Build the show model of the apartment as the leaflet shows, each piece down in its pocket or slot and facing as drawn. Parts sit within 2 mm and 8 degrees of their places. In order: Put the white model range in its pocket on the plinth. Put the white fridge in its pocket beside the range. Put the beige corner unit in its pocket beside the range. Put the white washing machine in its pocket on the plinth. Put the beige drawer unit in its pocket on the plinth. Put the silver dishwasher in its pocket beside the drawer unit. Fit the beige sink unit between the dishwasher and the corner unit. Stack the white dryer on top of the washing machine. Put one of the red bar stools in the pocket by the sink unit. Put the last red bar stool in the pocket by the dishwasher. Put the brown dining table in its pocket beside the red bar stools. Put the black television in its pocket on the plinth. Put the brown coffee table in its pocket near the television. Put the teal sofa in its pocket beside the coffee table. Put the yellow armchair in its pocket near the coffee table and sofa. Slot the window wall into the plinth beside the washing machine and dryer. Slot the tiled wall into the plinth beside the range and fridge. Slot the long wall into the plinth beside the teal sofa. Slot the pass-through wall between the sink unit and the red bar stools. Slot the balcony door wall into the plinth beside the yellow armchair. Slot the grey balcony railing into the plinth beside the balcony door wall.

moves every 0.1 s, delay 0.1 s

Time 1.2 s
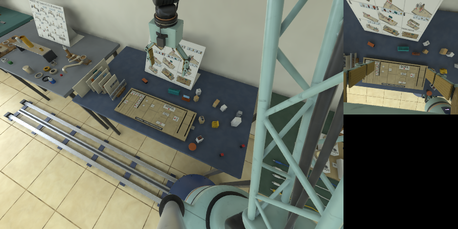C561 R496626391500600500591500458176e524460311

hold
R501500500
R503500501 B500500502
R505500501500501500500 B500500504
R506500502 B500500505
R508500503500501500500 B500500506
R510500503500502500500 B500500508
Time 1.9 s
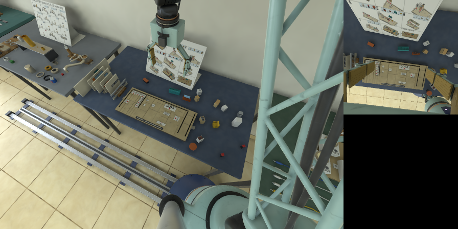C561 R498626392500600500590500457176e525460311

R512500503500502500500 B500500510
R514500504500502500500 B500500512
R516500505500503500500 B500500513
R518500505500503500500 B500500514
R520500504500503499500 B500500516
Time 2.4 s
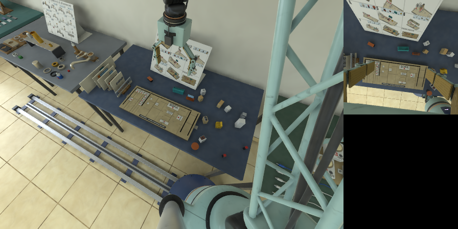C561 R504626394500600500589500454176e529460312

R521500504500503499500 B500500517
R522500505500504500500 B500500518
R524500505500504500500 B500500519
R526500505500504499500 B500500520
R526500504500504499500 B500500521
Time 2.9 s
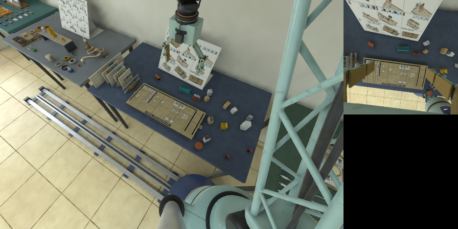C561 R517626397499600500585500448176e536460314

R527500504500504499500 B500500522
R528500504501504500500 B500500523
R529500504501505500500 B500500523
R530500503500505499500 B500500523
R530500503500505499500 B500500524
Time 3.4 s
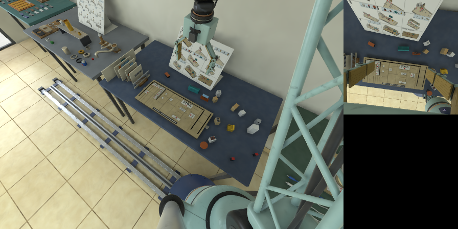C561 R532626399499600500581501441176e544459315

R530500502500505499500 B500500524
R530499501500504499500 B500500524
R530500501500504499500 B500500524
R531500501500505500500 B500500524
R530500500500505500500 B500500523
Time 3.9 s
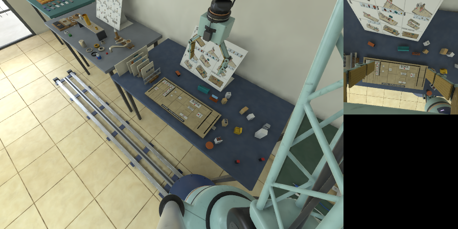C561 R549626400500600500575500434176e552459315

R530500499500505499500 B500500523
R528500499500504499500 B500500523
R528500499500504499500 B500500522
R527500498500504499500 B500500521
R525500497500504499500 B500500521
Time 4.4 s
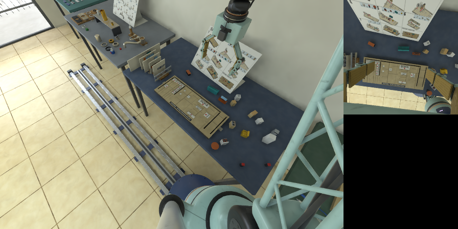C561 R565626399500600500569500428176e561459315

R525500497500504499500 B500500520
R523500497500504500500 B500500519
R522500497500504500500 B500500517
R520500497500503499500 B500500516
R518500497500503499500 B500500515
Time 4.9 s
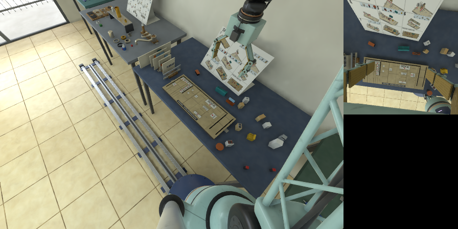C561 R579626398499600500563501422176e568459314

R517500497500503500500 B500500514
R515500497500502500500 B500500512
R513500497500502499500 B500500511
R511500498500502499500 B500500509
R509500499 B500500507
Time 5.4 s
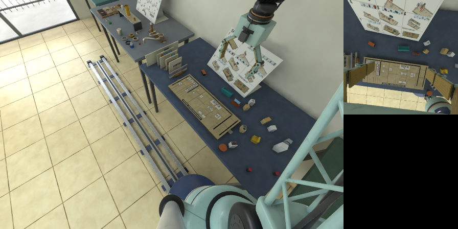C561 R588626396500600500559500419176e572459313

R507500499500501500500 B500500506
R505500498 B500500504
R503500499 B500500503
hold
R500500500
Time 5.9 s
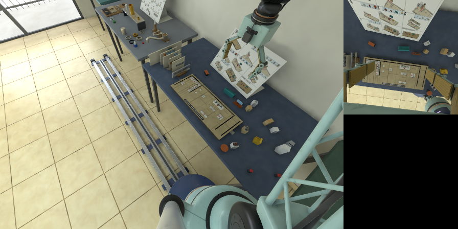C561 R591626396500600500558500419176e574459313

hold
hold
hold
R500502500
R500507500e500507500
R500514500e500514499
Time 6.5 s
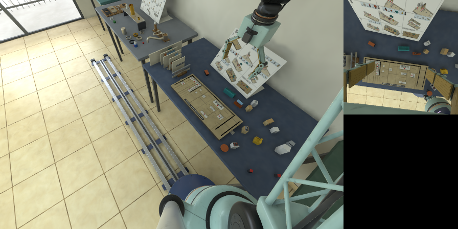C561 R591626396500600500558500419176e574459313

R500520500e500520500
R500524500e500522502
R500526500e501522503
R500521500e500520500
R500519500e500520499
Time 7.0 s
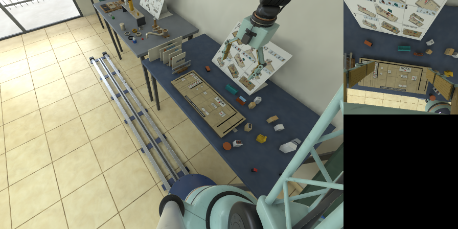C561 R591628396500600500558500419176e574459314

R500520500e500520499
R500521500e500520500
R500519499e500520499
R500520500e500520499
R500520500e500520500
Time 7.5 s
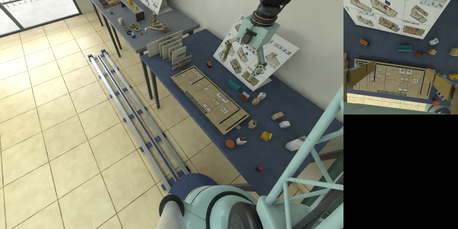C561 R591627396500600500558500419176e574459314

R500520500e500520500
R500520500e500520500
R500518500e500519498
R500511500e499515496
R500504500
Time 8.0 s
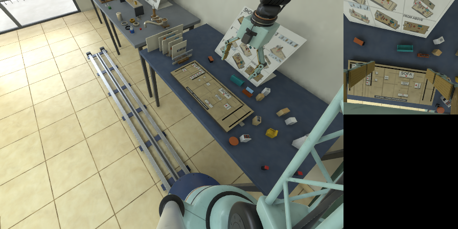C561 R591627396500600500558500419176e574458314

hold
hold
hold
hold
R500494495500501501460
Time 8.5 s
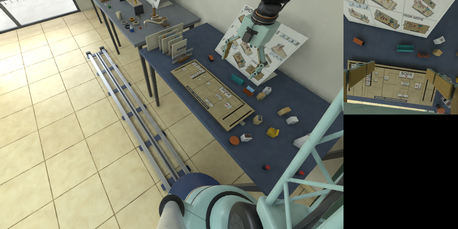C561 R591626396500600500558500419176e574459313

R501489488499502501460
R501488475498505503460
R501492463497507505460
R503494449496510507460
R503498439495512508460
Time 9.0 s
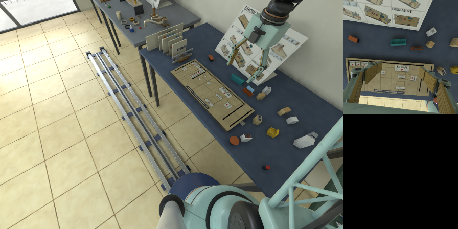C561 R592621383495600498550501414127e575454305

R504500434494513509460
R503499432494513510460
R504500432494513510460
R503500432495513510462
R503502434495513510500
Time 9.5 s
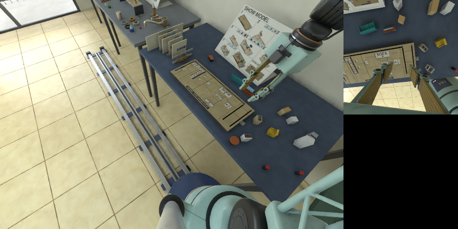C561 R594621346477597496527502404055e582446286

R503504435495512510500
R503511440496511509500
R502516444496510508500
R502522454496508507500
R502528464496506505500
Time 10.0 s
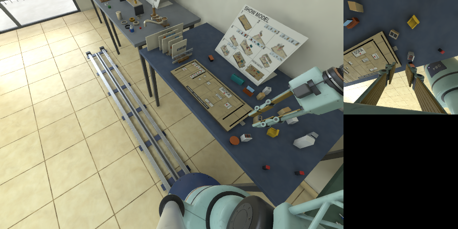C561 R595625316461592501506503400038e594443272

R501529477497504503500
R500524488497501501500
R500516496
R500510500
R500505499
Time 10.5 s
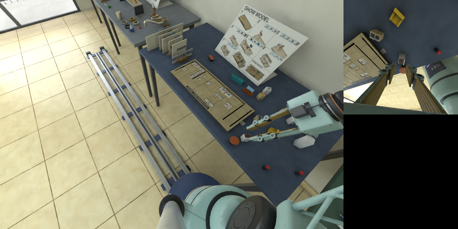C561 R596638305455589501499500400038e609450278

hold
R500500500
hold
hold
R500502500500501500500
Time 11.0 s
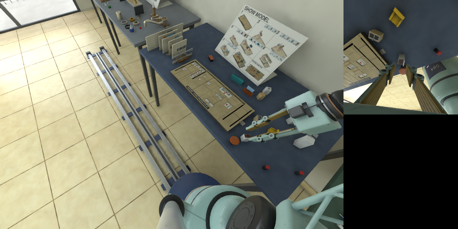C561 R596639305456590500499500400038e609450280

R500504500500502500500
R500509500
R500515500
R500519500
R500519499
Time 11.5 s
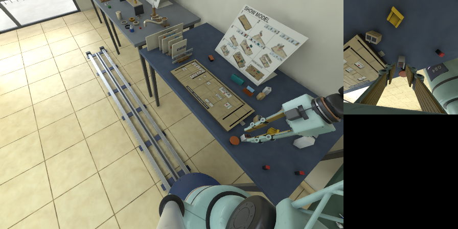C561 R596644305456590501497500400038e613453283

R499514499
R500509500
R500504500
hold
hold
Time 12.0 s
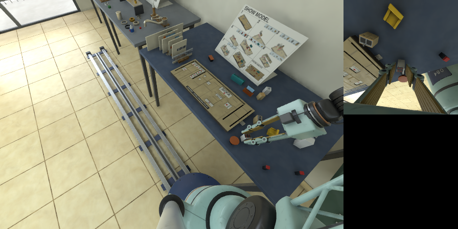C561 R596650305456590501497500400038e618458289

R500500500500500499478
hold
hold
hold
hold
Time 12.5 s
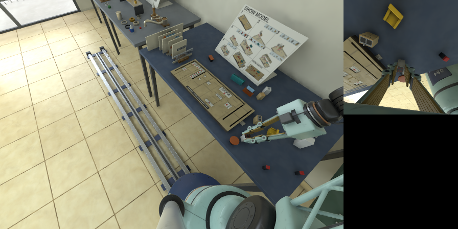C561 R596650305457590501497500400025e618458288

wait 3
R500495500
R500488501
R498477505500498500500
R496470511500495501500
R490474522500488501500
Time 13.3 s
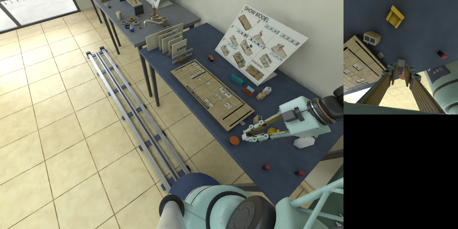C561 R595645306457590501498500400025e612454284

R486483534500483501500
R483492542499479502500
R482498544500478502500
R482501546501478502500
R480501548502477502500
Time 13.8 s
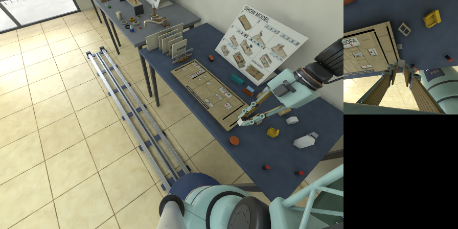C561 R588636324460590485531498405025e597453294

R479501552502476502500
R478501555502474502500
R477501557502472502500
R476502560502471501500
R475502562501471501500
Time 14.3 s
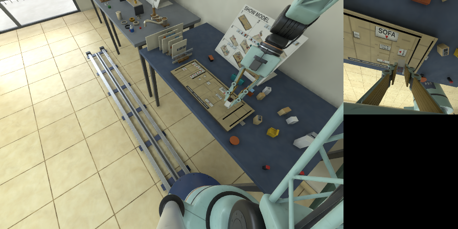C561 R578636349469590469569499427025e583463316

R475502562501470501500
R475502562502469501500
R475502563502469501500
R475502563502470500500
R475503563502470500500
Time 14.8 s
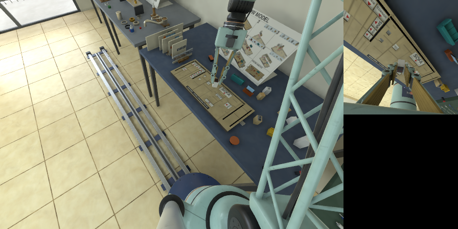C561 R564636387492589456599500483025e564479339

R475502562502469500500
R476502561502469500500
R477502558502471499500
R481504549502475499500
R485506538502480499500
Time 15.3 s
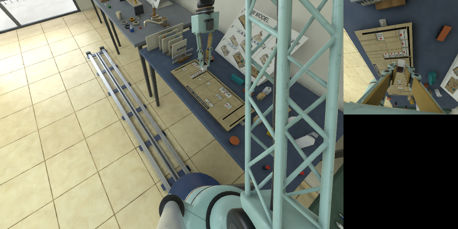C561 R552636417514589457594501534025e545499355

R491510524502487500500
R495514513502493500500
R499513505
R499509501
R500505500
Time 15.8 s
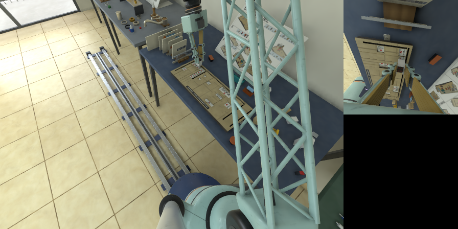C561 R546641432526589463582500557024e537508361

hold
hold
R500502500
R501505501
R501506501
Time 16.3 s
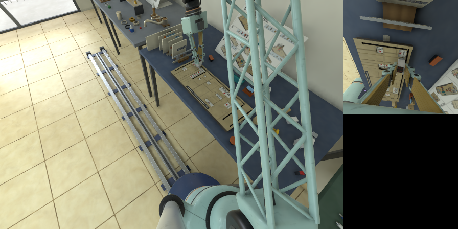C561 R546642432525590464582500557024e537508361

R500505501
R499504500
R500504500
R500504500
R500504500
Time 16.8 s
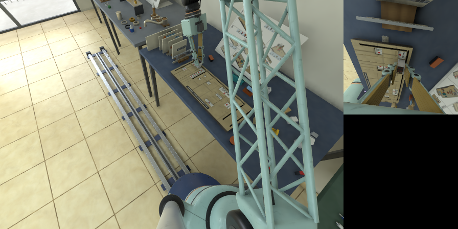C561 R546645433525590464582500557024e537510362

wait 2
R500501500
R500500500
hold
R500501500
R500501499
R501501499
R501502500
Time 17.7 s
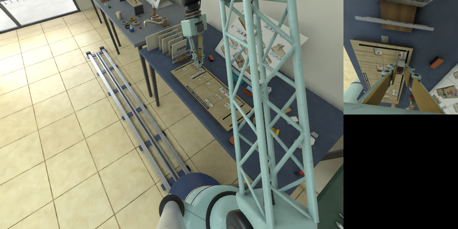C561 R546645433525590464582500557024e537510362

R501502502
R499502502
R498502501
R498502500
R498502499
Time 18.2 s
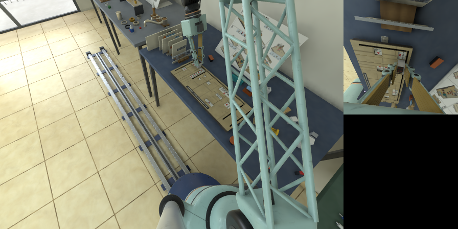C561 R546646433526590464582500557024e537511362

R499502499
R500503500500500501500
hold
hold
R500500500
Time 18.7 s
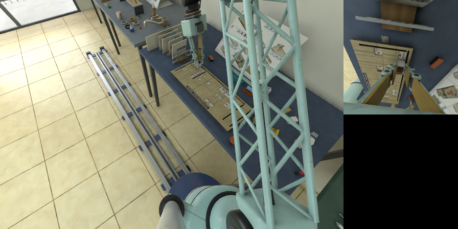C561 R546646433525590464582500557024e537510362

hold
hold
hold
R500501500500500500510
R500501500500500500508
R500502500
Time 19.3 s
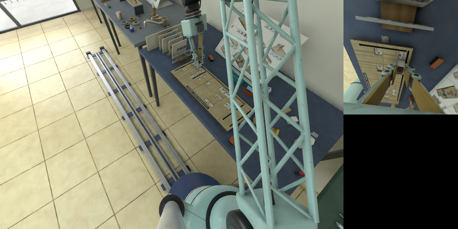C561 R546645433525590464582500557025e537510362

hold
hold
hold
R500495500
R500488500
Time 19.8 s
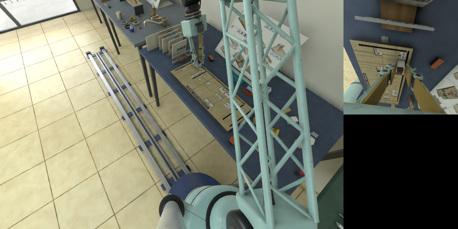C561 R546646432525590464582500557033e537510362

R500476500
R500469500500500500510
R504468497
R509473492500500501500
R519484484501499501500
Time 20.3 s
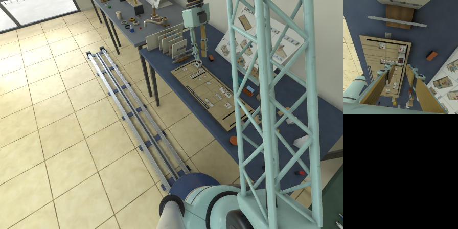C561 R547632432525590465582500558043e538503357

R529493476502499502500
R538498468503499503500
R545498462504499503500
R548498458505498503500
R549499458504498504500
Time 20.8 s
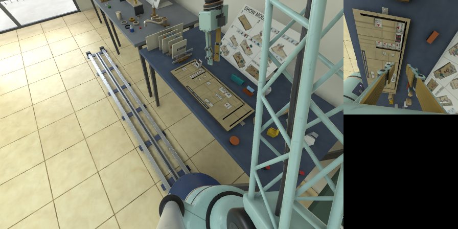C561 R564629418522593470580500559043e550485345

R549498458504498504500
R549498459504498503500
R549498458504499503500
R549499459504499503500
R549499458503498503500
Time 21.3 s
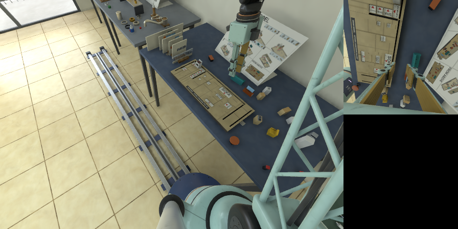C561 R594629392515597481578500562043e567467325

R549499458503498503500
R549499459504498503500
R549499458504498502500
R549499458503498502500
R549500459503498503500
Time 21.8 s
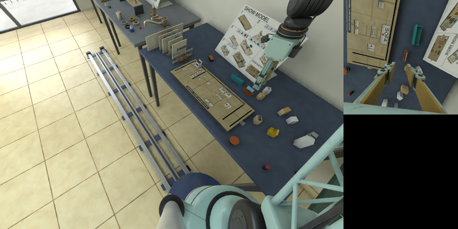C561 R621629369508599490575500566043e585457306

R548500459503499502500
R547500459503499502500
R545499462502498502500
R543499465502498502500
R534503471501499501500
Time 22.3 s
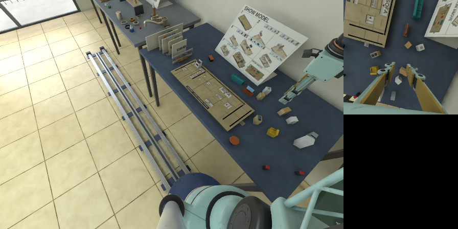C561 R647629347501600498573500568043e601452290

R525506479501499500500
R514510489
R506513495499500499500
R501513500
R500508500
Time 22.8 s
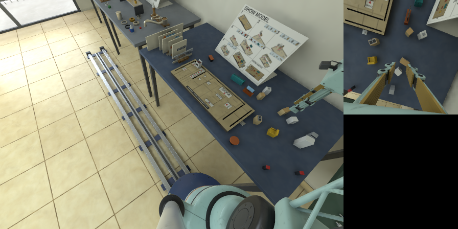C561 R656634339499600501572500569043e611453285

R499503500
R500501500
hold
hold
R500495496
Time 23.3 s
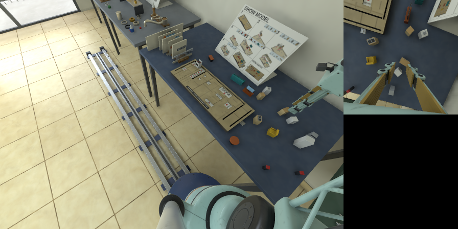C561 R656635339500600500572500569043e611455287

R501490490
R501485479500499500500
R503485468500497500500
R504490455500497500500
R504496447499496500500
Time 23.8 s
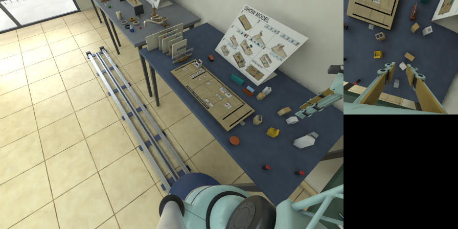C561 R657629330500600501571499571043e609450279

R504499446499496500500
R504500449498497500500
R504504460498497500500
R502507473
R501511485
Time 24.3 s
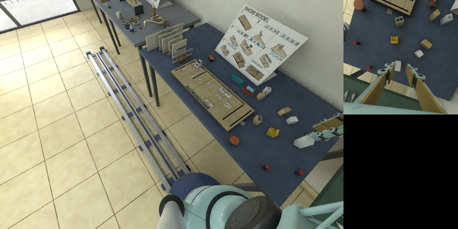C561 R659629302500600502565498576043e609445263

R501514494
R501512498
R500507500
hold
hold
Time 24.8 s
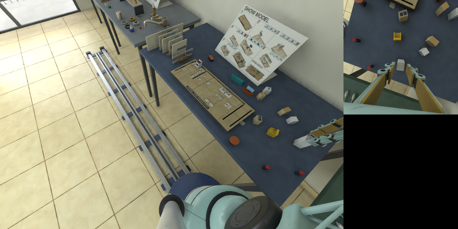C561 R660635299500600500565500576043e613447265

hold
R501504499500498500500
R501508499
R501514499500499500500
R500517499
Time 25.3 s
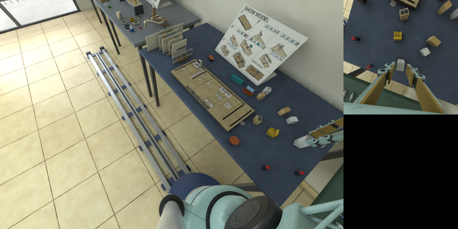C561 R660637299500600500564500577043e615448266

R500515500
R499509500
R500504500
hold
hold
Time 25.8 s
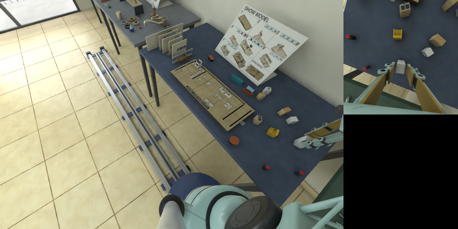C561 R660643298500600500564500577043e620451269

R500499500500500500478
R500500500
hold
hold
hold
hold
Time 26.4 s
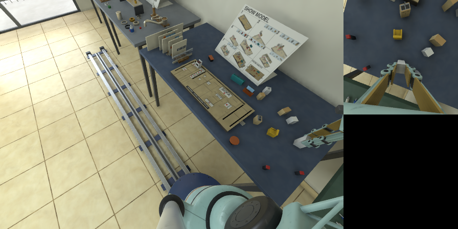C561 R660643298500600500564500577029e620451269

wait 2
R500495500
R499488500
R497475503500502500500
R493464509500506500500
R484458519499513500500
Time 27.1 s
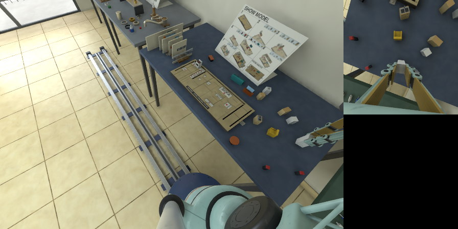C561 R660639299500600500564500577028e615448266

R477460529500519501500
R471472536500524501500
R467485539501527502500
R466494542501528502500
R465497541502528502500
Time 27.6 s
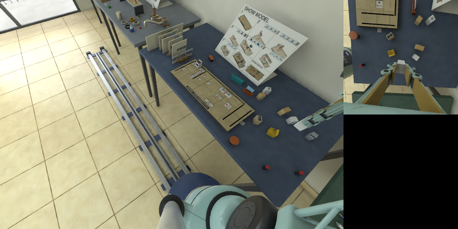C561 R648620312502600499586499551028e595441264

R465500542502528502500
R465501542502528503500
R465502542502529503500
R464501542503529502500
R464500542503528502500
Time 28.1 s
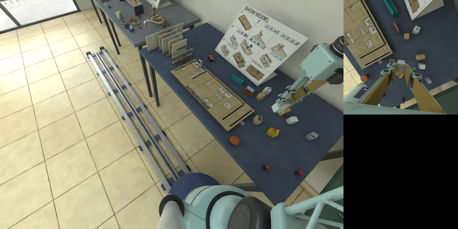C561 R627619337502600498600498493028e587443275

R465501542502528502500
R465502542502529502500
R463501543502530502500
R463500543502530502500
R463501545502530502500
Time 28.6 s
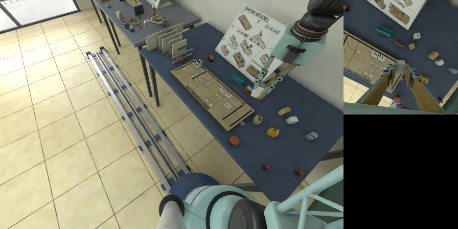C561 R608619360502600498581498441028e579446288

R463501545502530502500
R462502545502530501500
R462502545502531501500
R462501546502531501500
R462501546502531502500
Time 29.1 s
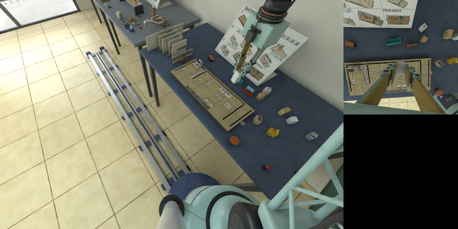C561 R587619384502600498535498406028e570452302

R461502546503532502500
R460502547503532501500
R460501548502532501500
R460501549502532501500
R460502548502532501500
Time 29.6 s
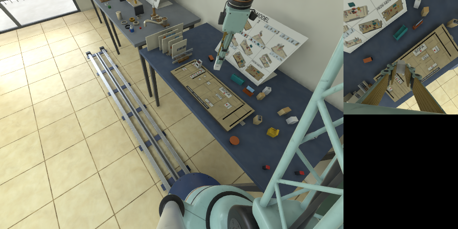C561 R568618407501600499480499402028e560461318

R459502548502533501500
R462503546502532501500
R468504538502526501500
R476506528503519501500
R486511517503511501500
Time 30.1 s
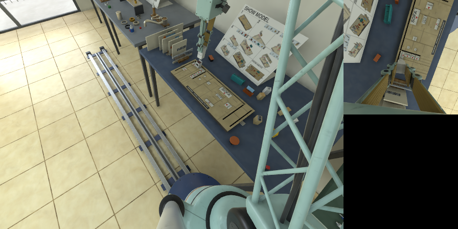C561 R545619433501600497425499434028e550474334

R494514508502505501500
R498513503
R499508501
hold
hold
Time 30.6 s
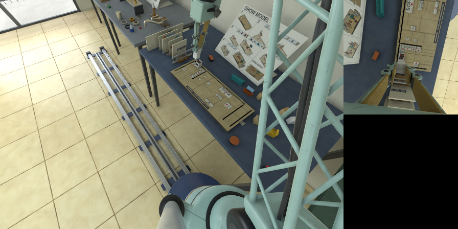C561 R541624438500600499418500442028e548478338

R500502501500501500500
R499507502
R499514502
R500519501
R500521500501500500500
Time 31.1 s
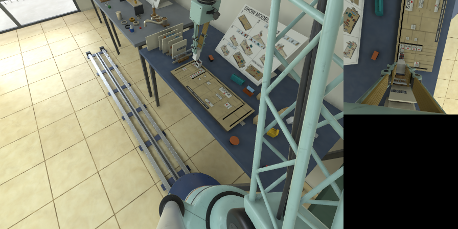C561 R541628438500600499418500443028e548480340

R500521499
R500514499
R500508500
R500504500
R500504500
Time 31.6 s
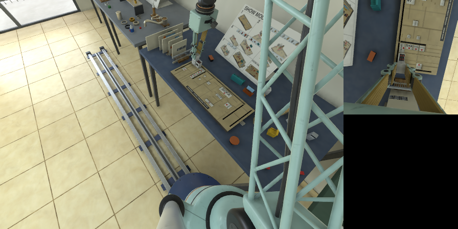C561 R541637438500600500418500443028e547483343

R500504500
R500504500
hold
hold
R500500500
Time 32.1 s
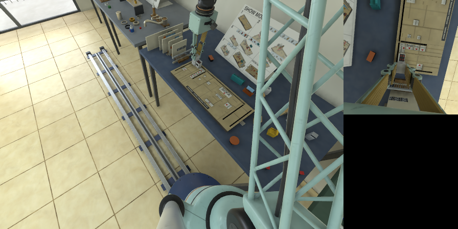C561 R541638438500600500418500443028e547484343

hold
hold
hold
R500500500500500500510
R500501500500500500508
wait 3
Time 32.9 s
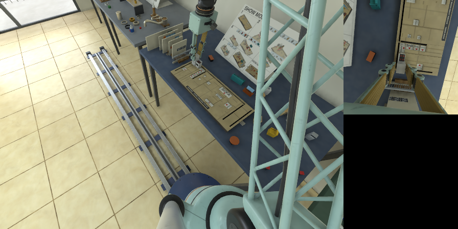C561 R541639438500600500418500443039e547484343

hold
hold
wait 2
R500495500
R500488500
R500478500
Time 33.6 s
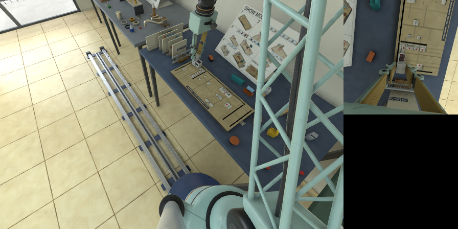C561 R541638438500600500418500443037e547484343

R502473499500499500500
R507477494500497500500
R515488487499495500500
R526495479499492500500
R537498471500489500500
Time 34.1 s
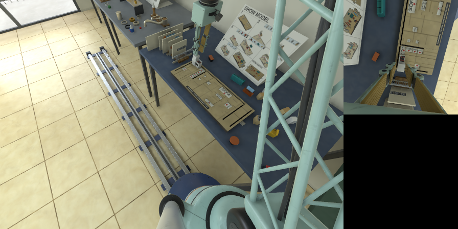C561 R544627436500600500420500440037e549477337

R544499464500486500500
R548500460499484500500
R550500459499484500500
R551500458498484499500
R551499458498483499500
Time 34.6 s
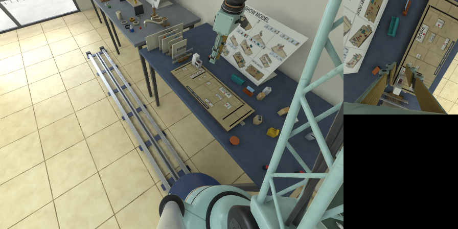C561 R568627416499600502439501420037e563466325

R551499459498483499500
R551500459498484499500
R551500459498484498500
R551500458498484498500
R550499458498484498500
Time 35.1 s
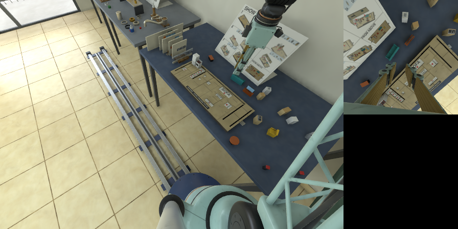C561 R597627393499600501468501405037e577459311

R551500459498484498500
R551500459498484498500
R551500459499484498500
R551501459498484498500
R551502459498484498500
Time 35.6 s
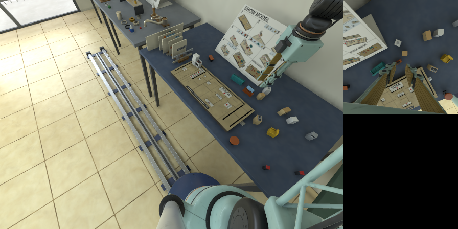C561 R625627371499600502499502400037e592454298

R550504459498484498500
R548509461498485498500
R543516466498486498500
R534523473498489498500
R524526481498493498500
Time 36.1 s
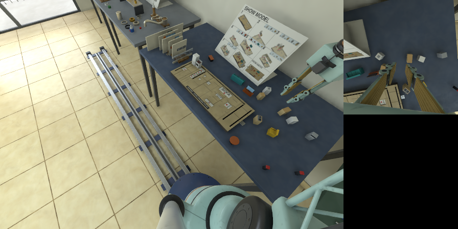C561 R649630351498600502526502403037e607454290

R513525490498496498500
R506520496
R502513499
R501508500500500498500
R499503500
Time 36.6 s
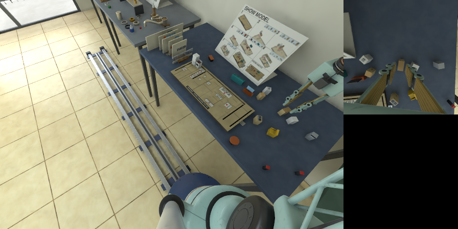C561 R658642343498600500535501406037e616460293

hold
hold
hold
R500503500500501500500
R499507499
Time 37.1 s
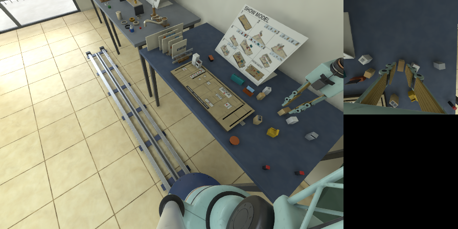C561 R658643344500600500536500407037e616460294

R500513499500501500500
R500516500
R500513500
R500508500
hold
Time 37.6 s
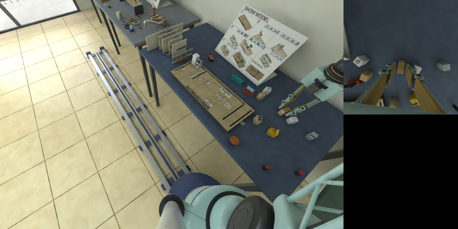C561 R657649343500600500534500406037e619463297

hold
hold
R500500500500500500478
R500501500
hold
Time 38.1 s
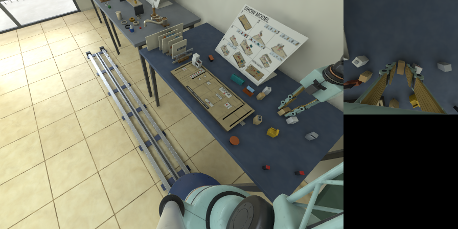C561 R658650343500600500534500406037e619464298

hold
hold
hold
hold
hold
R500495500
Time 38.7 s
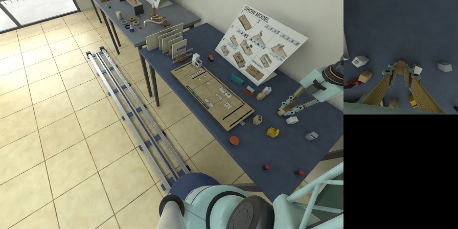C561 R658650343500600500534500406022e619464298

R499489500
R496476502500498500500
R493466507499496500500
R483459514499492500500
R473461522499486500500
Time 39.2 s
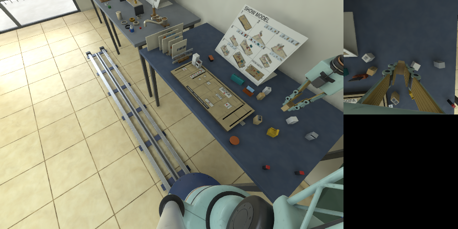C561 R655638345501600500538500408022e613458293

R461469529499481501500
R454481535500477501500
R449492539500475502500
R447498540501474502500
R448502541501474503500
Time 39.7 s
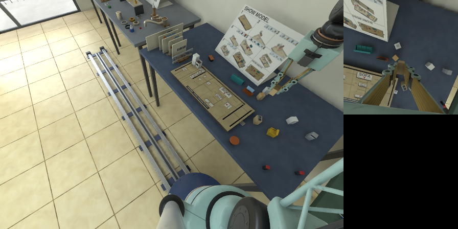C561 R632626363502600499572498430022e595453294

R447501540501474503500
R447501540501474503500
R447501540501474502500
R447502541501474502500
R447501541502474502500
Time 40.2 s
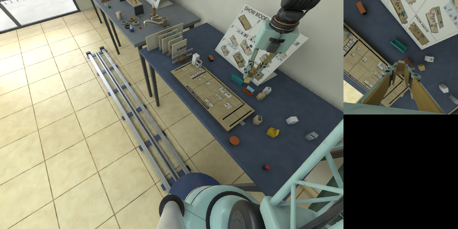C561 R606626383502600498595498469022e581456306

R447501540502474503500
R447501540502474503500
R447502541501474502500
R447501540501474502500
R449502539501475502500
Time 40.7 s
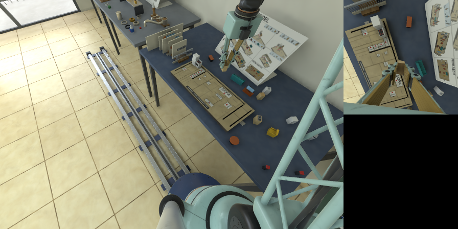C561 R575626407502600498597499523022e566462319

R453502536502477502500
R461504530502481502500
R471506522502486502500
R483510514502491502500
R491514507
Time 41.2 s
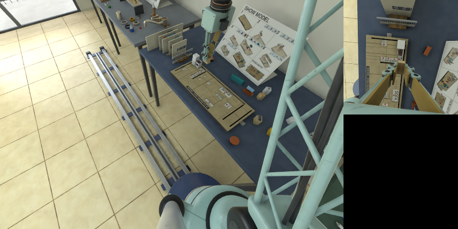C561 R555627422501600499584500554022e554470330

R497512502501498501500
R499507500
R500503500
hold
hold
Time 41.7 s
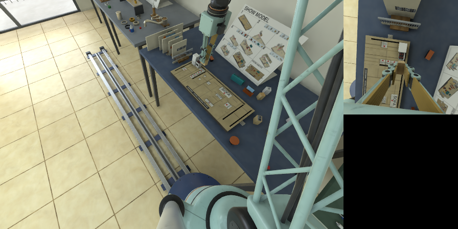C561 R552632423500600500582500558022e554473332

hold
R500503500500501500500
R500507500
R501513500
R500519499
R500522500
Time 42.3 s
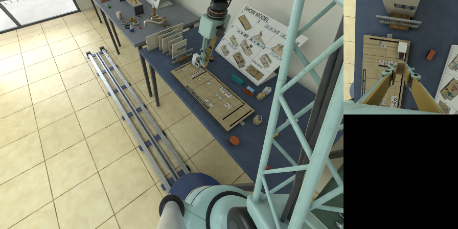C561 R553636423500600500582500557022e554474334

R500520500
R500514499
R500509500
R500505500
R500504500
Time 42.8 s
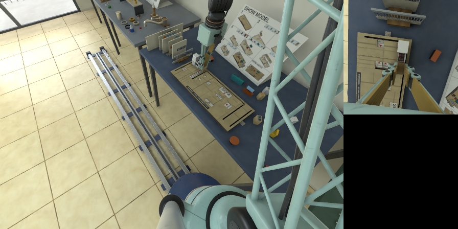C561 R553644423500600500582500557022e554478338

R500503500
R500503500
hold
hold
R500501500500500500510
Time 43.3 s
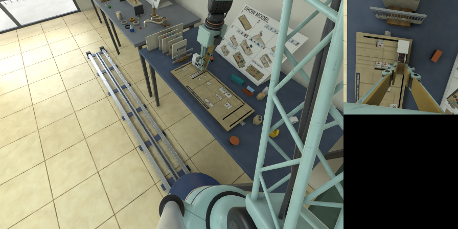C561 R553646423500600500582500557022e554479339

R500501500500500500508
hold
R500499500
hold
hold
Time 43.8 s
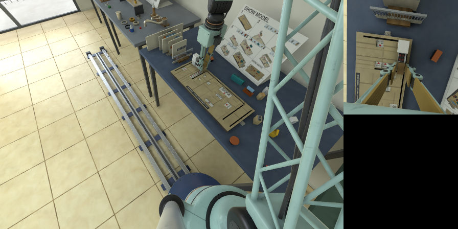C561 R553646423500600500582500557031e554479339

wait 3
R500494500
R500488500
R501478499
R504474498500499500509
R513480494500497500500
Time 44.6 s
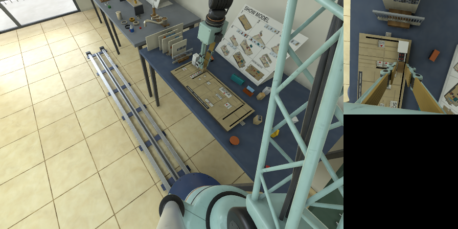C561 R553642423500600500582500557031e554476336

R524491489499495500500
R538498482499492500500
R549499476500490500500
R557499472500489500500
R560500471499488500500
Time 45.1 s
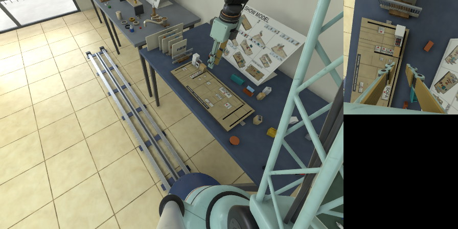C561 R569635416500600501575499567040e563470329

R562500471499487500500
R562500470499487499500
R562500470499487498500
R561501470499488498500
R562500470499488498500
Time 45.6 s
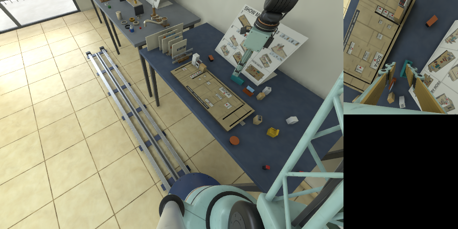C561 R599635401498600501558500581040e582465320

R561500470499487498500
R559500472499488498500
R555501474498489498500
R545503478498491498500
R533506484499493498500
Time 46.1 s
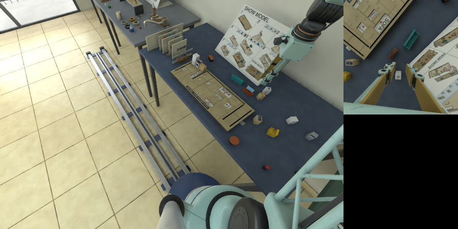C561 R632635385498600501537499593040e600464311

R519511491499496497500
R509515496
R502513500499500498500
R501508500
R500504500
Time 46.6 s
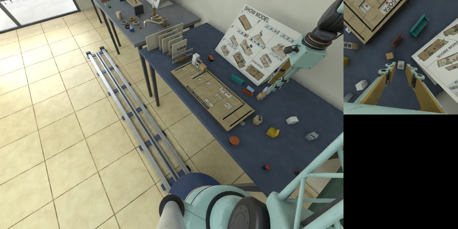C561 R645641379499600500529500596040e607467312

hold
hold
R501503500
R501508500
R501514500
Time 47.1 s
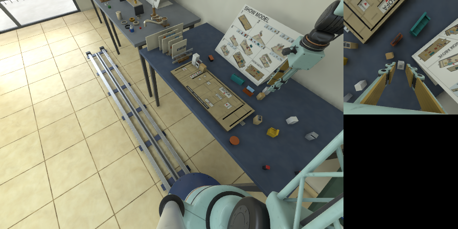C561 R646642379500600500529500596040e607468313

R500518500
R500516500
R500510500
R500504500
hold
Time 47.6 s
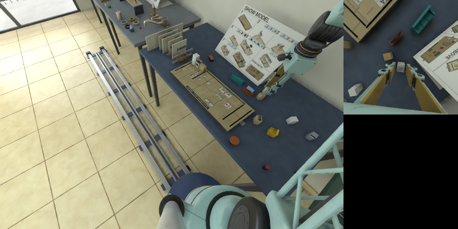C561 R646650379500600500529500596040e610472317

hold
R500499499500500500478
R500500499
hold
hold
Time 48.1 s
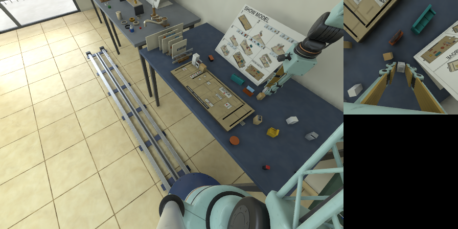C561 R646650379500600500529500596029e610472317

hold
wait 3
R500496500
R499489501
R496476502500502500500
R491466504500505500500
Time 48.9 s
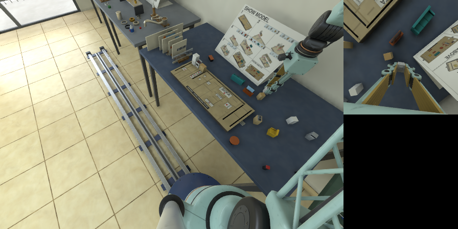C561 R646648379500600500529500596025e609471316

R479464508500511500500
R467469513499517500500
R454480518499523501500
R446491521499527501500
R443498523500529501500
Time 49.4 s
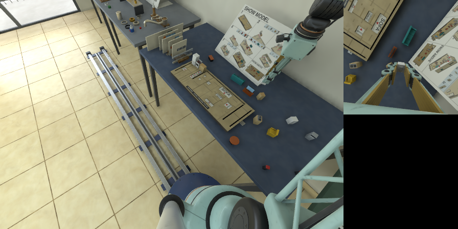C561 R634632383501600500548499587025e596462310

R442500523500530501500
R442501523501530502500
R441501523501530502500
R441500522501530502500
R441500522501530502500
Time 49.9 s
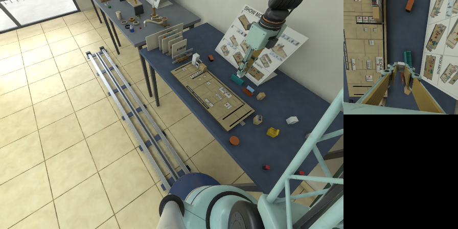C561 R603631395502600499588498547025e578462317

R442501522501529502500
R442501523501529502500
R442501523501530502500
R442501523501530502500
R442501523501530502500
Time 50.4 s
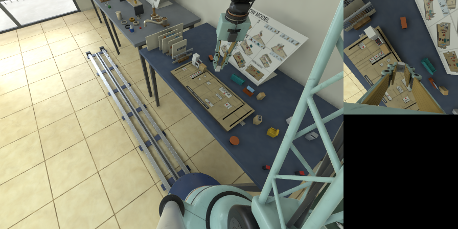C561 R567630409502600499599498485025e561465324

R441501523501530502500
R442502522502529502500
R444504522502529502500
R450509520501526502500
R460516516501520502500
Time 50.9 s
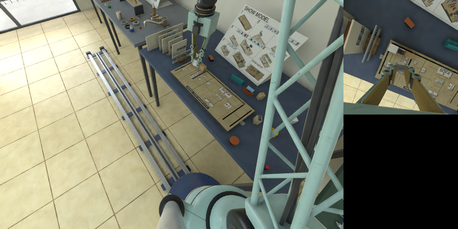C561 R536631421502600499575498433025e544472331

R473520510501513502500
R486520506502507502500
R495518502501503502500
R499512501
R500506500501500501500
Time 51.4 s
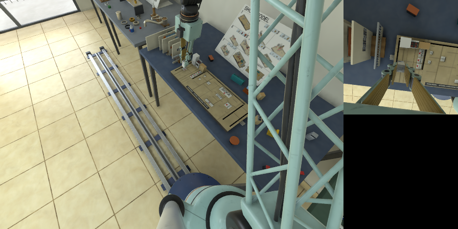C561 R522640426501600499557499418025e536479338

hold
hold
hold
R500502500
R500505500
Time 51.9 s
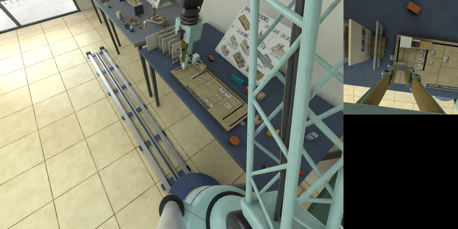C561 R522642426500600500557500418025e537480338

R500506500
R500505500
R500505500
R500505500
R500504500
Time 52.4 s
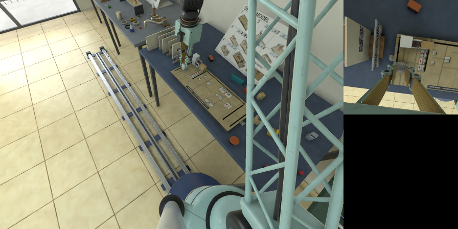C561 R522645426500600500557500418025e536481339

R500503500
hold
hold
R500501500500500500510
R500501500500500500508
hold
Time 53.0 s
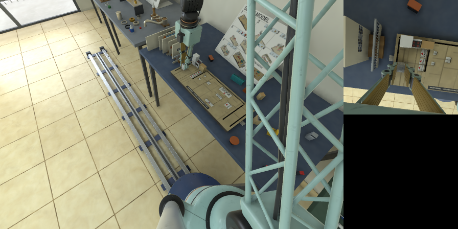C561 R522646426500600500557500418028e536481340

R500500500
hold
hold
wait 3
R500494500
R500488500
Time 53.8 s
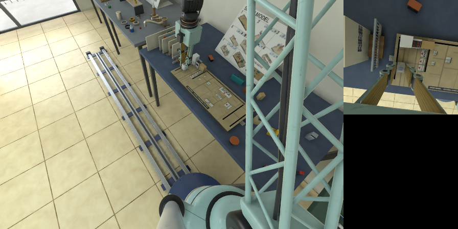C561 R522646426500600500557500418034e536482340

R500478500
R502473499500500500503
R509476495499498500500
R518486491499495500500
R530495485499492500500
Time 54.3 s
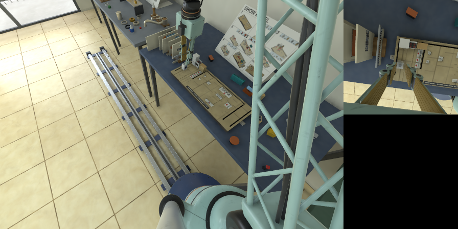C561 R524634425500600501558500419037e538476334

R542498478500489500500
R552500474500486500500
R557500471499485500500
R559499470499485499500
R559500470499484499500
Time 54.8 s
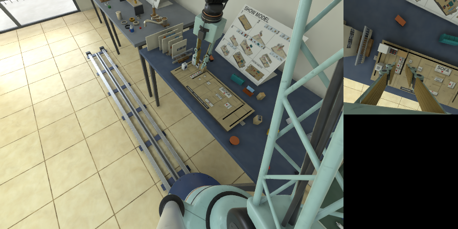C561 R548633413499600501575501434037e552468327

R559500469499484498500
R560500470499484498500
R559499469498484498500
R560500470498485498500
R559500469499485498500
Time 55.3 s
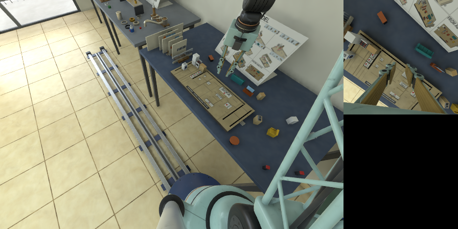C561 R580633396498600501592502460037e570461317

R559500469499485498500
R559500470498484498500
R559500471498484498500
R557501471499485498500
R552503473499487497500
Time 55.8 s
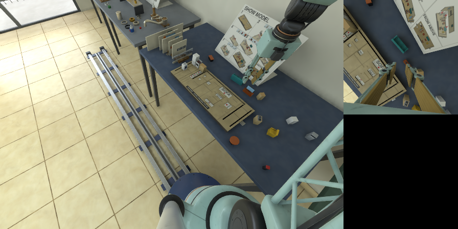C561 R613633380498600501599502490037e588458308

R541509479499490497500
R529515485498492497500
R517518492
R508519497499498498500
R502514500
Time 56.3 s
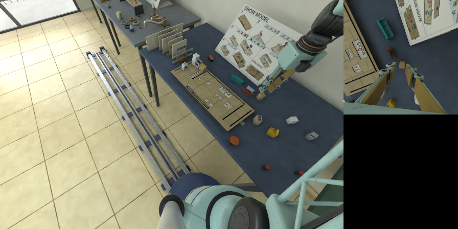C561 R633639369499600501600501507037e600461306

R501508501
R499502500
R500501500
hold
hold
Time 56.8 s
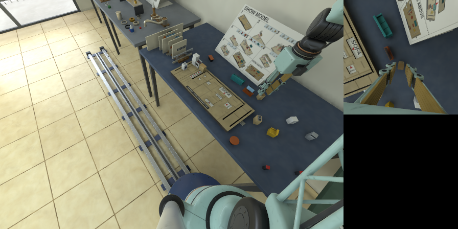C561 R633643369500600500600500508037e601463308

R500503500
R500507499
R500513499
R500516500
R501514501
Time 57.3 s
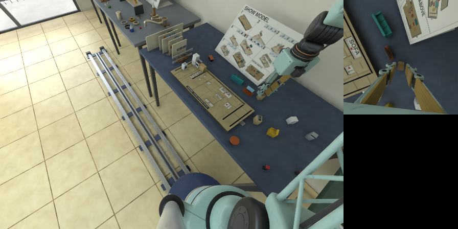C561 R634646369500600500600500508037e602464310

R500508500
R500503500
hold
hold
R500500500500500500478
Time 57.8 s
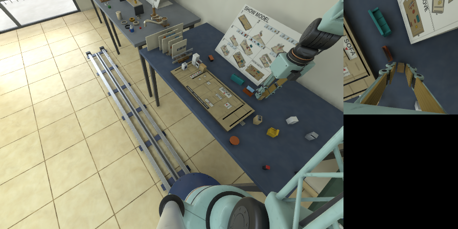C561 R634650369500600500600500508037e603467313

R500501500
hold
hold
hold
hold
R500495500
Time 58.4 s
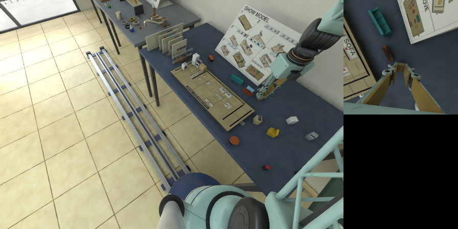C561 R634650369500600500600500508022e604467313

R500487500
R498474500
R495465502500497500500
R486466505499491500500
R475475510499485500500
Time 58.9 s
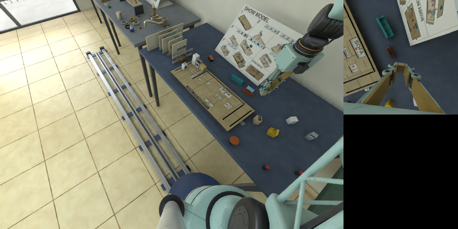C561 R632638370500600501599500512022e599461307

R460487517499476500500
R448495522499468501500
R441501525500464501500
R437501525500462502500
R435501526501461502500
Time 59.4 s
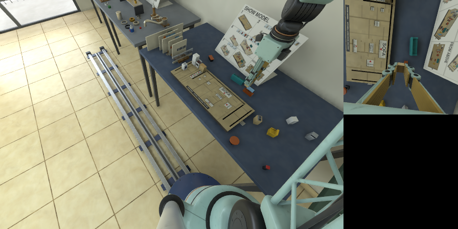C561 R610633379502600499583499556022e584458308

R436501526500461503500
R436500525500461503500
R436501526501461503500
R435501526501461503500
R435501526501461503500
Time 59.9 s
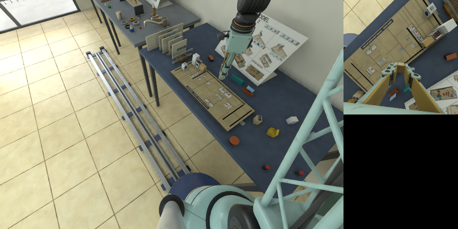C561 R571633394502600499515501599022e565460316

R436501525500462503500
R440502525501464503500
R450507521501470503500
R462513515501477502500
R477518510501486502500
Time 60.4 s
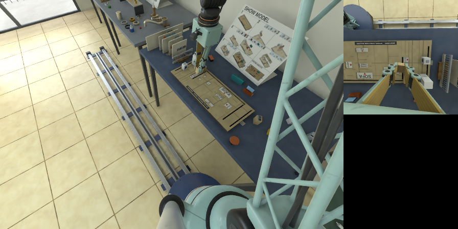C561 R540635407502600499452502588022e547466324

R488520505501493503500
R496515502501497502500
R500509500
hold
hold
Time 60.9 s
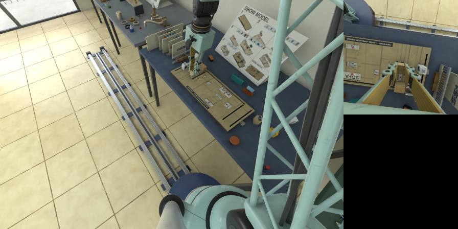C561 R535642409500600500443501582022e543471329

hold
hold
R500503500
R500505501
R500506501
R500505500
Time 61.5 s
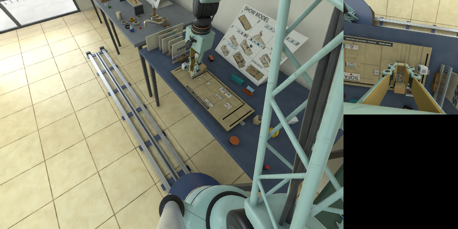C561 R535643409500600500443501582022e543471330

R500504500
R500504500
R500504500
R500504500
hold
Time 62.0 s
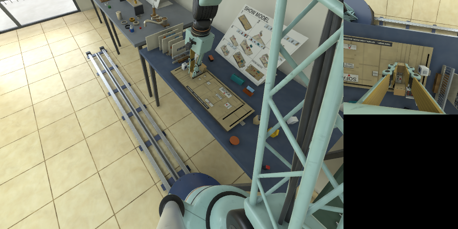C561 R535645409500600500443501582022e543473332

hold
R501501500500500500510
R501501500500500500508
hold
hold
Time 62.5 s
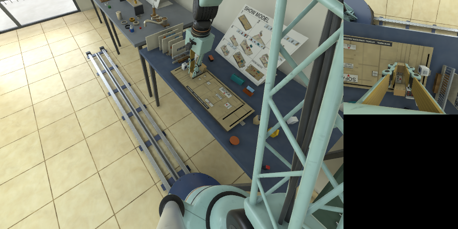C561 R535646409500600500443500582024e543473332

hold
hold
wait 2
R500494500
R500487500
R501479499
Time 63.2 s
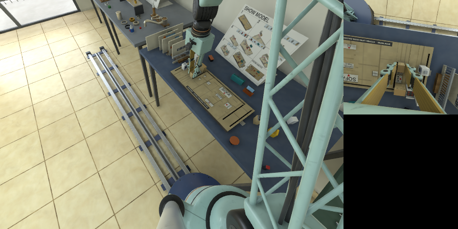C561 R535645409500600500443500582031e543472331

R503475498500501500506
R510480492500503500500
R519489486500506500500
R532496478499510500500
R543499471499513500500
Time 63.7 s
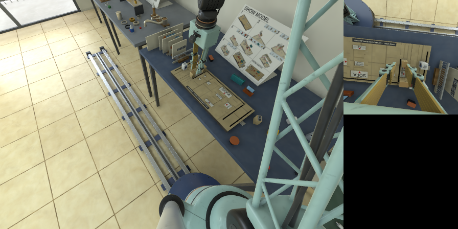C561 R540635405500600501447500585037e546465323

R550500465499515500500
R553500462499516500500
R554499461499516499500
R554500461499516499500
R554500461499517499500
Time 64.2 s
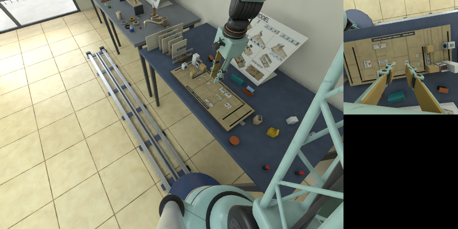C561 R567635386499600501473499596037e562458313

R555500461498517498500
R555499460498516498500
R555500461498516498500
R555500461498517498500
R554500462498517498500
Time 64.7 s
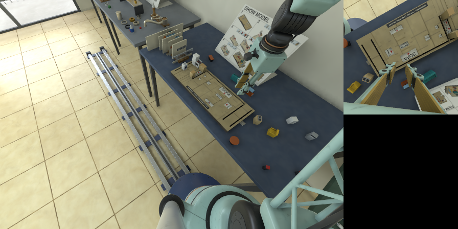C561 R597635365498600502504498600037e579452301

R554500461497516498500
R555500461497516498500
R555501461498516497500
R555500460498517497500
R555500461498517497500
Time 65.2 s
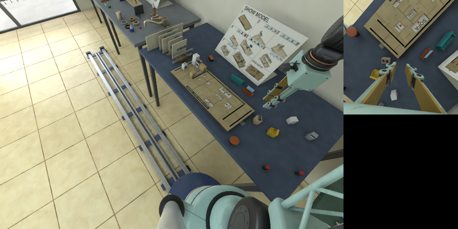C561 R627635344498600502535499594037e596450289

R555500462497516498500
R555500462497516498500
R555501461497517497500
R553501462498516497500
R549501466498514497500
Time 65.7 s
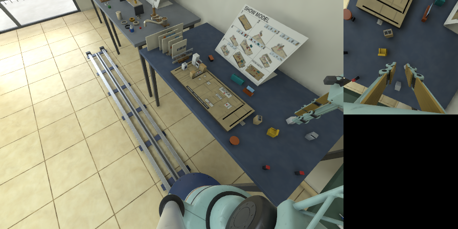C561 R654635324497600502561500580037e613451277

R539505473498511497500
R528510481497509498500
R517515489497505498500
R508517495498502497500
R503514499
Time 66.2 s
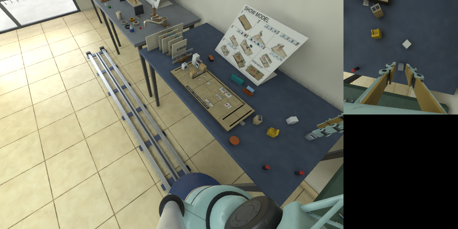C561 R676639309498600501577501564037e625455272

R501508501
R500503501
hold
R500500500500500500500
hold
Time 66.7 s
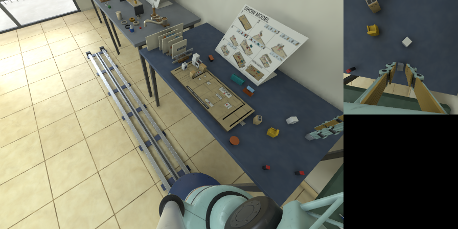C561 R676643309500600500577500563037e627457274

hold
R499504500500498500500
R499507500500496500500
R499513501500497500500
R499516500
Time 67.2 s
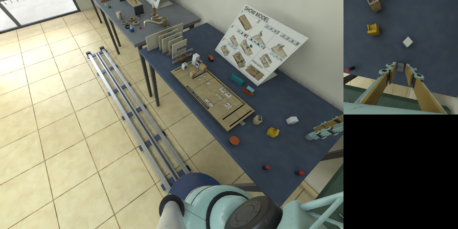C561 R676644309500600500575500566037e628457275

R500514500500499500500
R500508500
hold
hold
hold
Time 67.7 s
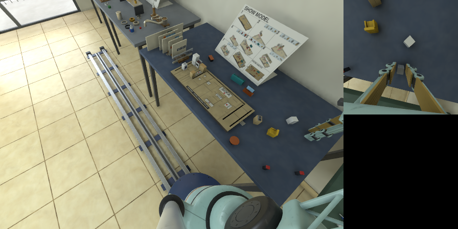C561 R676650309500600500574500567037e632461278

R500501500500500500478
hold
hold
hold
hold
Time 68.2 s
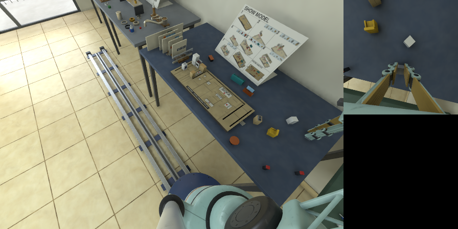C561 R676650309500600500574500567023e632461278

hold
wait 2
R500495500
R500488500
R496474503500502500500
R491464508500504500500
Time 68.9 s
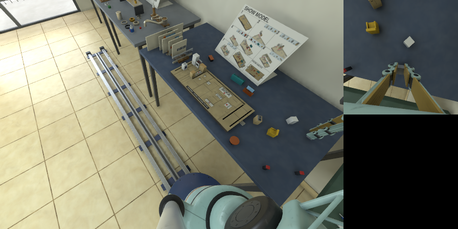C561 R676647309500600500575500567022e631459277

R480460515499507500500
R470465524499511501500
R458475533500514501500
R451487539500517502500
R447497542501519502500
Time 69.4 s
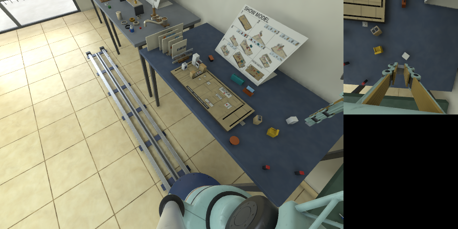C561 R660629321502600499586499550022e611449274

R446500543501519502500
R446500542502519503500
R446501542502519503500
R446501542502519503500
R445501543502519503500
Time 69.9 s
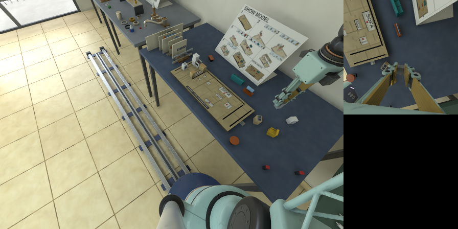C561 R631628344503600498599498515022e595448285

R445501543502519503500
R446501543502519503500
R446501542502519503500
R445501542502519503500
R446501543502519502500
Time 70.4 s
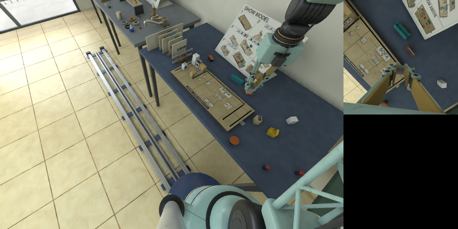C561 R604628365502600498598498482022e580451298

R446501543502519502500
R446501543502519503500
R446501543502519503500
R445502543502519502500
R445502543502519502500
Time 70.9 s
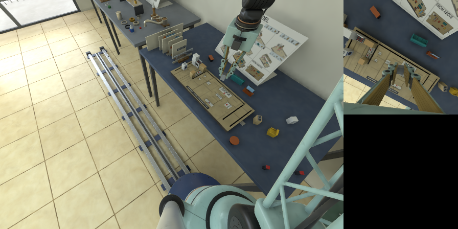C561 R575628388502600498585498448022e565456311

R447501541502519502500
R451501539502518502500
R458503533502515502500
R468506526502511502500
R480510516502507502500
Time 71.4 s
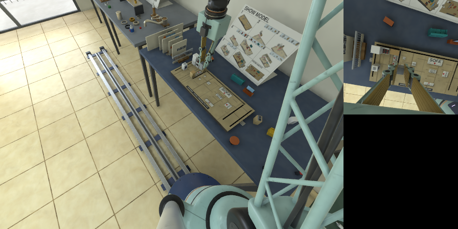C561 R548628409502600498563497422022e551465323

R490514508
R496513503
R499509501501501501500
hold
R500501500
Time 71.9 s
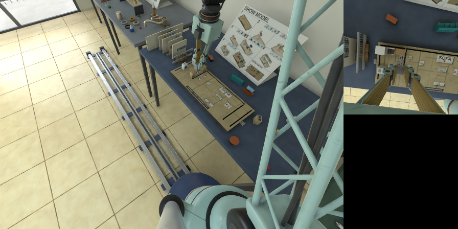C561 R542634414500600500557500418022e548469328

hold
hold
R500503500
R500506500
R500511500
R499516500
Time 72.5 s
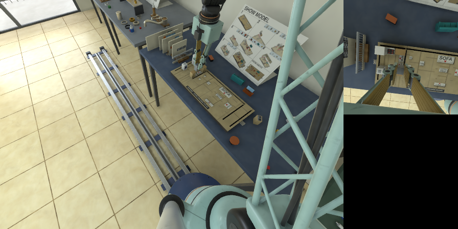C561 R542635414500600500557500418022e548470329

R499519500
R500518500
R501512499501499500500
R500507500
R500504500
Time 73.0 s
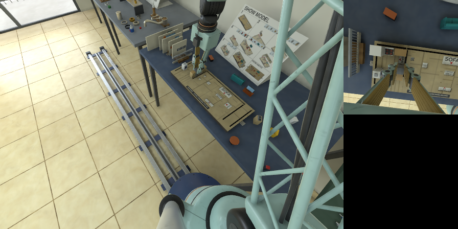C561 R542644414500600499557500418022e548474333

R500504500
R500504500
R500503500
hold
hold
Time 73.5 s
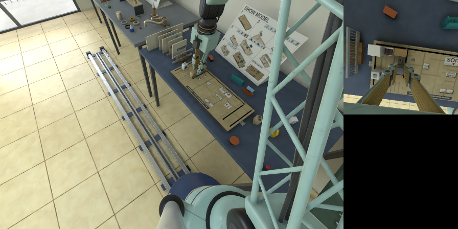C561 R542646414500600500558500418022e548475334

R500500500
hold
hold
hold
R500500500500500500510
R500501500500500500508
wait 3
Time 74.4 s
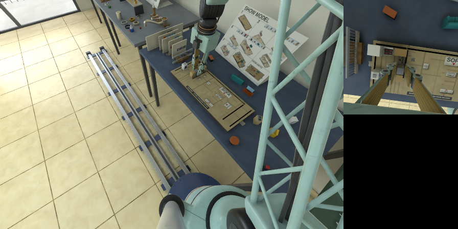C561 R542646414500600500558500418031e548475334

hold
R500495500
R500488500
R501477499
R502472497499500500506
R508476491500498500500
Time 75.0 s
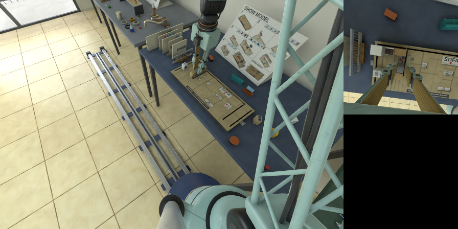C561 R542642414500600500558500418031e548472331

R515486483500496500500
R525493472499494500500
R534498462499492500500
R540500456499490500500
R543500452499489500500
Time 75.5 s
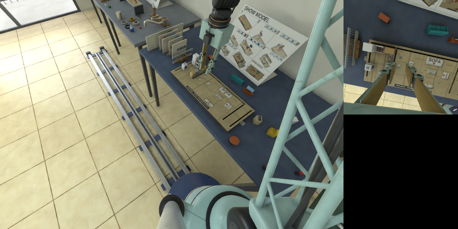C561 R551633404500600501564501423037e554463320

R544499451499489499500
R545499450498489499500
R544500450498489499500
R544500450498489498500
R544500450498489498500
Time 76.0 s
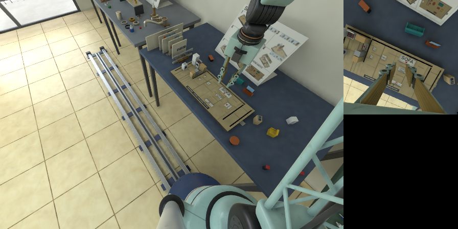C561 R577633375498600502580503440037e568453305

R544500450497489498500
R544500451497489498500
R543500451498490498500
R542500453498490498500
R539501457497490498500
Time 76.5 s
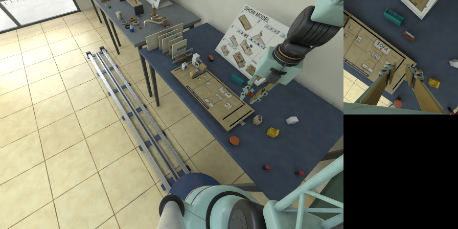C561 R601633348498600502591503458037e581447290

R531503466497492498500
R522505475497495497500
R512510486497497497500
R506514495
R502513499
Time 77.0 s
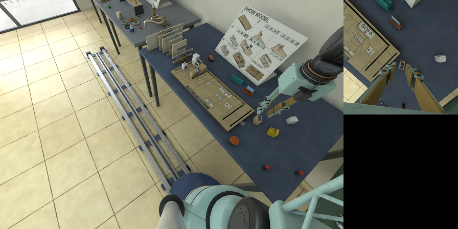C561 R616636331499600502595502470037e590446284

R500508499
R500504500500500499500
hold
hold
hold
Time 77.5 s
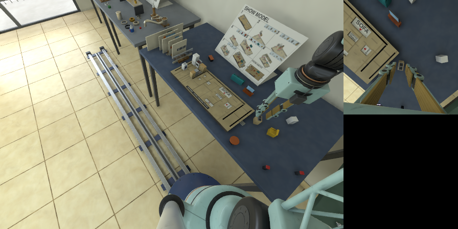C561 R617640331500600500595500470037e592448287

R501502500
R501505500
R500511500
R500516500
R500519501
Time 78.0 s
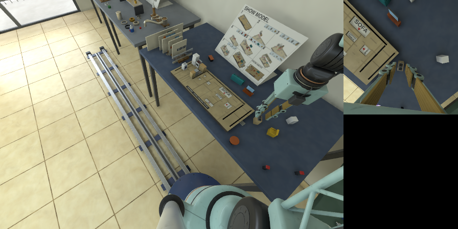C561 R617642331500600500595500470037e593450290

R500518500
R500513500
R501507500
R500502500
hold
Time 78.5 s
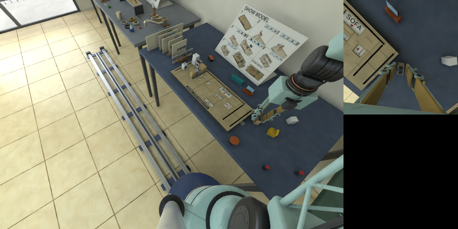C561 R617650331500600500595500470037e597454297

hold
R500500500500499500478
hold
hold
hold
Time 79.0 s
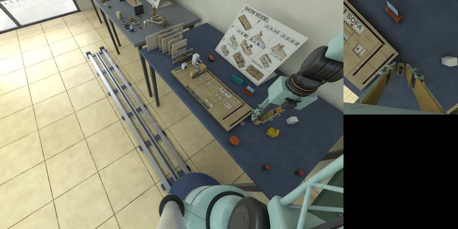C561 R617650331500600500596500471037e597455297

hold
hold
hold
hold
R500495500
R499488500
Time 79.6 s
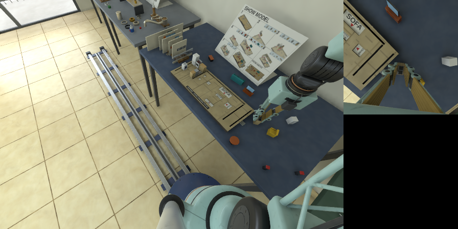C561 R617650331500600500596500471022e597455297

R496475504500497500500
R493464510500492500500
R484460519499484500500
R475464531499475501500
R466476542499466501500
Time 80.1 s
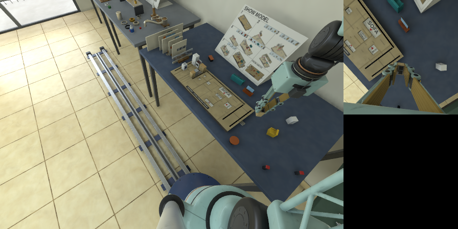C561 R612634337501600500599499489022e587447286

R461488549500460501500
R457497553501457502500
R456499553501456503500
R455501554502456503500
R455501554502457503500
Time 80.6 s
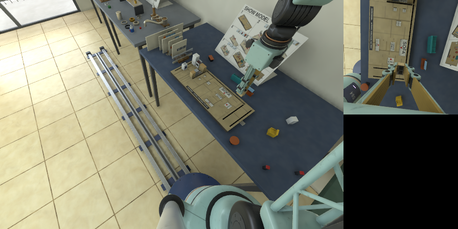C561 R592628361502600498584499555022e573448295

R456501553502457503500
R456501554502456503500
R456502554502456502500
R456502553502456502500
R457501552502457502500
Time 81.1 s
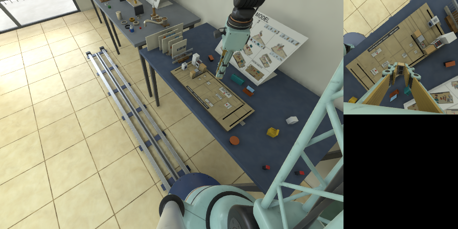C561 R566628393502600498507502600022e561457312

R459501549502460502500
R465503542502466502500
R473506533502474502500
R484510520502484502500
R492514510502491502500
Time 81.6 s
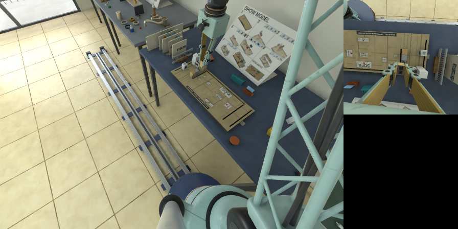C561 R547629415501600498447502585022e551467326

R497512504
R499508501
R500504500
hold
hold
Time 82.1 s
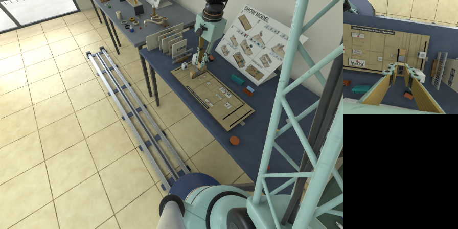C561 R546634417500600500443500582022e550470329

hold
R500503500
R500506500
R501511500
R500516500
R500519500
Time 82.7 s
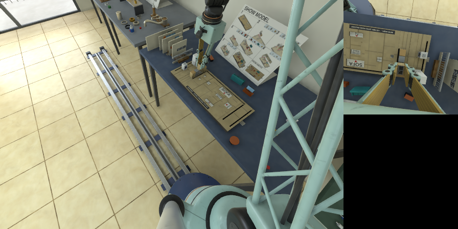C561 R546638417500600500443500582022e550472331

R500517500
R500512500
R500511500
R500504500
R500502500
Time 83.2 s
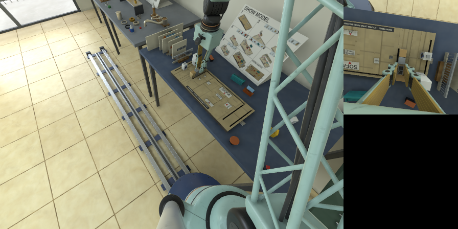C561 R546645416500600499443500582022e550475335

R500503500
R500503500
R500502501
hold
hold
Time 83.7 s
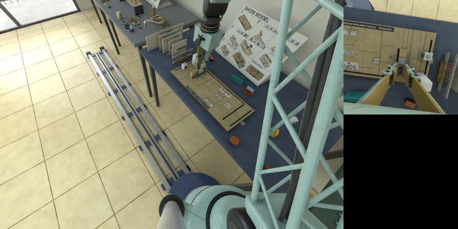C561 R546646417500600500443500582022e550476336

R500500500
hold
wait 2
R500500500500500500510
R500501500500500500508
hold
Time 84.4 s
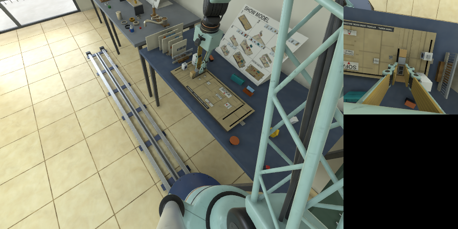C561 R546646417500600500443500582024e550476335

hold
hold
hold
R500495500
R500488500
R500477500
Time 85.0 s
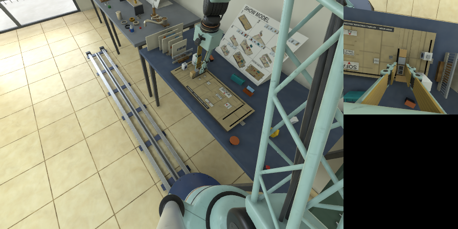C561 R546645416500600500443500582031e550475335

R501470500500500500509
R505473497500502500500
R510481493499505500500
R520490485499511500500
R530496478500516500500
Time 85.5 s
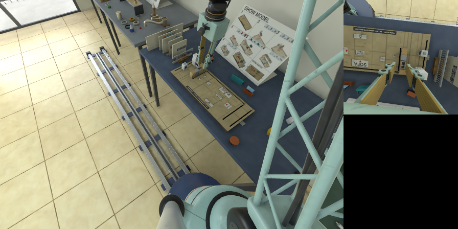C561 R550632414500600500448500585040e552469327

R540499469500521500500
R547500464499525500500
R551499461499526500500
R552500461499527499500
R552500461498527499500
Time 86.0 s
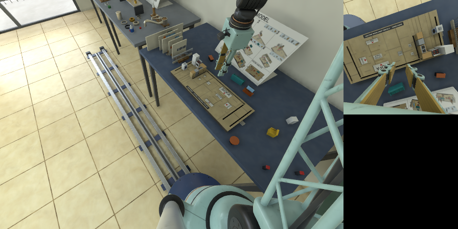C561 R574631396499600502489498599040e564461317

R552500461498527499500
R553500461498527499500
R552500460498527498500
R552500461498527498500
R552500461498527498500
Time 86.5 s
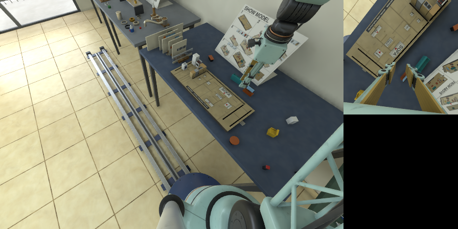C561 R600631377498600502536499593040e580455305

R553500461498528498500
R552500460498527498500
R552500461497527498500
R552501461497527498500
R553501461498527498500
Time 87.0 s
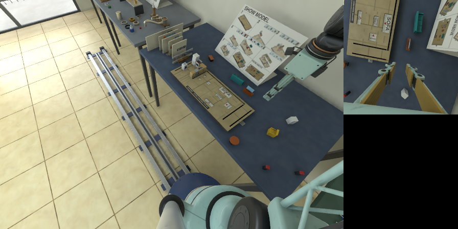C561 R631631353498600502582501558040e595452293

R552501461498527498500
R549503463498526498500
R544508467498523498500
R535514474498518498500
R525520482497513498500
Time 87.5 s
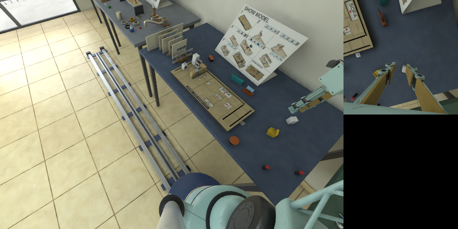C561 R658634333498600502599502514040e611452283

R514521490497507497500
R506520496
R502514499499500498500
R501508501
hold
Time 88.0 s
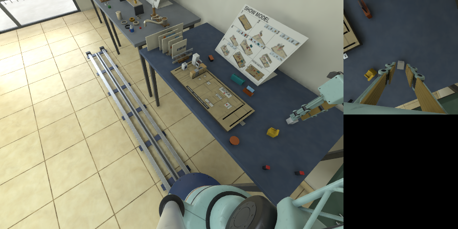C561 R663643329499600500600501504040e619458286

R500501500
hold
hold
R500503500500499500500
R500507500500498500500
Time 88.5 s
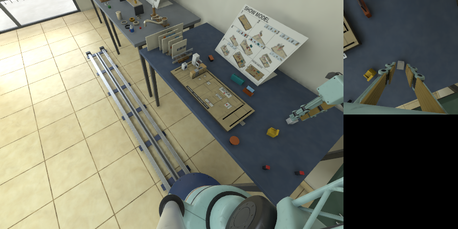C561 R663644329500600500600500504040e620458287

R500512500500498500500
R500515500
R500513500
R500509500
hold
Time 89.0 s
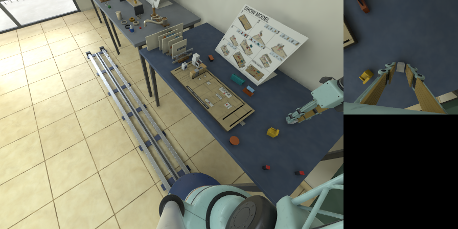C561 R663650329500600500600500507040e623462290

R500501500
hold
R500500500500500500478
R500500500
hold
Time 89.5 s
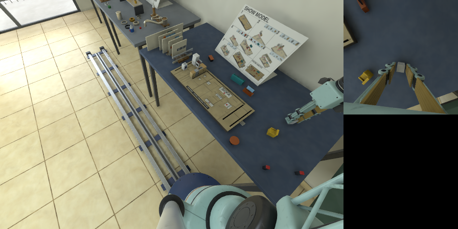C561 R663651329500600500600500507038e624462291

hold
hold
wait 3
R500495500
R499488501
R496475503500501500500
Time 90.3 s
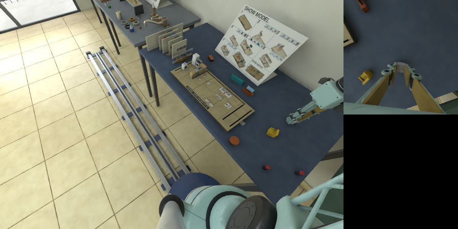C561 R663651329500600500600500507025e623462290

R491464507500502500500
R479457514500504500500
R468459522499507501500
R456470530499509501500
R449484536500510502500
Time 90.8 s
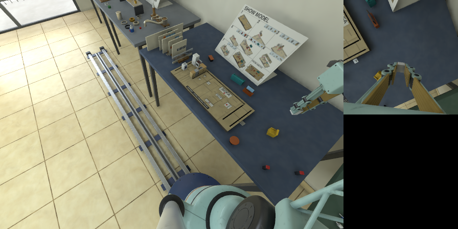C561 R656633334501600501600499501025e607451283

R445494539500511502500
R444499539501511502500
R443501539502511503500
R443501539502511503500
R443501539501512503500
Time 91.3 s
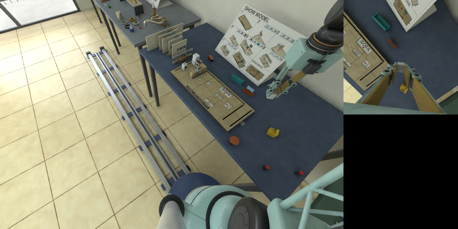C561 R625626356503600499598497478025e590449291

R443502539501512503500
R443502539502511503500
R443501539502511503500
R443501539502512502500
R443502539501512502500
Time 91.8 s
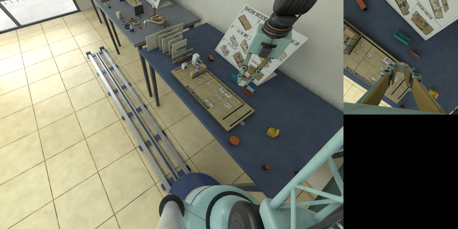C561 R594626377502600499590497457025e574453303

R444501539501511503500
R444501539502511503500
R443502539502511502500
R443502539502512502500
R443502540502512502500
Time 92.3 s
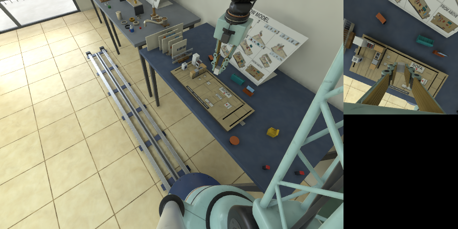C561 R563626398502600499579498438025e558459315

R443501539502511502500
R444502538501511502500
R448502536501511502500
R456503531502509502500
R467505523502506502500
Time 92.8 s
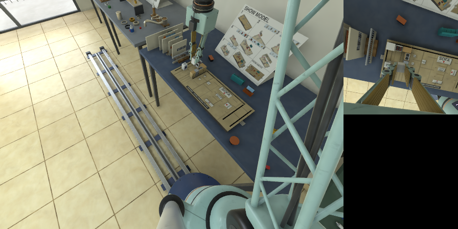C561 R533626419502600498563497422025e542469328

R480511515502504502500
R490515508
R496514503
R499509500
hold
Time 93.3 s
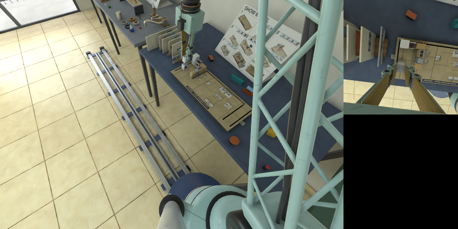C561 R523631426501600499558499418025e537476334

hold
hold
R499503500500501500500
R499505500
R500506500
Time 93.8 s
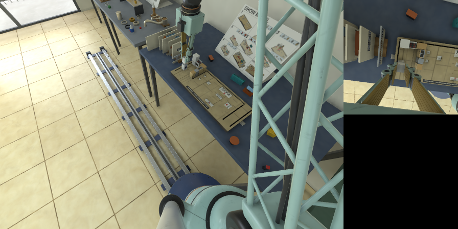C561 R522632426500600500557500418025e537476334

R500505500
R500505500
R500505500
R500504500
R500503500
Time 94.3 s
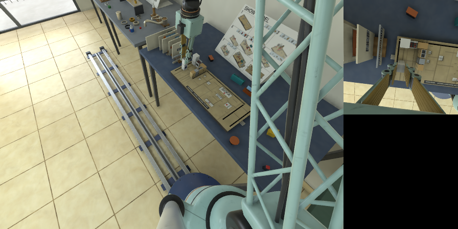C561 R522635426500600500557500418025e537477335

R500502500
hold
hold
R500500500
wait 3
R500500500500500500510
R500501500500500500508
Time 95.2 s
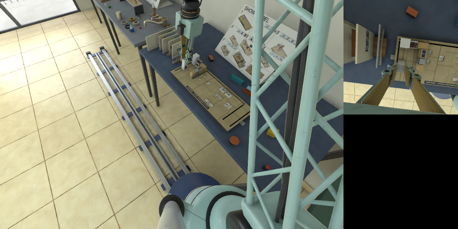C561 R522636426500600500557500418025e537477336

hold
hold
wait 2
R500494500
R500487500
R501479498
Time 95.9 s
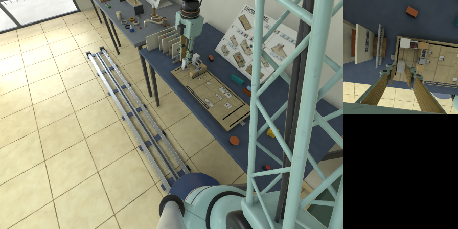C561 R522635426500600500557500418034e537477335

R502475496500499500493
R507479488499498501500
R513489478498498502500
R521497464497496504500
R526499452496495505500
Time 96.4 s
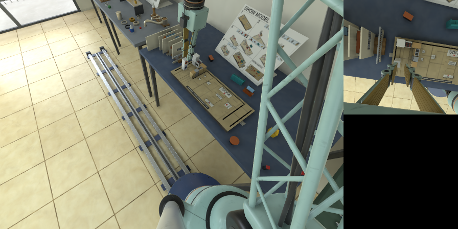C561 R525625421499600499559500419027e540470328

R531499446495494505500
R533499442494493505500
R534500440494493505500
R533500439493493504500
R533500440493493504500
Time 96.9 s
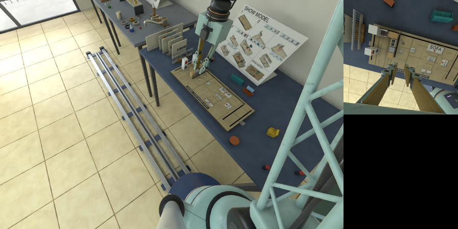C561 R542625391489599493568502427027e553458313

R533500441492493504500
R534500440492493504500
R534500440492493503500
R534499440492493503500
R533499440491492503500
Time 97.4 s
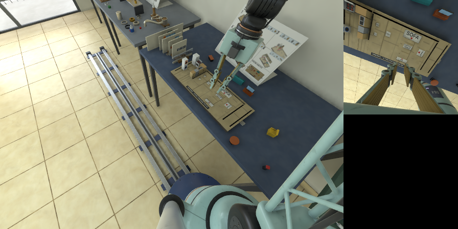C561 R559625362483597484576503435027e566450300

R534500440491492502500
R534500440492493502500
R534500439491492502500
R534500440491492502500
R533500441491492501500
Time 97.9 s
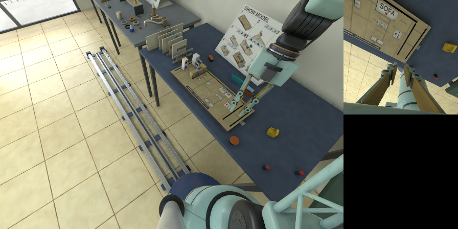C561 R579625325478593471584503446027e577447290

R534500439491492501500
R534502440491492500500
R534505441491491500500
R532512443491491500500
R530519448491492499500
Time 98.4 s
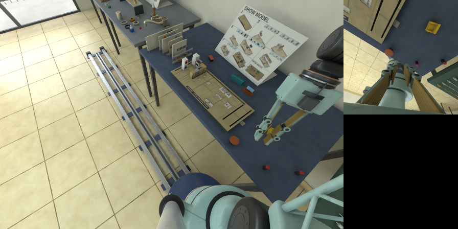C561 R597626292477588459590504457027e590446282

R524525458492493499500
R517528470494494498500
R511527483
R505522493497497497500
R502515499
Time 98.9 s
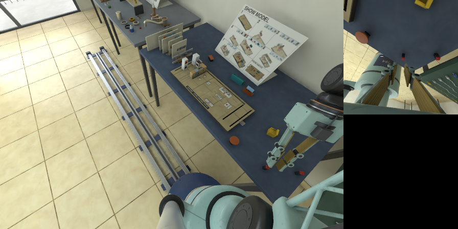C561 R608638273478583449593503464027e608455290

R500508501
hold
hold
hold
hold
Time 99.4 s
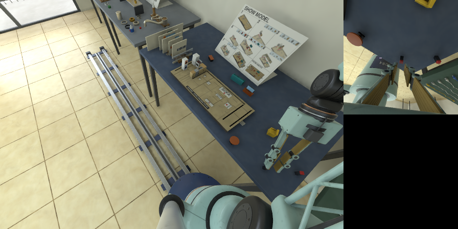C561 R609643272481583447594500466027e610458296

R501504499500503500500
R501508500500506500500
R501515500
R500519500
R500516500
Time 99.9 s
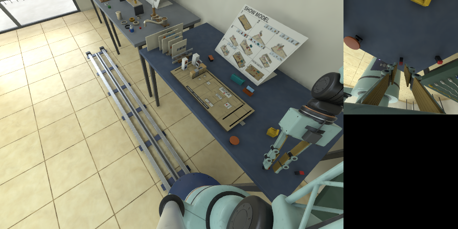C561 R609647272478583448592500461027e614461298

R500509500
R500504500
R500502500501501500500
R500500500
R500500501500500500480
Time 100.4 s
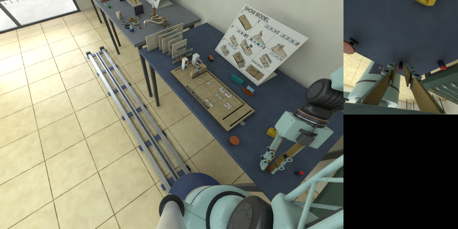C561 R609652272478583448592500461027e618465302

hold
hold
hold
hold
hold
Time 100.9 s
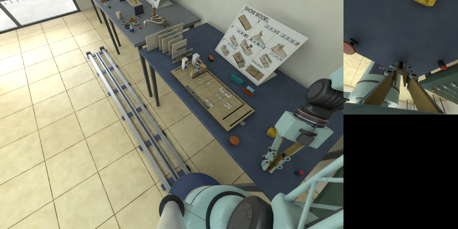C561 R609652272478583448592500461013e617465302

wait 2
R500495500
R500489500
R499479503500502500500
R497472509500504500500
R491473520500509500500
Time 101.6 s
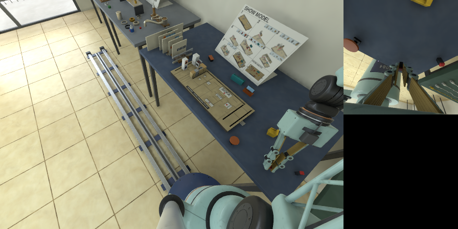C561 R609649272478583449592500460013e614461297

R487481532499515501500
R483491546499521502500
R479498555500525503500
R477501559501528503500
R476501560502529503500
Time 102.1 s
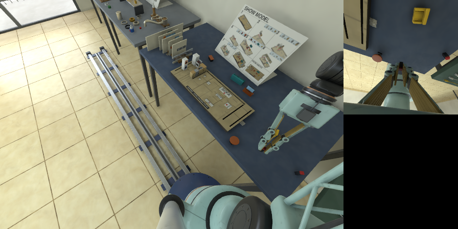C561 R601638292466583456576497435013e606457296

R476501561503530502500
R477501562504530502500
R477501562504530502500
R477501562504530502500
R477500562504530502500
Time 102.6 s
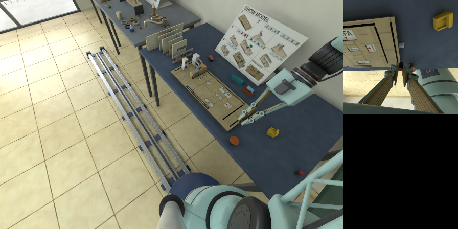C561 R588638326449583478534496406013e605460303

R478500562504530501500
R477500562504530501500
R477500562504530501500
R478500562504530501500
R478500561504530501500
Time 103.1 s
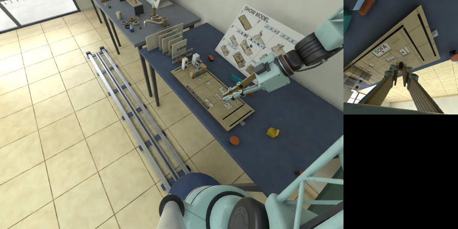C561 R575638359446584507482497402013e598461308

R478500561504530501500
R478500561503529500500
R478500558503528500500
R480500554503526500500
R484500544503521499500
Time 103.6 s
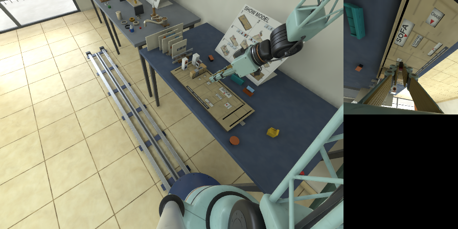C561 R564639389455584531439498420013e583462314

R488503533503516499500
R493508520503511500500
R497513510
R499512503501502500500
R500508501
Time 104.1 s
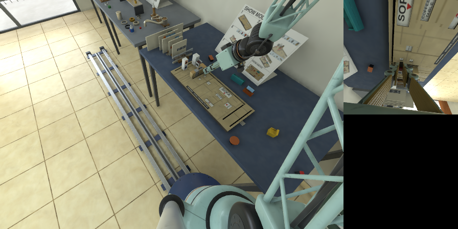C561 R557642408468583545419500442013e574465321

R500503500
hold
hold
hold
R500503500
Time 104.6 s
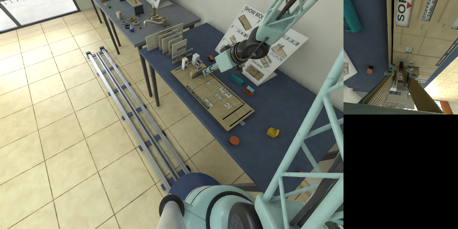C561 R556644408468583546418500443013e574466322

R500505500
R500506500
R500505500
R500505500
R500504500
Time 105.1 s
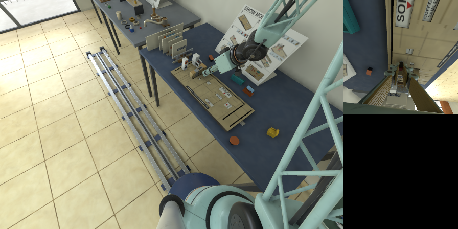C561 R556646408468583546418500443013e575467324

R500503500
R500503500
hold
hold
R500500500
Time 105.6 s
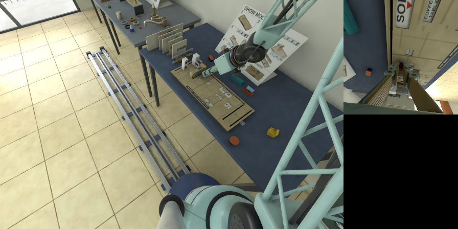C561 R556648408468583546418500443013e575468325

hold
hold
hold
R500500500500500500510
R500501500500500500507
hold
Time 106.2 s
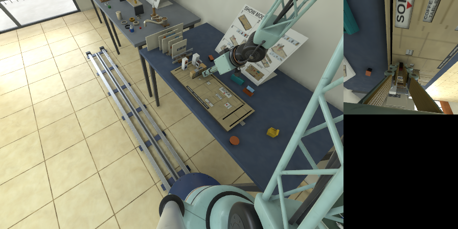C561 R556647408468583546418500443013e575468325

hold
hold
hold
hold
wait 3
R500495500
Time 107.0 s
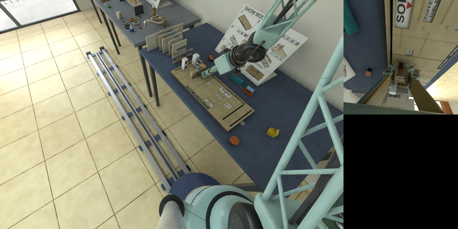C561 R556648408468583546418500443020e575468325

R500488500
R500478500
R501473498500499500506
R505477492499497500500
R510486484499493500500
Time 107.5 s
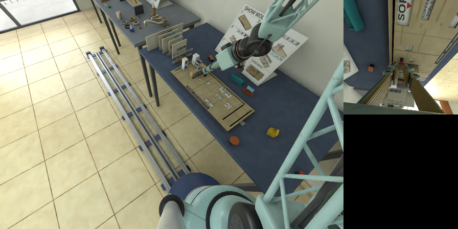C561 R557639408468583546418500442020e574463318

R517494473498488499500
R523499461497483499500
R529501451497479498500
R533501445497477498500
R534501442496476497500
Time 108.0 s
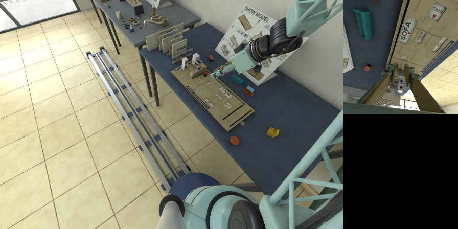C561 R567635391461585535435501424026e583458309

R535503442495475496500
R534502442495475496500
R535501443496475496500
R534501443496474495500
R534502442496474495500
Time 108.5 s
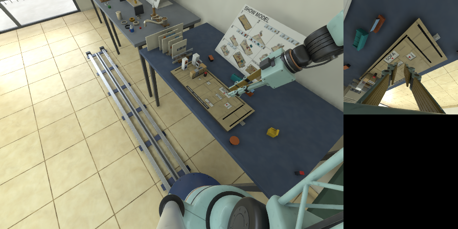C561 R586635359455588515475503403026e598456299

R534502442496475495500
R534502442496475494500
R533501442497474494500
R534500443497474494500
R535500443497475494500
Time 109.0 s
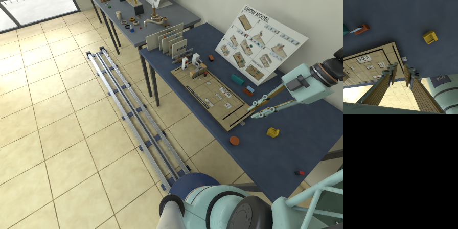C561 R605635328461592495521504402026e605453289

R534501443498475494500
R535501443499474494500
R534500443499474494500
R534500443499475494500
R534501444499475494500
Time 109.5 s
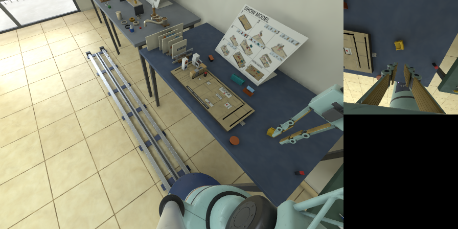C561 R624635297473595484562504422026e610449275

R532501446499476494500
R529502451499478495500
R523506461498482496500
R517511473498487496500
R509516485498492497500
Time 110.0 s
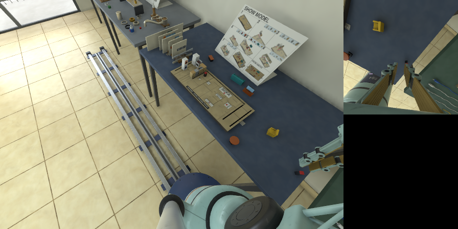C561 R641637270486597481588504452026e614446261

R503517492
R501514498497498498500
R500507500498499498500
R499503500
hold
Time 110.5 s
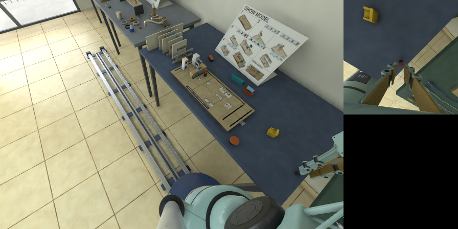C561 R644644265489597478591501459026e621450264

hold
hold
R500500500500497500500
R500501500500494500500
R500503501500491500500
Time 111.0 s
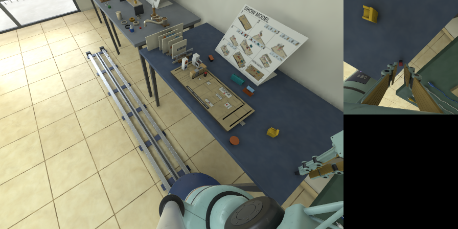C561 R644644265491597478592500461026e621450264

R500507501500490500500
R499512500500493500500
R500516500
R500513500
R500508500
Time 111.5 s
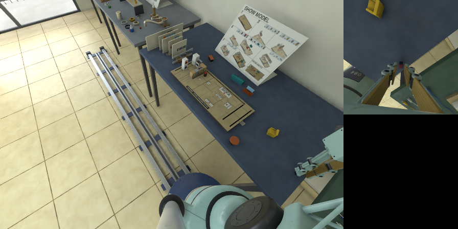C561 R644649265493597477596500473026e624453269

R499503500
hold
hold
R500500499500500500481
hold
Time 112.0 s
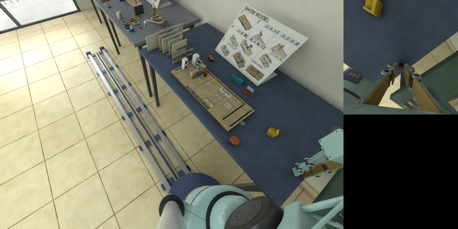C561 R643652265493597477596500473026e626455270

R500501500
hold
hold
hold
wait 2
R500495500
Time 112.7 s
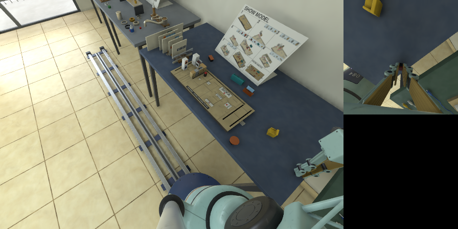C561 R643652265493597477596500473013e627455270

R500488501
R497477504500499500500
R493470510500498500500
R485473520500496500500
R479483531500495501500
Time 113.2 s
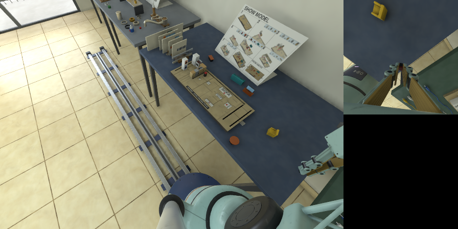C561 R642642267495597477597499474013e616448266

R474493539499493502500
R471498543500492502500
R469501544501493502500
R468501544502493503500
R468501545503492503500
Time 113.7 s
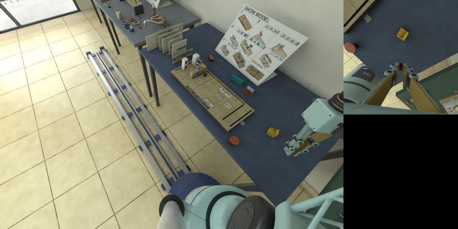C561 R628637288500596473599497487013e600446277

R468501545503492503500
R468501545502492503500
R467502548502492503500
R464501551502492503500
R463501554502491503500
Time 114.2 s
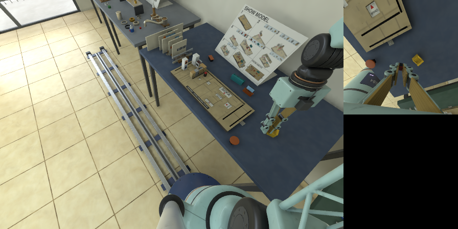C561 R610638313503597474600498504013e587449290

R461501555502490503500
R461502556502490503500
R461501556502491502500
R461501557502490502500
R460501557502490503500
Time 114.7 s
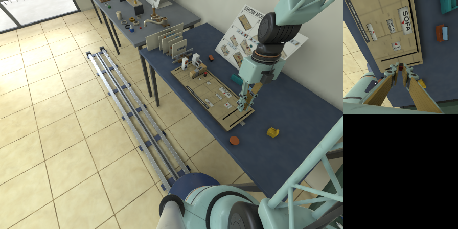C561 R589637343507596475598498522013e571454306

R460502556502490503500
R461502556502490502500
R461501556502490502500
R461501556502490502500
R461502556502490501500
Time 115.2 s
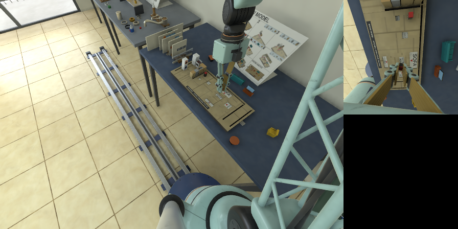C561 R570637370511597476592499539013e557463320

R462502554502490501500
R466503548502491501500
R473504538502493501500
R482508527502495501500
R490513515
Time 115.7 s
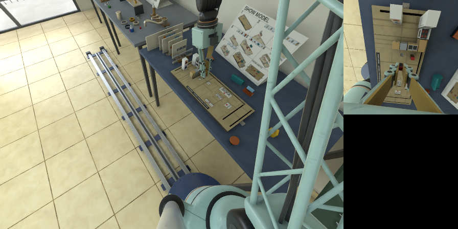C561 R549638400515596478583500555013e545474334

R495514507
R498511502
R500505500
R500502500
hold
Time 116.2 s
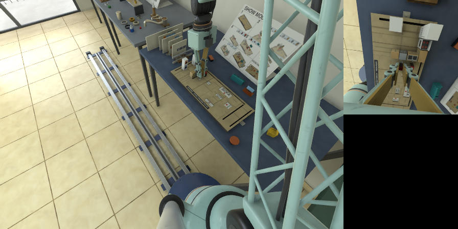C561 R546643404514597480582500557013e543478338

hold
hold
R500502500500499500500
R500505500
R500506500
R500505500
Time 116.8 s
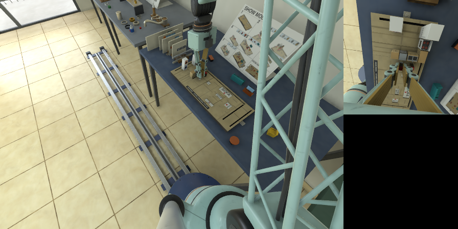C561 R546645404514597480582500558013e543479338

R500504500
R500504500
R500504500
R500503500
R500502500
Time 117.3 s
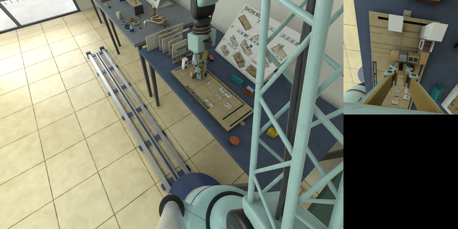C561 R546647404514597480582500558013e543480339

hold
hold
R500500500
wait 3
R500500500500500500510
R500501500500500500507
hold
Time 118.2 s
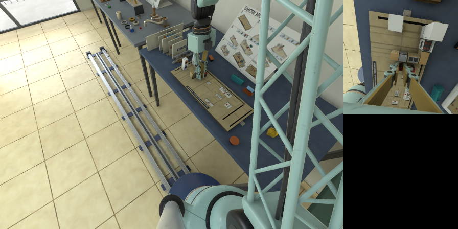C561 R546647404514597480582500558013e543480339

hold
hold
R500500501
hold
R500500500
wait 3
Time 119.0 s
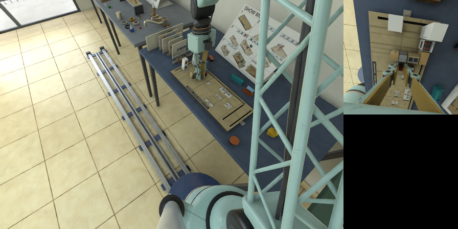C561 R546647404514597480582500558020e543480339

R500495500
R500489500
R500479499
R501474497500501500537
R503478490499502500500
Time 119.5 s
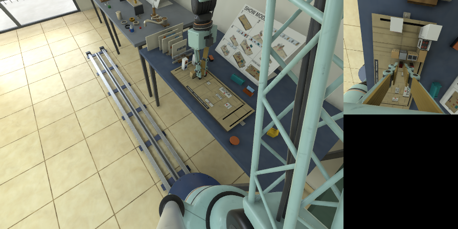C561 R546642404514597480582500558020e543477337

R506489481499504500500
R510496467498506499500
R514498455498509499500
R517499447497511499500
R519499440497512499500
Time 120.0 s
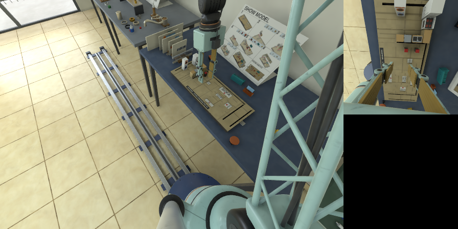C561 R552636387513597478588499547057e546469327

R519499438496512499500
R519499438496512499500
R519500439496512499500
R519499438495512500500
R520499438495512500500
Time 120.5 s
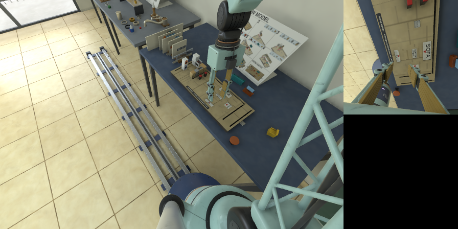C561 R562636353508596472596500526057e554457313

R520499438495513499500
R519499438495513499500
R519500439495512499500
R518500442495511499500
R516500448495510499500
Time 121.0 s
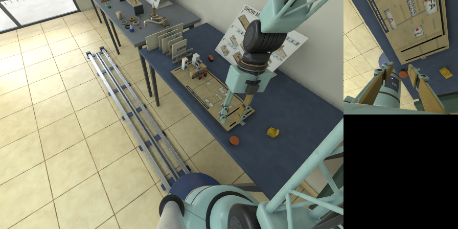C561 R573636319500594467600501503057e565450299

R513503459496508500500
R509508471497505499500
R505513484497503499500
R502515493
R501512499
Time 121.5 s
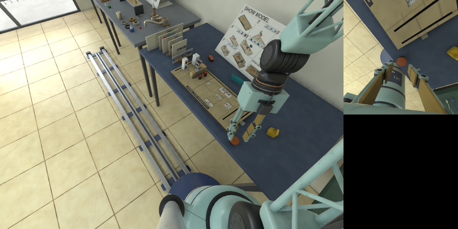C561 R578640302496593464600501491057e573449296

R500507500
R500503501
hold
R500500500
hold
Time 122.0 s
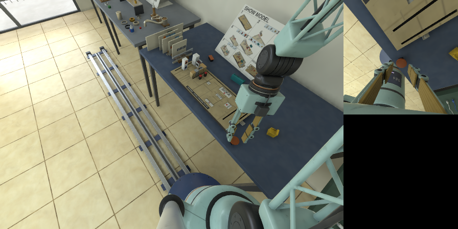C561 R578643302497593463600500491057e573452301

R500501500
R500504500
R501507500
R501512500
R500517500
R500515501
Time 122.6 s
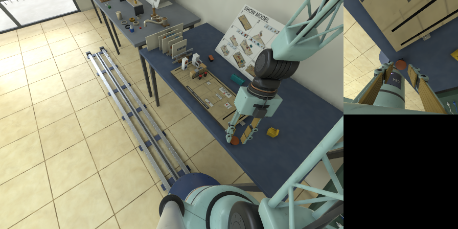C561 R578647302496593463600500491057e574454305

R500509500
hold
hold
hold
R500500499500500500478
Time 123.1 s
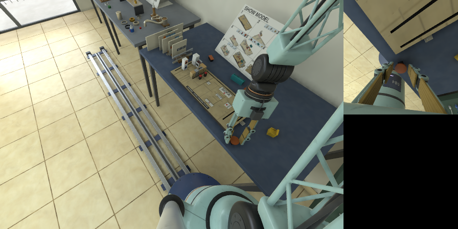C561 R578651302497593463600500491057e576457310

R500501499
R500501500
hold
hold
hold
R500500500500500500493
R500500500500500500504
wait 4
R500494500
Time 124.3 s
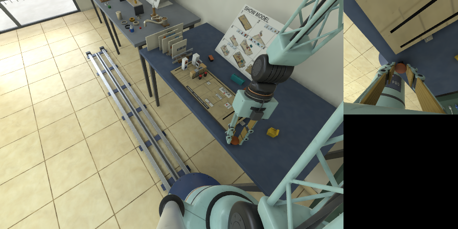C561 R578651302497593463600500491041e576457310

R500487501
R499477505
R497471512500499500500
R495474525
R492484540499498500500
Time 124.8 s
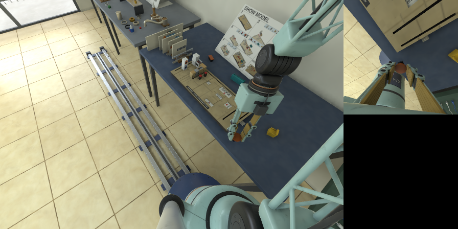C561 R578643304497593463600500492041e572451300

R490494553498497501500
R488499562499497501500
R487501566500497501500
R486502568501497501500
R487502568502497501500
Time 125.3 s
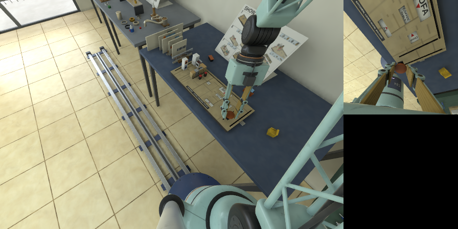C561 R573637330499592461600499497041e566456309

R487502567502497501500
R487502568503496500500
R487502568503496500500
R486502566502497500500
R487503562502497501500
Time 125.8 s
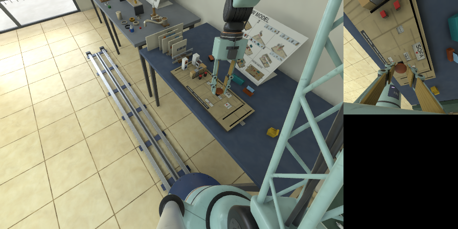C561 R566637366502592461600500503041e560468327

R490504552502497501500
R492506540
R495511525503499500500
R498514512
R499513504
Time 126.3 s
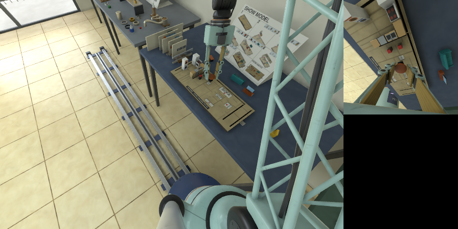C561 R560639395503592461600500508041e556481341

R499509501
hold
R500501500
hold
hold
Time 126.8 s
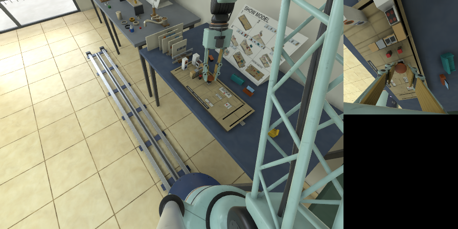C561 R559643396503593463600500508041e556483342

R500502501
R500505501500499500500
R500506500
R500505499500500500500
R500504500
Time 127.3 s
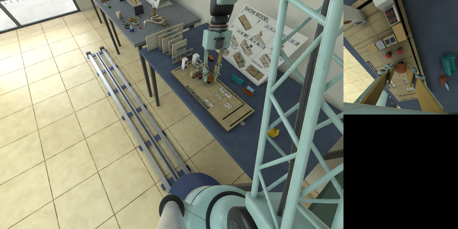C561 R559645396504593463600500509041e556484343

R500504500
R500504500
R500504500
hold
hold
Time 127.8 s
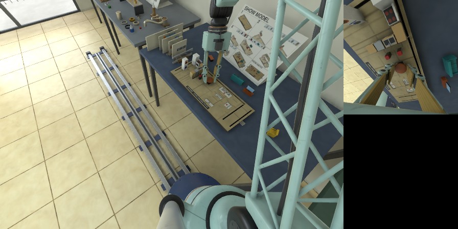C561 R559646396503593463600500509041e556485344

R500500500
hold
hold
hold
R500500500500500500510
R500501500500500500509
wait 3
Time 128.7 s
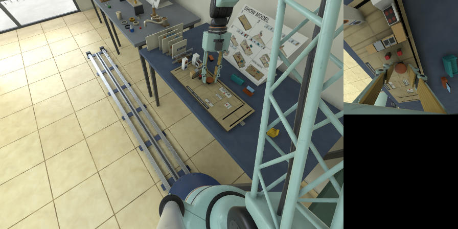C561 R559647396503593463600500509051e556485344

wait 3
R500495500
R500489500
R501479500
R502473500500499500480
R509474497501497500500
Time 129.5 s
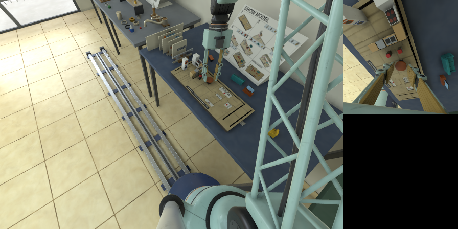C561 R560642396503593463600500509051e556482342

R518483495503495500500
R531492491505492501500
R542497487507489502500
R552500485509486502500
R558499483511484503500
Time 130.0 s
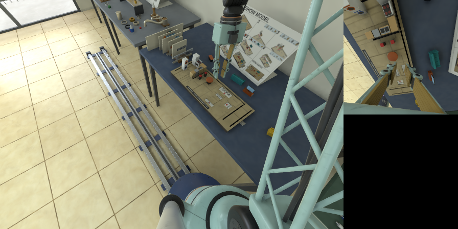C561 R573634392506596471598501521031e562472331

R560499482511483503500
R560499482511483503500
R556500484510484503500
R551499485509486503500
R540502488507489502500
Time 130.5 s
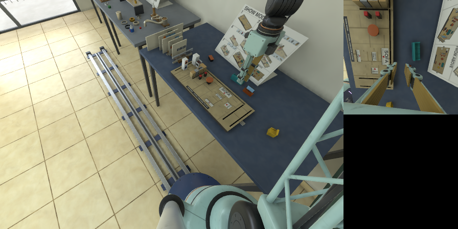C561 R605634383503600492586502550031e581461315

R528506491504492501500
R515511496502496500500
R506513499501498499500
R501512499
R500508500
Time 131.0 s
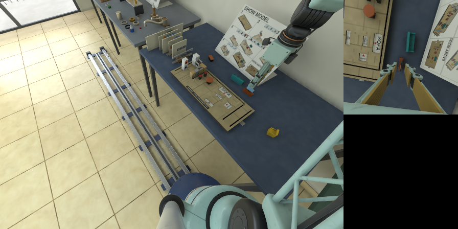C561 R618638379499600500579501562031e591461311

hold
hold
hold
R501503499
R502507499
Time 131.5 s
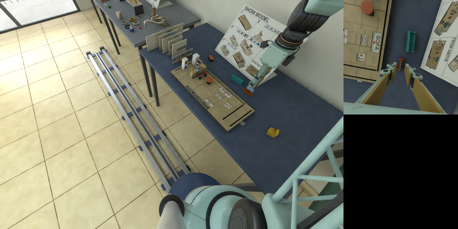C561 R618640379500600500579500562031e591462312

R501514499
R500520500
R500524500
R500523500
R500516500
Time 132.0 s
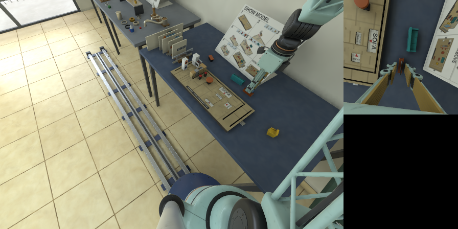C561 R619649379500600500579500562031e594466317

R500509500
hold
hold
R500500500
R500500500500500500478
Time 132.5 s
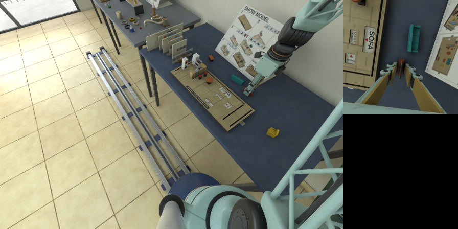C561 R619653379500600500579500562031e595469320

R500501500
hold
hold
hold
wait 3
R500495500
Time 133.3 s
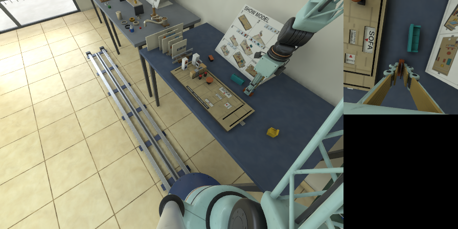C561 R619654379500600500579500562016e595469320

R500488500500501500500
R498477499500504500500
R495470499500508500500
R488473496499516500500
R483483495499524501500
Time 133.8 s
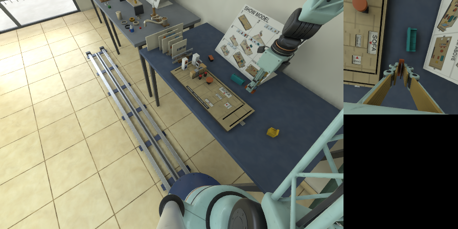C561 R618644378500600501583499556016e592464314

R478493493499530501500
R476498492499534501500
R475500492500535500500
R475500492500535501500
R476499492500535501500
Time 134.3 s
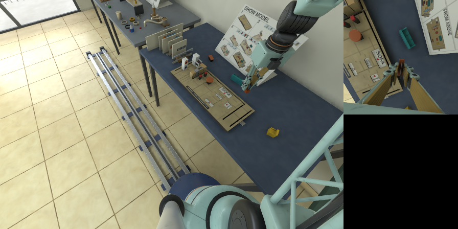C561 R606640374501600500600499501016e584459310

R476500492499535502500
R476500492499535501500
R476500492500535501500
R475500492500535501500
R475500492500535501500
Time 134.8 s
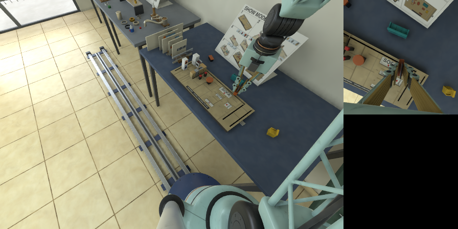C561 R594640370501600500582499443016e576456308

R475500492500535501500
R476499492500535501500
R476500492500535502500
R476500492500535502500
R475500492500535501500
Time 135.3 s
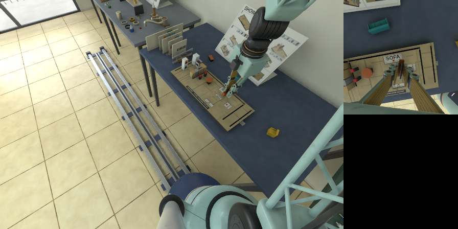C561 R580640366501600500528500404016e568454306

R475500492499535501500
R476500492499536501500
R476500492500535502500
R476500492500534502500
R478500493500533501500
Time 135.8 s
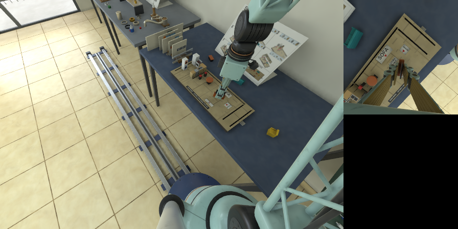C561 R567640362501600500461500408016e561452304

R480502494500528501500
R484505495500522501500
R491510496500513501500
R496513498500506501500
R499511500
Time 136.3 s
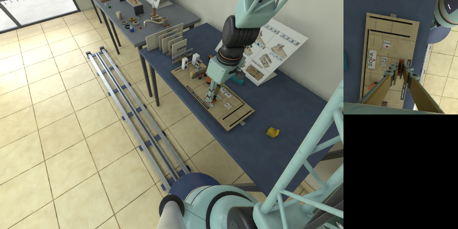C561 R556642358501600500419501441016e555452304

R500506500
R500502500
hold
hold
R500502500
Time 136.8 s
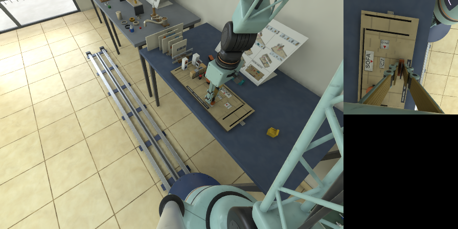C561 R555645358500600500418500443016e555454307

R500505500
R500506500
R500505500
R500504500
R500504500
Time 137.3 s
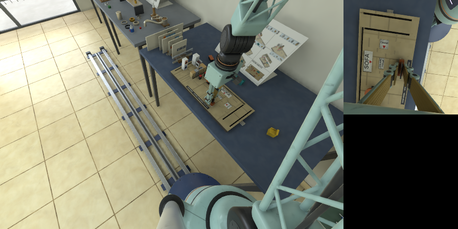C561 R555648358500600500418500443016e555455310

R500504500
R500504500
hold
hold
R500500500
hold
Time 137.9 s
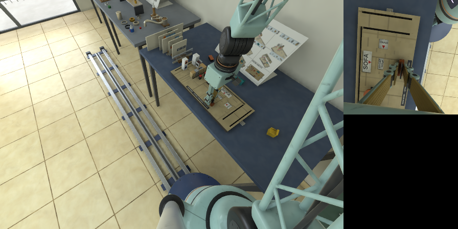C561 R555649358500600500418500443016e555456311

hold
hold
R500500500500500500510
R500500500500500500508
hold
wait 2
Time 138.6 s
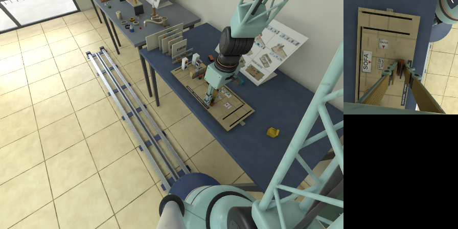C561 R555649358500600500418500443025e555456311

hold
R500495500
R500489500
R500477500
R500468501500500500512
R500467503
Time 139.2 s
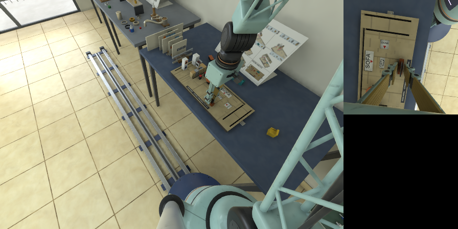C561 R555644358500600500418501443025e555453306

R501474508499501500500
R503485518499502500500
R506494531499503500500
R508500545499505500500
R510501555500506500500
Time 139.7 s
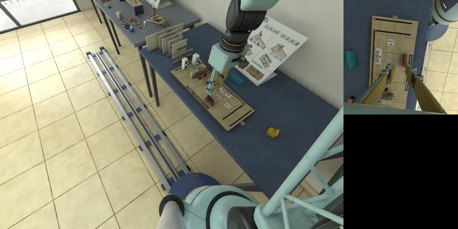C561 R557632366500600500417500445037e556450299

R511501561501507500500
R512501565501507500500
R512501566501507500500
R512501565502507500500
R512502565503506499500
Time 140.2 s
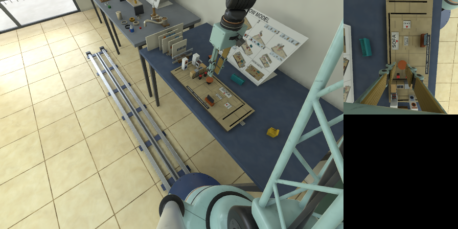C561 R563631399499600498410498456037e559462319

R512502565503506499500
R511503566503507499500
R511505565503507499500
R510511561503506499500
R510517556503506500500
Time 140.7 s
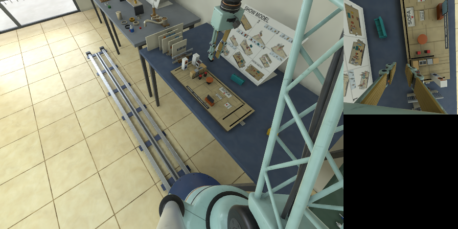C561 R569632434500600497405499468037e563480340

R508523544504505500500
R506527531504503499500
R503526517
R502522508503501499500
R501514502
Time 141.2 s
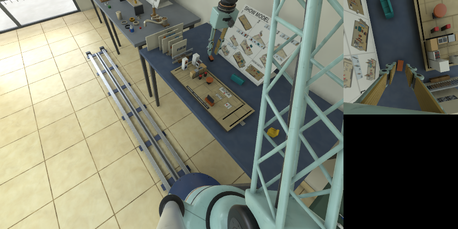C561 R572644455500600497403499475037e565499355

R500508501
hold
hold
hold
R500503499
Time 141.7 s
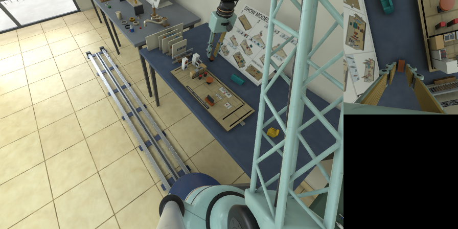C561 R572648456500600500403500475037e565501356

R500506499
R500510499
R500512499
R500510500
R500506501
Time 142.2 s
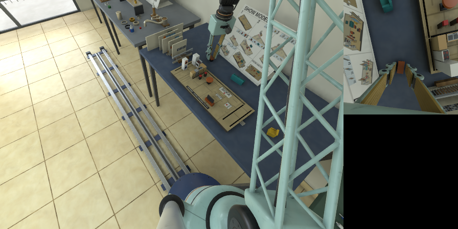C561 R572652455500600500403500475037e565502357

hold
hold
R500500499500501500478
hold
hold
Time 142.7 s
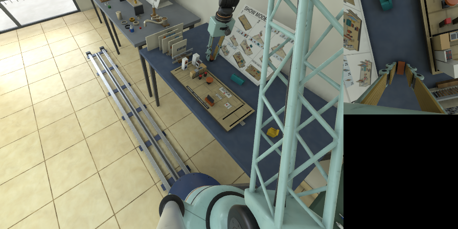C561 R572653455500600500403500476037e565503358

hold
hold
hold
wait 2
R500496500
R500489500
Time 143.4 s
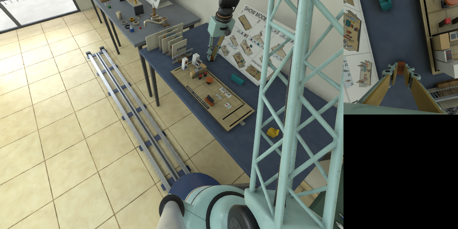C561 R572653455500600500403500476022e565503358

R500477496500499500500
R500468491500498500500
R499467479500497500500
R499472466499496501500
R499482453499495501500
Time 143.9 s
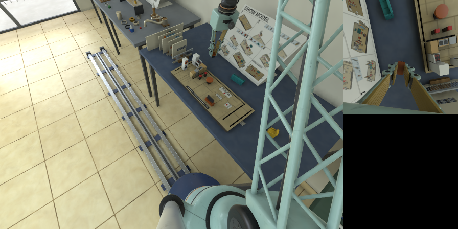C561 R572642452500600501403501474022e565493350

R500492444498494500500
R500498438498493500500
R499499436497492500500
R499499435497492500500
R499500436496492500500
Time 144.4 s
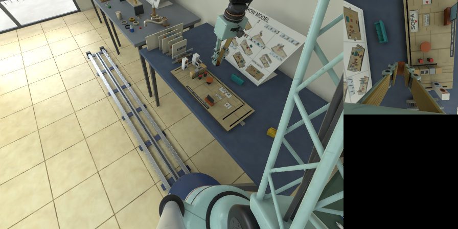C561 R572636420500600503408501462022e564472331

R499500436496492500500
R499500437497493500500
R499501439497493500500
R499503443497493501500
R499509455496495501500
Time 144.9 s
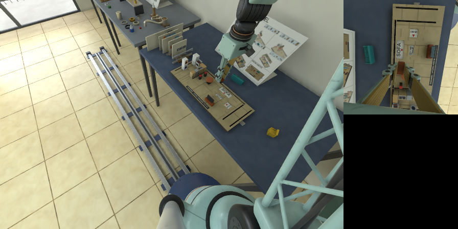C561 R572636385501600503414502448022e564457312

R500513467497496500500
R500518481
R500517491498499500500
R500514498
R500507500
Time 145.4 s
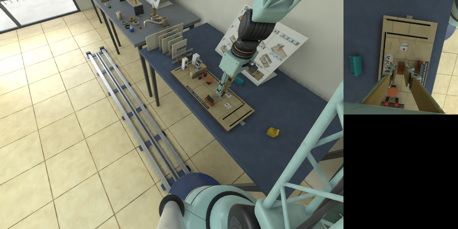C561 R572643369500600500418500443022e565456310

hold
R500501500
hold
hold
R500502500
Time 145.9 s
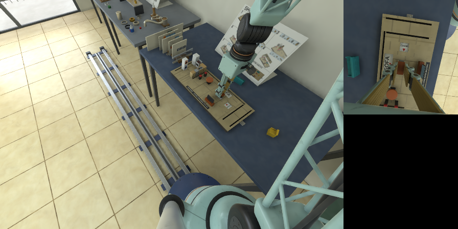C561 R572645369500600500418500443022e565458312

R500504500
R500505500
R500505500
R500505500
R500504500
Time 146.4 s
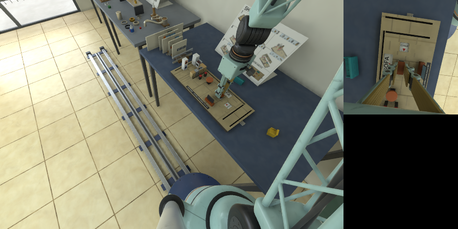C561 R572647369500600500418500443022e565459314

R500503500
R500504500
hold
hold
R500501500500500500510
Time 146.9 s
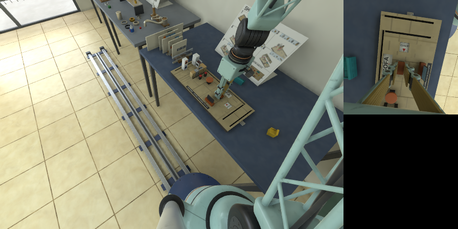C561 R572649369500600500418500443022e566460315

R500500500500500500508
hold
hold
hold
hold
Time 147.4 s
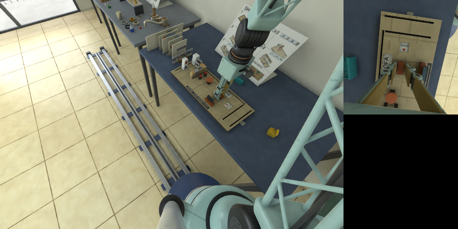C561 R572649369500600500418500443030e566460315

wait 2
R500495500
R500489501
R501480501
R504475503500499500516
R510479510
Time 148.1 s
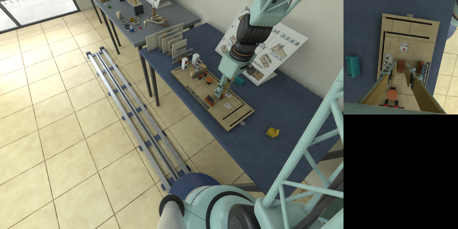C561 R572644369500600500418500443030e565457311

R518488518499499500500
R528497527499497500500
R537500534500496500500
R543501541500496500500
R544501542501496499500
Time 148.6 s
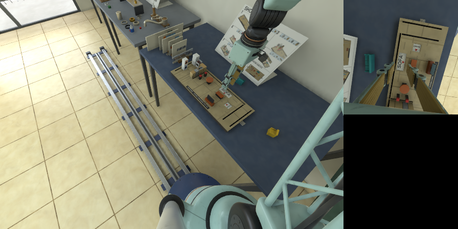C561 R584638381499600500421499439046e572458312

R543501541501497499500
R539501536501497498500
R530504529502497498500
R520507520
R512511511502499498500
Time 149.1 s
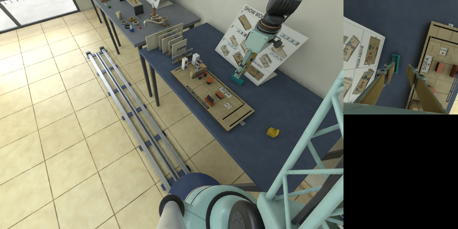C561 R604638400498600498425498434046e584469324

R505514504
R501512501
R500507500
R500503500
hold
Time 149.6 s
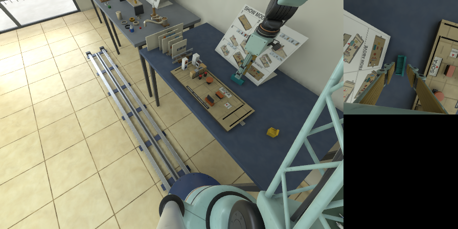C561 R609644404500600499425499433046e586473328

hold
R500504500
R500509500
R500516500
R500520500
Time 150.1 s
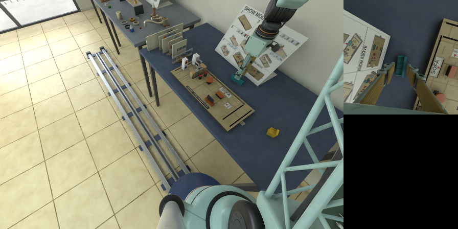C561 R609646404500600500425500433046e586473329

R500518500
R500511500
hold
hold
hold
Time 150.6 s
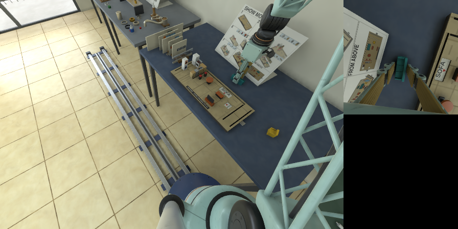C561 R609653404500600500425500433046e587478333

R500501500500501500478
hold
hold
hold
hold
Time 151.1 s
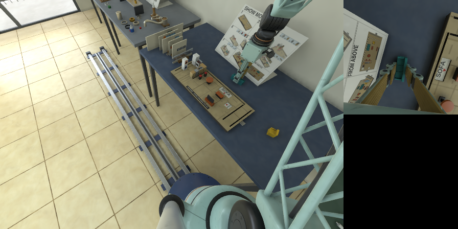C561 R609653404500600500425500434033e588478333

hold
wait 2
R500495500
R500489500500499500500
R499478499500497500500
R498471499500493500500
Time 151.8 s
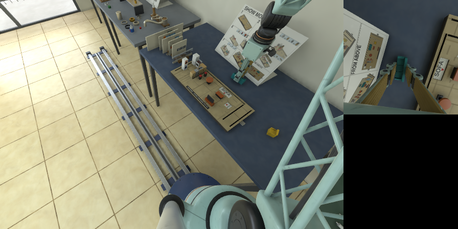C561 R608650404500600500426500433032e587476331

R495472496500486500500
R493482493499478500500
R491491490499469500500
R489497488499462501500
R488500487499460501500
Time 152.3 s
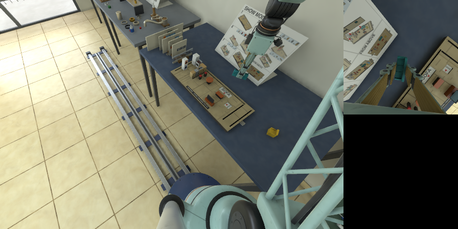C561 R606640401501600500453501412032e583469324

R488499487500460500500
R488500487500460500500
R488500487499460500500
R487500487499460501500
R487499487499460501500
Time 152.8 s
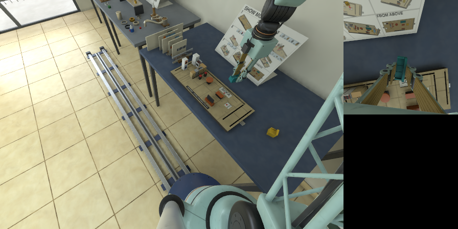C561 R599640394501600501529501404032e580465320

R488500487499460500500
R488500487499459500500
R488500487499459500500
R488499487499460501500
R488500487499460501500
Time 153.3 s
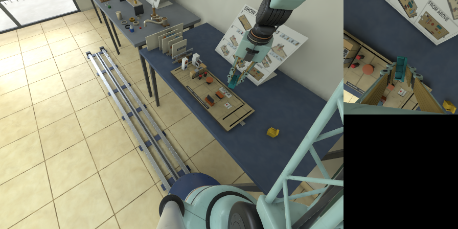C561 R591640386501600500592499460032e576461316

R488500487500460501500
R488500487500460500500
R488499488499461500500
R489500489499466500500
R492503492499473501500
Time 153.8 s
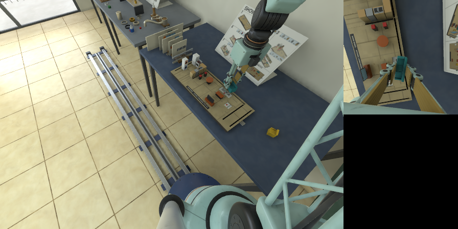C561 R585640379501600500594499535032e572458313

R495507494499482501500
R497512497499490501500
R499512499500496500500
R500509500
R500505499
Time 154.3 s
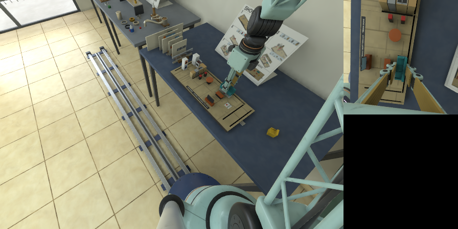C561 R583644377500600499582500557032e571460315

hold
R500500500
hold
R500500500500499500500
hold
hold
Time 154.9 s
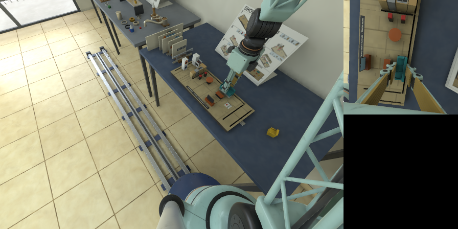C561 R583645377500600500582500557032e572460316

R500502500
R500504500
R500506500
R500505500
R500504500
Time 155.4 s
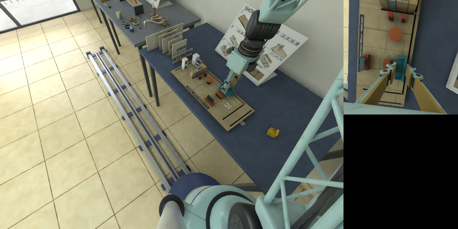C561 R583647377500600500582500557032e572461317

R500503500
R500504500
R500503499
R500502500
hold
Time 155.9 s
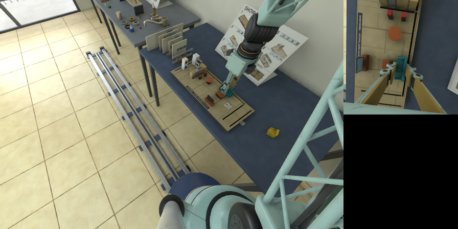C561 R583649377500600500582500557032e572462318

hold
R500500500
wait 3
R500500500500500500510
R500500500500500500508
hold
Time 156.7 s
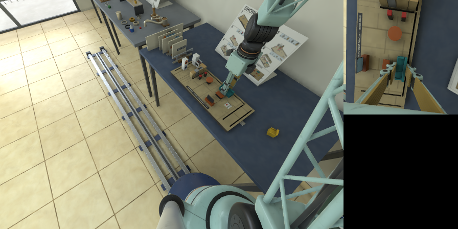C561 R583649377500600500582500557032e572462318

hold
hold
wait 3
R500495500
R500488500
R500477499
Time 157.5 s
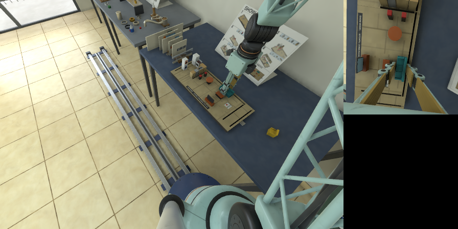C561 R583649377500600500582500557041e572462318

R501471498500501500506
R505475493500504500500
R511485486499508500500
R520494475499514501500
R527498464500519501500
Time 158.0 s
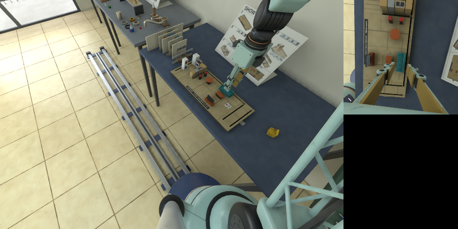C561 R584637374500600501584499554047e572455307

R535500455500523500500
R538500449499526499500
R540500447498528499500
R540500446498529499500
R541500447498528499500
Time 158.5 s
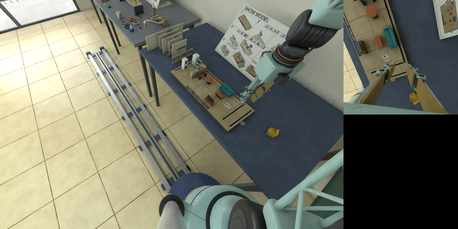C561 R604636349499600502600501509047e583449293

R540500447498527499500
R538500449497527498500
R535501453497525498500
R528505462497519498500
R520510472497514498500
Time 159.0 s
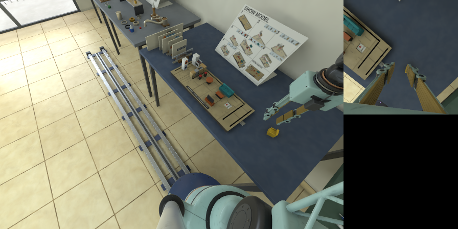C561 R625636321498600503591503459047e596445277

R511515485497508498500
R505517493497504498500
R502514498
R500508500
R500503500
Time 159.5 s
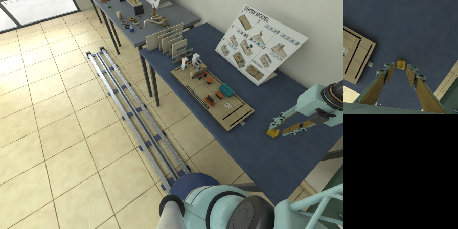C561 R631643312499600501584501445047e604449279

R500501500
hold
hold
R501504500
R501509500
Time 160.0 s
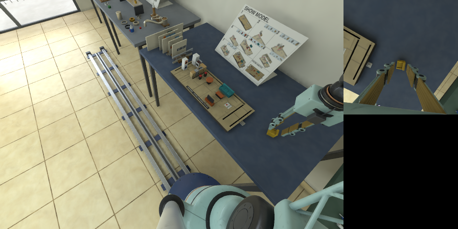C561 R631644313500600500584500446047e604449281

R500516501
R500520500
R500517500
R500510500
R500504500
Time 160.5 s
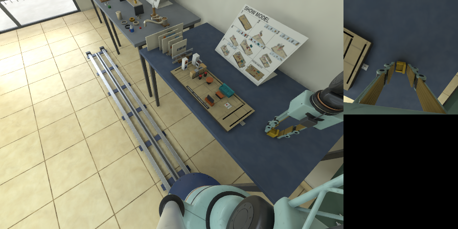C561 R631652313500600499584500446047e610454288

hold
hold
R500500500500500500478
hold
hold
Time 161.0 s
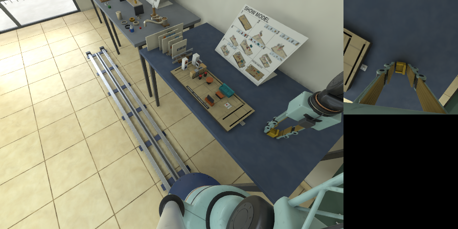C561 R631653313500600500584500446047e611455289

hold
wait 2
R500501500500500500491
hold
hold
R500495500
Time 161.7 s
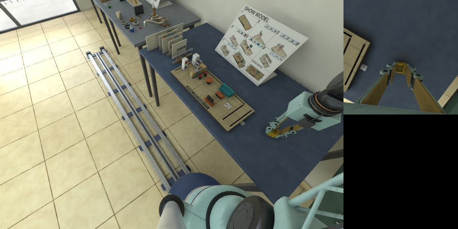C561 R631653313500600500584500446033e611455289

R499488501500501500500
R496477503
R492470508500502500500
R481473515500504500500
R470483524500506501500
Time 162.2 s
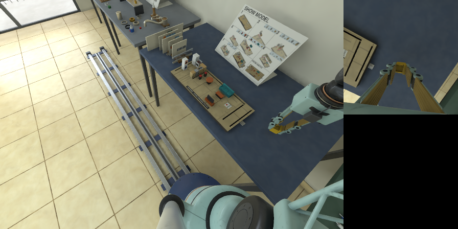C561 R629642315501600500582500443033e603449282

R461492531500508501500
R456498536500509501500
R453501538501510502500
R452501539502510503500
R451501538502510503500
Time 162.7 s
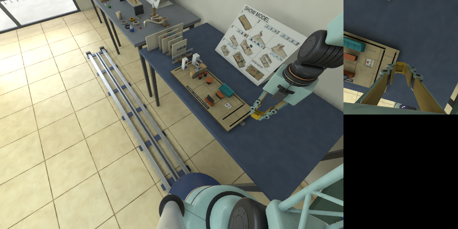C561 R606639333503600498571497430033e586447288

R451501539502510503500
R456502535502509504500
R465503528502508504500
R476507518502505503500
R487512510502502503500
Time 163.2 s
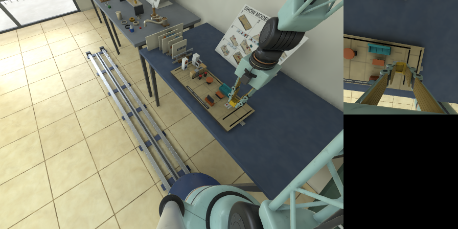C561 R585640350502600499559498419033e572450299

R495513504
R499510500501501502500
R500506500
hold
R500500500
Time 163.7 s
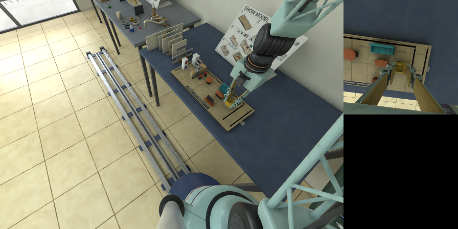C561 R582645353500600500557500418033e572453304

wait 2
R500501500
R500504500
R500505500
R500505500
R500505500
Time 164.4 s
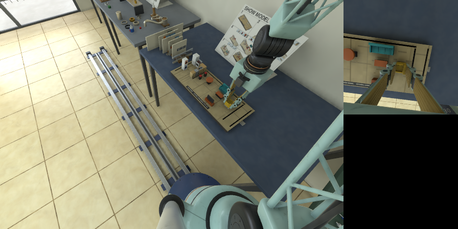C561 R582647353500600500557500418033e572454306

R500505500
R500504500
R500503500
R500502500
hold
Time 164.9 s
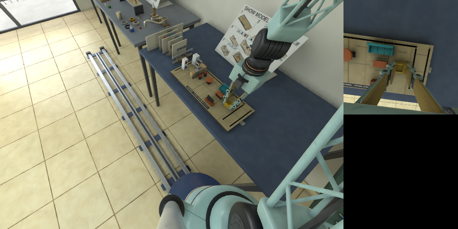C561 R582649353500600500557500418033e573455308

hold
R500501500500500500510
R500501500500500500508
hold
hold
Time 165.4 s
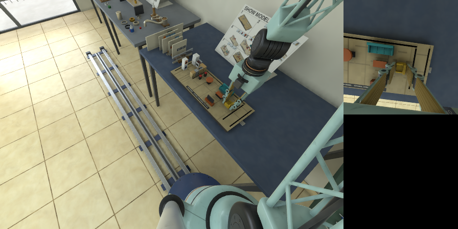C561 R582649353500600500557500418043e573456308

hold
hold
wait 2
R500495500
R500488500
R500474500
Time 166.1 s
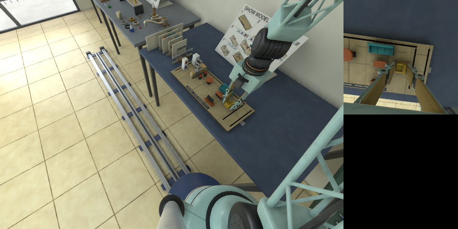C561 R582648353500600500557500418041e572455307

R499463502500500500476
R495451508
R491448517
R484455529
R477467542
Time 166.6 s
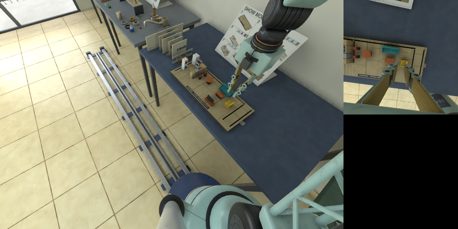C561 R579624358500600501557501418017e567445290

R472482553
R469493558
R467500561
R466501561501499501500
R466501561
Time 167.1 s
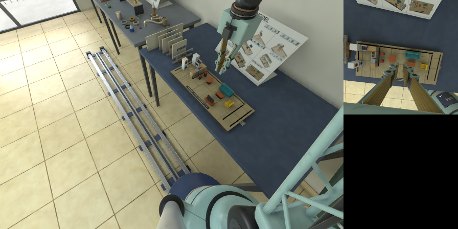C561 R563616387501600499557498418017e559450300

R467502561
R467502560
R467502561
R467502561
R467502561
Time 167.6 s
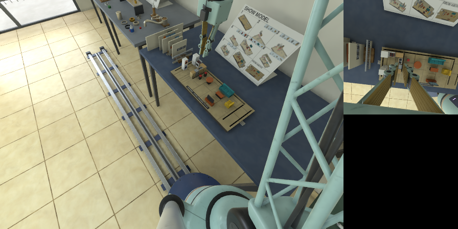C561 R547616417501600498558498418017e550464322

R466502561
R466502561
R468503558
R470503554
R476505544
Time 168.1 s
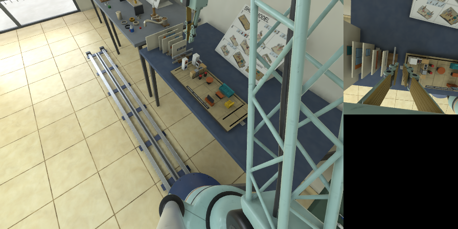C561 R527616452501600498558497418017e541485344

R482508533
R489512520
R495515510
R498513503
R499509501
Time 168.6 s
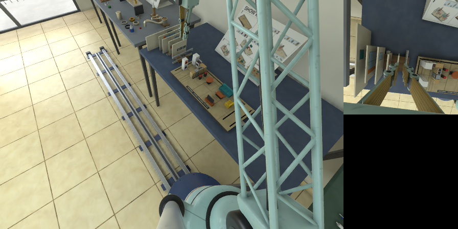C561 R521621465501600499558499418017e536500355

hold
R500502500
hold
hold
B502504500
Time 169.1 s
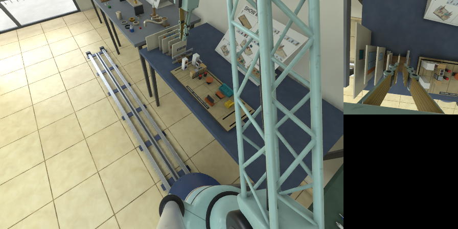C561 R520623465500600500558500418017e536499354

B508514500
B516527500
B522538500
B524541500
B521536500
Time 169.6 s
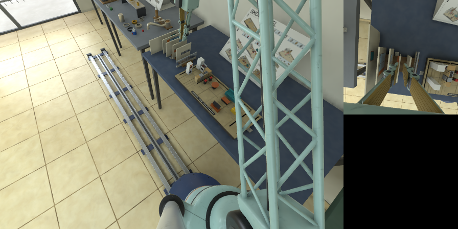C561 R520623465500600501558501418017e536499354

B514525500
B506510500
hold
hold
hold
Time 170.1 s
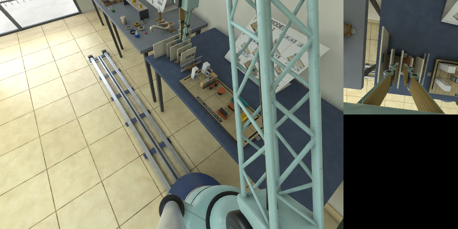C561 R520623465500600500558500418017e536500355

hold
hold
R500503500
R500506500500501500500
R500512500
R500517499
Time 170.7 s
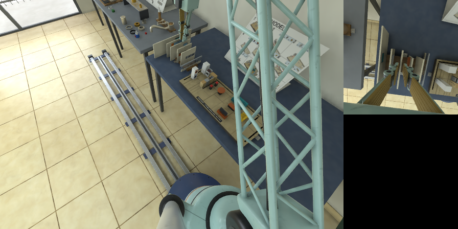C561 R520624465500600500557500418017e536500355

R500520500
R500519500
R500513500
R500507500
hold
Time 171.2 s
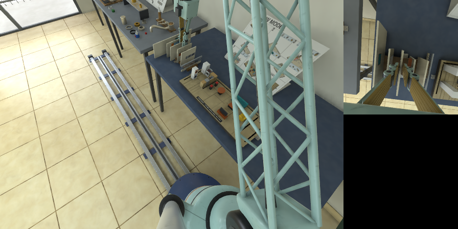C561 R520634465500600500557500418017e536503357

R500501500
hold
R500500500500500500483
hold
hold
hold
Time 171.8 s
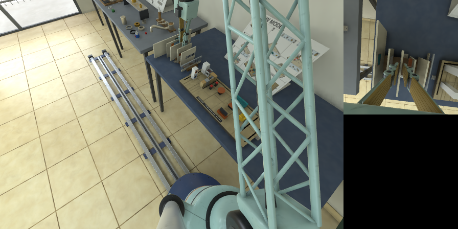C561 R520634465500600500557500418016e536503357

hold
hold
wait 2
R500496500
R500490500
R500477500
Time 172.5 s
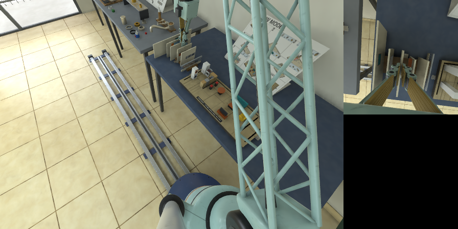C561 R520633465500600500557500418004e536503357

R500465500
R500453498
R501450496
R505453487
R510464477
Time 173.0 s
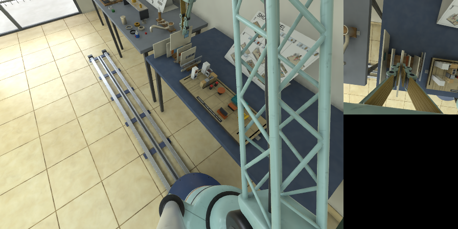C561 R521611463500600501557501418004e537495351

R516477464
R521488454
R524495446
R525497443
R525498443
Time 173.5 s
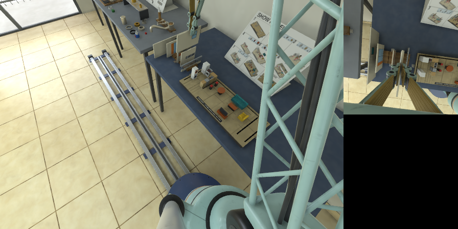C561 R531602440500600503557502418004e543473332

R523500447
R518505458
R513509470
R508514482
R504515492
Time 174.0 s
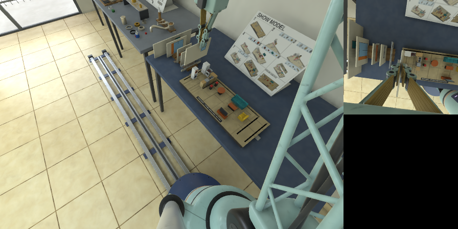C561 R541605417499600502557502418004e549459315

R501513498
R500508500
hold
hold
hold
R499503499501500498500
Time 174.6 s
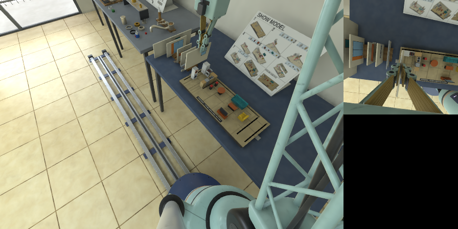C561 R542609416500600500557500418004e549460317

R498507498502500497500
R499513499
R500519500501500499500
R500526500
R500528500
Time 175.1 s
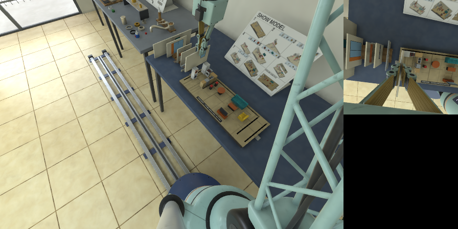C561 R542615415503600502557500418004e547462318

R501526500
R500522500
R500515500
R500508500
R500505499
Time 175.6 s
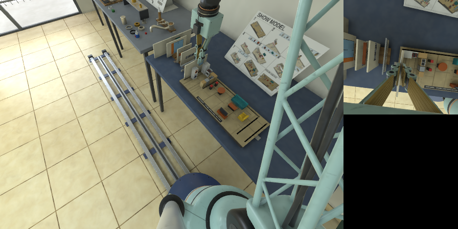C561 R542628415503600502557500418004e547466325

R500505500
R499504500
R498502499
R499502499
R501505500500500501500
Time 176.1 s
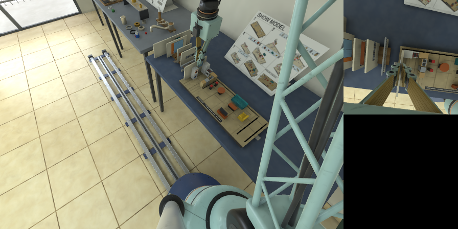C561 R541631415503600502557500418004e546467326

R502507502498500503500
R503506502498500504500
hold
hold
hold
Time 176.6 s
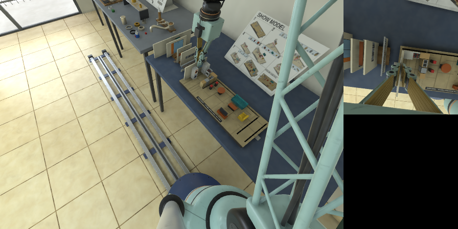C561 R542633415499600500557500418004e548469328

hold
R500500500
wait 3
R500500500500500500510
R500501500500500500505
hold
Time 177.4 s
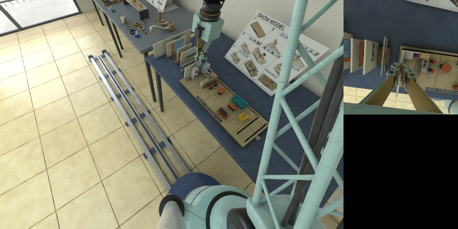C561 R542633415499600500557501418006e548469328

R500501500500500499500
hold
hold
hold
hold
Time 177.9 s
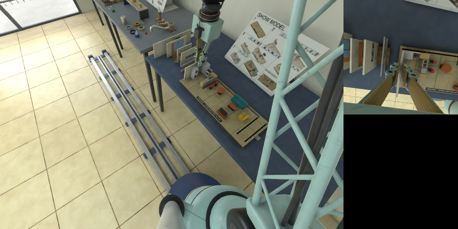C561 R542633415500600500557500418011e548469328

R500495500
R500488500
R500477500
R500471501500500500506
R498473506
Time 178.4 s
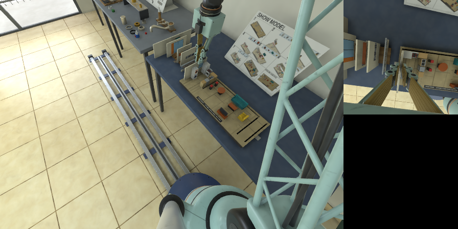C561 R542626415500600501557501418011e548467325

R495482514499500500500
R490492527
R486498538
R483502546
R482502549
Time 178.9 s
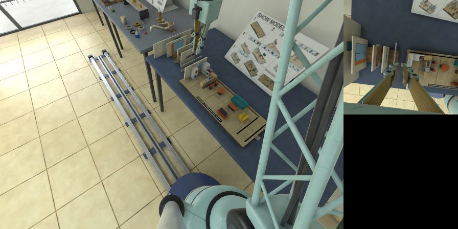C561 R537619429500600500557500418017e546469328

R484505542
R488507531
R493512518
R497515509
R500513503
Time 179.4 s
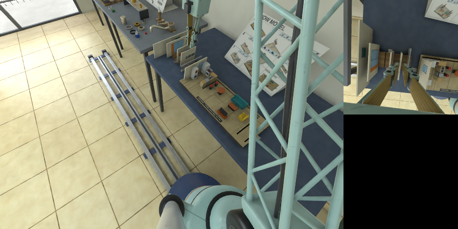C561 R531621445501600498557498418017e542483342

R500508500
R500504500
hold
hold
hold
R501504500
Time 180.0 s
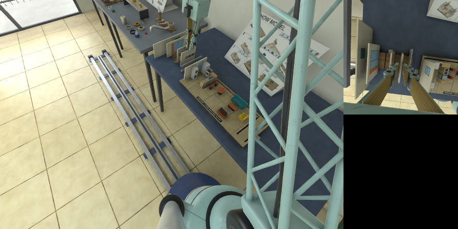C561 R531625446500600500557500418017e542484343

R501508500
R501515500
R500519500
R500517500
R500510500
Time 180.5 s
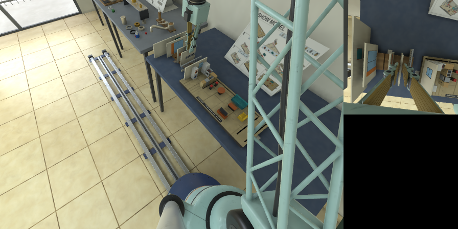C561 R531631446500600500557500418017e542487345

R500504500
hold
hold
R500500500500500500483
hold
hold
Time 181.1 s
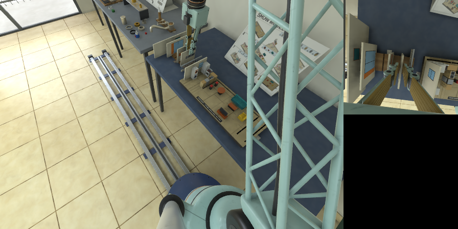C561 R531634446500600500557500418017e542488346

hold
hold
hold
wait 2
R500496500
R500489500
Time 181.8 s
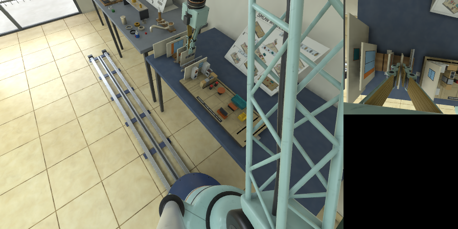C561 R531634446500600500557500418004e542488346

R500476499
R502464498500502500500
R506452494500508500500
R511446490499514500500
R518448483499523501500
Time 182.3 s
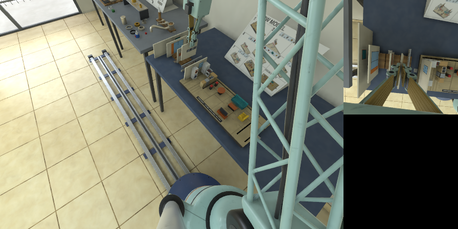C561 R532619445500600501553501415004e543480339

R525458476499531501500
R531473470498537500500
R534484468498542500500
R535494467498544500500
R535498467498543500500
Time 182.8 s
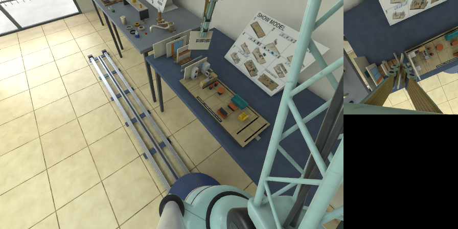C561 R546599431499600502493502400004e551465323

R534500468498541499500
R532500470498539499500
R526502475498532499500
R519505481498524499500
R511509489498514499500
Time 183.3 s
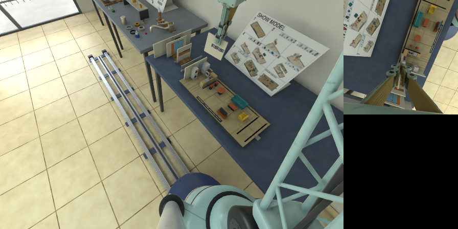C561 R564599415499600502427500432004e559456311

R505512495499506499500
R502512499499502499500
R500508500
hold
R500501500
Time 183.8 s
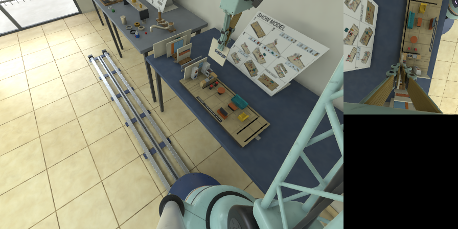C561 R567604412500600500418500443004e561457312

hold
hold
R499502501498501499500
R498506503496501497500
R498513503
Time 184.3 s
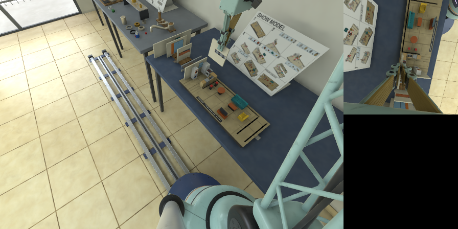C561 R567605412501600499418500443004e561458313

R499519501
R500524500
R499528499500500500500
R499528498
R498526499
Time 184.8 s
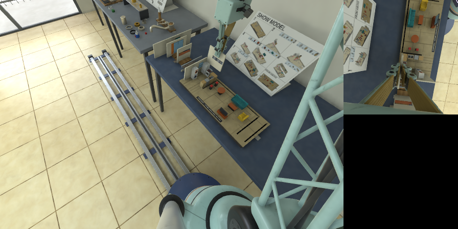C561 R566616412503600495418500443004e559463320

R499525499
R500521499
R500513500
R500508501
R500506500
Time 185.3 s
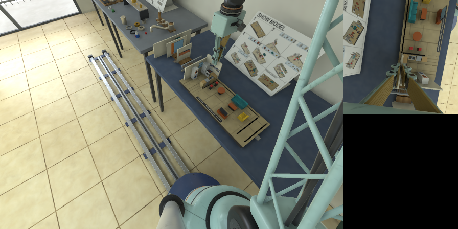C561 R566628412503600495418500443004e559467326

R500505500
R499503501
R499502501
R500503500501500500500
R501505499502500501500
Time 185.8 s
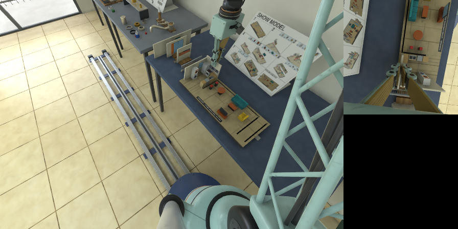C561 R566631412503600495418500443004e559469327

R502506498503500503500
R502505497503500503500
R501503498502500501500
hold
hold
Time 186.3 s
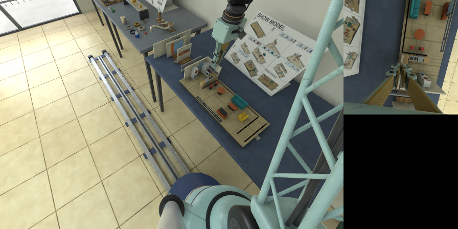C561 R566633411499600501418500443004e562467325

hold
R500502500500500500510
R500502500499500500505
R500501500
hold
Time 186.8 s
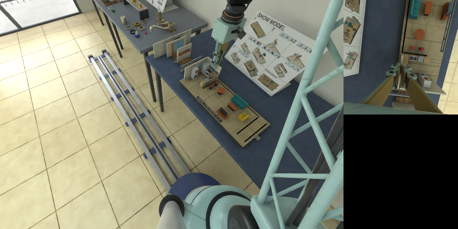C561 R566633411500600500418500443008e561467326

hold
hold
R500495500
R500488500
R499477500
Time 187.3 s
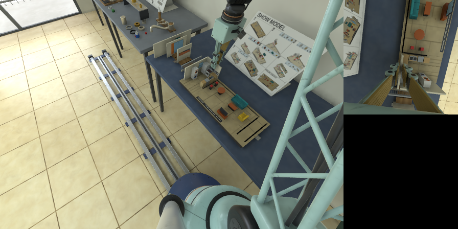C561 R566632411500600500418500443011e561467325

R499470501500500500506
R495473505500497500500
R490483512500492500500
R480493523499486500500
R472498531499480500500
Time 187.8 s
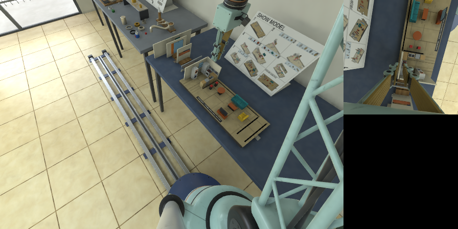C561 R564620414500600501421501438017e560463320

R463502541500474500500
R458501547501470500500
R455501550501468500500
R455502550501467501500
R455502550501467501500
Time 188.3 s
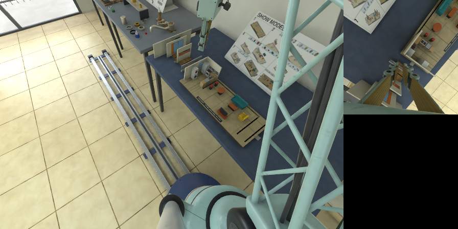C561 R544619436501600499461499408017e549475335

R455502550502468501500
R455502551502468501500
R456502550502468502500
R457503548502469502500
R460503545503472501500
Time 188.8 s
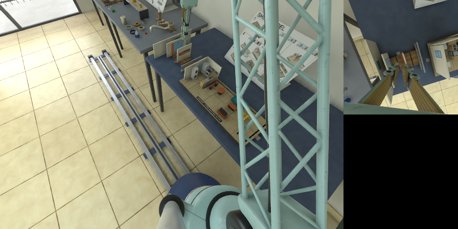C561 R522618460501600498516498401017e535498354

R468505537503478501500
R477507526502484501500
R487512516502490502500
R494516508
R499513503502499501500
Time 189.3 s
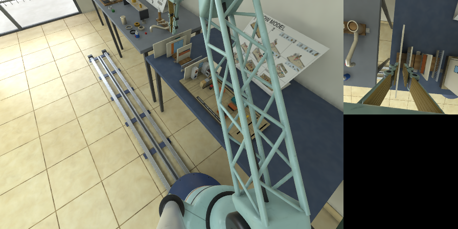C561 R504621480501600498556498417017e527522366

R500508501
R500504500
hold
hold
hold
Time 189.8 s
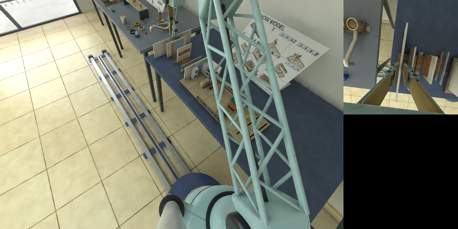C561 R503626480500600500557500418017e526522366

R501503500
R502508500
R501515501
R500520501
R500517500
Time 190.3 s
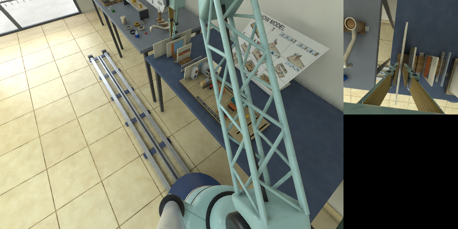C561 R504629481500600500557500418017e527523367

R500510500
hold
R500501500
hold
R500500500500500500483
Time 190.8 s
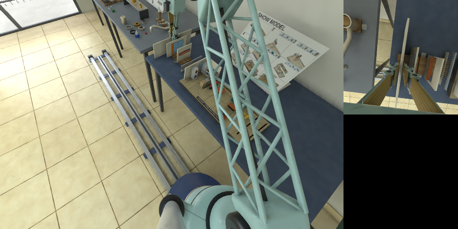C561 R504634481500600500557500418017e526525368

hold
hold
hold
hold
hold
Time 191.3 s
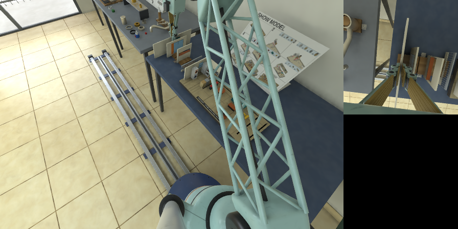C561 R504634481500600500557500418005e526525368

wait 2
R500496500
R500489500
R500475500
R500462500
R501450498500501500500
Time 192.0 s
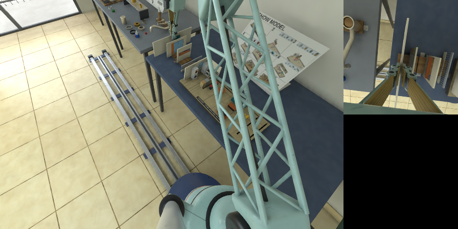C561 R504629481500600500557500418005e527522367

R504445495500502500500
R511448487499505500500
R518459478499509500500
R525474469499512500500
R529484463499514500500
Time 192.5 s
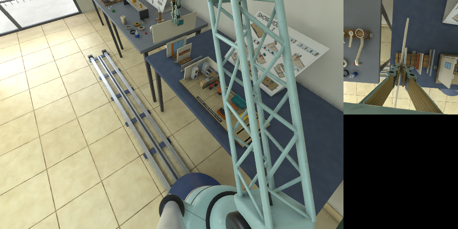C561 R507605477500600501552501415005e530507359

R535493458499516500500
R539496453498518500500
R541497448498520500500
R542498448497520499500
R542498448497520499500
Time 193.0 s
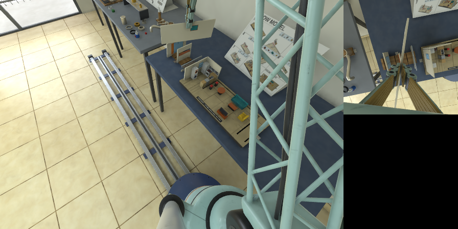C561 R526599454499600502524502403005e542478337

R543499449497520499500
R543498448497520499500
R542499449497520499500
R542499449497520499500
R542499449497520499500
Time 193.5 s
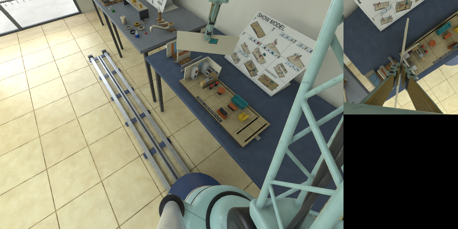C561 R551599423499600503480502402005e554460316

R543499448497520499500
R543499449497520499500
R542499449497520499500
R542499449497520499500
R542499451498519499500
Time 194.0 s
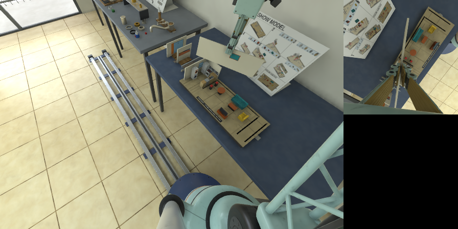C561 R572599397499600502448501415005e564448295

R541499452498519499500
R535500458497517499500
R527502467497513498500
R518507480497508498500
R510512490498504498500
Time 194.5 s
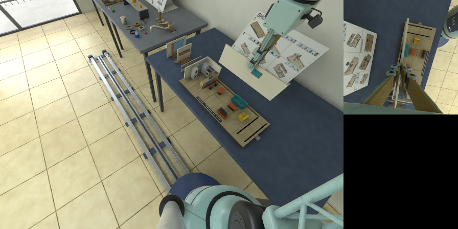C561 R594599370498600502420500440005e571441279

R505513497
R502508500499500499500
R500504501
hold
hold
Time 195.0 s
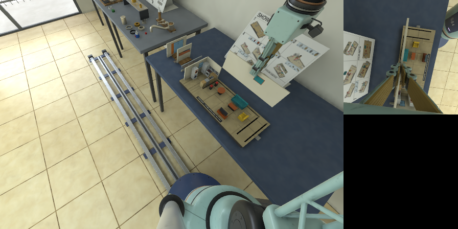C561 R597604367500600500418500443005e572442281

hold
R500500500
R500502500501500501500
R501505500
R501512500501500501500
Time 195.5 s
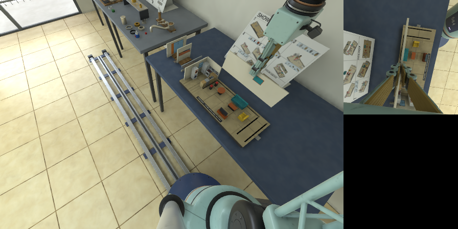C561 R597605367499600501418500443005e572442281

R500519500
R500524501
R499526502
R499528501
R499528501
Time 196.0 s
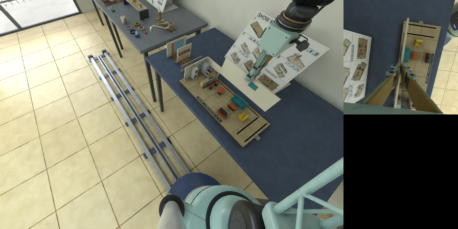C561 R597617367499600501418499443005e575446289

R499524501
R499520501
R499513500
R500508501
R500505501
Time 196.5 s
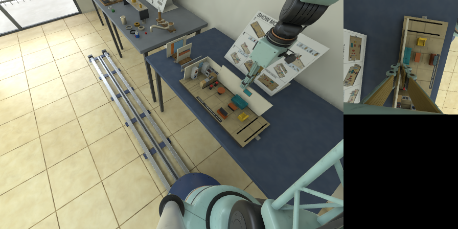C561 R597628367499600501418500443005e577450297

R500505501
R500503499
R501501498
R501502498
R500505499
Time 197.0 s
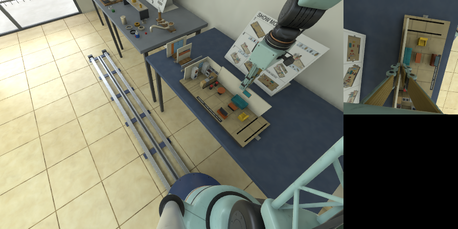C561 R597631367499600502418500443005e578451299

R499506501498500499500
R499505502
R499506502
hold
hold
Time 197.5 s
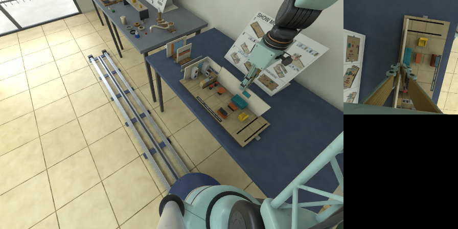C561 R597632367500600500418500443005e578452301

R500504500
R501503499
R501502498
R502502497
R502503497
hold
R500503499
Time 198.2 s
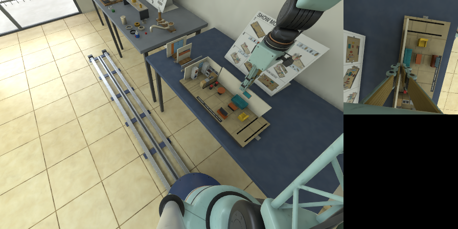C561 R598632367500600500418500443005e578452300

hold
R499503500
R499502501
R499502501
R498502502
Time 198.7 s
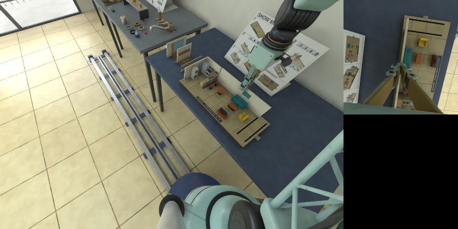C561 R597633367500600499418500443005e578452301

R498502502
R499503502
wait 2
R499503501
R500503500
R501503499
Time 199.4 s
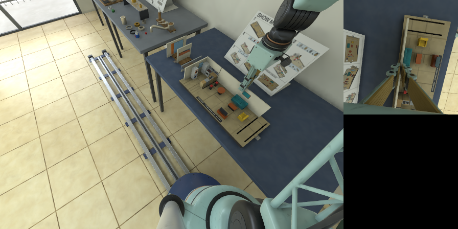C561 R597633367500600500418500443005e578453302

hold
hold
R500504499
hold
hold
R500500500
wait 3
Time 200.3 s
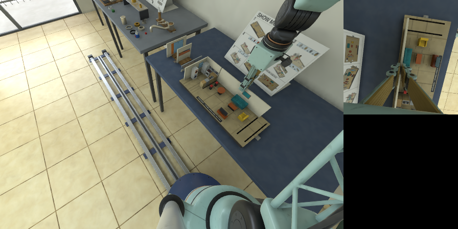C561 R597633367500600500418500443005e578452301

R500501500500500500510
R500502499500500500505
R500503499
R500502500
hold
hold
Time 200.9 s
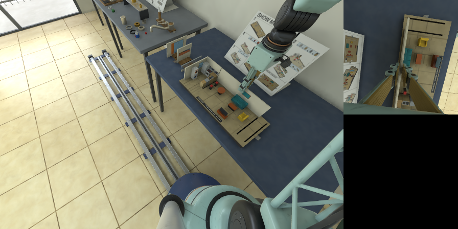C561 R597634367500600500418500443011e578453302

hold
hold
hold
R500495500
R500487500
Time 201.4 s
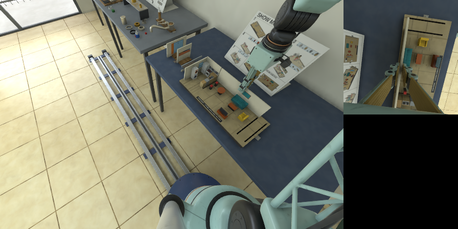C561 R597634367500600500418500443011e578453302

R500475500
R499468501500500500506
R495472506500497500500
R488482513499493500500
R478492525499487500500
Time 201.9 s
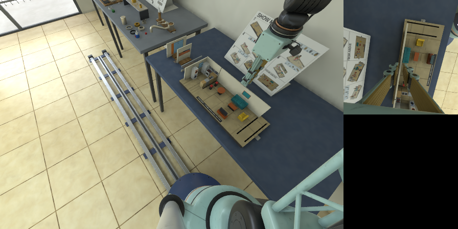C561 R596620369500600501420501440017e575448293

R470498536499482500500
R462501545500477500500
R457501550500474501500
R455500552501473501500
R455502553501473501500
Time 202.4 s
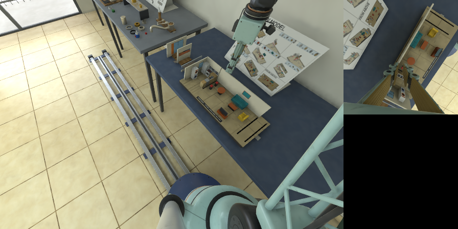C561 R579619388501600499446500416017e567453305

R455501552502473502500
R455501553502473502500
R455501553502473502500
R454501553502473502500
R455501553502473502500
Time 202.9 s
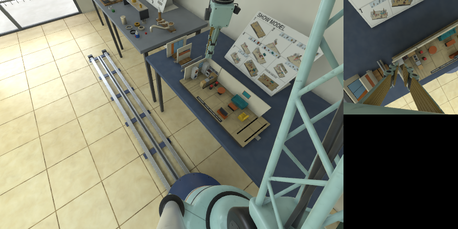C561 R552619420501600498500498400017e554465323

R455501553502473502500
R457502551503474501500
R460502548503475501500
R467503539503480502500
R476507529502485502500
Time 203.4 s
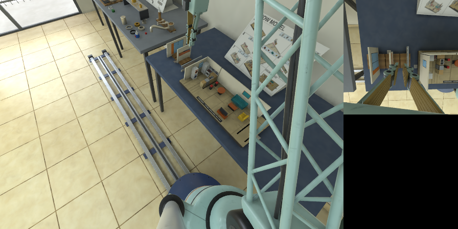C561 R530619444501600498544498410017e541482341

R486511517502491502500
R493515509503496501500
R499513503
R500507501502500501500
R501503500
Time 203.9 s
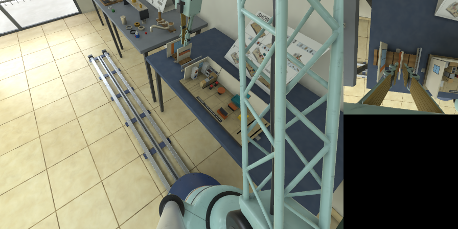C561 R522625453501600499557499418017e537490348

hold
hold
R501500500
R501501500
R500503500
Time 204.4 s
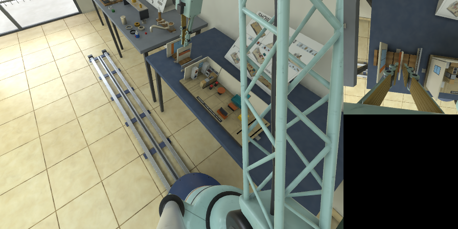C561 R523625453500600500557500418017e537490347

R500507500
R500514500
R501518500
R500515500
R500509500
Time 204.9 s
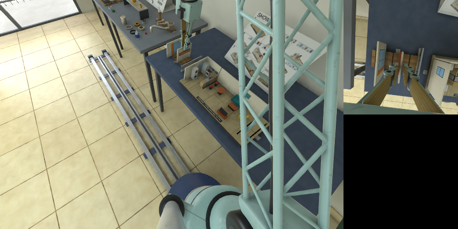C561 R523631453500600500557500418017e537492349

R500504500
hold
hold
R500500500500501500483
hold
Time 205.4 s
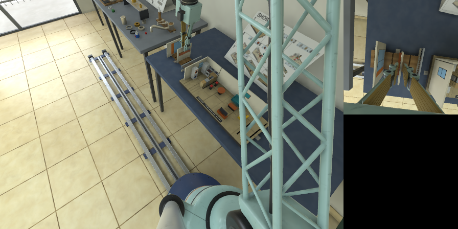C561 R523633453500600500557500418017e537493350

R500501500500500500500
hold
hold
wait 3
R500495500
R500488500
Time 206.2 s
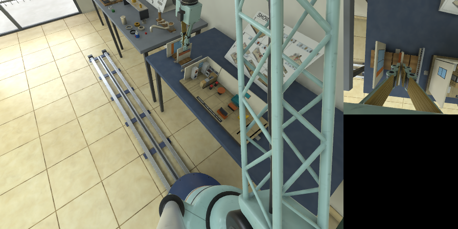C561 R523633453500600500557500418004e537493350

R500474499500499500500
R501461498500497500500
R503448494499491500500
R507443489499484500500
R511449481499474500500
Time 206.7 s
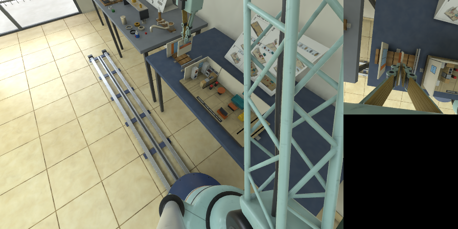C561 R523620452500600501560501420004e538485344

R515460475499465500500
R516477474499462500500
R516489473498462499500
R516497473498462499500
R516498473498462499500
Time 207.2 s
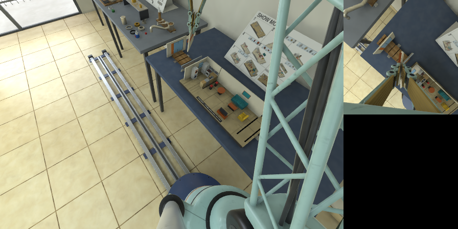C561 R531598439499600502597501474004e544470329

R516500474499462499500
R515500473499462499500
R515499473499463499500
R516499474499463499500
R516500474498462499500
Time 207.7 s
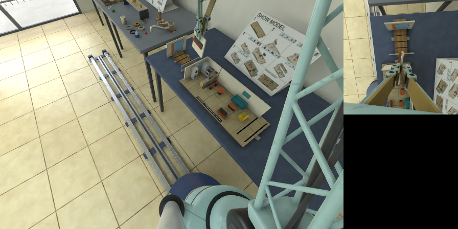C561 R540598424500600502589500546004e548461318

R515500474498462500500
R515499473499463500500
R516499473499463499500
R516500474499462499500
R515500474499462499500
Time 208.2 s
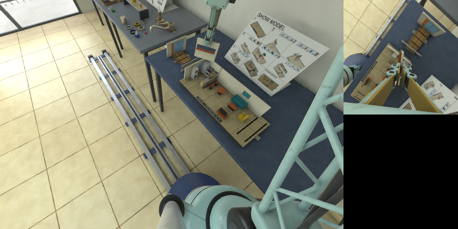C561 R548598410499600501536499593004e552454307

R516499474499463499500
R516499474499463499500
R515500475499464500500
R512502478499469500500
R510505483499477499500
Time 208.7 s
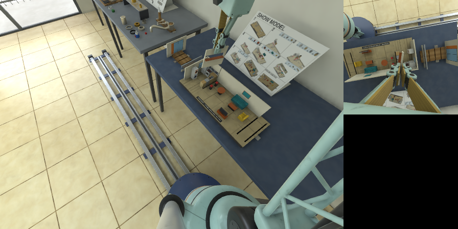C561 R557598395499600501465498594004e556448296

R505510491498486499500
R502513496498494499500
R501511499499498499500
R500506500
R500502500
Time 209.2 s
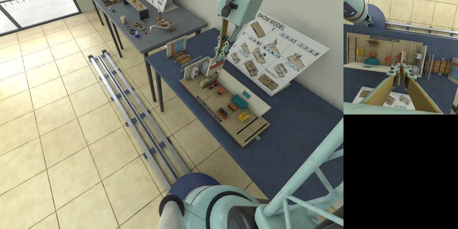C561 R560603390500600499443500582004e557448296

hold
hold
R498502499502500498500
R497506498503500496500
R497512498
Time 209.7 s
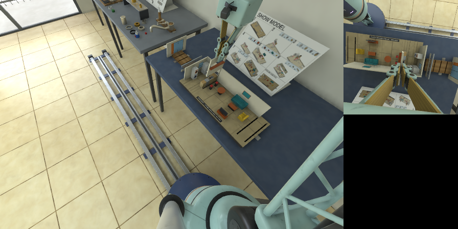C561 R560604390501600501443500582004e557448296

R499519500501500498500
R500525500
R500527500
R502527501
R502528501
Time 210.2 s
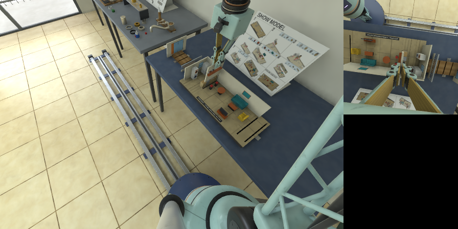C561 R559615390505600502443501582004e555451301

R501525500
R500521500
R500513500
R500508500501500500500
R500505500
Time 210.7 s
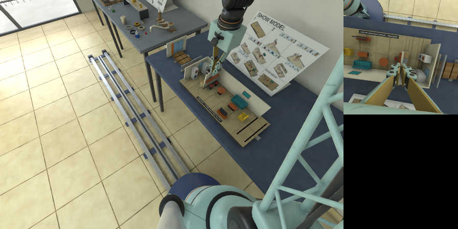C561 R560628390505600503443501582004e555455309

R500504500
R499503499
R498502499
R499503500500500501500
R501505501499500502500
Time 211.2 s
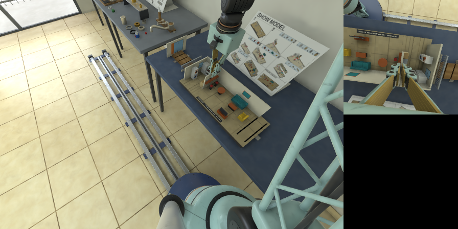C561 R559630390505600503443500582004e555456310

R503506502497500504500
R503506502497500504500
R502504501
hold
hold
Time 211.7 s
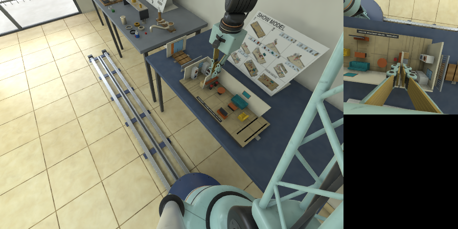C561 R560632391500600499443501582004e558458314

R500502500
R500500500
hold
hold
hold
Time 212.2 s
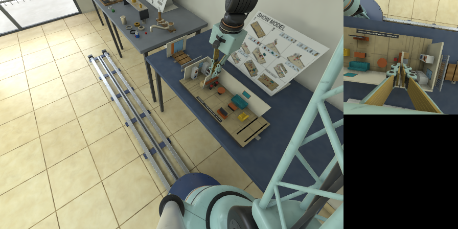C561 R561632391500600500443500582004e558458314

hold
R500500500500500500510
R500501500500500500505
hold
hold
R500500500
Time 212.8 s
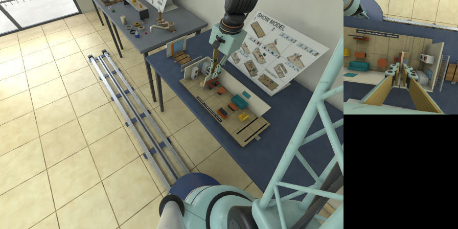C561 R560632391500600500443500582011e558458314

hold
hold
hold
hold
R500495500
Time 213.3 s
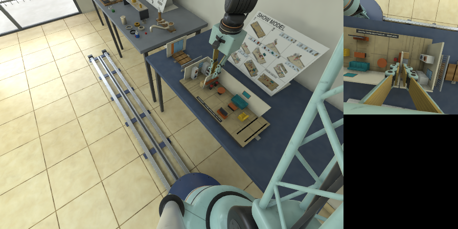C561 R560632391500600500443500582011e558458314

R500488500
R500478500
R499472502500500500506
R495475508
R490485515
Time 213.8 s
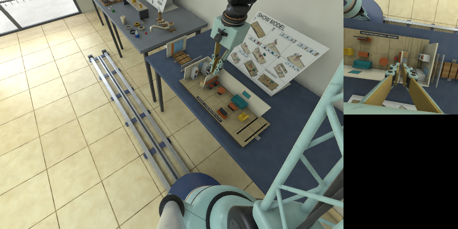C561 R560623391500600501443500582011e558455308

R483494528
R476499539
R470502549
R466501554
R465501557
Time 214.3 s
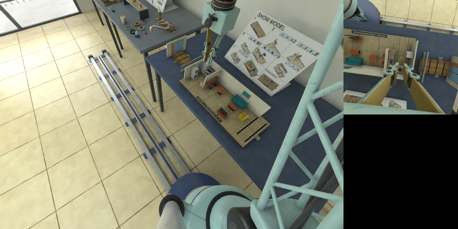C561 R550619408501600499443501582017e552460317

R465502557
R464502557
R464502557
R464502558
R465502557
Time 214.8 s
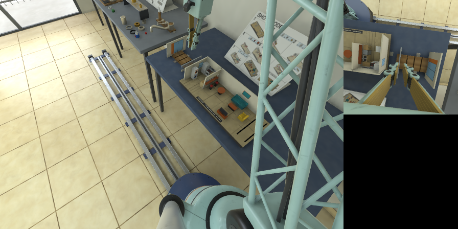C561 R530619439501600498443502582017e541478338

R466502555
R469502551
R475505541
R482508530
R490512518
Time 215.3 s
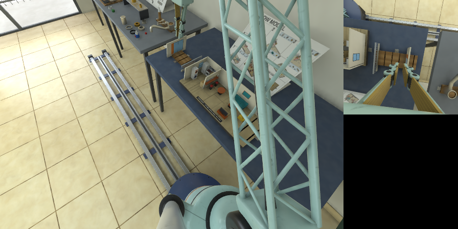C561 R513619466501600498443503582017e532503356

R496515508
R499512502
R500508501
R500504500501500501500
hold
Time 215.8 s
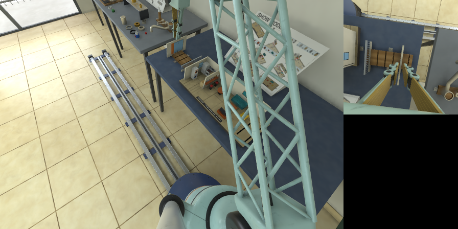C561 R510625471501600500443501582017e530509360

hold
hold
R501504500
R501508499
R501515499
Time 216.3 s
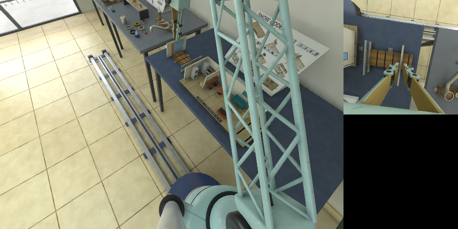C561 R510626471500600500443500582017e530509360

R500519500
R500517500
R500511500
hold
R500501500
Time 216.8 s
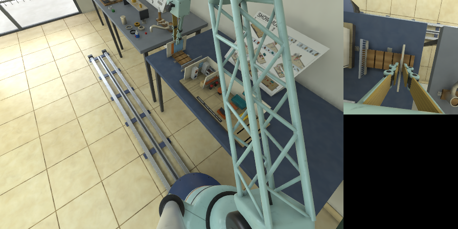C561 R510634471500600500443500582017e530511361

hold
R500500500500500500483
hold
hold
hold
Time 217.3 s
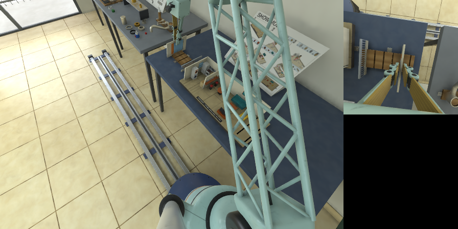C561 R510634471500600500443500582015e530511361

hold
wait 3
R500495500
R500488500
R501475500500501500500
R502463497500502500500
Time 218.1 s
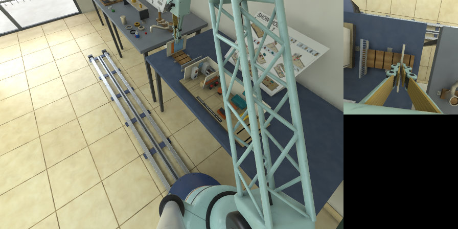C561 R510632471500600500443500582004e530510361

R506450489500506500500
R511444480499511500500
R519449468499519500500
R525460459498525500500
R530473450498529500500
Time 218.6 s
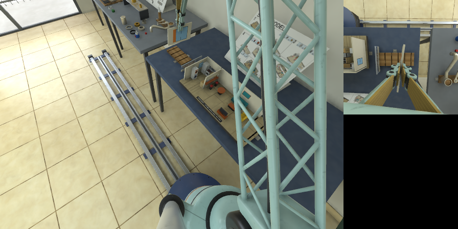C561 R514609465500600502454498589004e534492349

R533485445498532500500
R535494442497534500500
R535498442497535500500
R535499442496535499500
R535499442496534499500
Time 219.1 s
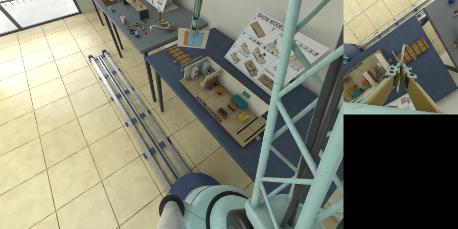C561 R533599433499600503520497598004e545466323

R535500442497534499500
R535500442497534500500
R535500442497534500500
R535500442497535499500
R535500442497535499500
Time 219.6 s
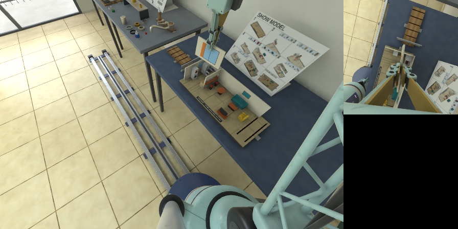C561 R550599404499600503571499570004e554450300

R535500442497534499500
R535500442496534500500
R535499442497534499500
R535500442497534499500
R534500442497535499500
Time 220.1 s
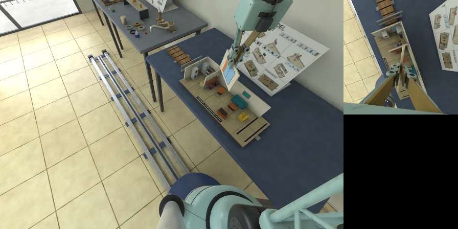C561 R572599369499600503600501504004e562440276

R535500443496535499500
R535500443497534499500
R534500444497533498500
R532500446496532498500
R527502455496527498500
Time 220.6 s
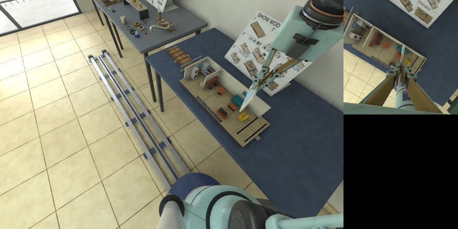C561 R589599341498600503585503447004e565434254

R521504466497521498500
R513509479497513498500
R507513489497506498500
R503513497
R501508500
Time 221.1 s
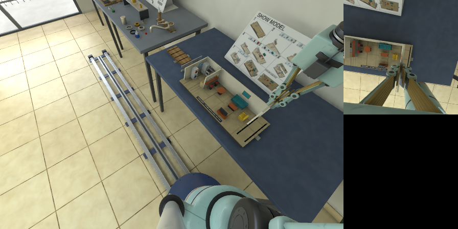C561 R600602321499600501557501418004e566433247

hold
R500501500
hold
hold
R499503499501501498500
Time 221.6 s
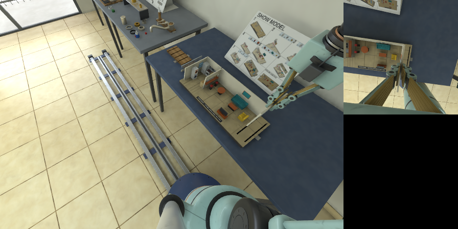C561 R601604321500600500557500418004e567433249

R499506499502501497500
R499512499
R500518500501500499500
R501524501
R501526501
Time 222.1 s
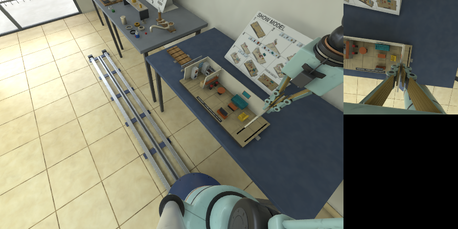C561 R600610321503600502557500418004e568434252

R502528501
R501528500
R501524500
R500520500
R500513500
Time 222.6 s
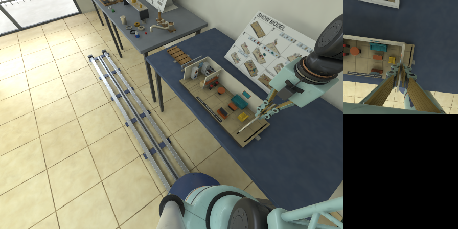C561 R601625322503600502557500418004e575438267

R500508500
R500505500
R500505500
R499503499
R498502499
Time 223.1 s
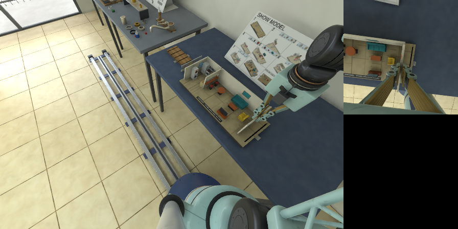C561 R601630322503600502557500418004e577440273

R499503499
R500505500499500502500
R502506501498500503500
R502505502498500503500
R501503501
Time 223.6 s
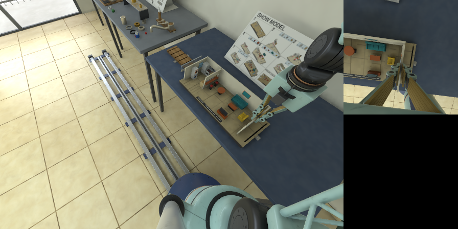C561 R601632322502600501557500418004e579441276

hold
hold
hold
R500501500501500500510
R500501500500500500505
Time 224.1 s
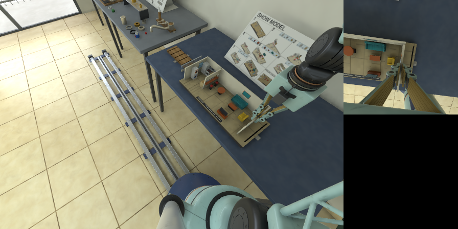C561 R601633322500600500557500418004e580442277

hold
hold
hold
hold
hold
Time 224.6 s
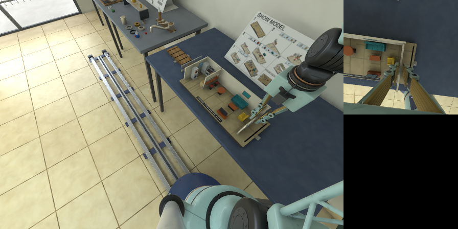C561 R601633322500600500557500418014e581442277

hold
hold
hold
hold
R500495500
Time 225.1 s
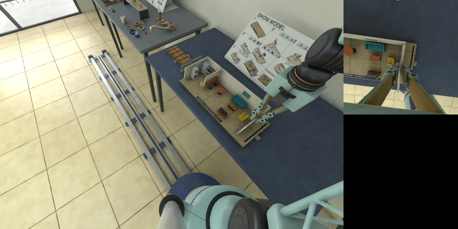C561 R601633322500600500557500418011e580442277

R500488500
R500477500
R499471501500500500506
R496474506
R493483514
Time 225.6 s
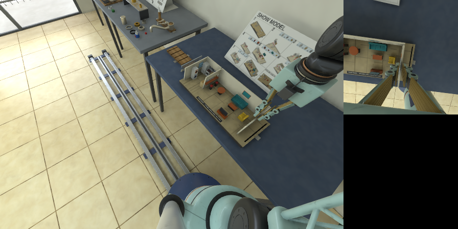C561 R601624322500600500557500418011e576438268

R487492527
R480497539
R474501549
R471501555
R469501559
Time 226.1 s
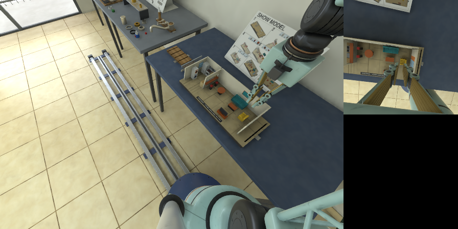C561 R592619339501600499557499418017e571439273

R468501559
R468501559
R468501560
R468501560
R468501560
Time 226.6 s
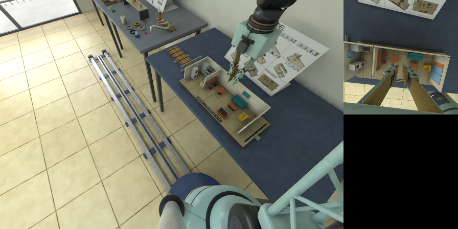C561 R575619371502600498557497418017e564447294

R469501560
R469501560
R469501560
R468502560
R469505560
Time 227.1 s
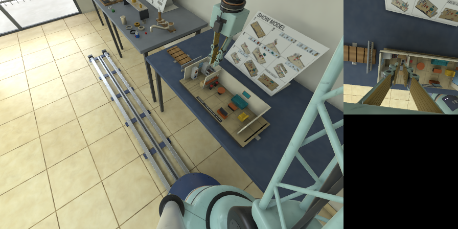C561 R558619403501600497557497418017e556459315

R469510559
R473517553
R477523545
R484528532
R490531520
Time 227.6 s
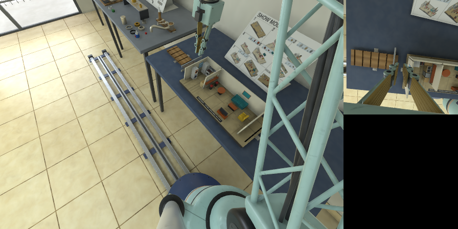C561 R543624430501600497557497418017e548477336

R495528509
R499523503
R501514500
R501508500
hold
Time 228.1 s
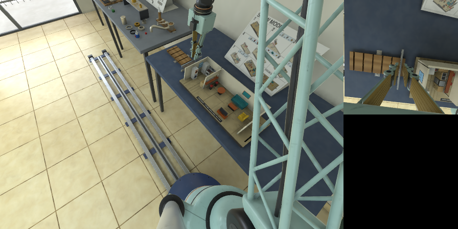C561 R539638438500600499557499418017e546484343

R500501500
hold
hold
R500503500
R500506500
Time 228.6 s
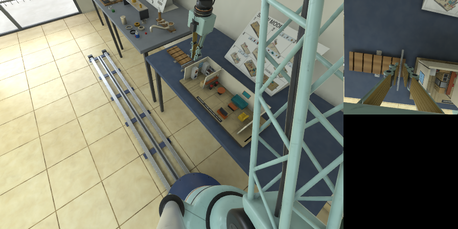C561 R539639438500600500557500418017e546484343

R500512500
R500515500
R500513500
R500507500
R500503500
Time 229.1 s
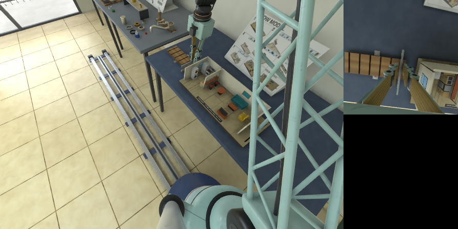C561 R539645438500600500557500418017e546487346

hold
hold
R500500500500500500483
hold
hold
hold
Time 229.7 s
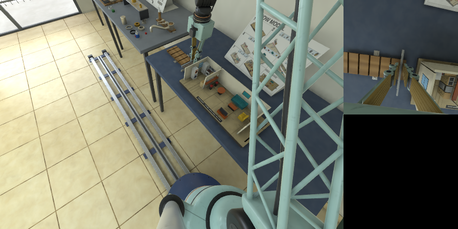C561 R539646438500600500557500418016e546487346

hold
hold
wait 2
R500496500
R500489500
R500476499
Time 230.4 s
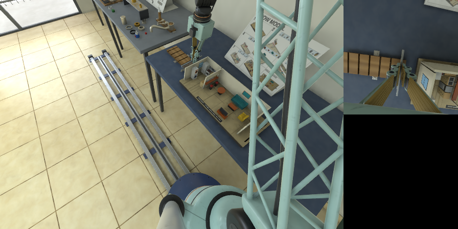C561 R539645438500600500557500418004e546487346

R501464497
R505452491
R511447483
R518452469
R525462458
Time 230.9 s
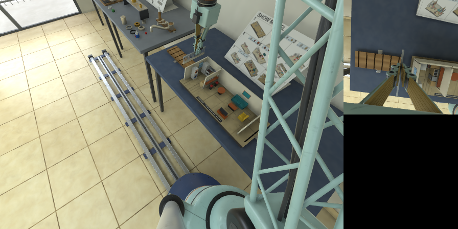C561 R542624434500600501557501418004e548475334

R530476451
R533488446
R534496444
R534499443
R534500442
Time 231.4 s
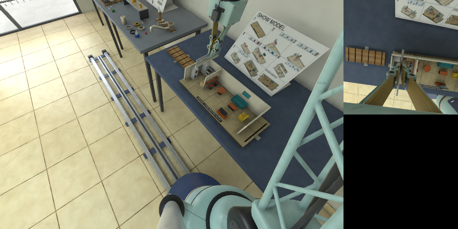C561 R558612407499600502557503418004e557456311

R534501442
R534500443
R535500443
R535500443
R534500443
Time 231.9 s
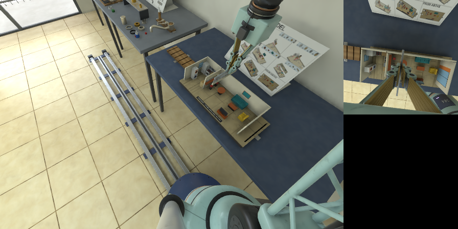C561 R575612379499600502557503418004e565445290

R534501443
R534501443
R534500443
R534500443
R534503444
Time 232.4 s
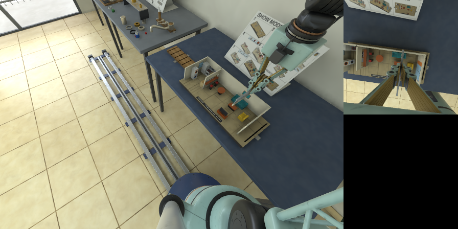C561 R595612345498600502557503418004e572438270

R532508446
R527514454
R522521463
R515528476
R508533486
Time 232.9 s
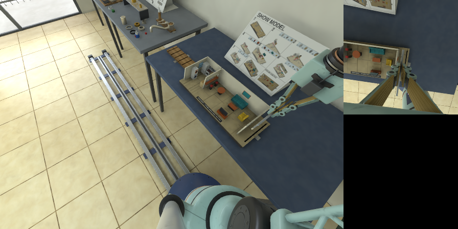C561 R611618319498600502557503418004e578436260

R503535495
R501533498
R500527500
R499520500
R500512500
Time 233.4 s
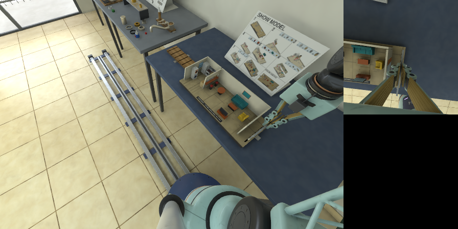C561 R613634315499600499557500418004e588443275

R500507500
hold
hold
R500500499
hold
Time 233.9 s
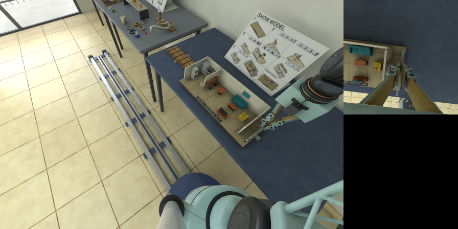C561 R613639315500600500557500418004e591445279

hold
R500501500499500501500
R500501500498500503500
R501503500
R501506501
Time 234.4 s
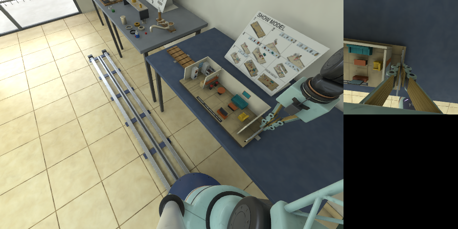C561 R613639315497600498557500418004e592445280

R500507501
R500505500
R501503500
R502502501
R501503501
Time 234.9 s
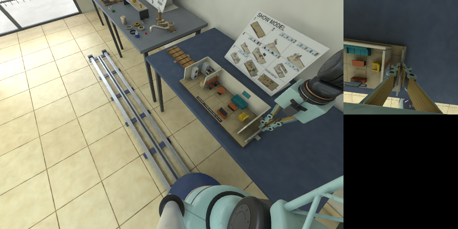C561 R614642315497600498557500418004e594447283

R500505500501500499500
R500506500502500498500
R499505500502500497500
hold
hold
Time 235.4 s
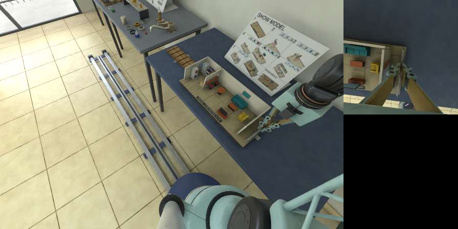C561 R613644315501600501557500418004e594447284

hold
hold
R500502500500500500510
R500501500500500501505
hold
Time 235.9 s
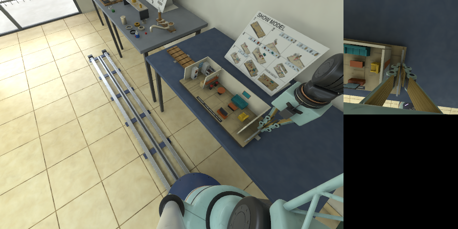C561 R613644315500600500557500418006e594447284

hold
hold
hold
R500496500
R500489500
R500477500
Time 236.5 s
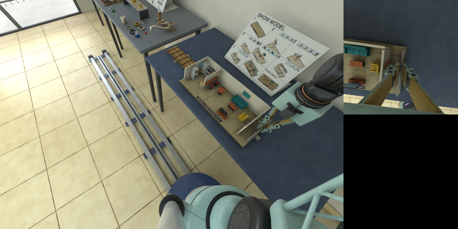C561 R613644315500600500557501418011e594447284

R500466500500500500540
R499454500499500500540
R498446503499500500540
R492441510499500500540
R485441518500500500540
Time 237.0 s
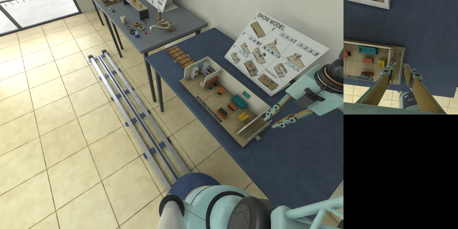C561 R613623315500600500557500418037e580438263

R477448526499500501529
R473458530
R477474528
R483486520
R491497512
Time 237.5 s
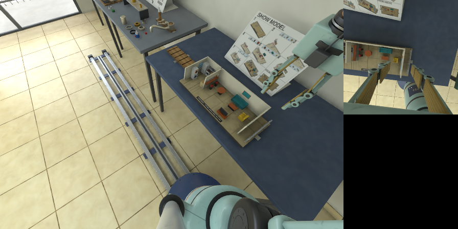C561 R603598327502600500557499418079e566433249

R496504504
R499510501
R500514500
R500512500
R500507500
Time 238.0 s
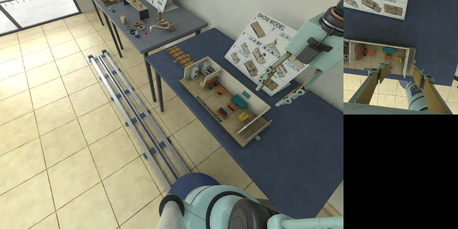C561 R599600331500600499557499418079e567434253

R500503500
hold
hold
hold
hold
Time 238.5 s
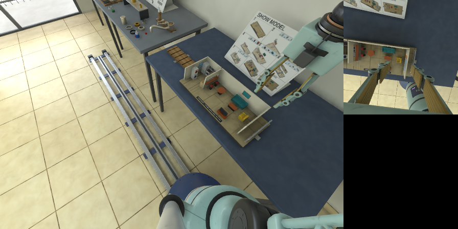C561 R599602331500600500557500418079e568434254

hold
hold
hold
hold
hold
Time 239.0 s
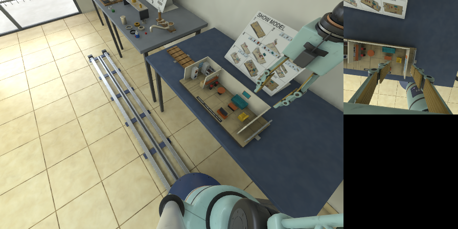C561 R599602331500600500557500418079e568434254

done
